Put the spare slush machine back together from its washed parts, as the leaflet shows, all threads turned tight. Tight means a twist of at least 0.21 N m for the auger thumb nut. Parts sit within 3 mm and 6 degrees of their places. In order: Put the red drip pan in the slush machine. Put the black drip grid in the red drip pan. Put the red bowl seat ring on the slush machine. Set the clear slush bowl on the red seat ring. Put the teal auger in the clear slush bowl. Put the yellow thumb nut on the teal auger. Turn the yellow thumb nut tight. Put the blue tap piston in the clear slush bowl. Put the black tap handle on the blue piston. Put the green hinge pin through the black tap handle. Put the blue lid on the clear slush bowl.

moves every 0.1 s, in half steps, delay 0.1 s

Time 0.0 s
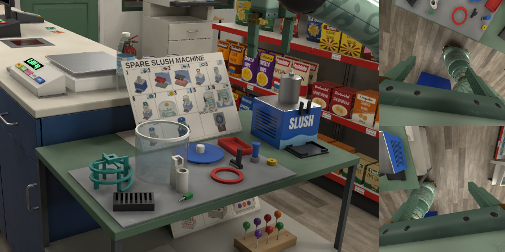C520 R669565668500600501574500567110e640536607 L549551519500600499574500567110e546507447

hold
B501501496
B504503484
R500500500 L500500500 B507505469
B511507455
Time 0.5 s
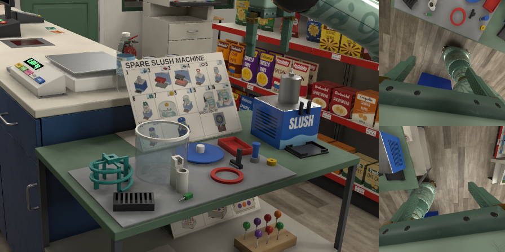C520 R675564668500600501577500563110e643536608 L548551525500600500577500564110e541507454

B514508444
B516509436
B516510432
B517511430
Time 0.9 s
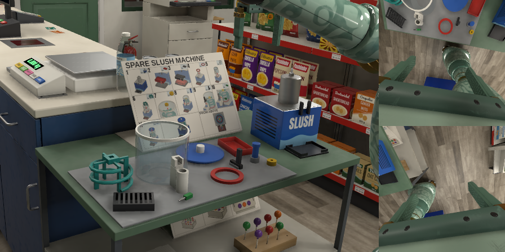C520 R698565666500600501588500548110e655536613 L546551550500600499588500548110e526507481

B516510433
B514509440
B512508449
B510506462
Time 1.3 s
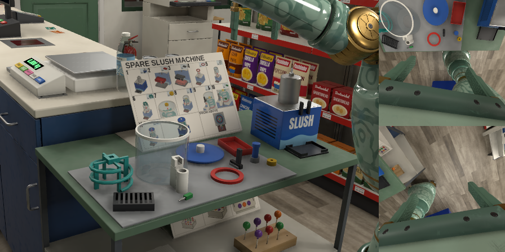C520 R720565660500600501595500530110e668536616 L549551574500600499595500531110e516507510

B506503477
B502501491
hold
hold
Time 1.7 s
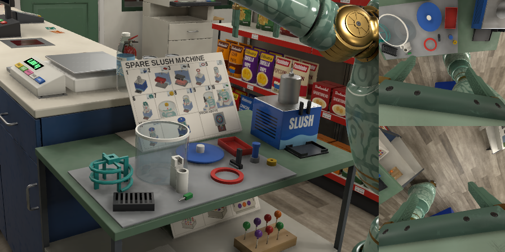C520 R725565658500600501597500526110e671536616 L551551579500600499596500527110e515507517

hold
hold
hold
hold
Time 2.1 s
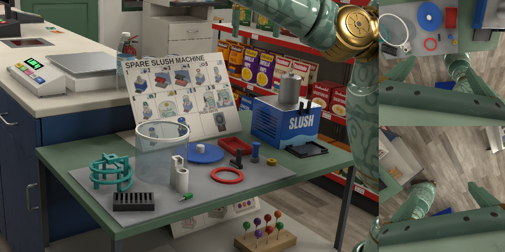C520 R724565658500600501596500526110e671536616 L550551579500600499596500527110e515507517

hold
E510498
E536494
E568490
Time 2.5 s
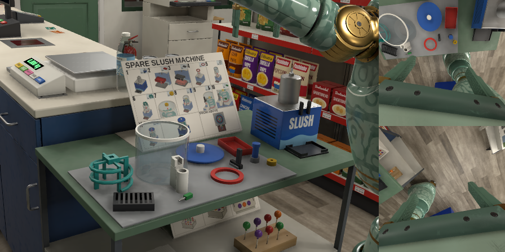C520 R724565658500600501596500526110e671536616 L550551579500600499596500527110e515507517

E592486
E600485
E585486
E555491
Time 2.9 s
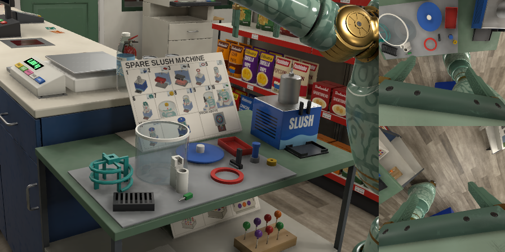C520 R724565658500600501596500526110e671536616 L550551579500600499596500527110e515507517

hold
hold
hold
hold
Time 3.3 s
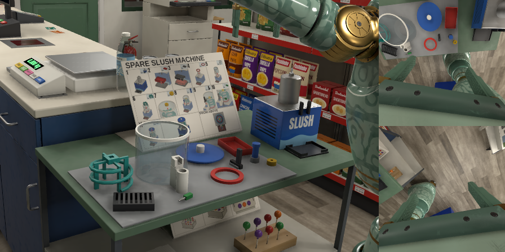C520 R724565658500600501596500526110e671536616 L550551579500600499596500527110e515507517

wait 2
R484506487499500506500 L501522509e495516513
R463514472496502515500 L503546522500498500460e493524525
R443520457488506532500 L503570532500496500460e494526533
R428522445483508549500e486432488 L506586540500494500460
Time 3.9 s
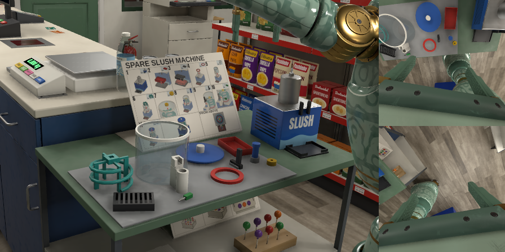C520 R719567654491600499596509525110e667532614 L551558583500600499596500528096e514512522

R421522443480508558500e498412487 L508594543501494502460
R417524441480508563500e514404488 L506596544503494500460
R420526441480508563500e533414494 L505596545502492499479
R421528443479506561500e546428500 L505598545502492499500
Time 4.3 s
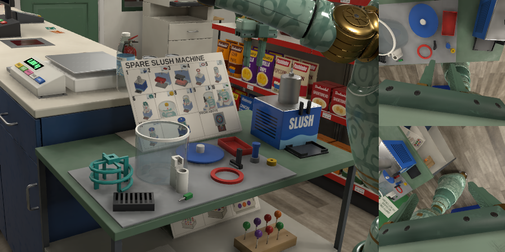C520 R702573642449585488584552515110e669514612 L553579592500600499595500532020e514517533

R427530448480506558500e555452508 L505596545503494500500
R438534456482506554500 L505596545503492500500
R458536471487506538500 L506596544503492500500
R479532483493504522500 L506596544503492500500
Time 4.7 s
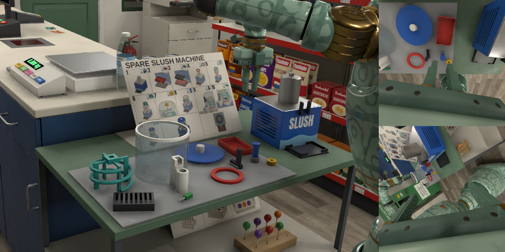C520 R687581631419555481556583503110e679510615 L554601602500600499593500538020e517526545

R492520491 L504596544503494501500
L504598541503494501500
L503598537501492502500
L503594532501494502500
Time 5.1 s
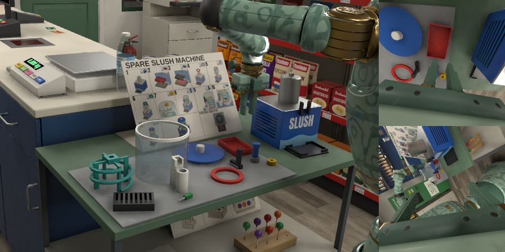C520 R685584630416550481551586501110e680512616 L556623612501600499591500542020e523537557

L502576523503496500500
L501554512
L498526504e508510509
L498508501
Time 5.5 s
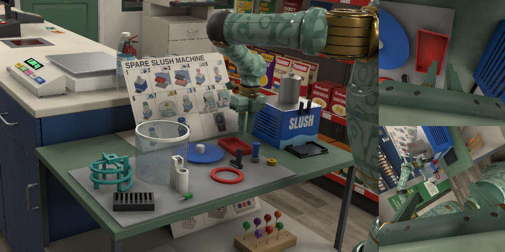C520 R685584630416550481551586501110e680512616 L557638616501600499589500545020e527544561

hold
hold
L500498500
hold
L502496499
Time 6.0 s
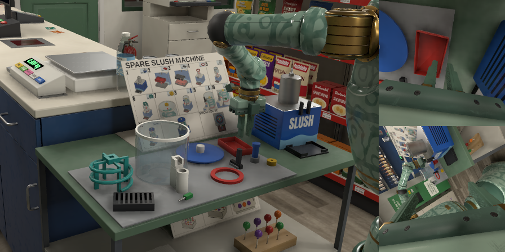C520 R685584630416550481551586501110e680512616 L557639616500600500589500545020e527544561

hold
hold
hold
L501518502
L501536504499498498500
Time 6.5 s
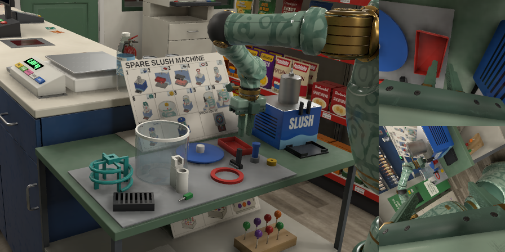C520 R685584630416550481551586501110e680512616 L557639616500600500589500545020e527545562

L500542503
L500538500502500499500
L500522497
L502506499
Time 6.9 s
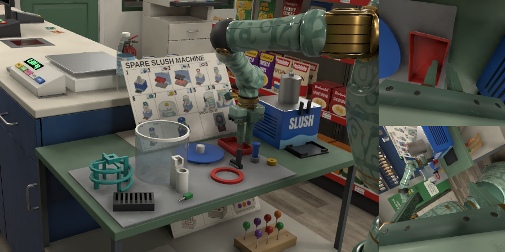C520 R685584630416550481551586501110e680512616 L557647616502600500589499545020e529550563

hold
L500498500500500500480
hold
hold
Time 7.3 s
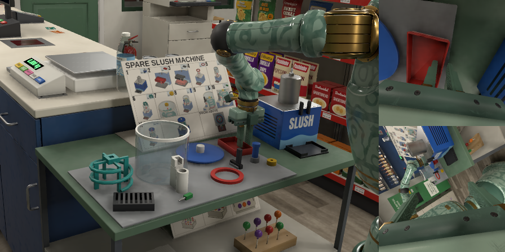C520 R685584630416550481551586501110e680512616 L557648617502600500589499545002e529550563

hold
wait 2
L502476499
L502448499
L508420497
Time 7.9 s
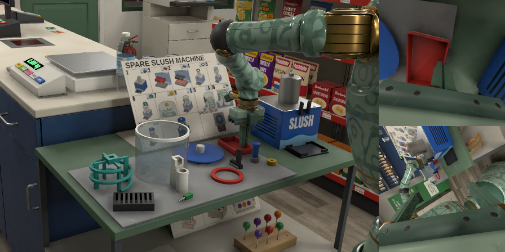C520 R685584630416550481551586501110e680512616 L557644617502600500589498545002e527547562

L515404494
L528398491
L541400486498502501500e495438496
L551412482498518501500e505440504
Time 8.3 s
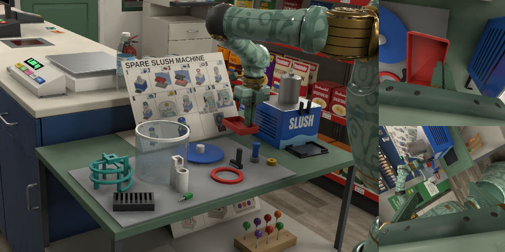C520 R685584630416550481551586501110e680512616 L561623615501600501589499545002e525534559

L558426479500538503500e510452508
L566442479500556503500e514466512
L567456478501568504500e513484515
L570466478501570504500e515486519
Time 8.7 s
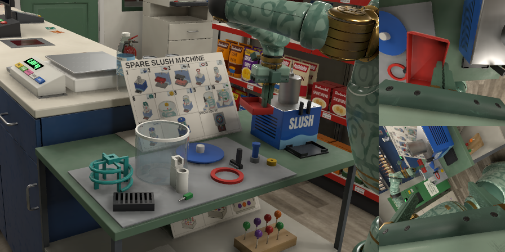C520 R685584630416550481551586501110e680512616 L574609610499600501599501514002e527526561

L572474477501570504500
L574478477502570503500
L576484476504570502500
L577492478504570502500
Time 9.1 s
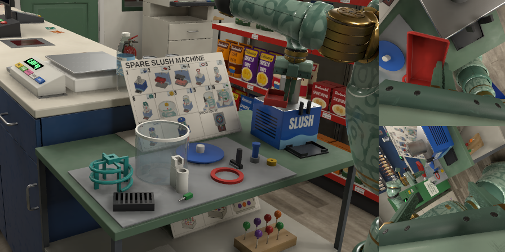C520 R685584630416550481551586501110e680512616 L590603605497600504592504460002e532525567

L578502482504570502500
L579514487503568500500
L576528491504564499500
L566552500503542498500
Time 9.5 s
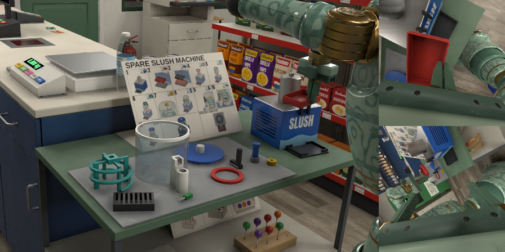C520 R685584630416550481551586501110e680512616 L607605601500600508558507419002e542529576

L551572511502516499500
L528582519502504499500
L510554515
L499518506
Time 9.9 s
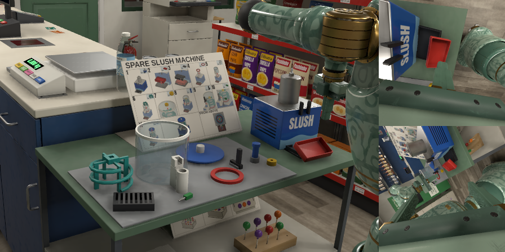C520 R685584630416550481551586501110e680512616 L617620603502600509546507412000e549541581

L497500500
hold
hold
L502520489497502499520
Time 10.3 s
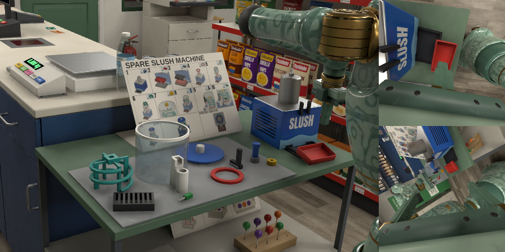C520 R685584630416550481551586501110e680512616 L617621603502600510547507412000e548541580

L503542476493502500500
L500564466491504501500
L501576460488504501500
L502566467488504501500
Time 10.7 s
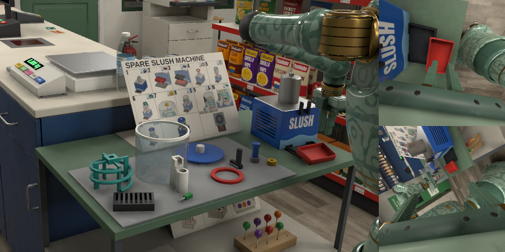C520 R685584630416550481551586501110e680512616 L617631598502600504545503411020e550550580

L501546480
L500524490498502501500
hold
L500500500
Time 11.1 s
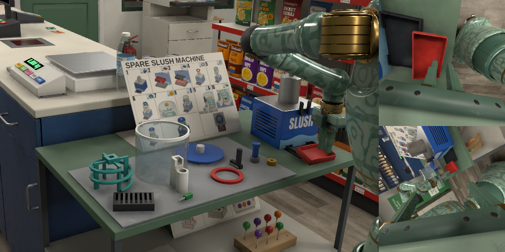C520 R685584630416550481551586501110e680512616 L617640594501600500543499410020e551554580

hold
L502502499
L504516499499494498500
L507532500499490498500
L504538499
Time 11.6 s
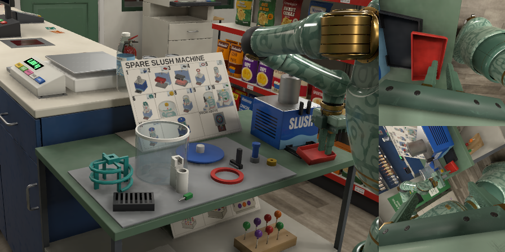C520 R685584630416550481551586501110e680512616 L618643594502600499546498411020e552557580

L502534499500498500500
L502520499
hold
hold
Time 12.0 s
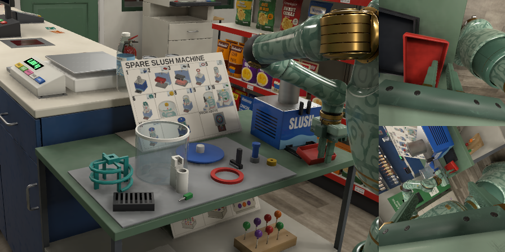C520 R685584630416550481551586501110e680512616 L618648594502600499548498412020e553560579

L500502500500500500480
hold
L500502500
hold
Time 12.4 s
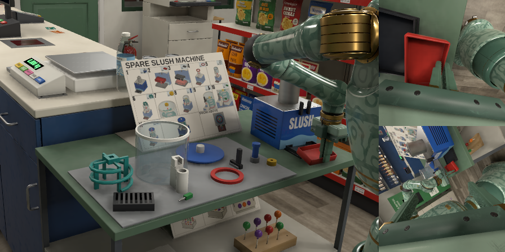C520 R685584630416550481551586501110e680512616 L618648594501600500548499412005e554560579

hold
hold
L499504498499500498515
hold
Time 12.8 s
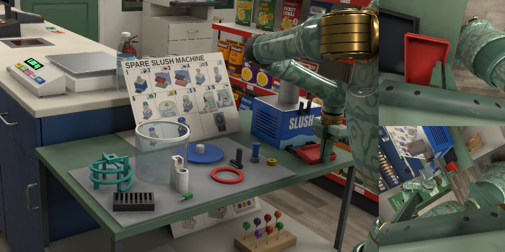C520 R685584630416550481551586501110e680512616 L618648594501600500548500412005e554561579

L500502500
hold
hold
hold
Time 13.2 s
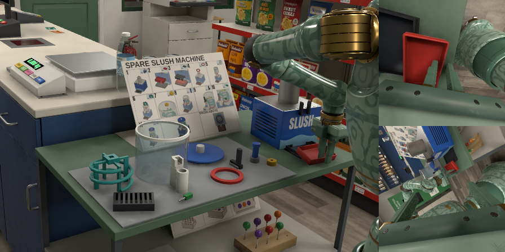C520 R685584630416550481551586501110e680512616 L619648594501600500548499412020e553561579

L500484500
L500466500
L500458500
L499464498
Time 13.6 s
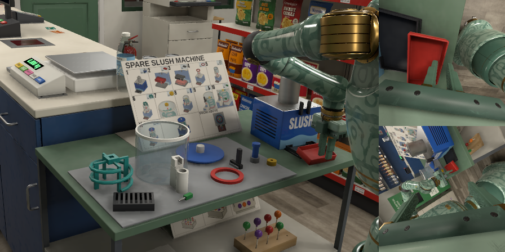C520 R685584630416550481551586501110e680512616 L618643594502600500548499412020e552557580

L499478498
hold
hold
hold
hold
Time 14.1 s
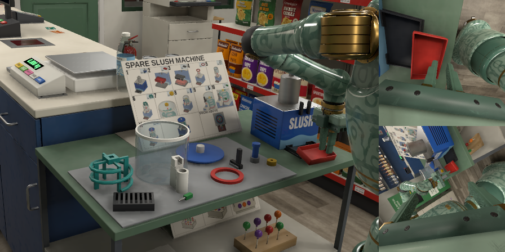C520 R685584630416550481551586501110e680512616 L618640594502600500548499412020e552555580

hold
L502500499
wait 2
L499518498
L499536498
L502540499
L502534499
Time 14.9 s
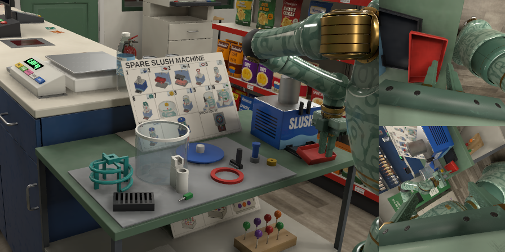C520 R685584630416550481551586501110e680512616 L618645594502600499548499412020e553559579

L500520500500500500500
hold
L500504500500500500480
hold
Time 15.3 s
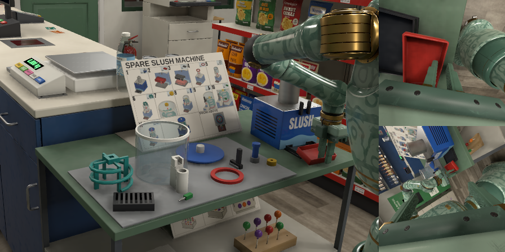C520 R685584630416550481551586501110e680512616 L619648594501600500548499412020e553561579

hold
hold
L499502498
hold
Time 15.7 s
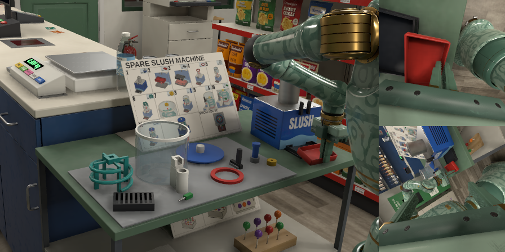C520 R685584630416550481551586501110e680512616 L619649594501600500548500412005e554561579

hold
L499504498496500498515
hold
L499504498497500500500
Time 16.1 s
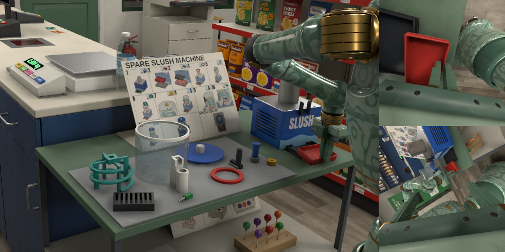C520 R685584630416550481551586501110e680512616 L619648594501600500547499412020e553561579

hold
hold
hold
L499486498
L499468498
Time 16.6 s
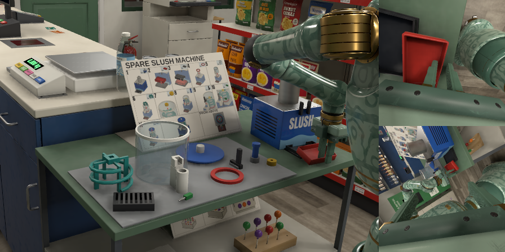C520 R685584630416550481551586501110e680512616 L618648594501600499547499412020e553560579

L500458500
L500462500
L500478500
hold
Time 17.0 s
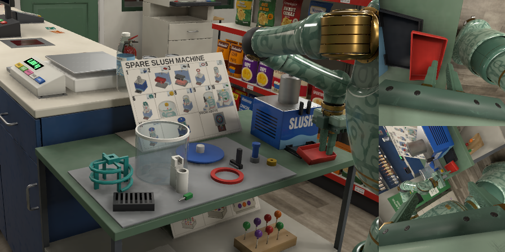C520 R685584630416550481551586501110e680512616 L618640594501600499547498412020e552555580

hold
L500516497
L502534499
L500540500
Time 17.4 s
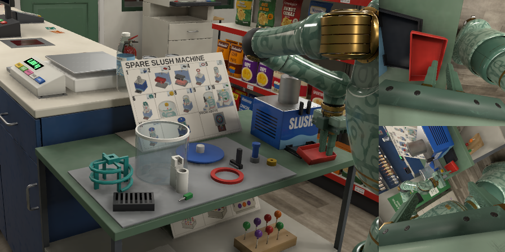C520 R685584630416550481551586501110e680512616 L618644594501600499547498412020e553558580

L502534499
L502520499
hold
hold
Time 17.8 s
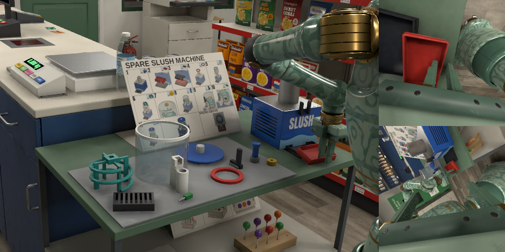C520 R685584630416550481551586501110e680512616 L619648594501600499547499412020e554561579

L499504498500502500480
hold
L500502500
hold
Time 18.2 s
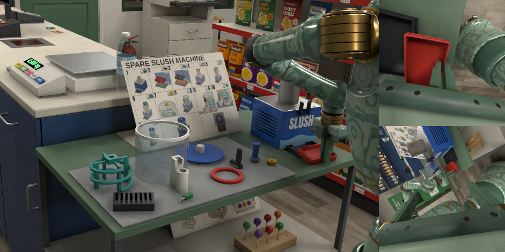C520 R685584630416550481551586501110e680512616 L619648594501600500547499412005e554561579

L500504500499500498500
L500504500
hold
hold
L500504500499500498515
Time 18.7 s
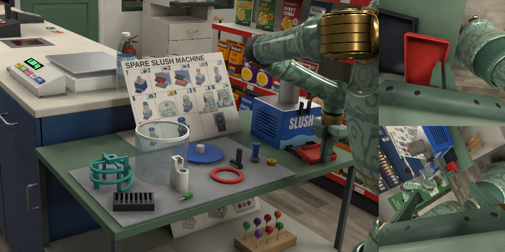C520 R685584630416550481551586501110e680512616 L619648594501600500547500412005e554561579

hold
L500504500496500498500
hold
hold
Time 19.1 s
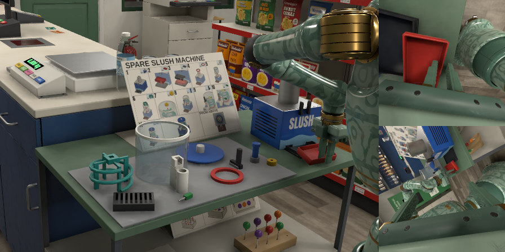C520 R685584630416550481551586501110e680512616 L619648594501600499547499412020e554561579

hold
L499486498
L499468498
L500458500
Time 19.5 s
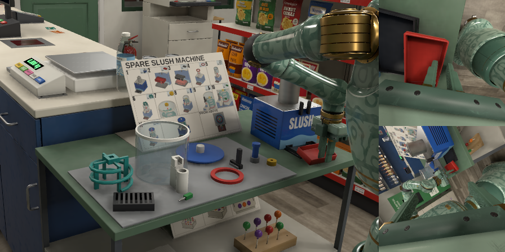C520 R685584630416550481551586501110e680512616 L618645594501600499547498412020e553558580

L500462500
L500478500
hold
hold
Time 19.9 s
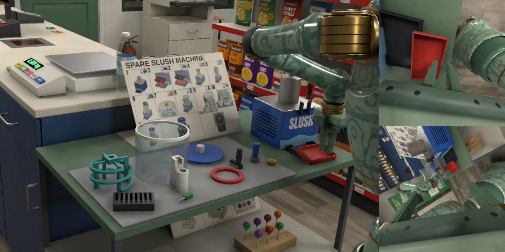C520 R685584630416550481551586501110e680512616 L618640594501600499547498412020e552555580

L500506497513500508500
L500514497525500514500
L500518497529498517500
L500520497529498517500
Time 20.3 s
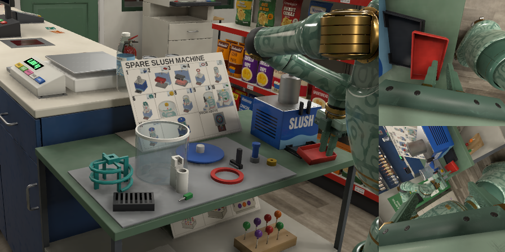C520 R685584630416550481551586501110e680512616 L618643594493599513547515413020e556556582

L500526503520500511500
L496530505508500504500
L495520503
L498506501
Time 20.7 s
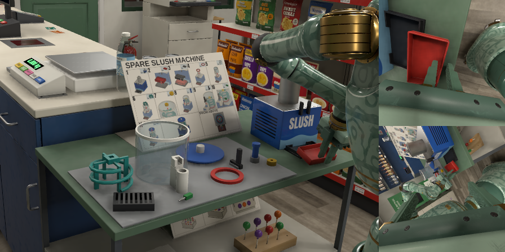C520 R685584630416550481551586501110e680512616 L618648595488597522547525415020e560560582

hold
L502500499500500500480
hold
hold
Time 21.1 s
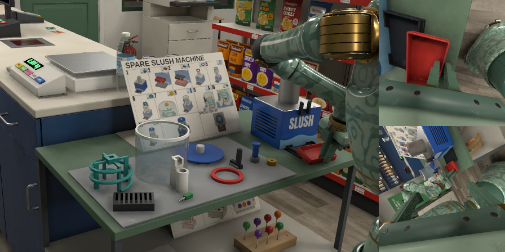C520 R685584630416550481551586501110e680512616 L618649595488597522547525415002e560560582

hold
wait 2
L500484503499500498500
L497468509496500498500
L491464533492502491500
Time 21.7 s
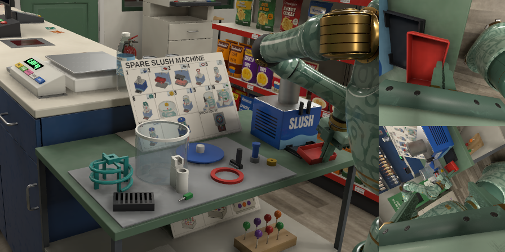C520 R685584630416550481551586501110e680512616 L618646595489597521547524415002e558558582

L487466555487502485500
L485472562486502483500
L486484556487502485500
L492502537493500490500
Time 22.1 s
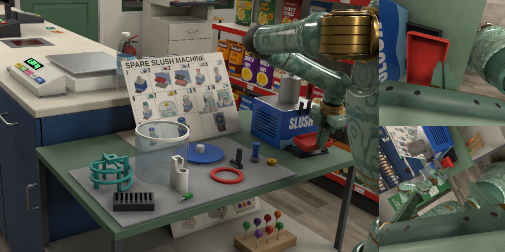C520 R685584630416550481551586501110e680512616 L615640607499599512547511412002e552553581

L497514517
L499512506
L498504501500500500500
hold
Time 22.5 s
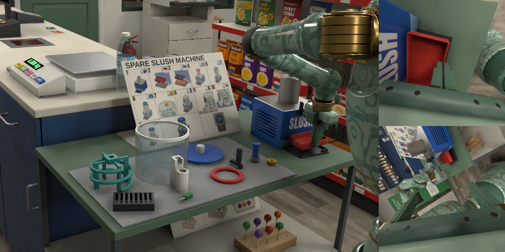C520 R685584630416550481551586501110e680512616 L615642611502600510547508412002e552555580

hold
L502510499
L502518499498500501500
L499514498498500504500
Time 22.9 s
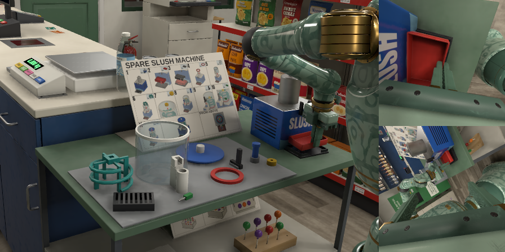C520 R685584630416550481551586501110e680512616 L615644611502600509547507412002e553557580

L495506496498500504500
L498504497497500507500
L500502497496500508500
L504502495495500503500
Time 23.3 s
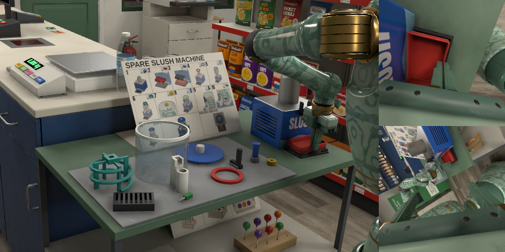C520 R685584630416550481551586501110e680512616 L614646610498600507547507412002e555557581

L504502495493500497500
L500506497491498494500
L500510500488500494500
L501508502
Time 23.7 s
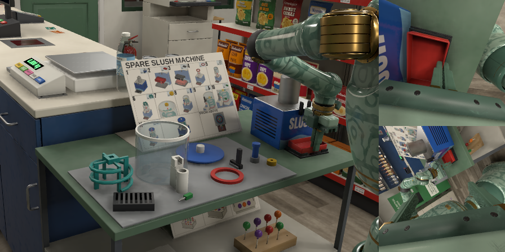C520 R685584630416550481551586501110e680512616 L614647610500600501547501412002e556558581

hold
hold
hold
L502500499500500500516
L500496497
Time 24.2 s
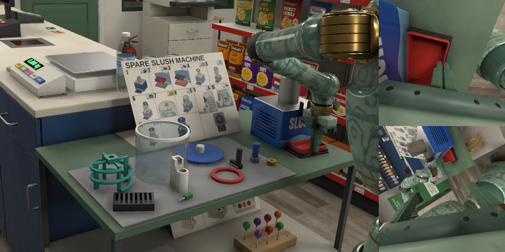C520 R685584630416550481551586501110e680512616 L615647610501600499547498412002e556559581

L502480496
L501462492
L509456474500498500500
L511458453500496500540
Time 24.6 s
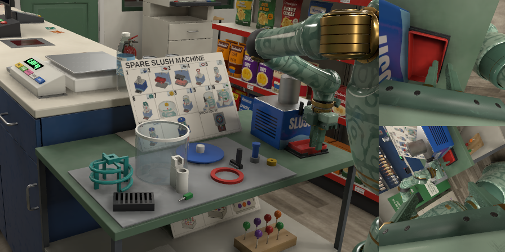C520 R685584630416550481551586501110e680512616 L615642609501600499547499412018e554554581

L497458436500494500540
L478456423500490500540
L456460419499484498540
L437468420499480498523
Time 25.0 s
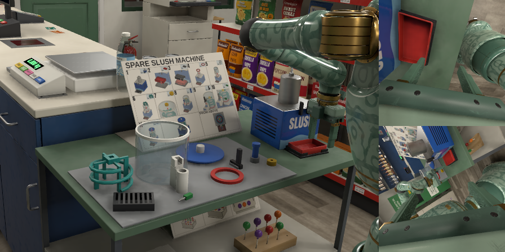C520 R685584630416550481551586501110e680512616 L612632594501600499553499415098e544547577

L422474430499476498500
L410480444500476500500
L400484462500476500500
L395486475500476500500
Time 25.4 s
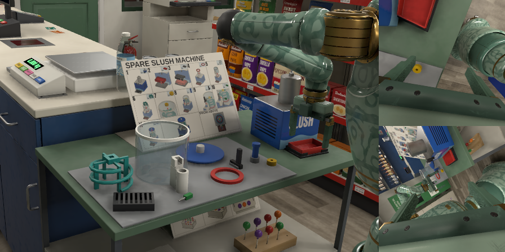C520 R685584630416550481551586501110e680512616 L594627581502600500567499425110e526542561

L393490482500476500500
L391494483500478500500
L391494476500480500500
L395494468500480500500
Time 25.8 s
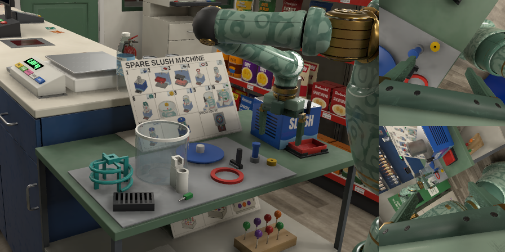C520 R685584630416550481551586501110e680512616 L570625578503600501579498438110e513539536

L401496456500480500500
L406498449501482502500
L411498438501482502500
L416498429500480500500
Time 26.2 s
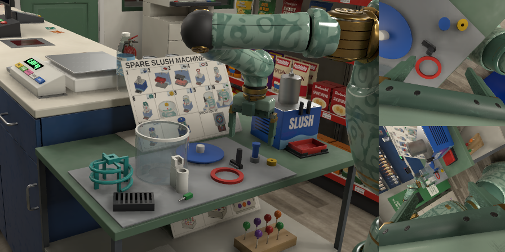C520 R685584630416550481551586501110e680512616 L548624568503600502587499450110e509540508

L427498419500480500500
L433498415501480502500
L437498412501478502500
L437498412500478500500
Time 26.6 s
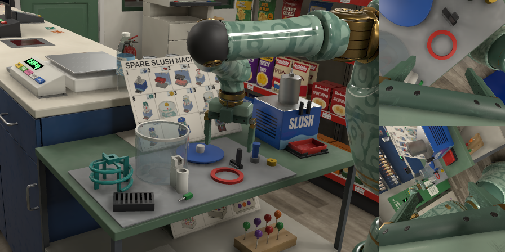C520 R685584630416550481551586501110e680512616 L532624551503600504593499464110e517541480

L430498417500478500500e552500410
L423498424501476502500e550506429
L415500435501476502500e539506448
L410502441500478500500e528506466
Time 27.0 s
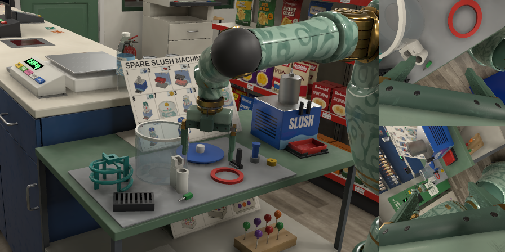C520 R685584630416550481551586501110e680512616 L515623534502600505598499481110e527541463

L408506445500478500500e516506481
L406510446501478502500e507504493
L406514449501478502500e500506500
L409522449501478502500e491512511
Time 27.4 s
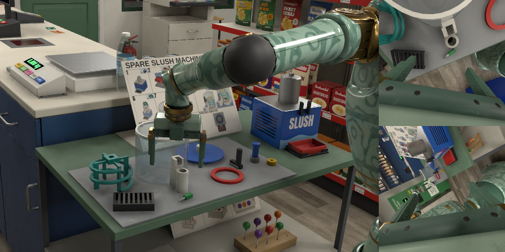C520 R685584630416550481551586501110e680512616 L494625522501600507600499498110e529543461

L414536453501482502500e484516519
Re500500500 L424548460500488503500e479520529
L450550474500494503500e479518529
L475544488e486514522
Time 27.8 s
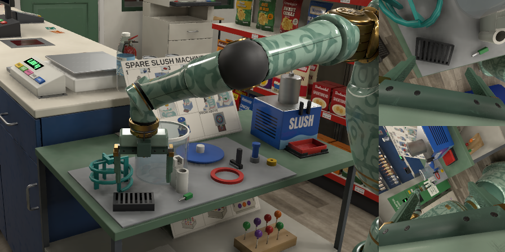C520 R685584630416550481551586501110e680512616 L476633513500600507600499510110e525547466

L491524497
L498506501
hold
hold
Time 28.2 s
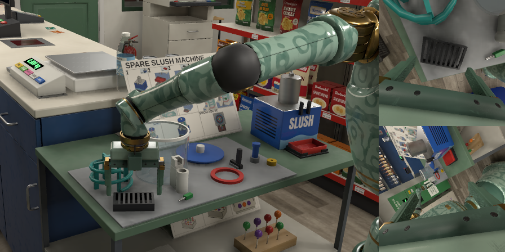C520 R685584630416550481551586501110e680512616 L474638512499600507599500510110e524548468

L500514500
L499528498
L497530500
L500526500
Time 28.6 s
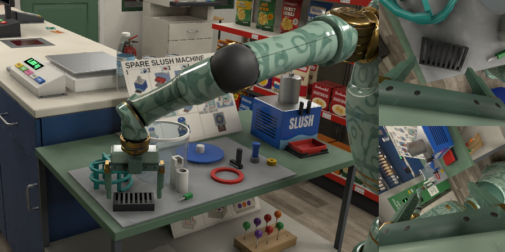C520 R685584630416550481551586501110e680512616 L474642512499600507599500510110e523549470

L501514502
hold
hold
L500500500500500500460
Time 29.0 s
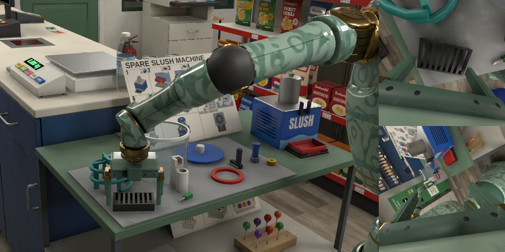C520 R685584630416550481551586501110e680512616 L474645512499600507599500510110e523549471

L500500500500500500460
L500498500500500500460
L502498499500500500490
L502498499500500500490
L500500500500498500490
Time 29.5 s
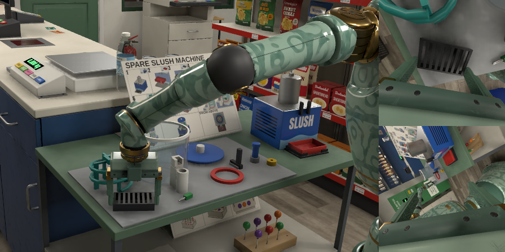C520 R685584630416550481551586501110e680512616 L474645512499600507599500510100e523549471

hold
L500498500500500500500
hold
hold
hold
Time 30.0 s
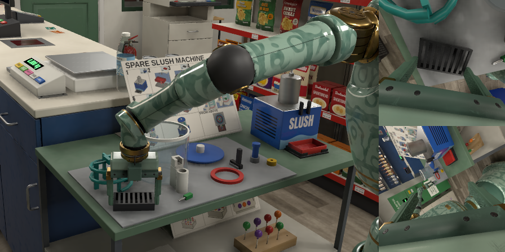C520 R685584630416550481551586501110e680512616 L474645512499600507599500511100e522549471

L500474500
L503446500
L509422503e522482465
Re500500500 L513402508500498500500e524478464
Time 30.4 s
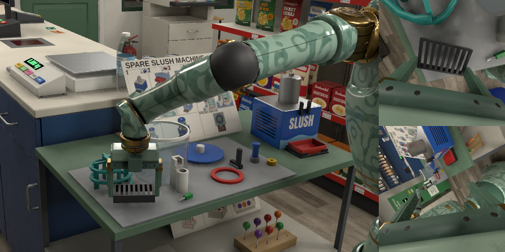C520 R685584630416550481551586501110e680512616 L475634513499600507599500511100e525546466

Re500502500 L520396515500496500500e522472468
L530402523499494498500e519470475
L541414530499494498500e513476484
L548424535500496497500
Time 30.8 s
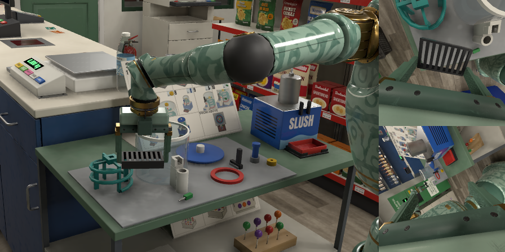C520 R685584630416550481551586501110e680512616 L481613517499600507599500515100e529540460

L560434544502494499500
L571442553500494500500
L579454557499494498500e497480502
L582464562500494497500e490488510
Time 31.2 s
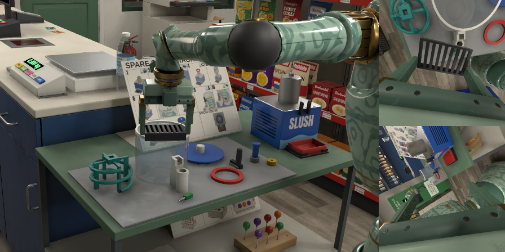C520 R685584630416550481551586501110e680512616 L496601528499600507598500519100e530534459

L584474568500494497500e478488525
L585486573500494497500e469490539
L579494582502494499500e458498556
L572498586502494499500e452504568
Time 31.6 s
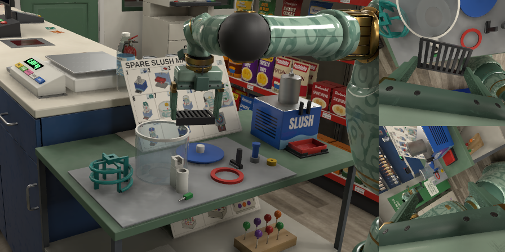C520 R685584630416550481551586501110e680512616 L514597543499600507597499524100e524533467

L566504591502494499500e448510587
L562508593502494499500
L563512590502494499500
L567514585500494500500
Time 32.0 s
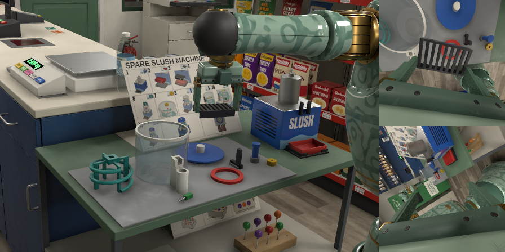C520 R685584630416550481551586501110e680512616 L529599563499600507596499529100e513535488

L572516579500494500500
L579516574502494499500
L586518564502494499500e492520608
L591520554500494500500
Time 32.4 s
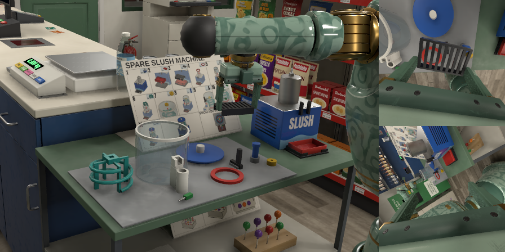C520 R685584630416550481551586501110e680512616 L547604579499600506594499533100e509541513

L596522543500494500500
L600528535502494499500
L603528528502494499500
L603530526502494499500
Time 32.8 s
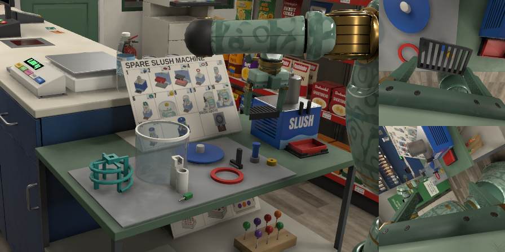C520 R685584630416550481551586501110e680512616 L569609587499600505593499538100e514546537

L599532531502494499500
L596534536500494500500
L591536546500492500500
L587538554502492499500
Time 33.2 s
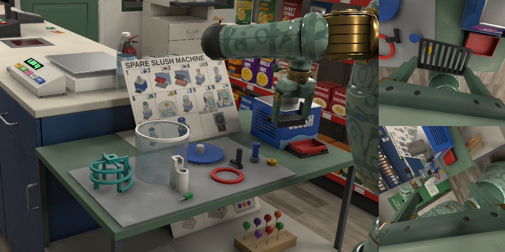C520 R685584630416550481551586501110e680512616 L591617594498600505591500542100e526553559

L583540559502494499500
L576544560502494499500
L567552561
L556560559502498499500
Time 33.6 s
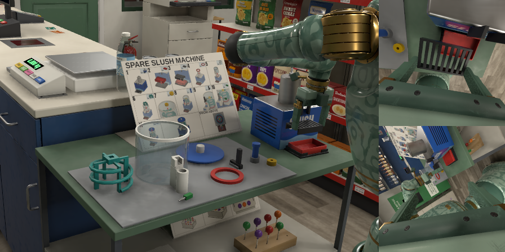C520 R685584630416550481551586501110e680512616 L608627607498600505589500546100e544560573

L532556543
L510546525
L498526511
L495508503
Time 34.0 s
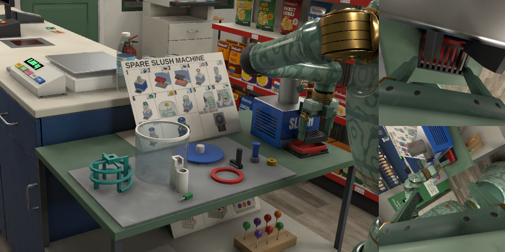C520 R685584630416550481551586501110e680512616 L613637613498600505588499547100e551567575

hold
hold
hold
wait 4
L498508501
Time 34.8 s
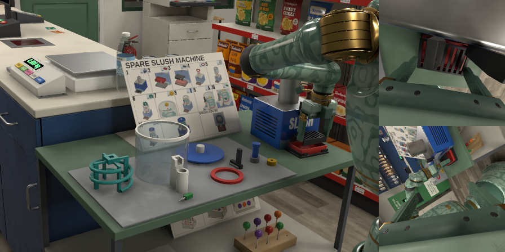C520 R685584630416550481551586501110e680512616 L613637614498600505588499547100e551567575

L498516501499500498500
L499520498
L499520498
L499520498
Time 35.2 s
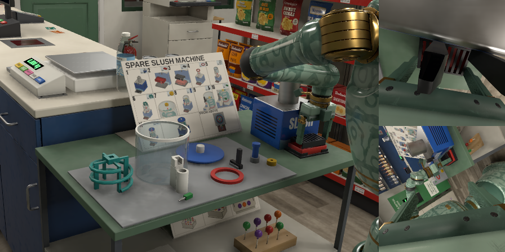C520 R685584630416550481551586501110e680512616 L612641614499600505588499547100e551569574

L502518499
L502510499
hold
hold
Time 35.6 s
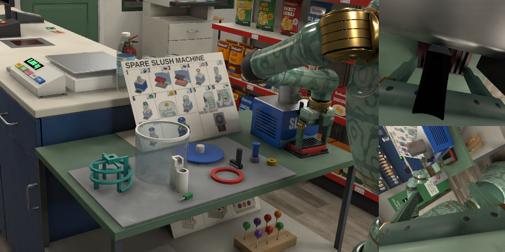C520 R685584630416550481551586501110e680512616 L612643614499600505588499547100e552570574

L500502500500500500510
L502500499
L503486491
L502472479
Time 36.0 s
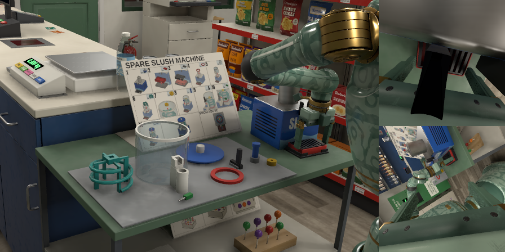C520 R685584630416550481551586501110e680512616 L613642613499600505588499547110e552570574

L482466467504502502500
L456466458508504504500
L434468451513506508500
L420470448518510509500
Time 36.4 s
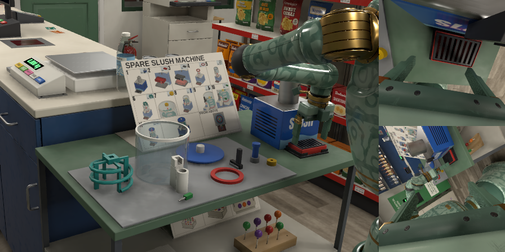C520 R685584630416550481551586501110e680512616 L604635605496599511590499544110e540565569

L412472454522512511500
L408474462524512513500
L402474475524510510500
L398476490524510510500
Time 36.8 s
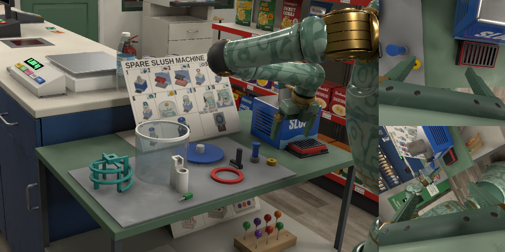C520 R685584630416550481551586501110e680512616 L583629597491595530593498536110e523561551

L396480501522512511500
L396482504521510510500
L396486497520508508500
L400490486519508506500
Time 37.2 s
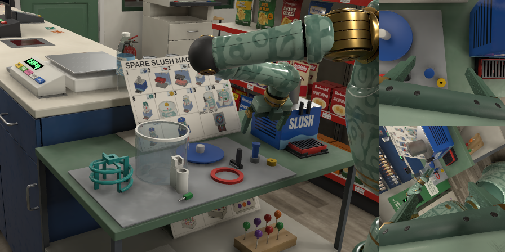C520 R685584630416550481551586501110e680512616 L560626598488588546596498528110e513554528

L406492470521510505500
L414494453521508505500
L424500436521508505500
L437506424519508503500
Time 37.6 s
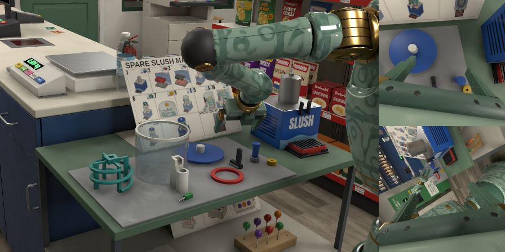C520 R685584630416550481551586501110e680512616 L540625589488579560598498522110e510545503

L459512416518508505500
L481520413518508505500
L502532416515508504500
L516542425511506502500
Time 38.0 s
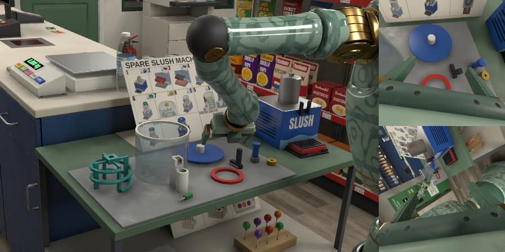C520 R685584630416550481551586501110e680512616 L535630570490570570599498516110e513538489

L517544451508504501500
L511538478
L504524492
hold
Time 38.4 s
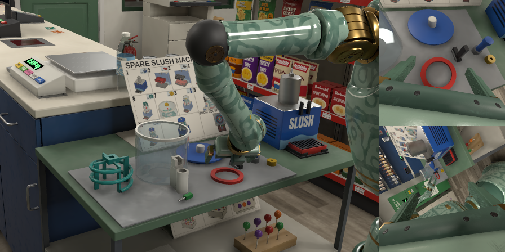C520 R685584630416550481551586501110e680512616 L537638563491568573599498514110e512542492

hold
hold
L498518501
L498536501
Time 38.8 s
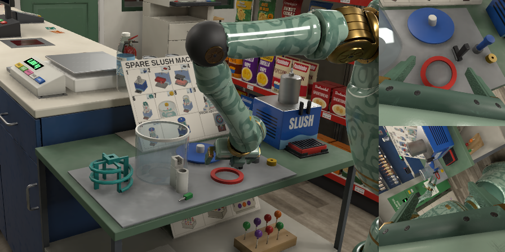C520 R685584630416550481551586501110e680512616 L537640563491568573599498514110e512543493

L498540501
L501536502501500502500
L502522499
hold
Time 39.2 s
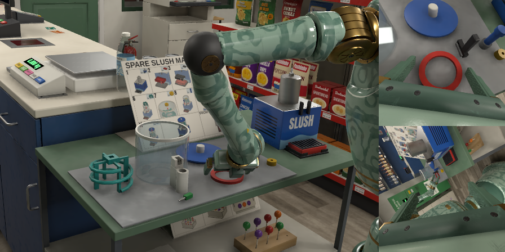C520 R685584630416550481551586501110e680512616 L537647563490567573599499515110e512549498

hold
L500500500500500500460
L500500500500500500460
L500498500500500500460
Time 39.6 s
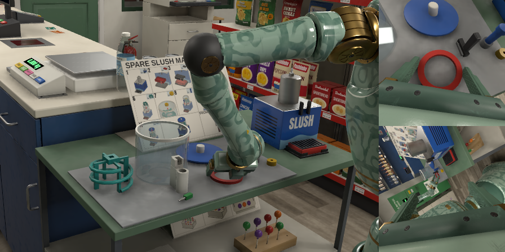C520 R685584630416550481551586501110e680512616 L537648563490567573599499515095e512549498

L502498499500500500490
L502498499500500500490
L500500500500500500490
hold
hold
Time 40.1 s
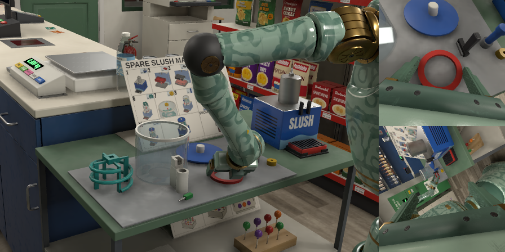C520 R685584630416550481551586501110e680512616 L537648563490567573599499515095e512549498

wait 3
L500474500
L498448504
L487428519500502500500
L474418535
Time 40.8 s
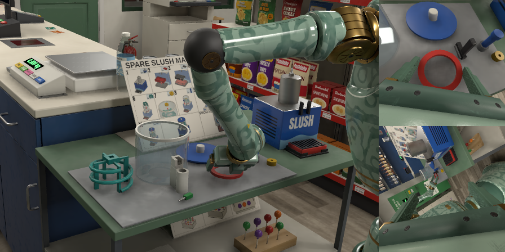C520 R685584630416550481551586501110e680512616 L536640564490568573599499514095e512541492

L469416551500502500500
L470418562500504500500e509472472
L475424573502504499500
L483428580503504500500
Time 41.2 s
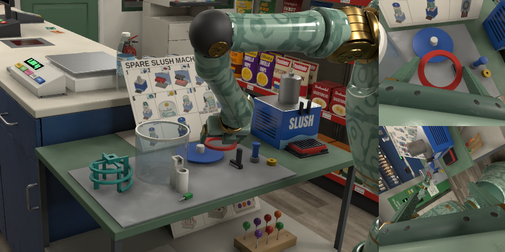C520 R685584630416550481551586501110e680512616 L530622576492568573599498512095e514534486

L492434583501504502500
L504438587500504500500
L519442587
L531444583500502500500
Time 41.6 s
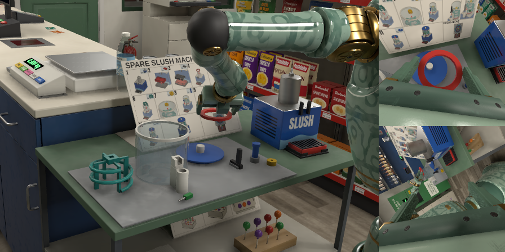C520 R685584630416550481551586501110e680512616 L530607595495567574600498509095e511537494

L544446581500504500500
L555450576500504500500
L566452571500504500500
L573454563
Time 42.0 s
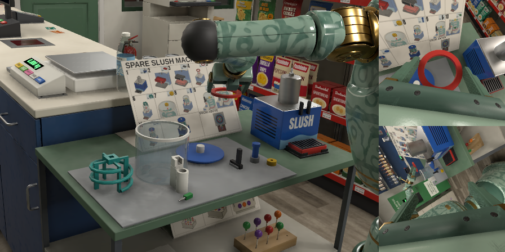C520 R685584630416550481551586501110e680512616 L541596613497567574600498506095e510545510

L579456554502504499500e507518590
L588456549
L592456538500504500500
L595458531500506500500
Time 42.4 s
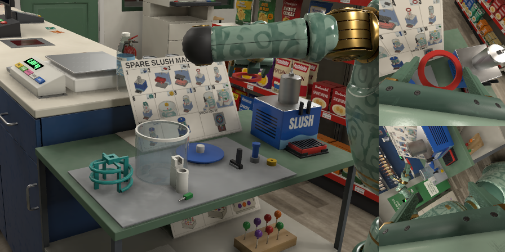C520 R685584630416550481551586501110e680512616 L559586624499567574600498503095e512549531

L597460527501506502500
L595462531500506500500
L588464546500506500500
L581470561502506499500e552488593
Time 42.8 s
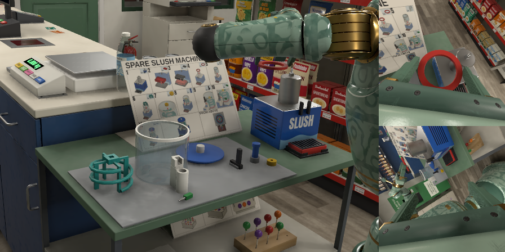C520 R685584630416550481551586501110e680512616 L580578631502568574600498499095e521550552

L570488569502504499500
L556506566
L534532545
L514554520
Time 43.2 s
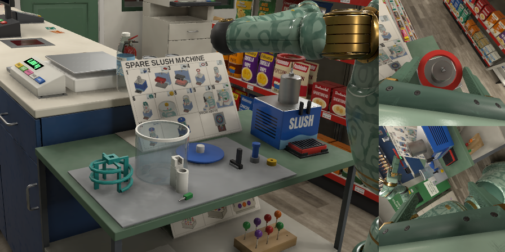C520 R685584630416550481551586501110e680512616 L595577645504568574600498497095e532551566

L502558503
L499550498
L499528498500502500500
hold
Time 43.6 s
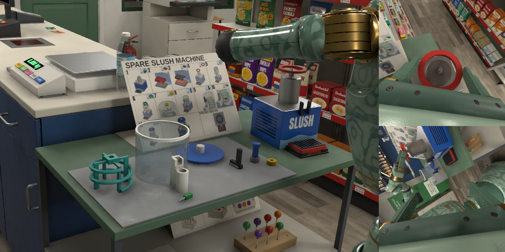C520 R685584630416550481551586501110e680512616 L596588647504567574600498496095e533557565

L499500498
hold
L500502500
L500514500
L500528500
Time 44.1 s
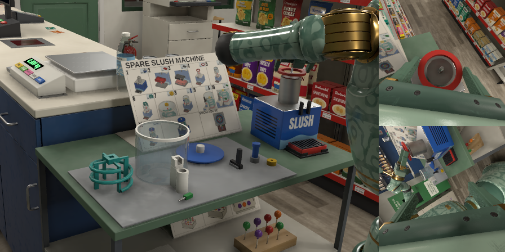C520 R685584630416550481551586501110e680512616 L596589647504567574600498496095e533558565

L500540500
L500550500
L500556500
L500560497
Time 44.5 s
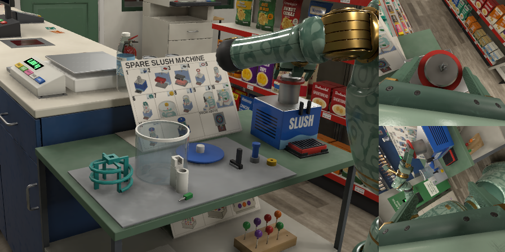C520 R685584630416550481551586501110e680512616 L596599647504567574600498496095e534564563

L499560498e505524494
L502554499
L502540499
L500526497
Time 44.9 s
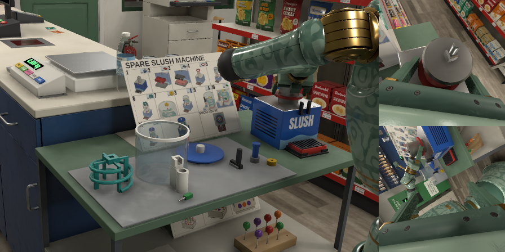C520 R685584630416550481551586501110e680512616 L596611647504567574600498496095e535569562

L499512498
hold
hold
hold
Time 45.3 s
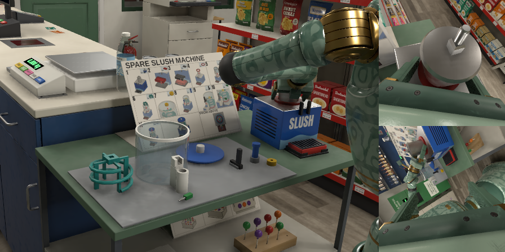C520 R685584630416550481551586501110e680512616 L596614647504567574600498496095e536570561

L499502498499500498515
hold
hold
hold
L500490490
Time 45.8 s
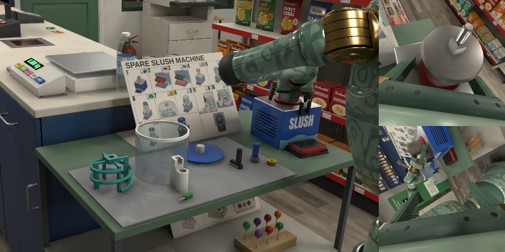C520 R685584630416550481551586501110e680512616 L596614647505567574600498496110e535570561

L500476476
L500462458
L498452445
L487452436498502501460
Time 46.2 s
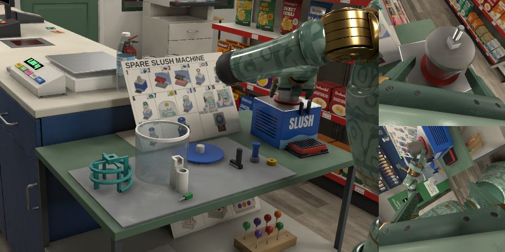C520 R685584630416550481551586501110e680512616 L595608640505567574600497496110e531568558

L465460429496506501460e449464448
L446472426493514500460e435452424
L433484425491520501500e433446403
L425492428487524502500
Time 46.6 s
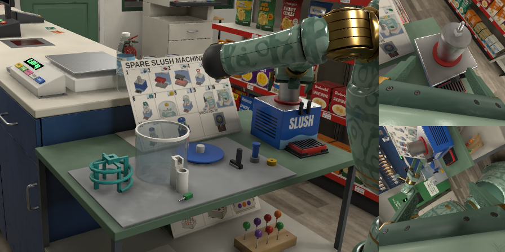C520 R685584630416550481551586501110e680512616 L586600625510570571599498488095e518559542

L420496431487526502460
L422498430487528502462
L423500427488528504500
L423500424488526504500
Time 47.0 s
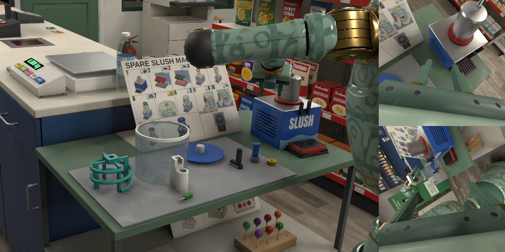C520 R685584630416550481551586501110e680512616 L569600610522576561595498469032e510546517

L425502423488524504500
L425502423487526506500
L424500422487526506500
L422500423487526506500
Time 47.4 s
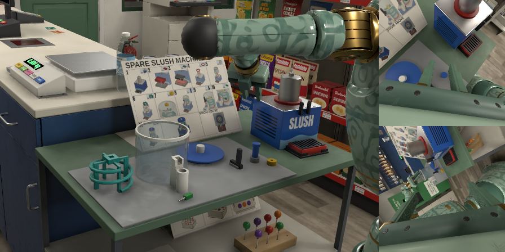C520 R685584630416550481551586501110e680512616 L552600593529582550587499451032e511538497

L421502426489526508500
L423502427490526507500
L420500427490526507500e517488454
L418502428490526510500
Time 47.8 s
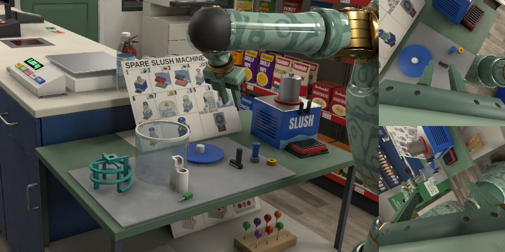C520 R685584630416550481551586501110e680512616 L535600578533587538576499436032e515533485

L417504426490526510500
L417504426490526510500
L417508426490526510500
L419514429492524510500
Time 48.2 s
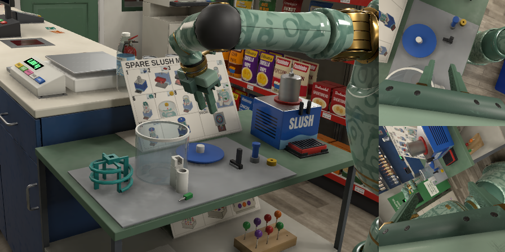C520 R685584630416550481551586501110e680512616 L516601562533591525562499422032e517531480

L422522433494522509500
L437530444495514506500
L460536464496506505500
L480530482
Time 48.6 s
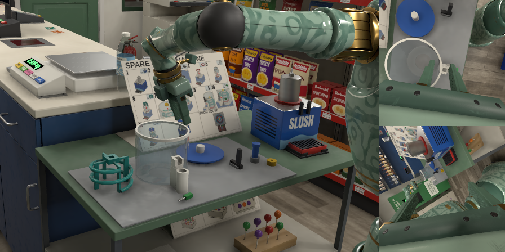C520 R685584630416550481551586501110e680512616 L501607550531593518551499414032e517531479

hold
L499502498500500500500
hold
hold
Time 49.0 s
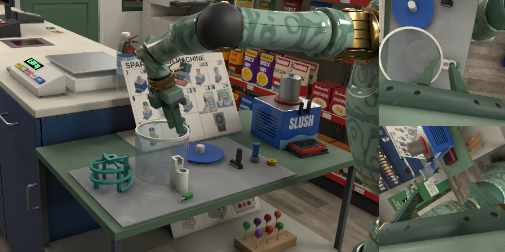C520 R685584630416550481551586501110e680512616 L500610548530594518551500414032e517531479

L502518499
L504536499
L504544499
L502546499
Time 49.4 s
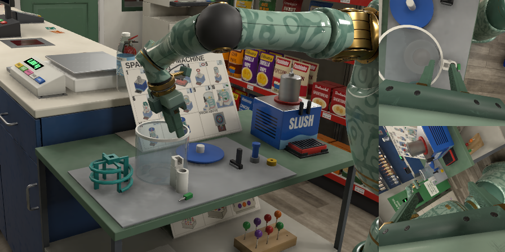C520 R685584630416550481551586501110e680512616 L500615548530594517551500414032e516532481

L499542498
L499534498
L500518500
L502504499
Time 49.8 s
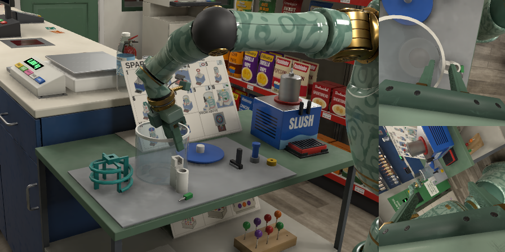C520 R685584630416550481551586501110e680512616 L500624548530594517551499414032e515534484

hold
L502498499500500500468
L500500500
hold
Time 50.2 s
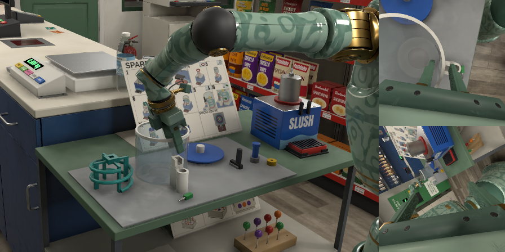C520 R685584630416550481551586501110e680512616 L500624548530594517551500414014e515534484

hold
hold
hold
L504478502
L511454509e508498480
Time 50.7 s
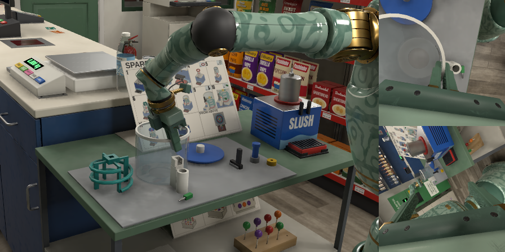C520 R685584630416550481551586501110e680512616 L501622548531594517551499414006e515534484

L529434524e510494479
L549424539
L560428548
L566434556
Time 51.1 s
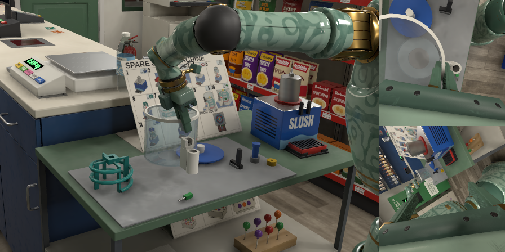C520 R685584630416550481551586501110e680512616 L510608556530594516551499414006e516532481

L569440557
L572442557504502499500
L572444557
L572446557502502499500
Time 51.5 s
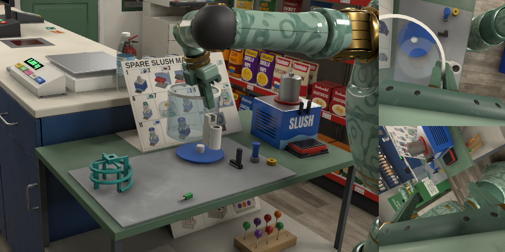C520 R685584630416550481551586501110e680512616 L526595568530594517550499414006e514533486

L571446560502502499500
L571446560
L573444559503502500500
L573444559
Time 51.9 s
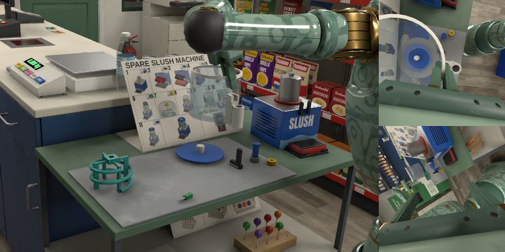C520 R685584630416550481551586501110e680512616 L542584580531594516549498413006e510536500

L573446559e489510583
L573448559e496502588
L572446557502502499500e502496594
L572446557e510490598
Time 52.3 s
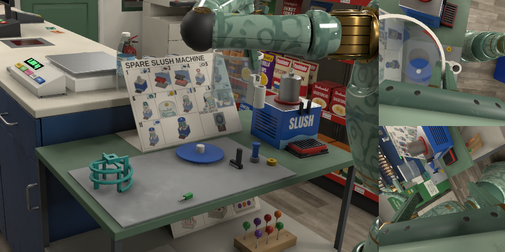C520 R685584630416550481551586501110e680512616 L558572593531594515549498413006e510538520

L573446559e515484595
L572448557
L572448557503502500500
L574450558
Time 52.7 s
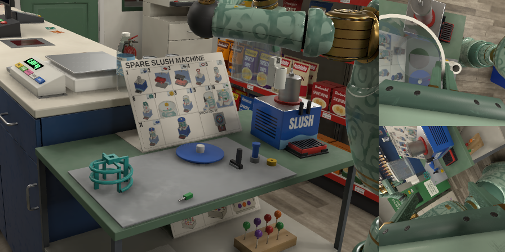C520 R685584630416550481551586501110e680512616 L574561606531594514548498412006e515533542

L576452560
L576454560
L576460560
L576468560
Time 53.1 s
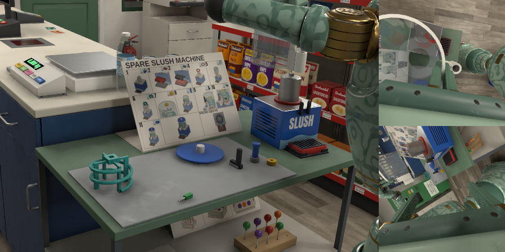C520 R685584630416550481551586501110e680512616 L591552619531594514547498412006e527526561

L572486557
L563508551
L540534533
L515554514502502499500
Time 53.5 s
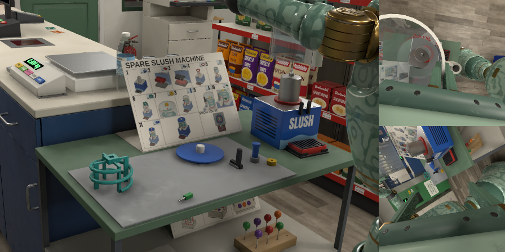C520 R685584630416550481551586500110e680512616 L605554629531594514547498412006e538525572

L501556502
L497546500
L499524498
hold
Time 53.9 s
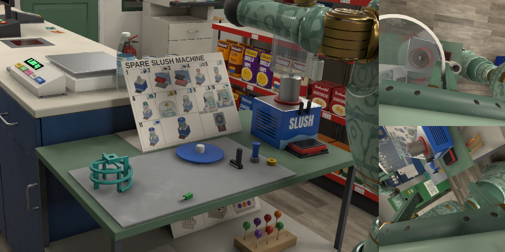C520 R685584630416550481551586501110e680512616 L606564630532594514547497412006e537532573

hold
L499496498503500500500
hold
hold
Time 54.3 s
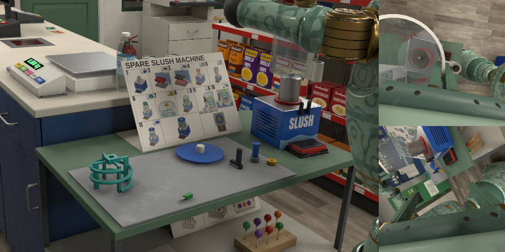C520 R685584630416550481551586501110e680512616 L606564630532594515547498412006e537532572

hold
hold
hold
L500496497
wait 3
L499514498502500503500
L502534499
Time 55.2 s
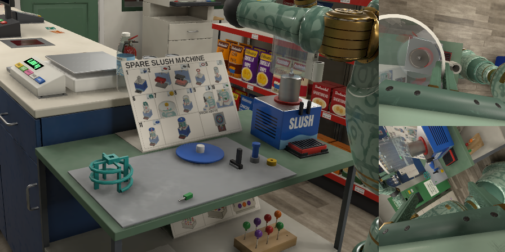C520 R685584630416550481551586501110e680512616 L606565630532594515547498412006e537533572

L502546499501502502500
L499552498
L499556498
L500554497
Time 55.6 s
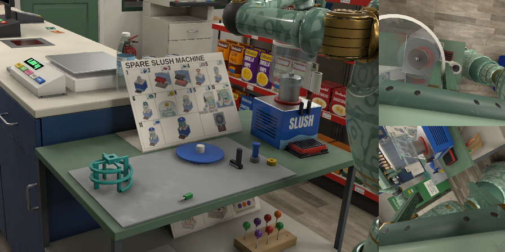C520 R685584630416550481551586501110e680512616 L606576630531594515546499411006e536540572

L500544497
L500532497
L500524497
L499520498
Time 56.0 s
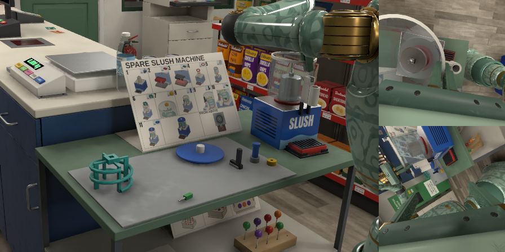C520 R685584630416550481551586501110e680512616 L606586629531594515546499411006e536546571

L499510498
hold
hold
L502500499500500500520
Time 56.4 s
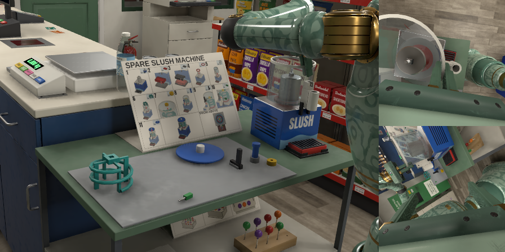C520 R685584630416550481551586501110e680512616 L606588629531594515546499411006e536547571

L502496499
L502476499
L499456498
L491444494
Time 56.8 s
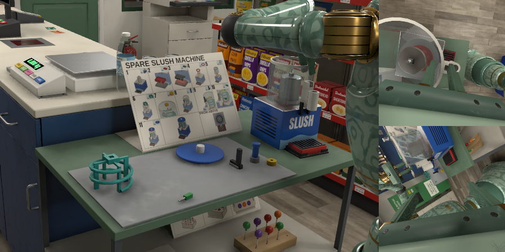C520 R685584630416550481551586501110e680512616 L606583629531594515546499411026e536544571

L479442488500500500528
L452458470
L426480454498498501500
L412498444
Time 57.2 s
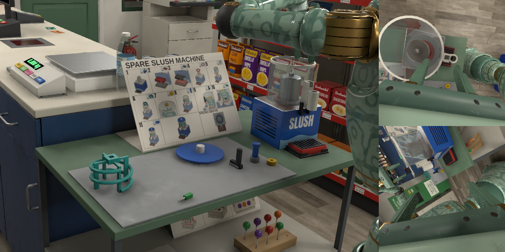C520 R685584630416550481551586501110e680512616 L596574624531594515546499411054e528539564

L411510442497498502500
L411516442498498504500
L411520442498498504500
L410522444
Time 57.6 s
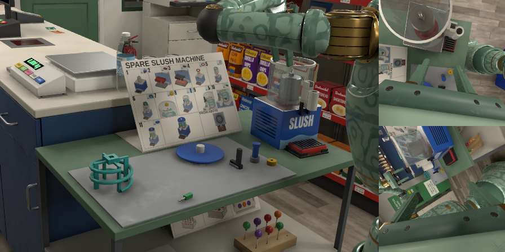C520 R685584630416550481551586501110e680512616 L576577612529595516548500412054e517540546

L410522444497498502500
L411522442496498505500
L411522442496498505500
L412522444
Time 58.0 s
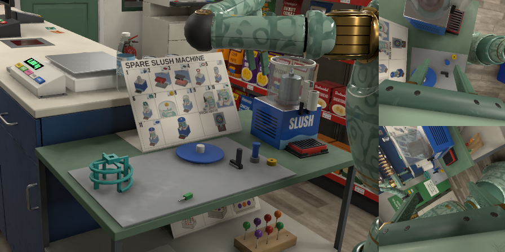C520 R685584630416550481551586501110e680512616 L556582600526595514549500413054e511541526

L412522444497498502500
L412522444498498504500
L412522444498498504500
L411520442498498504500
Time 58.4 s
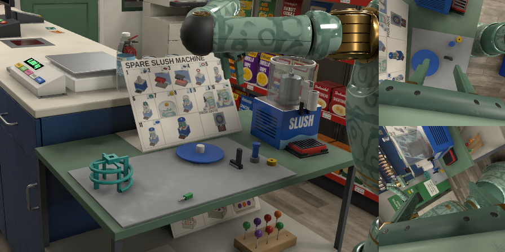C520 R685584630416550481551586501110e680512616 L536587588524596514550500414054e509539509

L410518444498498504500
L410518444496496505500
L410518444496496505500
L410518444498498504500
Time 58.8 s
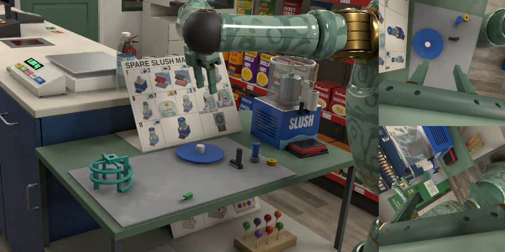C520 R685584630416550481551586501110e680512616 L515592577521597513552500415054e511536496

L412520444498498504500
L412522444498498504500
L412522444498498504500
L412522444498498504500
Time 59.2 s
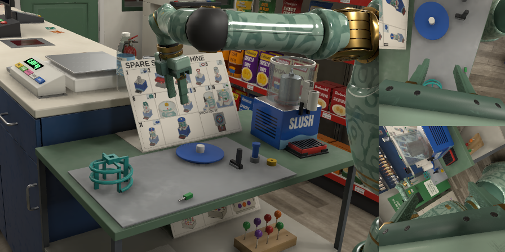C520 R685584630416550481551586501110e680512616 L495597565519597512553500415054e512534491

L412524444498496504500
L415528447498496504500
L416534449498498504500
L419540449498498504500
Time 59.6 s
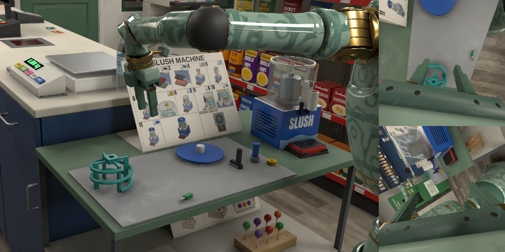C520 R685584630416550481551586501110e680512616 L475603553517598511555500417054e512535492

L422548452498498504500
L429558457
L439562465
L460558477498500504500
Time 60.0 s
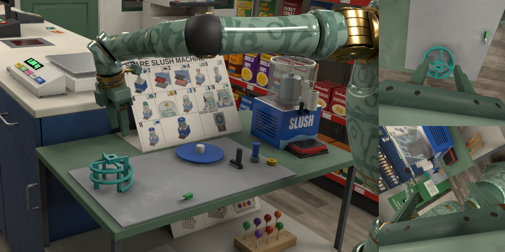C520 R685584630416550481551586501110e680512616 L459615543516598511556500417054e510541500

L482548491
L494528499
hold
hold
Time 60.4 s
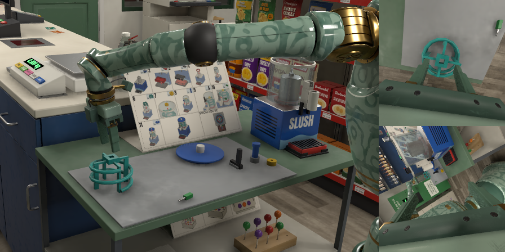C520 R685584630416550481551586501110e680512616 L457622542515598510556500417054e510544505

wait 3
L501498502
hold
L501500502
hold
hold
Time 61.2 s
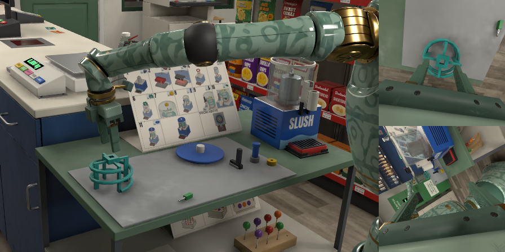C520 R685584630416550481551586501110e680512616 L457622543514598510556500417054e510544505

hold
L502516499
L503534498502500499500
L503538498
L502532499
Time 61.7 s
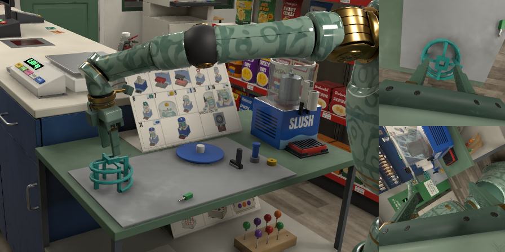C520 R685584630416550481551586501110e680512616 L457627542515598510556500417054e510547507

L500516500500498500500
L500504500
hold
L500498500500500500460
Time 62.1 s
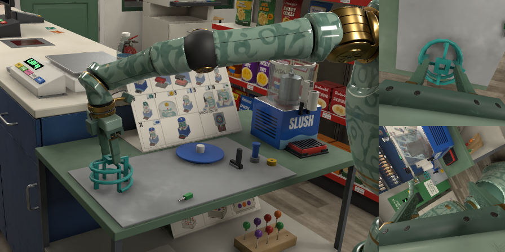C520 R685584630416550481551586501110e680512616 L457631542515598511557500418054e510549508

L500498500500500500460
L502500499500500500460
L502500499500500500490
L502500499500500500490
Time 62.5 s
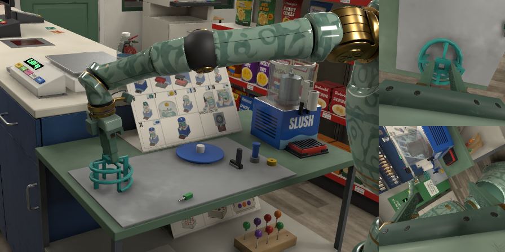C520 R685584630416550481551586501110e680512616 L458631542515598511557500418031e510548508

L500500500500500500490
hold
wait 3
L505476504
L512450511
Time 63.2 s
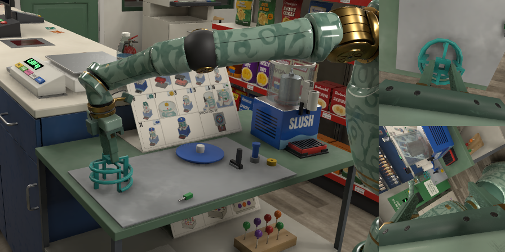C520 R685584630416550481551586501110e680512616 L458630542515598511557500418032e510547507

L534434525500496500500
L555428540500490500500
L567430551500484500500
L570436556502478499500
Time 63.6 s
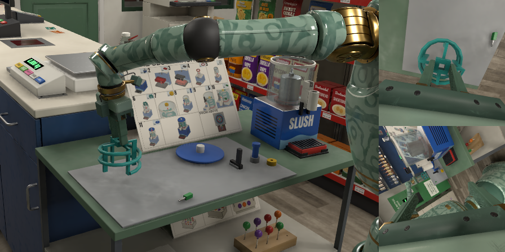C520 R685584630416550481551586501110e680512616 L466616549514599511561500421032e511538496

L576442560502476499500
L578446560500474497500
L578448560500474497500e500500493
L579450562502474499500
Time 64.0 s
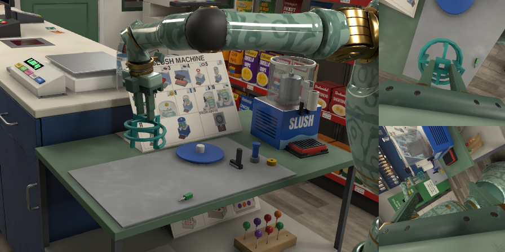C520 R685584630416550481551586501110e680512616 L483603562512598513575500433032e512535492

L578450563500474500500
L577450561499474498500
L578450560500474497500
L579450562502474499500
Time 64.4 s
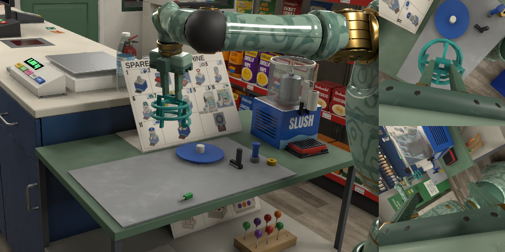C520 R685584630416550481551586501110e680512616 L500592575509599515586500450032e511536496

L579452562502474499500
L579454562500474497500e488506557
L578454560500474497500
L578450560502474499500
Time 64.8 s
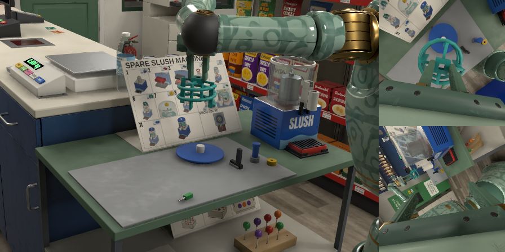C520 R685584630416550481551586501110e680512616 L518581588506598516595499467032e509538508

L577452558500472500500
L578450560500472500500
L578452560502474499500
L578452560502474499500
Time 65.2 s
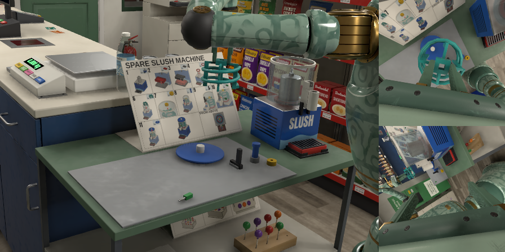C520 R685584630416550481551586501110e680512616 L535571601503599517599500487032e511537528

L577452558502474499500
L578452560502474499500
L580454559500474500500
L580456559500474500500
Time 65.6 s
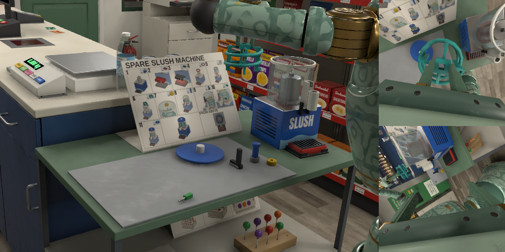C520 R685584630416550481551586501110e680512616 L553561614499599517600499507032e518528548

L581458561502474499500
L581462561502474499500
L581466561502474499500
L583472564502474499500
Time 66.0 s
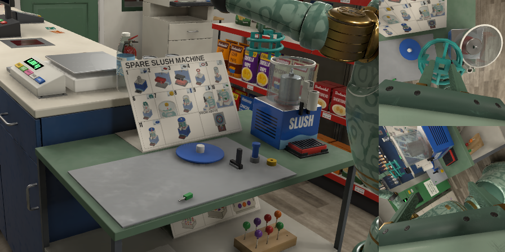C520 R685584630416550481551586501110e680512616 L571552627496599515596500527032e532517565

L583482564502476499500
L582494562503478500500
L571514553503484500500
L556534542502490499500
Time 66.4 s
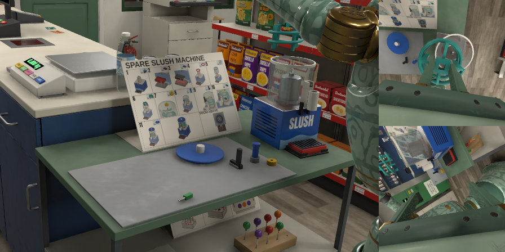C520 R685584630416550481551586501110e680512616 L590550640493599514590501543032e551513578

L533546526
L514546512502498499500
L502530503
hold
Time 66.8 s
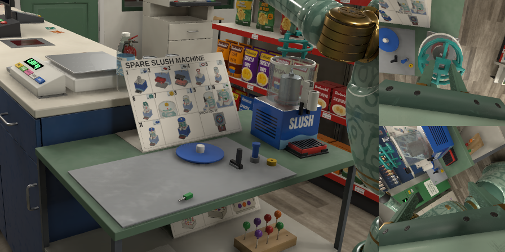C520 R685584630416550481551586501110e680512616 L596559645492599514588500547032e554517581

L500500497
hold
hold
hold
hold
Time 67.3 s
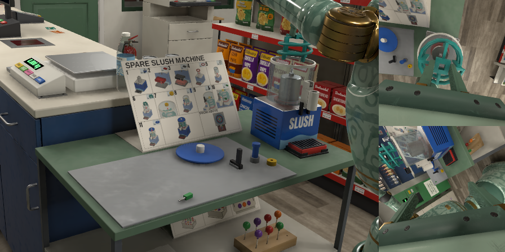C520 R685584630416550481551586501110e680512616 L596560645493599515588500547032e554518581

L499498496
hold
hold
hold
L499518498
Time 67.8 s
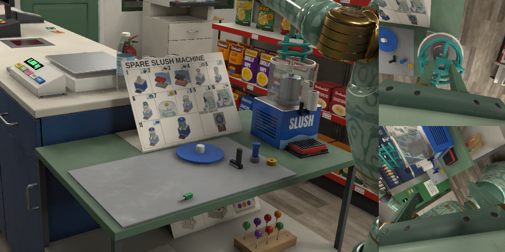C520 R685584630416550481551586501110e680512616 L596559645493599514588500547032e554518581

L499540498
L497558500
L499570498499500498500e493548507
L500570497e491552504
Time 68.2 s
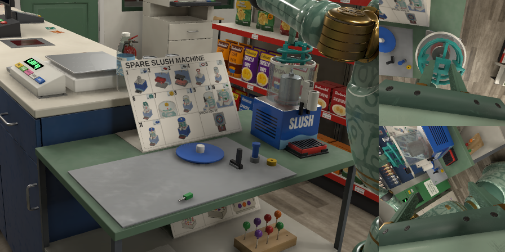C520 R685584630416550481551586501110e680512616 L596570645493599514588500547032e552525582

L502564499
L500560500
L499554498
L500540497
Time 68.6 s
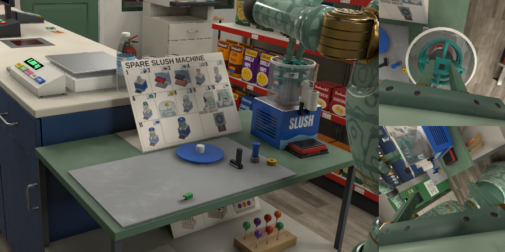C520 R685584630416550481551586501110e680512616 L596584645494599514588499547032e551534582

L500528497
L502524499
L500520497
L499512498
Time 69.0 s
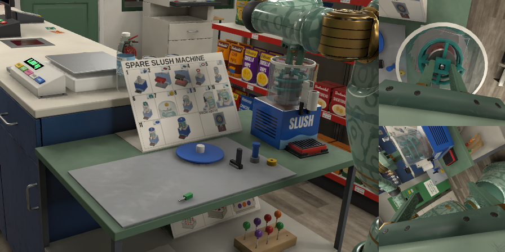C520 R685584630416550481551586501110e680512616 L596591645494599514588499547032e551538582

hold
hold
hold
L499500498500500500515
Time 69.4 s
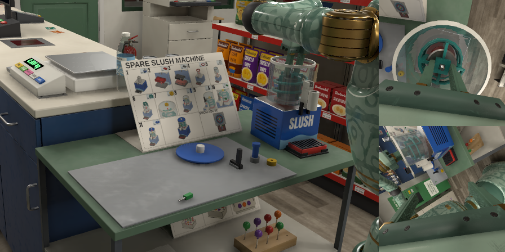C520 R685584630416550481551586501110e680512616 L596592645494599514588499547032e551538582

L499496498
L500476500
L502452499
L501430494500498500500
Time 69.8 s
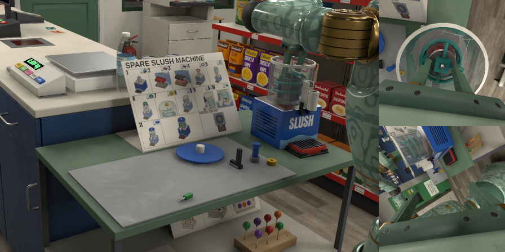C520 R685584630416550481551586501110e680512616 L596587645494599514588499547047e551535582

L495416486498496501500
L485424461497494500500
L478444433496490498500
L469476414496486498500
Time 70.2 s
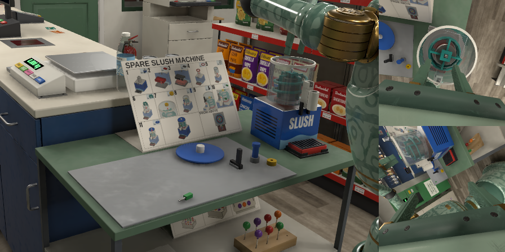C520 R685584630416550481551586501110e680512616 L593571637493599513586499551047e545524577

L465506405495484496500
L466528402495484496500
L467538404493484497500e440518445
L468548408493484497500e445526446
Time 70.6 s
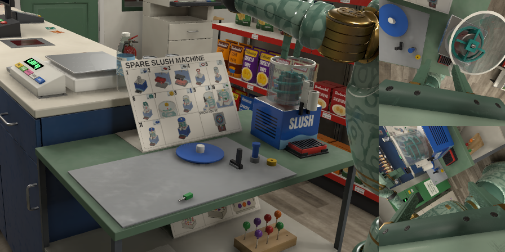C520 R685584630416550481551586501110e680512616 L585575616494599509579499561047e531524565

L471558413495484496500
L474570421495484496500
L477576428495484496500
L479582439495484496500
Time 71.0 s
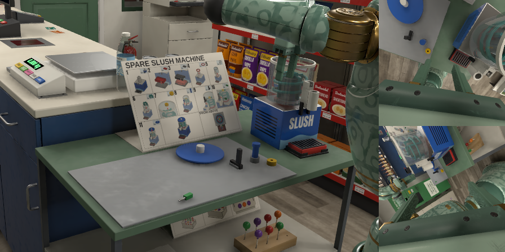C520 R685584630416550481551586501110e680512616 L578590599495600506571499570047e521531554

L482588447495486496500
L486594456495486496500
L489596464497484495500
L492598471497484495500
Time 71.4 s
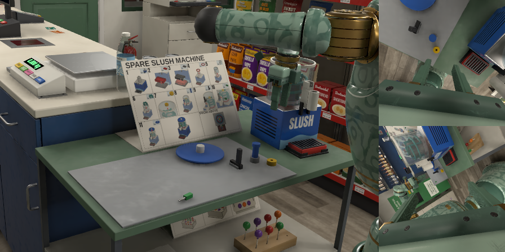C520 R685584630416550481551586501110e680512616 L575610589498600502562500578047e517543547

L494600477498486497500
L497600485498488497500
L498596490498490497500
L498576494500492497500
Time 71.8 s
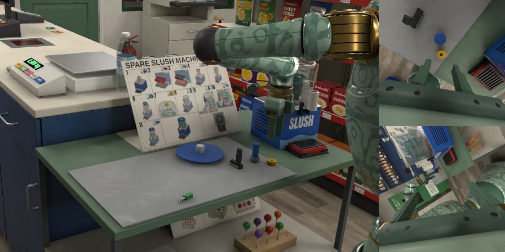C520 R685584630416550481551586501110e680512616 L574633586501600499554500584047e518555544

L500552497
L502526499
hold
hold
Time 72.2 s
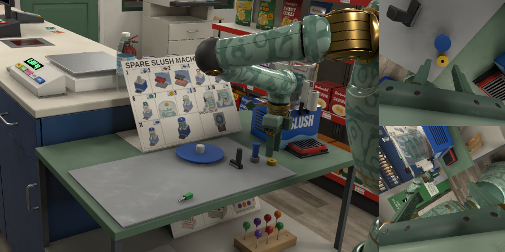C520 R685584630416550481551586501110e680512616 L574640585502600500553499585047e519559544

L500498500
hold
hold
hold
L501498502
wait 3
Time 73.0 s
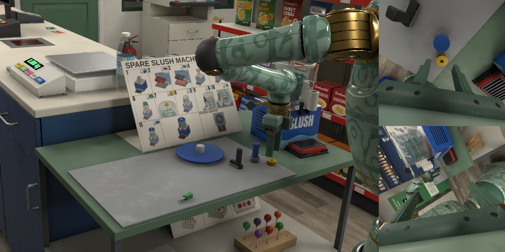C520 R685584630416550481551586501110e680512616 L575640586502600500553499585047e519559544

L502518499
L502534499
L502538499
L500534497
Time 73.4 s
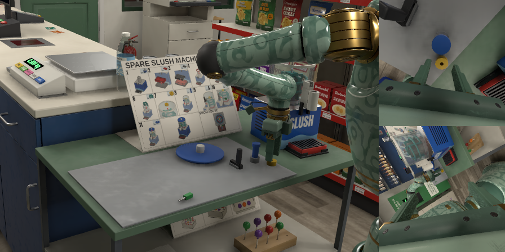C520 R685584630416550481551586501110e680512616 L575646586502600500552499585047e520562545

L499522498
hold
hold
L502498499500500500460
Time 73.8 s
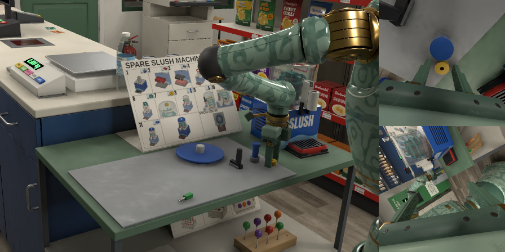C520 R685584630416550481551586501110e680512616 L575649586502600500553499585047e521563545

L500498500500500500460
L500498500500500500462
hold
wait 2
L500476500
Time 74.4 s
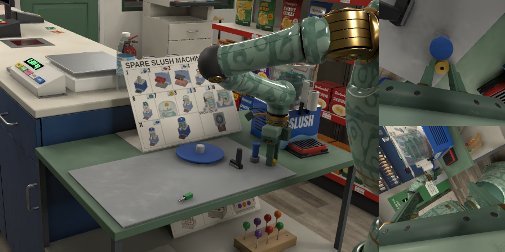C520 R685584630416550481551586501110e680512616 L575649586502600500553499585029e521563545

L500448500
L501422502500498500500
L502404503498496501500
L503394508498496501500
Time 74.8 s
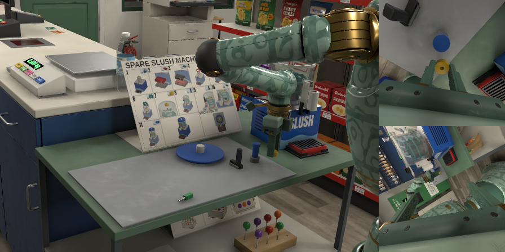C520 R685584630416550481551586501110e680512616 L575636586502600500552499586029e518555544

L504392512498496501500
L507392517500496500500
L508394521499494498500
L511396529497494500500
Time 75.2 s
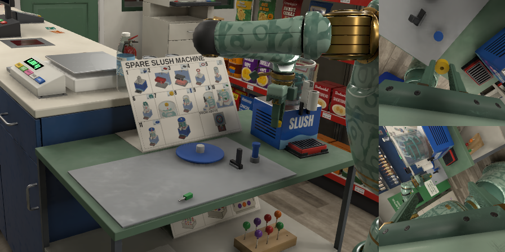C520 R685584630416550481551586501110e680512616 L576612589501600500549499587029e517543546

L513398537498496501500
L516402545500496500500
L519408552500494500500
L521416561500494500500
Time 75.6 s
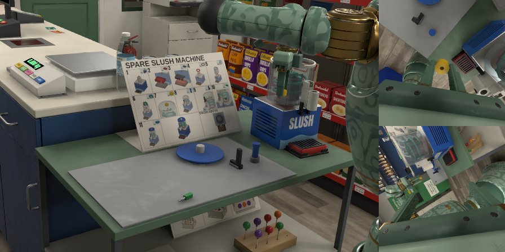C520 R685584630416550481551586501110e680512616 L579590598501600499546500589029e521530554

L525426571500496500500
L529438580500496500500
L530450589503494500500
L532464595503494500500
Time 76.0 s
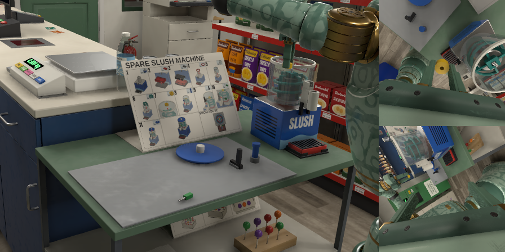C520 R685584630416550481551586501110e680512616 L585575614501600498542501591029e532521566

L534476598503496500500
L535490600503496500500
L532506595503496500500
L524536573503496500500
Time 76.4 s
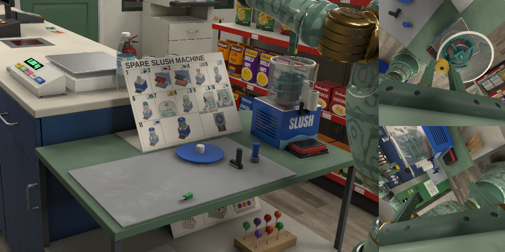C520 R685584630416550481551586501110e680512616 L593571636501600498539501592029e550520580

L516560547
L506562523
L500550507
L497530500
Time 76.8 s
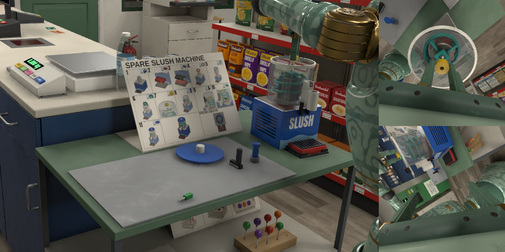C520 R685584630416550481551586501110e680512616 L596582645501600499538500593029e555528584

L499510498500500500500
hold
hold
hold
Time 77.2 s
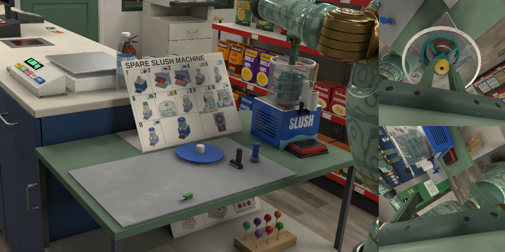C520 R685584630416550481551586501110e680512616 L596584645501600499538500593029e555528584

hold
L500500497
Le496510498
L499500498
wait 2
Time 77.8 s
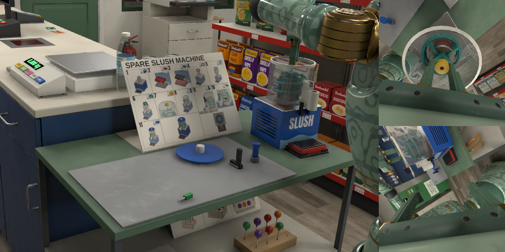C520 R685584630416550481551586501110e680512616 L596584645501600499538500593029e555530584

hold
L502508499
L503516498
L500520497
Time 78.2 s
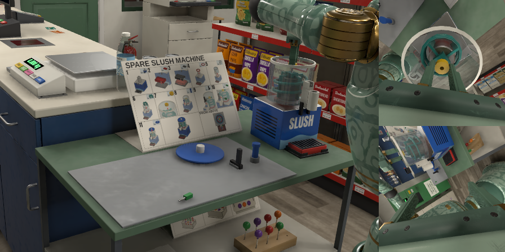C520 R685584630416550481551586501110e680512616 L596586645501600499538500593029e555531584

L499518498
L502510499
L500504497
hold
hold
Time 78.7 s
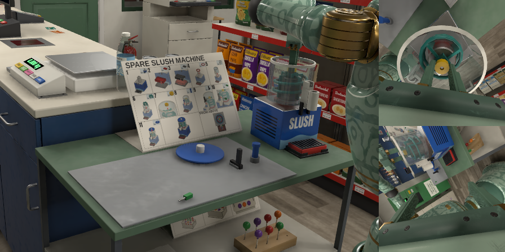C520 R685584630416550481551586501110e680512616 L596589645501600499538500593029e555532584

L500502497500550500500
L500504497500600500500
L500504497498616501500
L502504499498618501500
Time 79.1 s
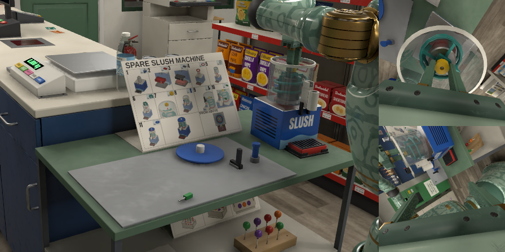C520 R685584630416550481551586501110e680512616 L596589645501600499583499556029e555536584

L502504499500620500500
L502504499500620500500
L502504499498618501500
L502504499500618500500
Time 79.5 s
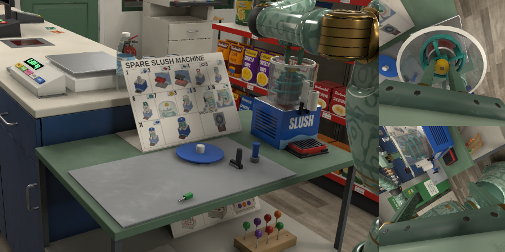C520 R685584630416550481551586501110e680512616 L596589645502600499596498471029e555542584

L502504499500620500500
L502504499498620501500
L503504498500620500500e513534501
L503504498500620500500
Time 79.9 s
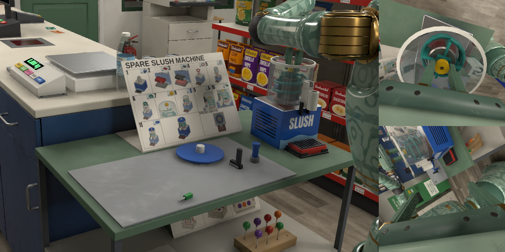C520 R685584630416550481551586501110e680512616 L596589645501600499536499407029e557548584

L503504498500620500500
L503504498500620500500
L503504498500618500500e514532500
L503504498498618501500e513522501
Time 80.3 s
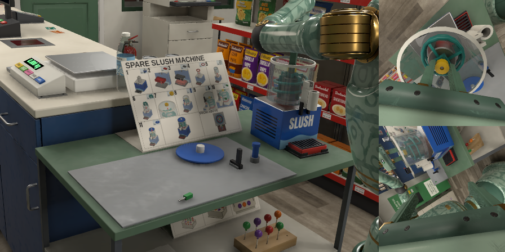C520 R685584630416550481551586501110e680512616 L596589645501600500450500414029e560553584

L503504498498618501500e507510500
L503504498497620500500e504506499
L502504496497620500500e502504499
L502504496498618501500e500502500
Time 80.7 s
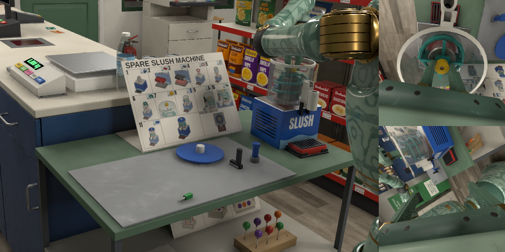C520 R685584630416550481551586501110e680512616 L596589645501600500401501486029e561554584

L502504496498618501500e503502501
L502504496498610501513e501500502
L502504496498570501500
L500500497498526501500
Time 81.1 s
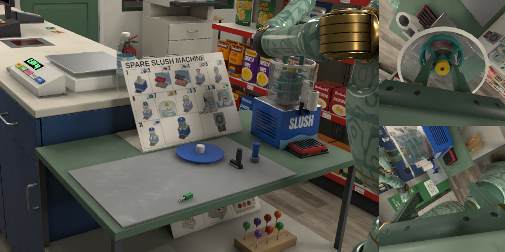C520 R685584630416550481551586501110e680512616 L596589644501600500417501556042e560555584

hold
L500498500500492500500
L500498500500450500500
L499498498500404500500
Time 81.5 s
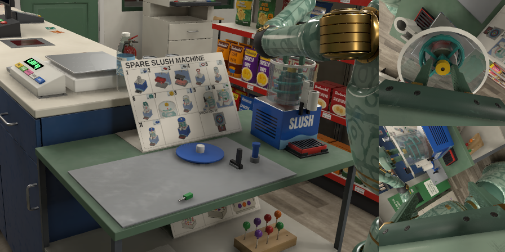C520 R685584630416550481551586501110e680512616 L597589644501600499410502544042e560554584

L499498498502386499500
L499498498502384499500
L500498500500382500500
L500498500500382500500
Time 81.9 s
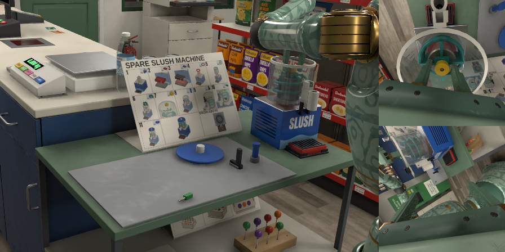C520 R685584630416550481551586501110e680512616 L596589645501600499409501458042e557547584

L502498499500384500500
L500498497500384500500
L499498498500382500500
L500498500500382500500
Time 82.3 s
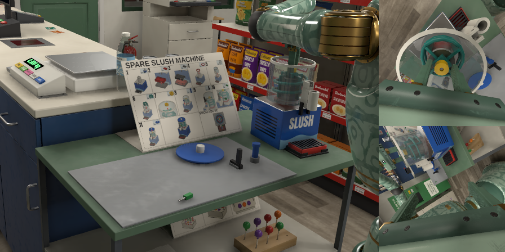C520 R685584630416550481551586501110e680512616 L596589644501600499476499403042e555541584

L500498500500384500500
L500498497500382500500
L500498497500382500500
L500498500500384500500
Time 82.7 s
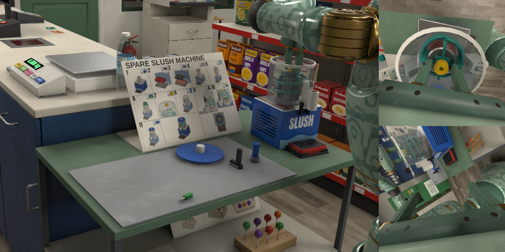C520 R685584630416550481551586501110e680512616 L596589644501600499561498421042e555535584

L500498500500382500500
L502498499500384500500
L500498497500384500500
L500498497500382500500
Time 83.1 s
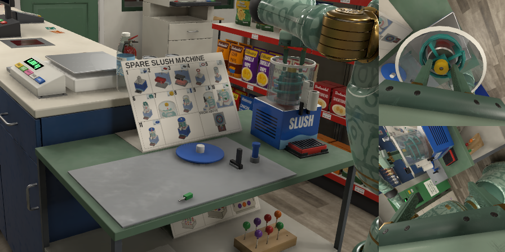C520 R685584630416550481551586501110e680512616 L596589644501600499600499498042e555530584

L500498500500382500500
L500498500500382500500
L500496500500382500500
L500496497500392500460
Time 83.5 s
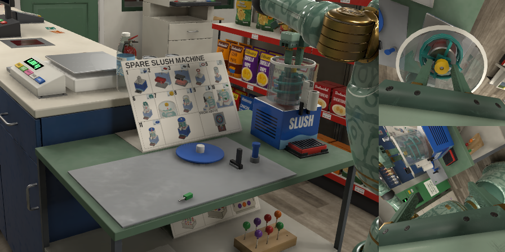C520 R685584630416550481551586501110e680512616 L596589645501600499563500577042e557523584

L500498497500434500460
L502500499500478500460
L499500498500496500490
L499500498500500500490
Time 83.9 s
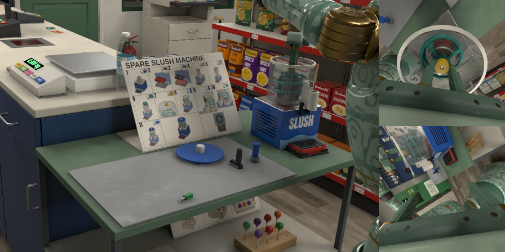C520 R685584630416550481551586501110e680512616 L596589645501600499537501593029e557521583

L499500498500502500490
hold
hold
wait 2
L499500498500550500500
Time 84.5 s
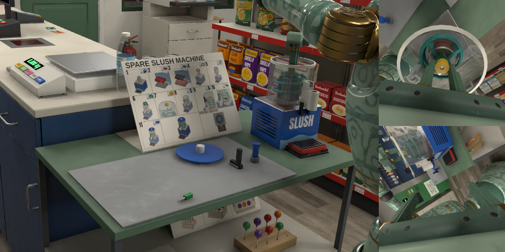C520 R685584630416550481551586501110e680512616 L596589645501600499538501593029e557521583

L499500498500600500500
L500500500502616499500
L500500500502616499500
L500500500500616500500
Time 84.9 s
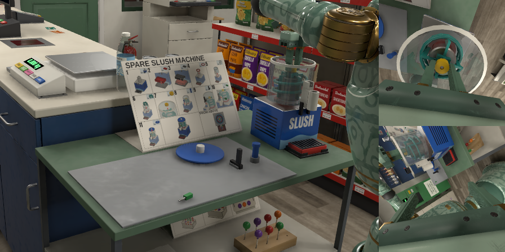C520 R685584630416550481551586501110e680512616 L596589644501600499593499536029e555528584

L500500500500618500500
L502500499502618499500e496524501
L502502499500618500500
L503502501500618500500
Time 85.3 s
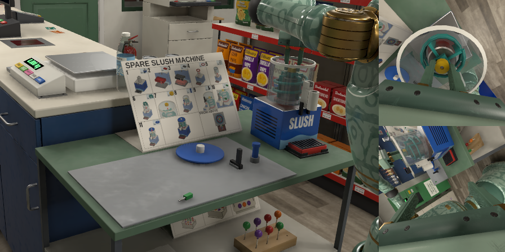C520 R685584630416550481551586501110e680512616 L596589644501600499586499449029e555533584

L503502501499618498500
L504502499500618500500
L504502499500618500500
L503502498499618498500
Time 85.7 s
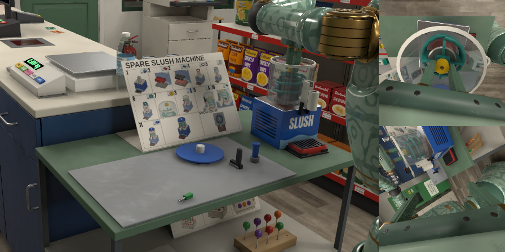C520 R685584630416550481551586501110e680512616 L596589645501600499514499401029e555539584

L503502498499616498500
L503502498497618499500
L505502497498618501500
L505502497500618500500
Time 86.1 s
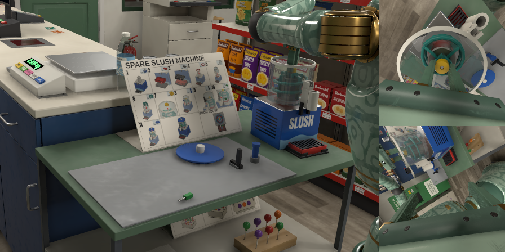C520 R685584630416550481551586501110e680512616 L596589645501600500432500427029e556545584

L505502497497618500500
L504502495497618500500
L504502495497618500500
L502502496498618501500
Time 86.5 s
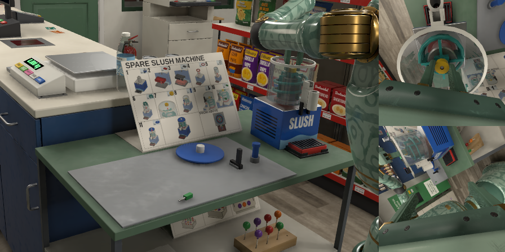C520 R685584630416550481551586500110e680512616 L596589645501600499400501508029e559551584

L502502496498610501513
L502502496500568500500
L502500496500524500500
hold
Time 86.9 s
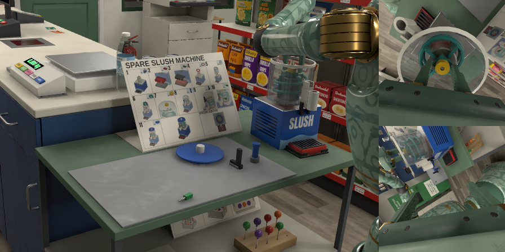C520 R685584630416550481551586501110e680512616 L596589644501600500418501557042e560554584

L500498500500492500500
L500500500500450500500
L499500498500406500500
L500498497500386500500
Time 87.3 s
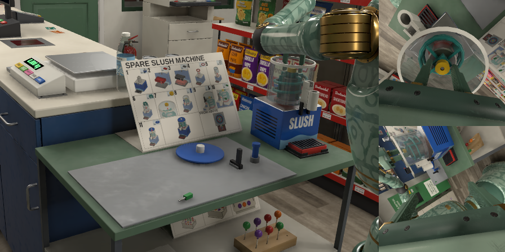C520 R685584630416550481551586501110e680512616 L596589645501600499403501524042e559551584

L502498499500382500500e491480501
L500498500500382500500
L499498498500382500500
L499498498502382499500
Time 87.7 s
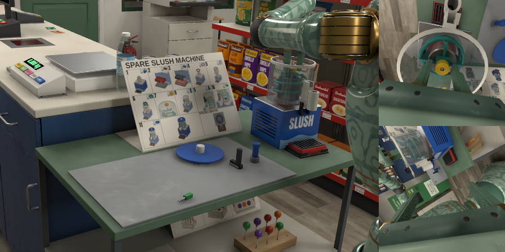C520 R685584630416550481551586500110e680512616 L596589645501600499421500439042e557546584

L502498499502382499500
L502498499500382500500
L500498500500384500500
L499498498500384500500
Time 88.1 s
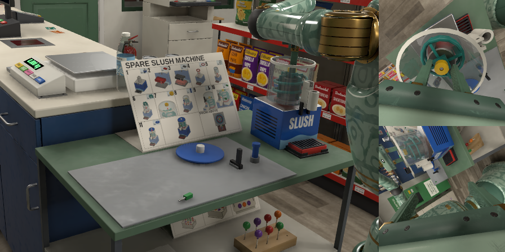C520 R685584630416550481551586501110e680512616 L596589645501600499498499400042e555540584

L500498497500382500500
L502498499500382500500
L500498500500384500500
L502500499500384500500
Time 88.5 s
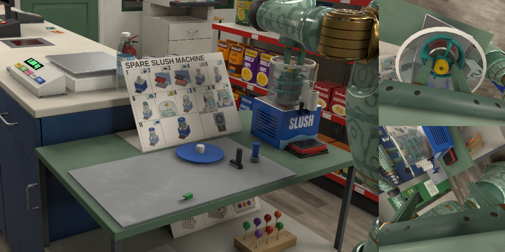C520 R685584630416550481551586501110e680512616 L596589645501600499577499436042e555534584

L500500497500382500500
L500498497500384500500
L500496500500384500500
L500498500500382500500
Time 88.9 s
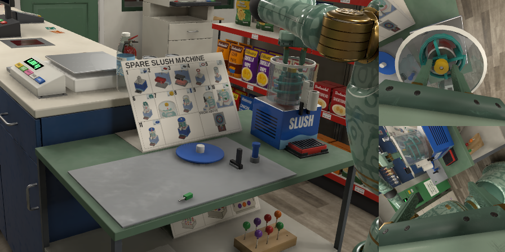C520 R685584630416550481551586501110e680512616 L596589645501600499598499520042e556528584

L499498498502382499500
L499498498502382499500
L500498497500392500460
L502498499500432500460
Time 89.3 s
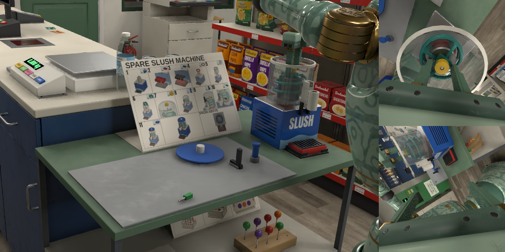C520 R685584630416550481551586501110e680512616 L596589644501600499547500588029e557522583

L500498500500476500471
hold
hold
hold
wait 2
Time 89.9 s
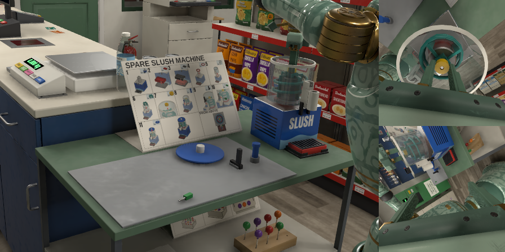C520 R685584630416550481551586501110e680512616 L596589645501600499537500593029e557522583

L500498497500550500500
L500498497500600500500
L499500498500616500500e494524502
L500500500500618500500
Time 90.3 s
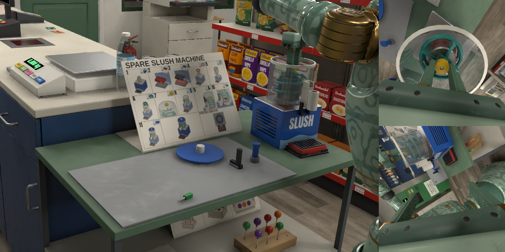C520 R685584630416550481551586501110e680512616 L596589644501600499583499556029e556526584

L500500500500618500500
L502500499500618500500
L502500499500616500500
L502500499500616500500
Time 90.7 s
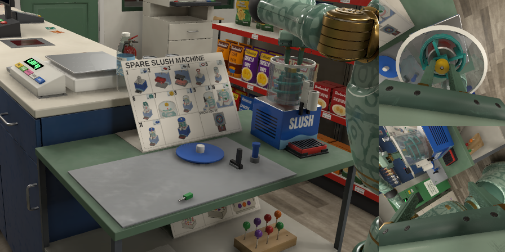C520 R685584630416550481551586501110e680512616 L596589644501600499595499470029e555532584

L502500499500618500500
L503500501500618500500
L504500499500618500500
L504500499500618500500
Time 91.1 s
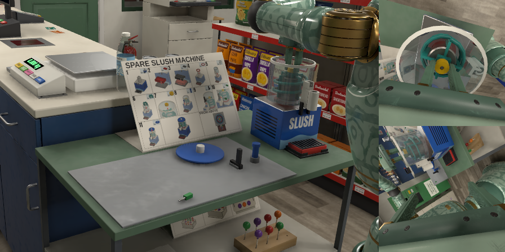C520 R685584630416550481551586501110e680512616 L596589645501600499536499407029e555538584

L503500498500618500500
L503500498500618500500
L503500498498618501500
L505500497498618501500
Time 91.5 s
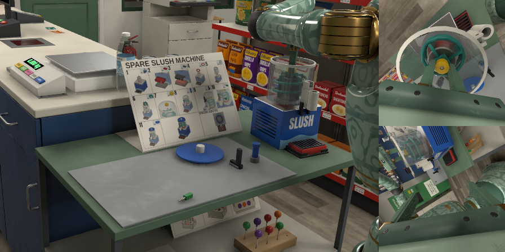C520 R685584630416550481551586501110e680512616 L596589645501600499449500414029e556544584

L505500497499618498500
L505500497497618500500
L504500495498618501500
L504500495500616500500
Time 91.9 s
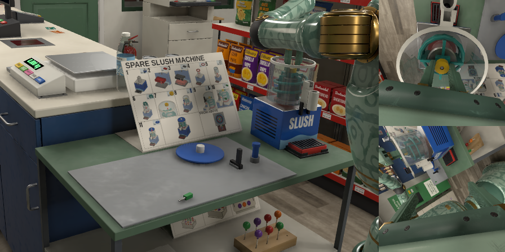C520 R685584630416550481551586500110e680512616 L596589645501600500401501486029e558550584

L502500496498616501500
L502500496498610501514
L502500496498570501500
hold
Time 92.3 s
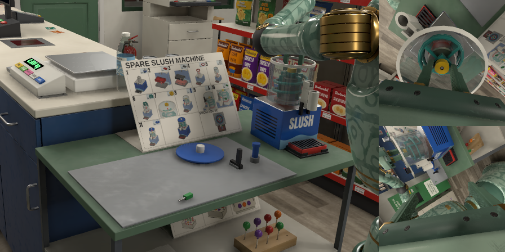C520 R685584630416550481551586501110e680512616 L596589645501600499417501556043e560554584

hold
L502500499500492500500
L502500499500450500500
L499498498500406500500
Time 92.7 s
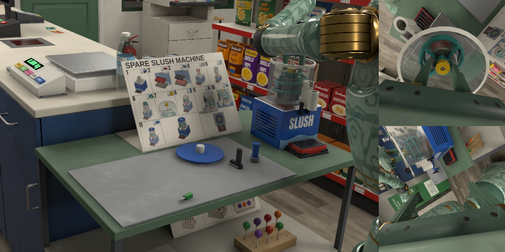C520 R685584630416550481551586501110e680512616 L597589644501600499410501544043e560553584

L499498498502386499500
L499498498502382499500e488480501
L500498497500382500500
L502498499500382500500
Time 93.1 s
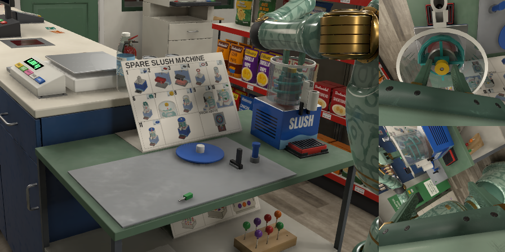C520 R685584630416550481551586501110e680512616 L596589644501600499409501458043e557548584

L500498500500384500500
L500498500500382500500
L499498498500382500500
L499498498502384499500
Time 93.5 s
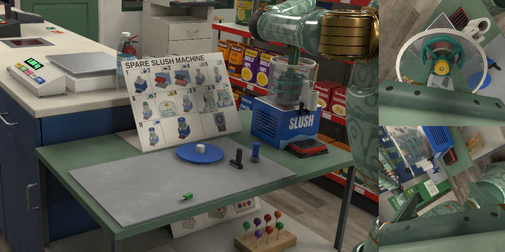C520 R685584630416550481551586501110e680512616 L596589645501600499476499403043e556542584

L500498500502384499500
L502500499500382500500
L502498499500382500500
L502498499500382500500
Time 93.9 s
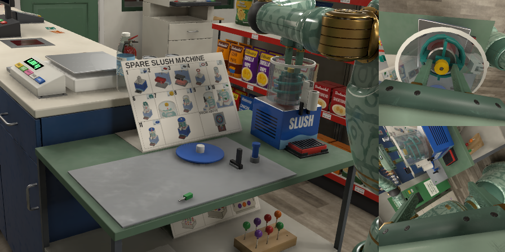C520 R685584630416550481551586501110e680512616 L596589645501600499561499421043e555536584

L500498497500382500500
L499498498500382500500
L500498500500384500500
L502498499500384500500
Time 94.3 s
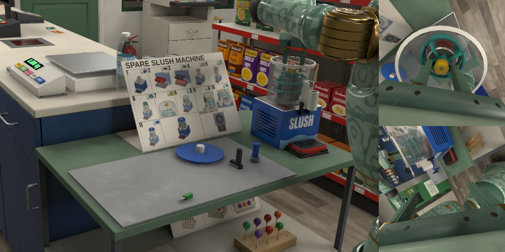C520 R685584630416550481551586501110e680512616 L596589645501600499600499499043e555530584

L500498497500382500500
L499498498502382499500
L500498500502384499500
L502498499499392498460
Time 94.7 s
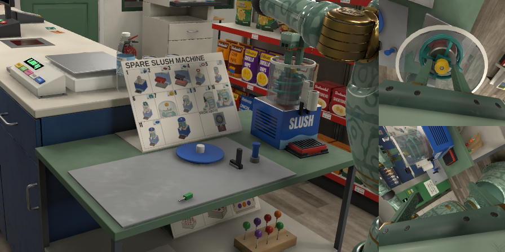C520 R685584630416550481551586501110e680512616 L596589645501600499564500577043e556524584

L502498499500432500460
L500498500500476500469
hold
hold
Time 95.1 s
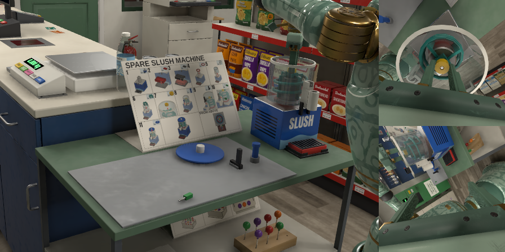C520 R685584630416550481551586501110e680512616 L596589645501600499537501593028e557522584

hold
L499498498500550500504
L499498498500598500500
L499500498500614500500
L500500500500614500500e496522501
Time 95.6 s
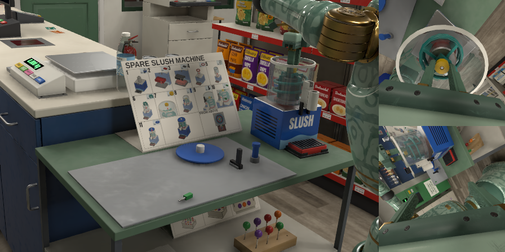C520 R685584630416550481551586501110e680512616 L596589644501600499576500565029e556527584

L500500500500614500500
L500500500500614500500
L502500499500614500500
L502500499500614500500
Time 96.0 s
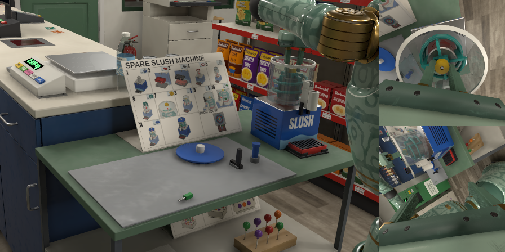C520 R685584630416550481551586501110e680512616 L596589644501600499599499484029e555532584

L503500501500614500500
L503500501499614498500
L504500499499616498500
L504500499500616500500
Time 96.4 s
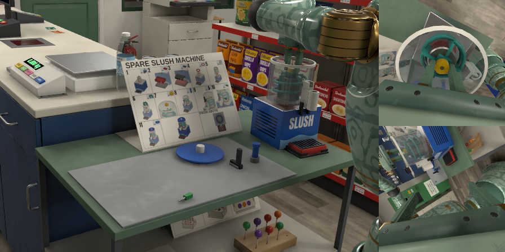C520 R685584630416550481551586501110e680512616 L596589645501600499551498414029e555538584

L503500498500614500500
L503500498499614498500
L503500498499616498500
L505500497499614498500
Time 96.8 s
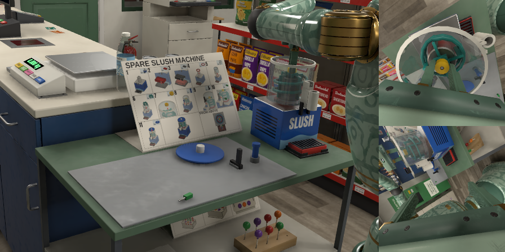C520 R685584630416550481551586501110e680512616 L596589645501600499467500406029e556544584

L505500497499614498500
L505500497500616500500
L504500495500616500500
L504500495498614501500
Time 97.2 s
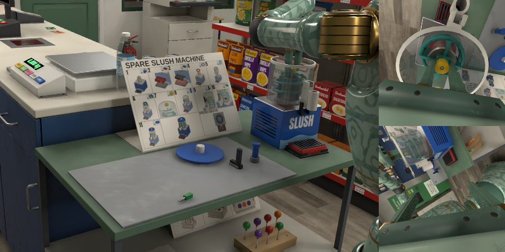C520 R685584630416550481551586500110e680512616 L596589645501600500406501466029e557549584

L504500495497614500500
L502500496497612500500
L502500496498600501500
L502500496500584500500
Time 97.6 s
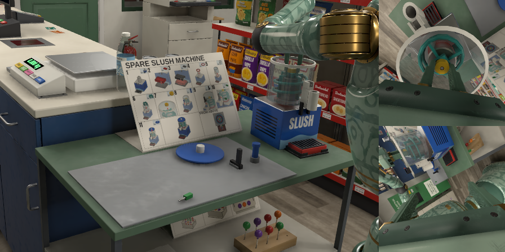C520 R685584630416550481551586501110e680512616 L596589645501600499412501547028e560554584

L503500498499572498500
L503500498500560500504
L503500498500536500500
L503500498500514500504
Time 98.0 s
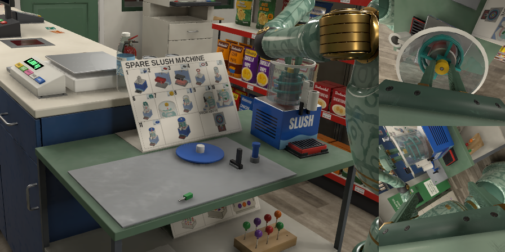C520 R685584630416550481551586501110e680512616 L596589645501600500444501583029e561556584

hold
hold
hold
hold
L503500498499542498500e513514501
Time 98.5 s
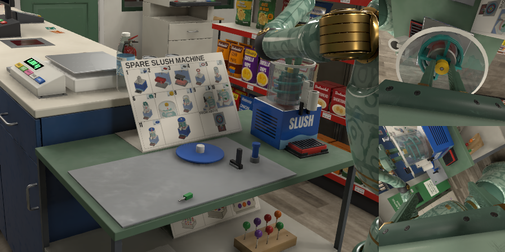C520 R685584630416550481551586501110e680512616 L596589645501600499446501584028e562556584

L503500498499574498500
L503500498500554500504
hold
hold
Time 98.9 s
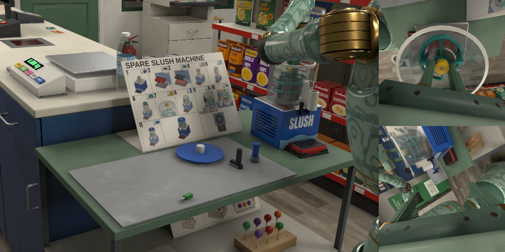C520 R685584630416550481551586501110e680512616 L596589645501600499479501598029e564559584

hold
hold
L500498497500500500513
L500494497
L502476499
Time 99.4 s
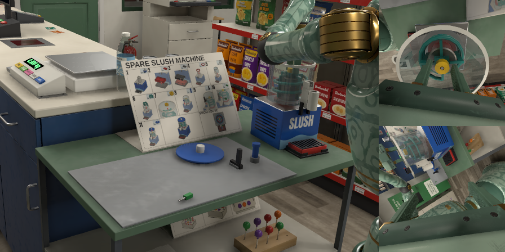C520 R685584630416550481551586501110e680512616 L596589644501600499479501598042e564559584

L500456497
L494434492500492500500
L489426484500480500504
L477442463500462500500
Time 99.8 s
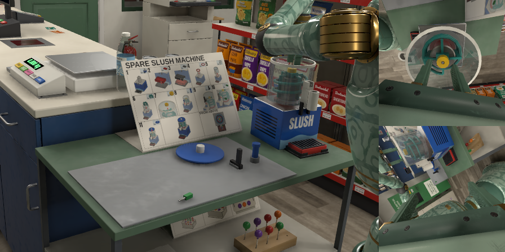C520 R685584630416550481551586501110e680512616 L596578643501600500475501597046e559548585

L467468442499444498500e421450467
L460494433499436498500e416464456
L459512431499432498500
L463524433499432498500
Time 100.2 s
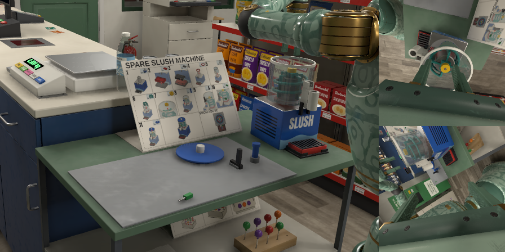C520 R685584630416550481551586501110e680512616 L588573631501600500438501578046e541540576

L463530436497432499500
L463534436497432500500
L464536437500432500500
L465540439500432500500
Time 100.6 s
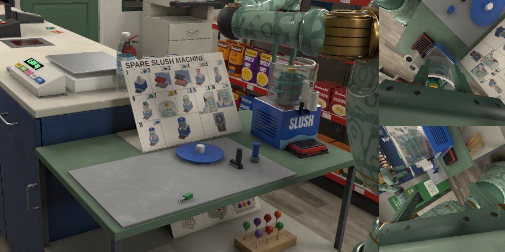C520 R685584630416550481551586501110e680512616 L579580618501600499407501537046e528540564

L466544441499432498500
L467546445499432498500
L469550448498434501500e471528447
L472554449498434501500
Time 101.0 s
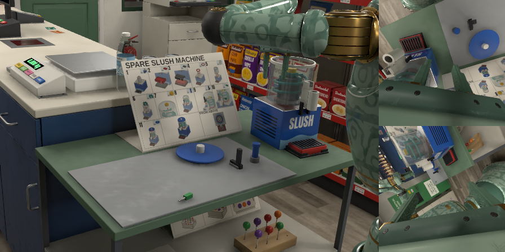C520 R685584630416550481551586501110e680512616 L572590606502600499401502485046e520544552

L474556452500434500500
L476560458500432500500
L478564462500432500500
L483568468500434500500
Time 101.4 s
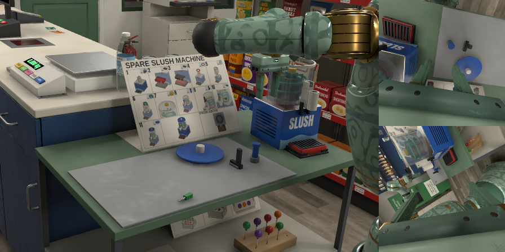C520 R685584630416550481551586501110e680512616 L566603596502600499422501438046e515549540

L485572474500434500500
L488578479500438500500
L491578484500446500500
L495564489500466500500
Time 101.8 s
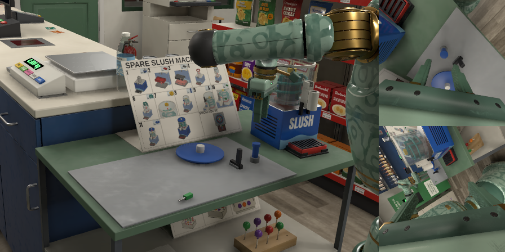C520 R685584630416550481551586501110e680512616 L563620591502600499460500408046e515555535

L497548495500484500500
L499526498
hold
L502498499501500502500
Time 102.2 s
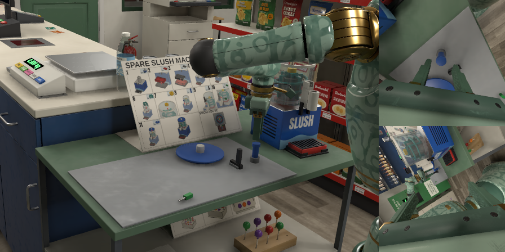C520 R685584630416550481551586501110e680512616 L562629590502600499471500404046e515558535

hold
hold
L500514500
L501530502
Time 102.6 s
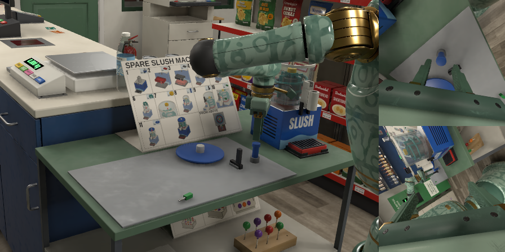C520 R685584630416550481551586501110e680512616 L562629590502600500471500404046e516559535

L500534500
L500530500
L500518500
L500504500
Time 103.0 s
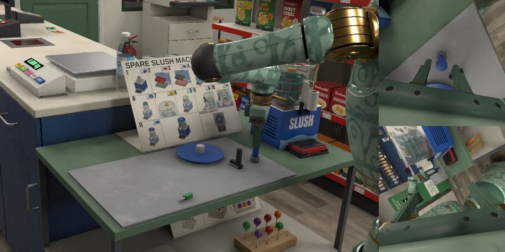C520 R685584630416550481551586501110e680512616 L562636590502600499472500404046e517562535

hold
L502498499500500500460
L500498500500500500460
L500498500500500500460
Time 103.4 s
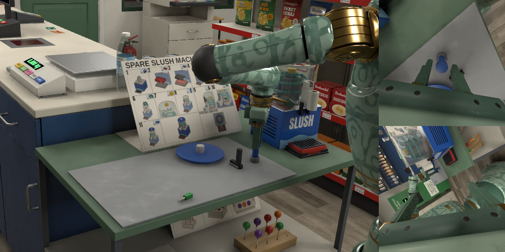C520 R685584630416550481551586501110e680512616 L562636590502600500471500404025e517562535

hold
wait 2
L502476499
L503450500500496500500
L513432508500478500500
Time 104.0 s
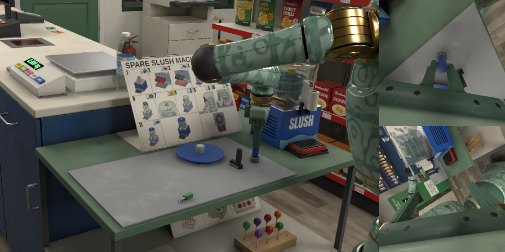C520 R685584630416550481551586501110e680512616 L562632590502600500472500404024e516559535

L527426518500456500500
L536432524500442500500
L542440525500434500500
L542446525500430500500
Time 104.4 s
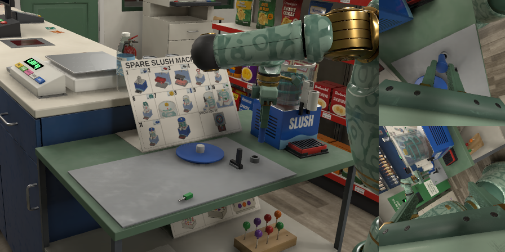C520 R685584630416550481551586501110e680512616 L568617594501600500507500400024e517553543

L543448526500428500500
L544448525499428498500
L545450527499428498500
L545450530500428500500
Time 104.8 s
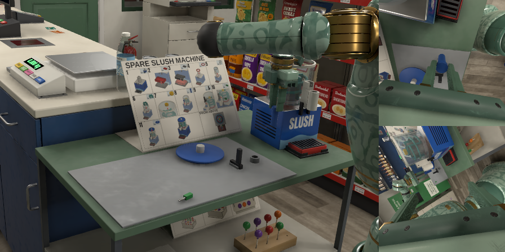C520 R685584630416550481551586501110e680512616 L578606600501600499558499418024e522546554

L545452530500428500500
L547452528500428500500
L547452528500428500500
L548452527502428499500
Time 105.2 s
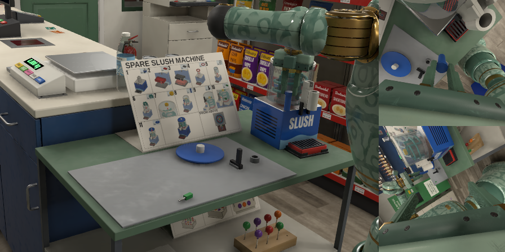C520 R685584630416550481551586501110e680512616 L588595606500600499592499460024e529535565

L549454529502428499500
L549456532502428499500
L549458532500430500500
L552462532500438500500
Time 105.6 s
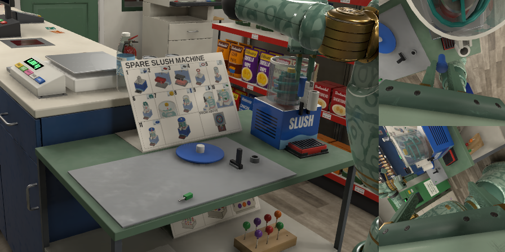C520 R685584630416550481551586501110e680512616 L599586612501600499599500514024e539523573

L553472531502446499500
L539498521502466499500
L521518512502486499500
L506516505
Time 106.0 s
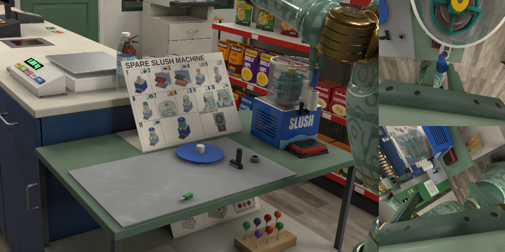C520 R685584630416550481551586501110e680512616 L609583618501600499589500546024e548519578

L500506500
L500500497
hold
L500502497
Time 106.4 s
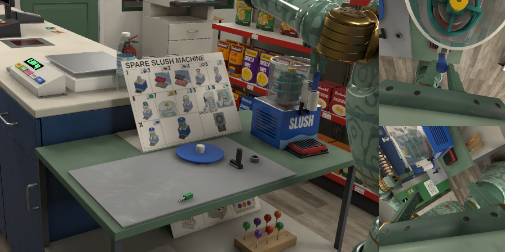C520 R685584630416550481551586501110e680512616 L609584618501600499588499547024e548520578

L499512498
L499524498
L500532500
L502536499
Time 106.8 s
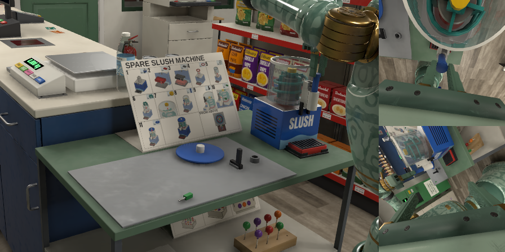C520 R685584630416550481551586501110e680512616 L609588618501600499588499547024e548523579

L500538500
L500538497
L500532497
L500524497
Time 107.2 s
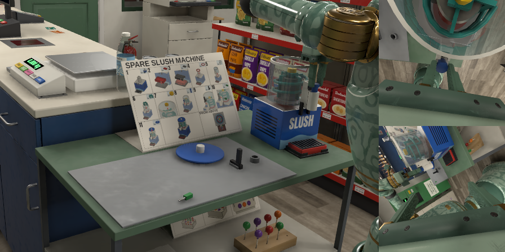C520 R685584630416550481551586501110e680512616 L609596618501600499588499547024e548528580

hold
L502502499
hold
hold
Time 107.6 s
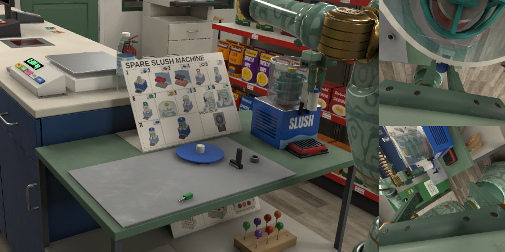C520 R685584630416550481551586501110e680512616 L610599618501600500588499547024e548529580

L499498498500500500512
L499494498
L500480497
L498466490500500500496
L478470472500498500500
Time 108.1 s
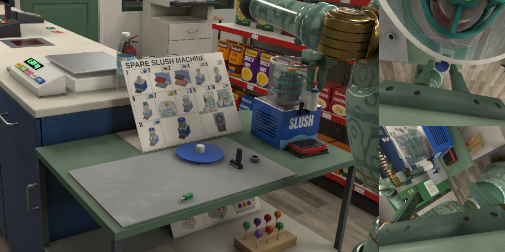C520 R685584630416550481551586501110e680512616 L609596618501600499588499547036e547526579

L452486453
L431506443500498500500
L421524438498496501500
L417534441498496501500
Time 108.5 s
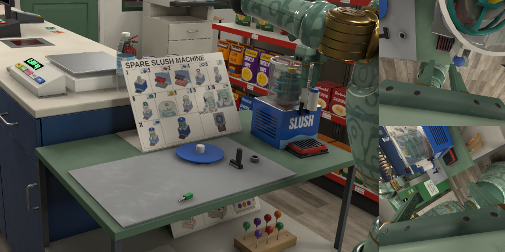C520 R685584630416550481551586501110e680512616 L598595608501600500588499548032e534526568

L417538443498496501500
L415542445498496501500
L416544446498496501500
L416544446498496501500
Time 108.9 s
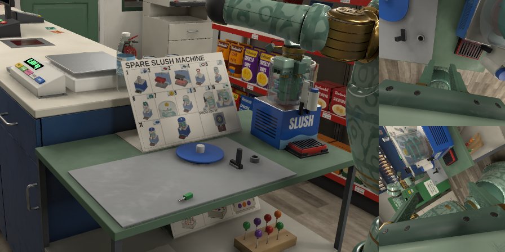C520 R685584630416550481551586501110e680512616 L579603596501600500586499551032e520532551

L417544448500496500500
L420548448500496500500
L421552450498496501500
L426558454
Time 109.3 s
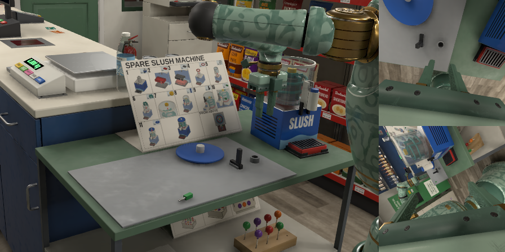C520 R685584630416550481551586501110e680512616 L560614585501600499585499553032e512538532

L434560458501498502500
L455554470501498502500
L476544483
L490524492
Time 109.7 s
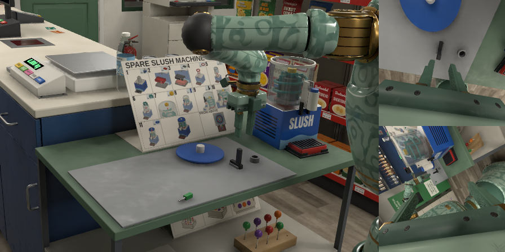C520 R685584630416550481551586501110e680512616 L548626578501600500584499555032e510543522

hold
L500498500500498500500
hold
L501502502
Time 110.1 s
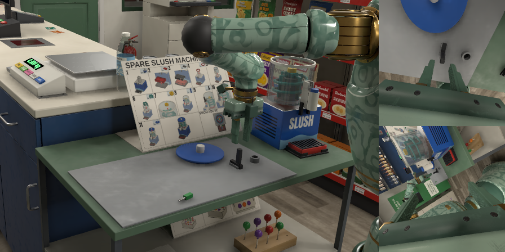C520 R685584630416550481551586501110e680512616 L547628578501600500583500555032e510543522

L503514500
L502528499
L500538500
L500540500
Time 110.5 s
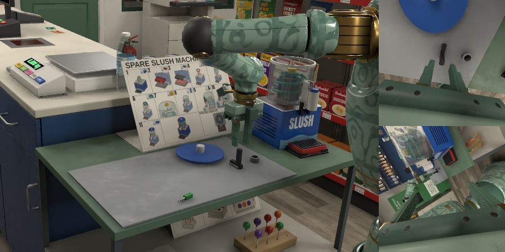C520 R685584630416550481551586501110e680512616 L547633578501600499583500555032e511545524

L502536499
L502530499
L500516500
hold
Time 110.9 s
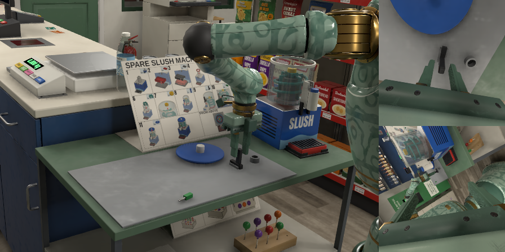C520 R685584630416550481551586501110e680512616 L548640578501600499583500555032e511548526

hold
L502500499502498499468
hold
L500498500500500500500
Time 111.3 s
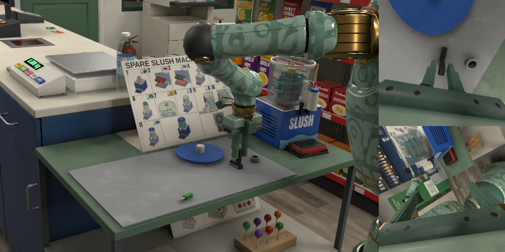C520 R685584630416550481551586501110e680512616 L548641578501600500583499556011e511548526

L500498500
hold
hold
L503476500
L508448504
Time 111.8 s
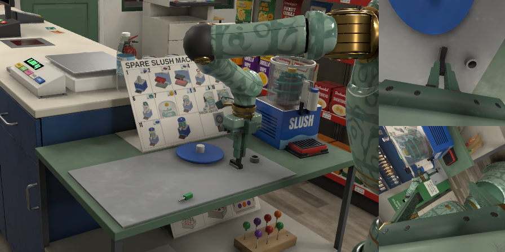C520 R685584630416550481551586501110e680512616 L548639578501600500583499556011e511547526

L527430518498502501500
L545420530496502505500
L559420539495504506500
L565426545495504506500
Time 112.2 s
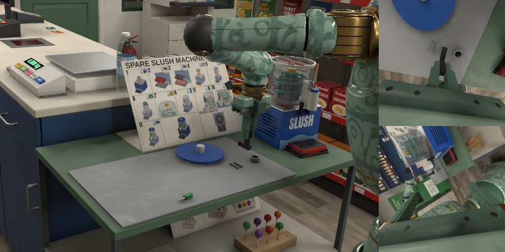C520 R685584630416550481551586501110e680512616 L557622584498600498584503554011e512542533

L566430546495504506500e530460592
L569432547496504508500
L569434547496504508500
L572434547495504506500
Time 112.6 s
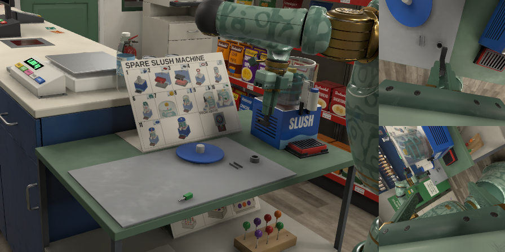C520 R685584630416550481551586501110e680512616 L572607594492600494585510551011e520532553

L572434547495502506500
L572436547496502508500
L572436547496504508500
L573436549497504507500
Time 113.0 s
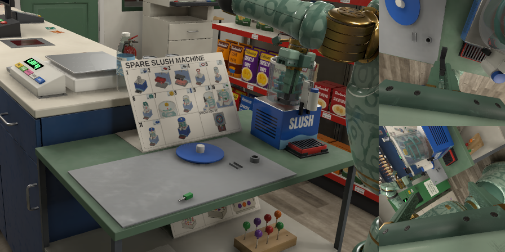C520 R685584630416550481551586501110e680512616 L588593604486598490586517549011e536521570

L573438549497504507500
L573444549497504507500
L570456549496504505500
L565470545498502504500
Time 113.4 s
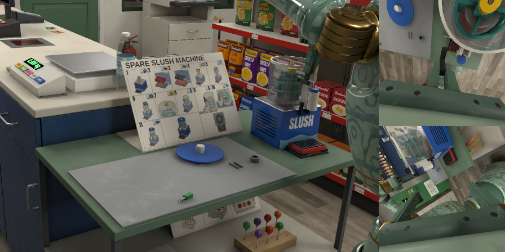C520 R685584630416550481551586501110e680512616 L604581615480597488586523546011e556512580

L545496530
L522520514
L506520505
hold
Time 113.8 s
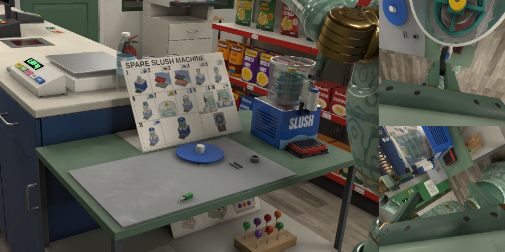C520 R685584630416550481551586501110e680512616 L611582619479597488586524545011e564513584

hold
hold
L499506496
L499512496
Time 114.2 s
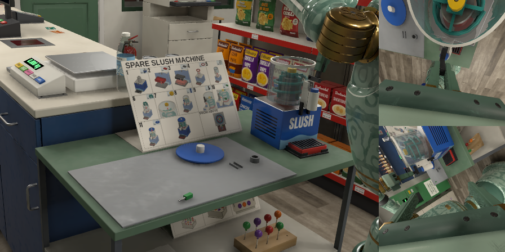C520 R685584630416550481551586501110e680512616 L611583619480597488586524545011e564514584

L502508499
L503502500500502497500
L499504498506502488500e469516495
L492506496511500478500
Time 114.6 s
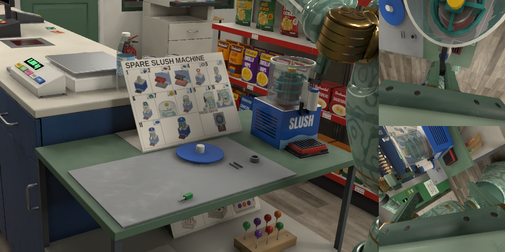C520 R685584630416550481551586501110e680512616 L611585619483598490587520545011e561516583

L489510495515498473500
L491512497513500474500
L493510497509500484500
L499508498
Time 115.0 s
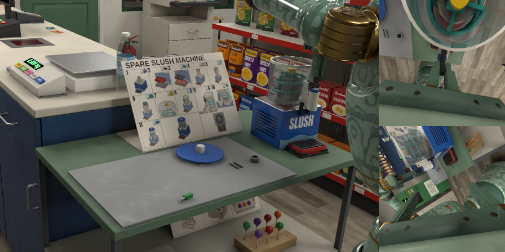C520 R685584630416550481551586501110e680512616 L609587618501600499588500547011e548522579

L502506499
hold
hold
hold
L500498500500500500515
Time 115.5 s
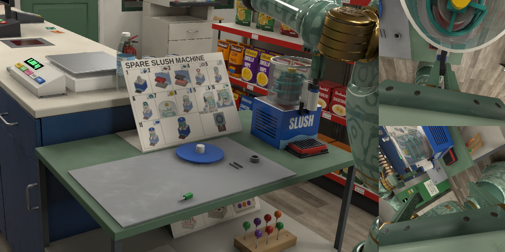C520 R685584630416550481551586501110e680512616 L609588618501600499588500547011e548522579

L500492500
L500474497
L498458497
L488454486500502500500
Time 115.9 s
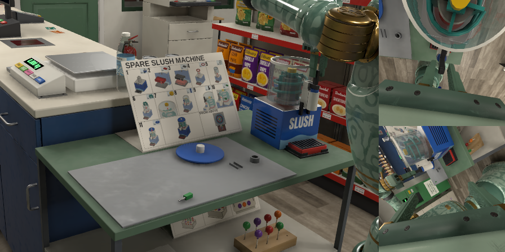C520 R685584630416550481551586501110e680512616 L609584618501600499588500547026e548519578

L475464474500504500504
L452486455499508498500
L435510438497516500500e429520450
L426526429497522500500
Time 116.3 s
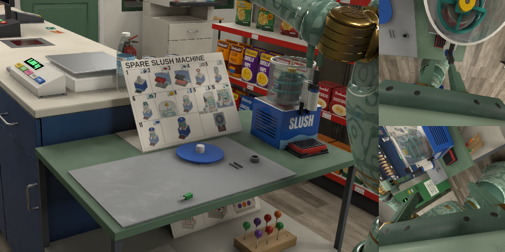C520 R685584630416550481551586501110e680512616 L601579611502600499591499542030e537518570

L426534429494526499500
L429540430494528499500
L430542431496530501500
L430544431496530501500
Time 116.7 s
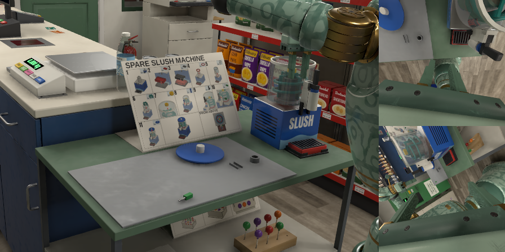C520 R685584630416550481551586501110e680512616 L585586596502600496597499523030e522526555

L428544431494530499500
L427544434493528500500
L425544438494528502500
L424544440496530501500
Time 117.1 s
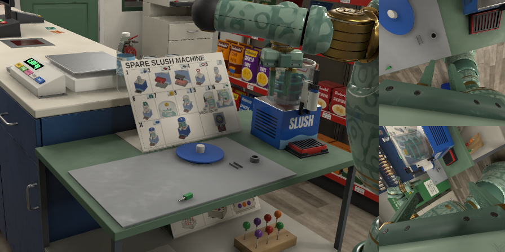C520 R685584630416550481551586501110e680512616 L569596582501600493600499501030e513534535

L422544440496530501500
L422542440495528503500
L423542442495528503500
L428542438496528501500
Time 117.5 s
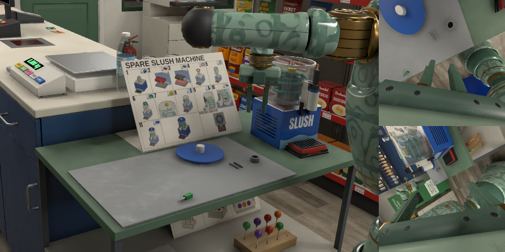C520 R685584630416550481551586501110e680512616 L551606570499599490598499479030e509539514

L430542431497528502500
L433540425497528502500
L435538424495528503500
L437540424495528503500
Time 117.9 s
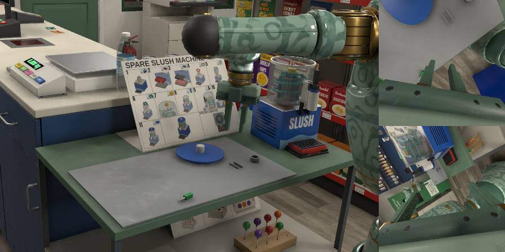C520 R685584630416550481551586501110e680512616 L535615555496599488591499459030e511539494

L437542424497528502500
L438546429497530502500
L438550431498528504500e520494452
L441554439498524504500e516502467
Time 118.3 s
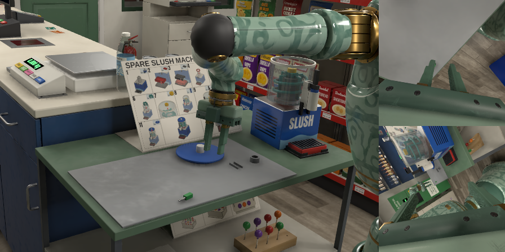C520 R685584630416550481551586501110e680512616 L521626539492599487580499440030e516536481

L446558447497518502500
L462552463498510501500
L479542480501506502500
L493522493
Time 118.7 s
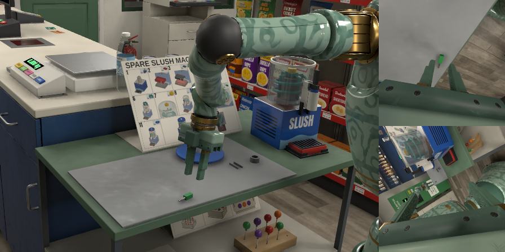C520 R685584630416550481551586501110e680512616 L510638529489599487573499431030e516537480

hold
hold
hold
L500500500
L500510500
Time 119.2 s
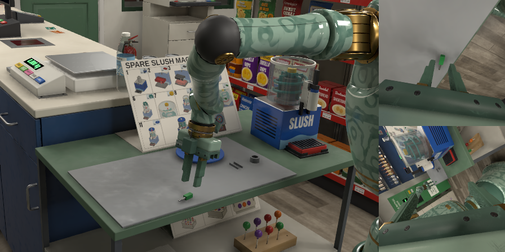C520 R685584630416550481551586501110e680512616 L510640529488599488572500431030e516537480

L503528500499498498500
L504540502
L501540502500498500500
L500528500
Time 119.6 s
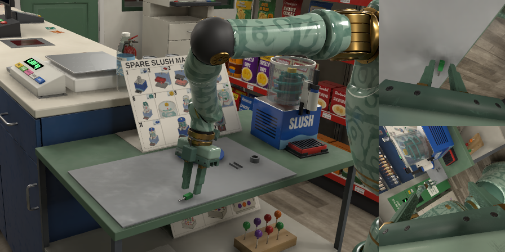C520 R685584630416550481551586501110e680512616 L510647529489599487573499432030e514539487

hold
hold
L502500499
L501500502502500499470
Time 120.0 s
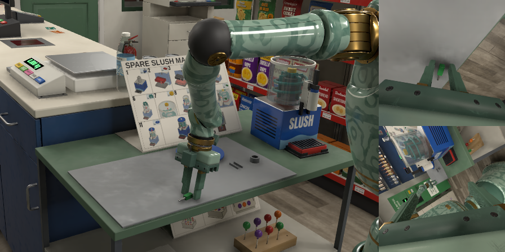C520 R685584630416550481551586501110e680512616 L510649529489599487573499432030e513540488

hold
hold
hold
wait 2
L508478504
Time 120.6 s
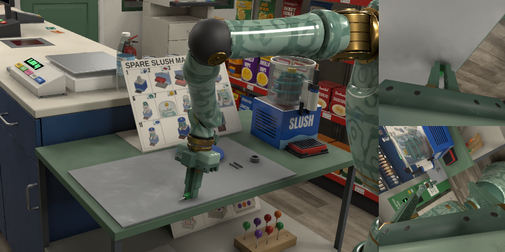C520 R685584630416550481551586501110e680512616 L510649530489599488573499432011e513540488

L516456513
L532440532
L549434549498502501500
L557432560498504501500
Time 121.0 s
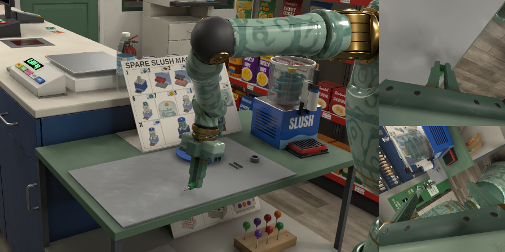C520 R685584630416550481551586501110e680512616 L516639534489599488573500432011e514538485

L558434567500506500500
L556436570499506498500
L553438573499506498500
L549438578500506500500
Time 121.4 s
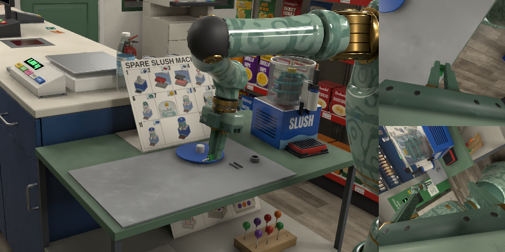C520 R685584630416550481551586501110e680512616 L528624549489599488570499428011e511540494

L548438576500506500500
L553438573500506500500e489498586
L559440571500506500500e492490591
L565440565500506500500e499486593
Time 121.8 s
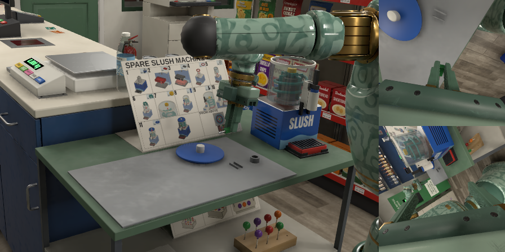C520 R685584630416550481551586501110e680512616 L540610565487598488566500425011e509539513

L572440557500506500500e506478596
L576440550500506500500
L578442546499506498500
L579440547500508497500
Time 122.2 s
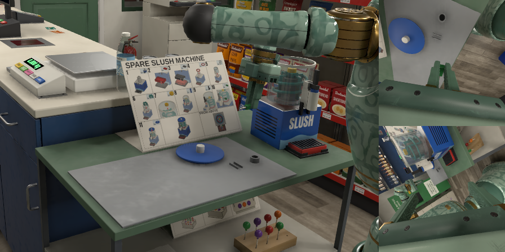C520 R685584630416550481551586501110e680512616 L556597577486598488563500422011e512534534

L578440548502508499500
L574444553500506500500
L573446559500506500500
L572448565502506499500
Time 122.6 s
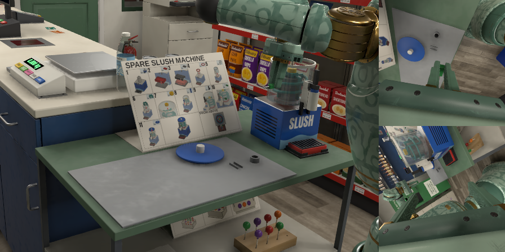C520 R685584630416550481551586501110e680512616 L573584588486598489559499419011e522523554

L570450566502506499500
L571454567500506497500
L572458569502506499500
L574464571502506499500
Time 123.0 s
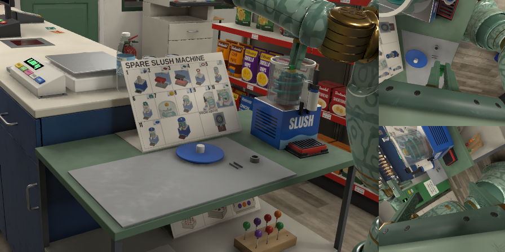C520 R685584630416550481551586501110e680512616 L589574602486598489555499416011e538515569

L575470572502506499500
L575480572502508499500
L572492572502508499500
L565512565502506499500
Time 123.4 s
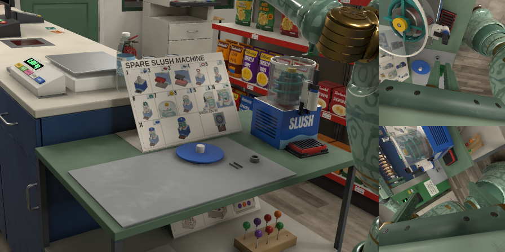C520 R685584630416550481551586501110e680512616 L607568617486598489550498414011e557513581

L556530556503504500500
L545552547503504500500e556552532
L532570536502504499500
L519586523502504499500
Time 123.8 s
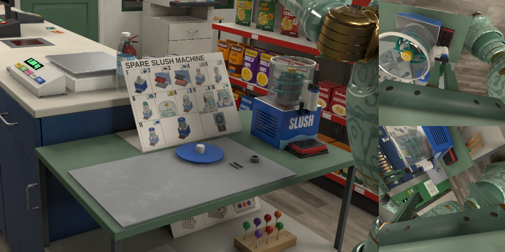C520 R685584630416550481551586501110e680512616 L619576629486598490547498412011e571523588

L509588513
L502576503
L497556500
L497528500
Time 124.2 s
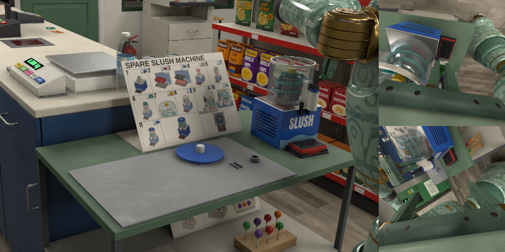C520 R685584630416550481551586501110e680512616 L622593631486599491546498411011e573534590

hold
L499500498
hold
hold
L491500494500502500500
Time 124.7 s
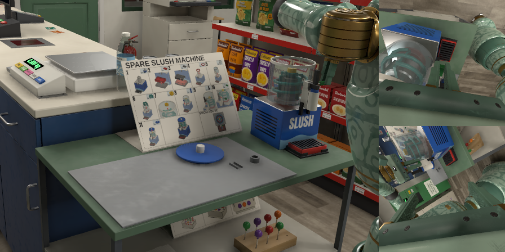C520 R685584630416550481551586501110e680512616 L621596631486599491546499411011e572534590

L483498490
L479498488
L479498488
L482500488
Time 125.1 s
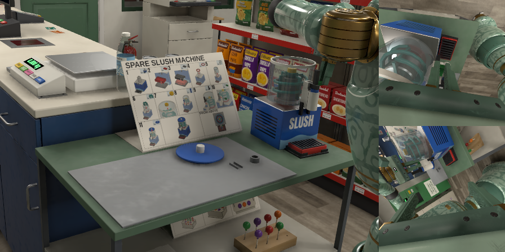C520 R685584630416550481551586501110e680512616 L618596629486599491546499411011e567534588

L483500490
L490498492
L495498496
hold
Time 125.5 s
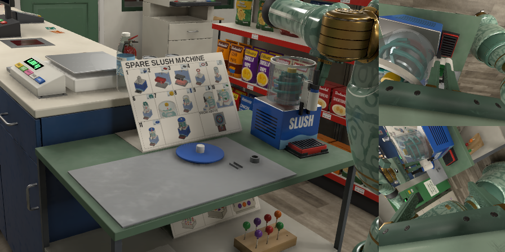C520 R685584630416550481551586501110e680512616 L615596628486599491546499411011e565534588

hold
L500500500499500498510
L500500500499500498505
hold
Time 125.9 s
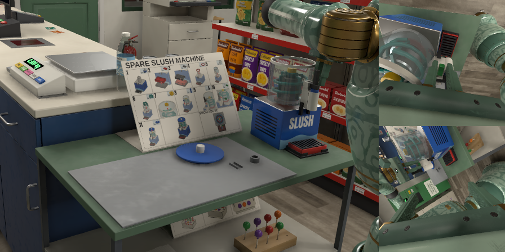C520 R685584630416550481551586501110e680512616 L615596628487599491546498411016e564534588

hold
L507490500
L518474505
L522458497
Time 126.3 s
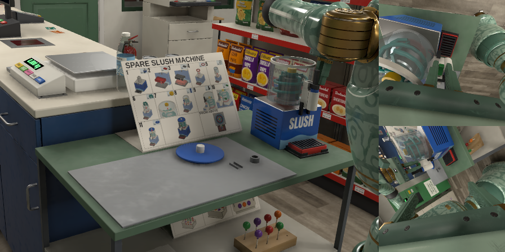C520 R685584630416550481551586501110e680512616 L616593628487599491546498411016e566532588

L521444478500498500500
L509438460502496499532
L491436448502490496500
L470448443502486496500
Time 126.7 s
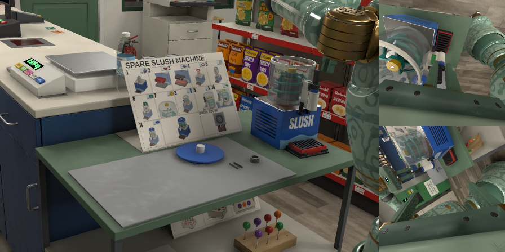C520 R685584630416550481551586501110e680512616 L618580621488599491549498413045e563522586

L445468446504484495500
L424492450503482493500
L410510455503480493500e404518445
L403524463504480492500
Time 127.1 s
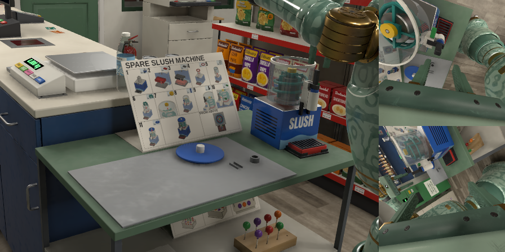C520 R685584630416550481551586501110e680512616 L602577611493600494560499420048e544520575

L402534468504480492500
L403540473504480495500
L402544475505480497500
L405546479507480495500
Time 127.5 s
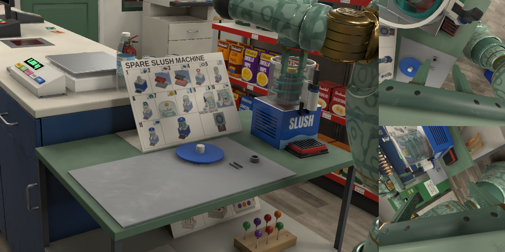C520 R685584630416550481551586501110e680512616 L581586605499600497572499430048e525528559

L404546481505480494500
L405548483507480495500
L406550485507480495500
L408550486508480497500
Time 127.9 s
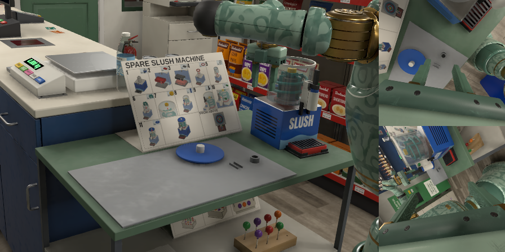C520 R685584630416550481551586501110e680512616 L560597602504600502582498442048e515537541

L408552486508480497500
L410556487508480497500
L413558487508480497500
L416562488508480497500
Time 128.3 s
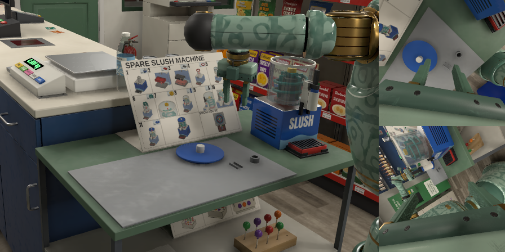C520 R685584630416550481551586501110e680512616 L540609600506599509589498455048e511542527

L417568489508480497500
L425574491509482499500
L437580493507484500500
L457576494504488499500
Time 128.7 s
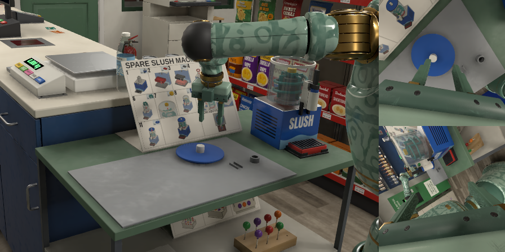C520 R685584630416550481551586501110e680512616 L523626599507599515595498468048e510547522

L479562498504494499500
L493540500503498500500
L499516498
hold
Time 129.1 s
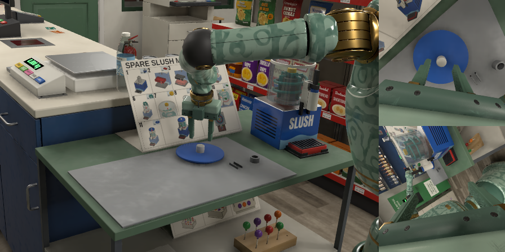C520 R685584630416550481551586501110e680512616 L520636598506598517596499471048e511550523

hold
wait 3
L501498502
hold
hold
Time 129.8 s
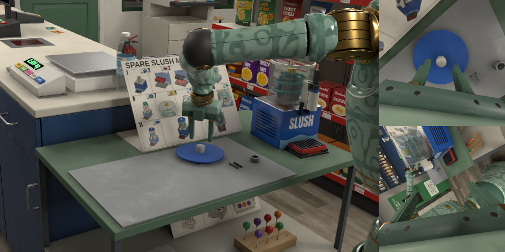C520 R685584630416550481551586501110e680512616 L520636598506598517596499471048e511550523

hold
L502520499
L500540500
L500546500
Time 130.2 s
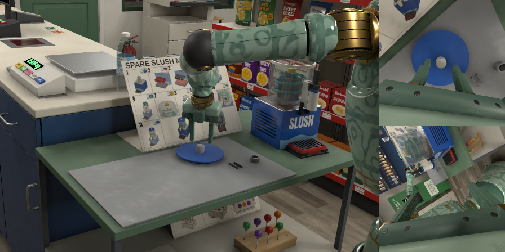C520 R685584630416550481551586501110e680512616 L520640599507598517596498471048e512552524

L500540500
L502524499
hold
hold
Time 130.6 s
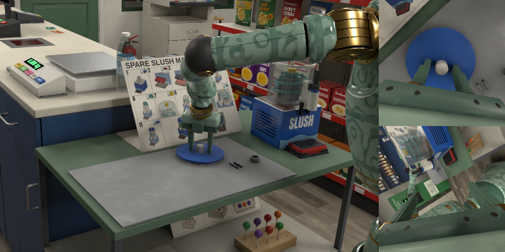C520 R685584630416550481551586501110e680512616 L520646598507598517596499471048e512555526

L500498500500500500460
L500498500500500500460
L500498500502500499460
L500500500500500500490
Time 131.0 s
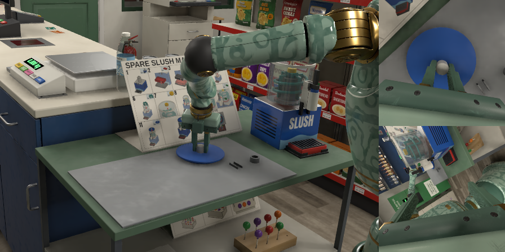C520 R685584630416550481551586501110e680512616 L520646599507598517596498471025e512555526

L500500500500500500490
L500500500500500500490
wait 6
L499500498
hold
hold
hold
L502478499
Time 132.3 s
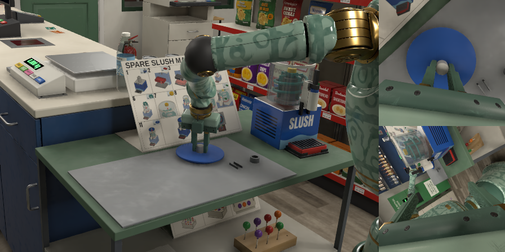C520 R685584630416550481551586501110e680512616 L520646599507598517596498471025e512555526

L502452499
L504424502500498500500e491464484
L509406506
L513398508500496500500
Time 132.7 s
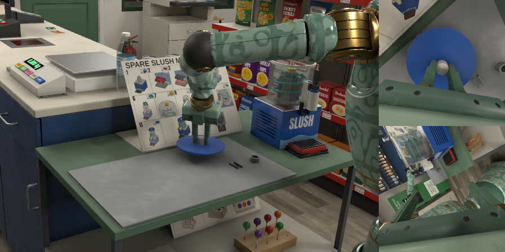C520 R685584630416550481551586501110e680512616 L520634599506598517596499472025e511548522

L518398512499494498500
L526400516499494498500
L533402519500494500500
L539406524500494500500
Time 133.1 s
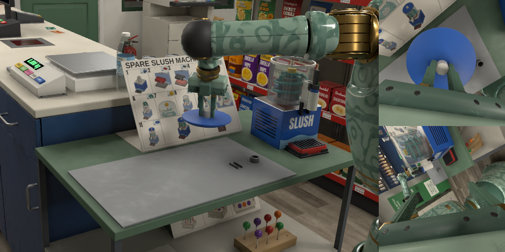C520 R685584630416550481551586501110e680512616 L525612602506598517597499476025e510542521

L545408530500494500500
L552414532500494500500e505470538
L557418536500494500500
L561424538500494500500
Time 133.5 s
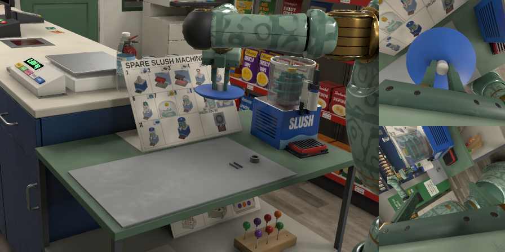C520 R685584630416550481551586501110e680512616 L535592608504598517598499480025e511536530

L566430542499494498500
L570438544499494498500
L571442546502494499500
L574446546503494500500
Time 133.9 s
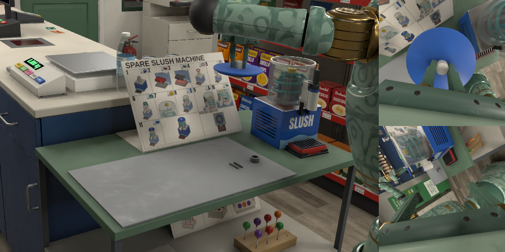C520 R685584630416550481551586501110e680512616 L550578617504599516599499485025e516530544

L578450548500494500500
L580456549500496500500
L580462549500496500500
L581464551502494499500
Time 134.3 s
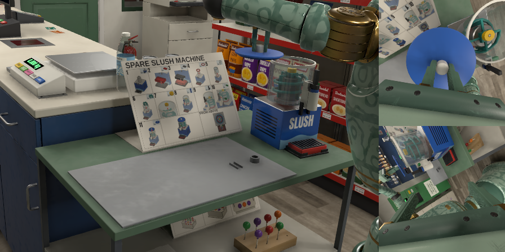C520 R685584630416550481551586501110e680512616 L567568628503599516599499489025e527522560

L583468552502494499500
L584480554503494500500
L583496552503494500500
L571524543502496499500
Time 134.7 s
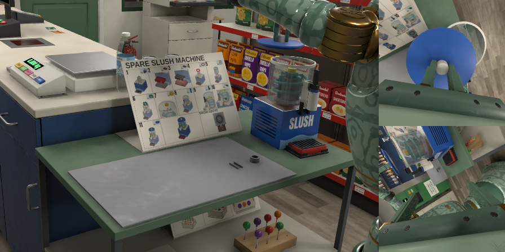C520 R685584630416550481551586501110e680512616 L586563639502599516600499494025e542517574

L553550531502498499500
L527556518
L507546507
L500526500500500500500
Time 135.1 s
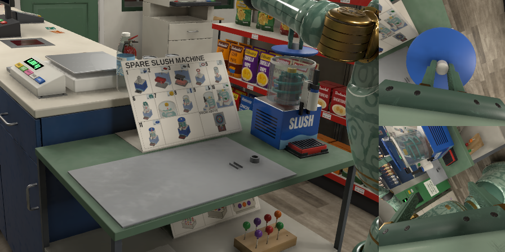C520 R685584630416550481551586501110e680512616 L596572645502599516600499496025e548523579

hold
hold
L501498497
L500500497
L499506498
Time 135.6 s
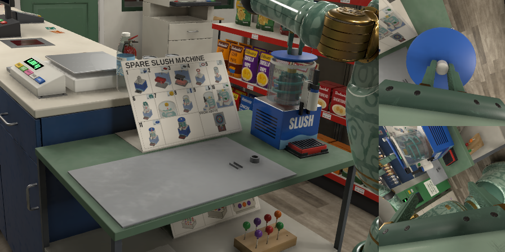C520 R685584630416550481551586501110e680512616 L596575645502599516600499496025e548524579

L500514500
L500516500
L499516498
hold
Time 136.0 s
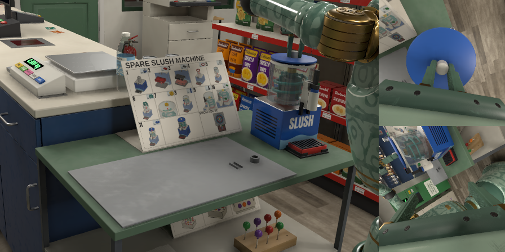C520 R685584630416550481551586501110e680512616 L596578645502599516600499496025e548526579

hold
L500500500
hold
L500500500500500500517
hold
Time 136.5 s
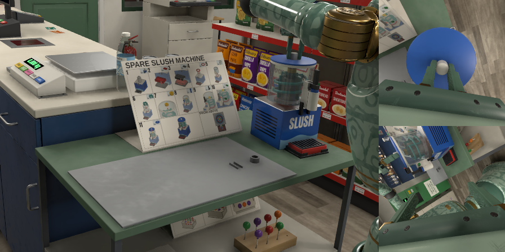C520 R685584630416550481551586501110e680512616 L596579645502599516600499496026e548526579

L500494500
L500474497
L498454494
L490444475
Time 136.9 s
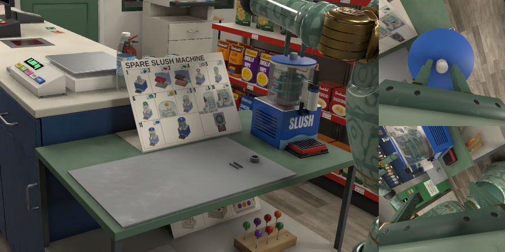C520 R685584630416550481551586501110e680512616 L596574645502599516600499495042e548523579

L480442453
L467454428
L458468412
L457478406
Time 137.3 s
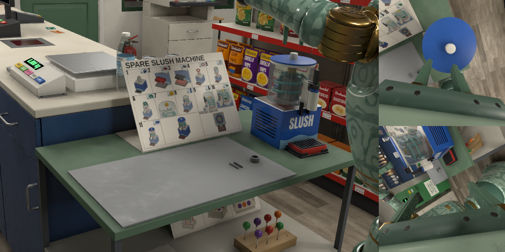C520 R685584630416550481551586501110e680512616 L589563631502599517600499496042e537516569

L460480411
L467484428
L477488450
L489494474
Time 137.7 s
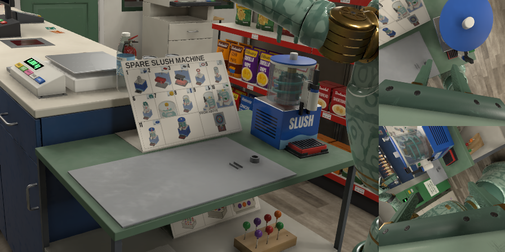C520 R685584630416550481551586501110e680512616 L581560616502598517600499495042e527514556

hold
L500500497
hold
hold
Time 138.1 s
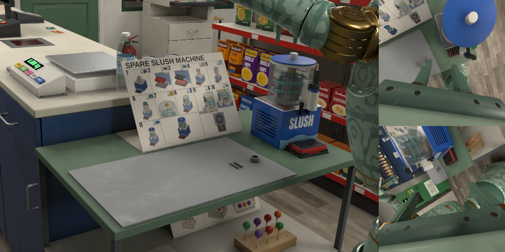C520 R685584630416550481551586501110e680512616 L581560614502599516600499496042e526514556

hold
hold
hold
hold
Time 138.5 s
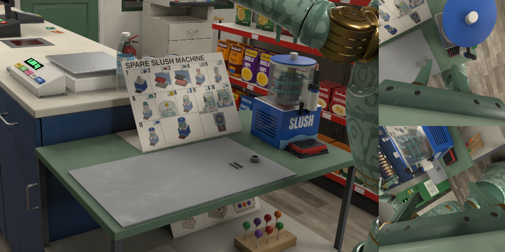C520 R685584630416550481551586501110e680512616 L581560614502599516600499496042e526514556

hold
hold
hold
hold
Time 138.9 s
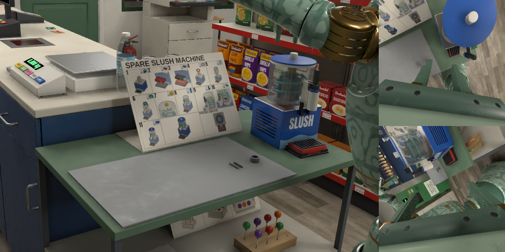C520 R685584630416550481551586501110e680512616 L581560614502599516600499496042e526514556

done
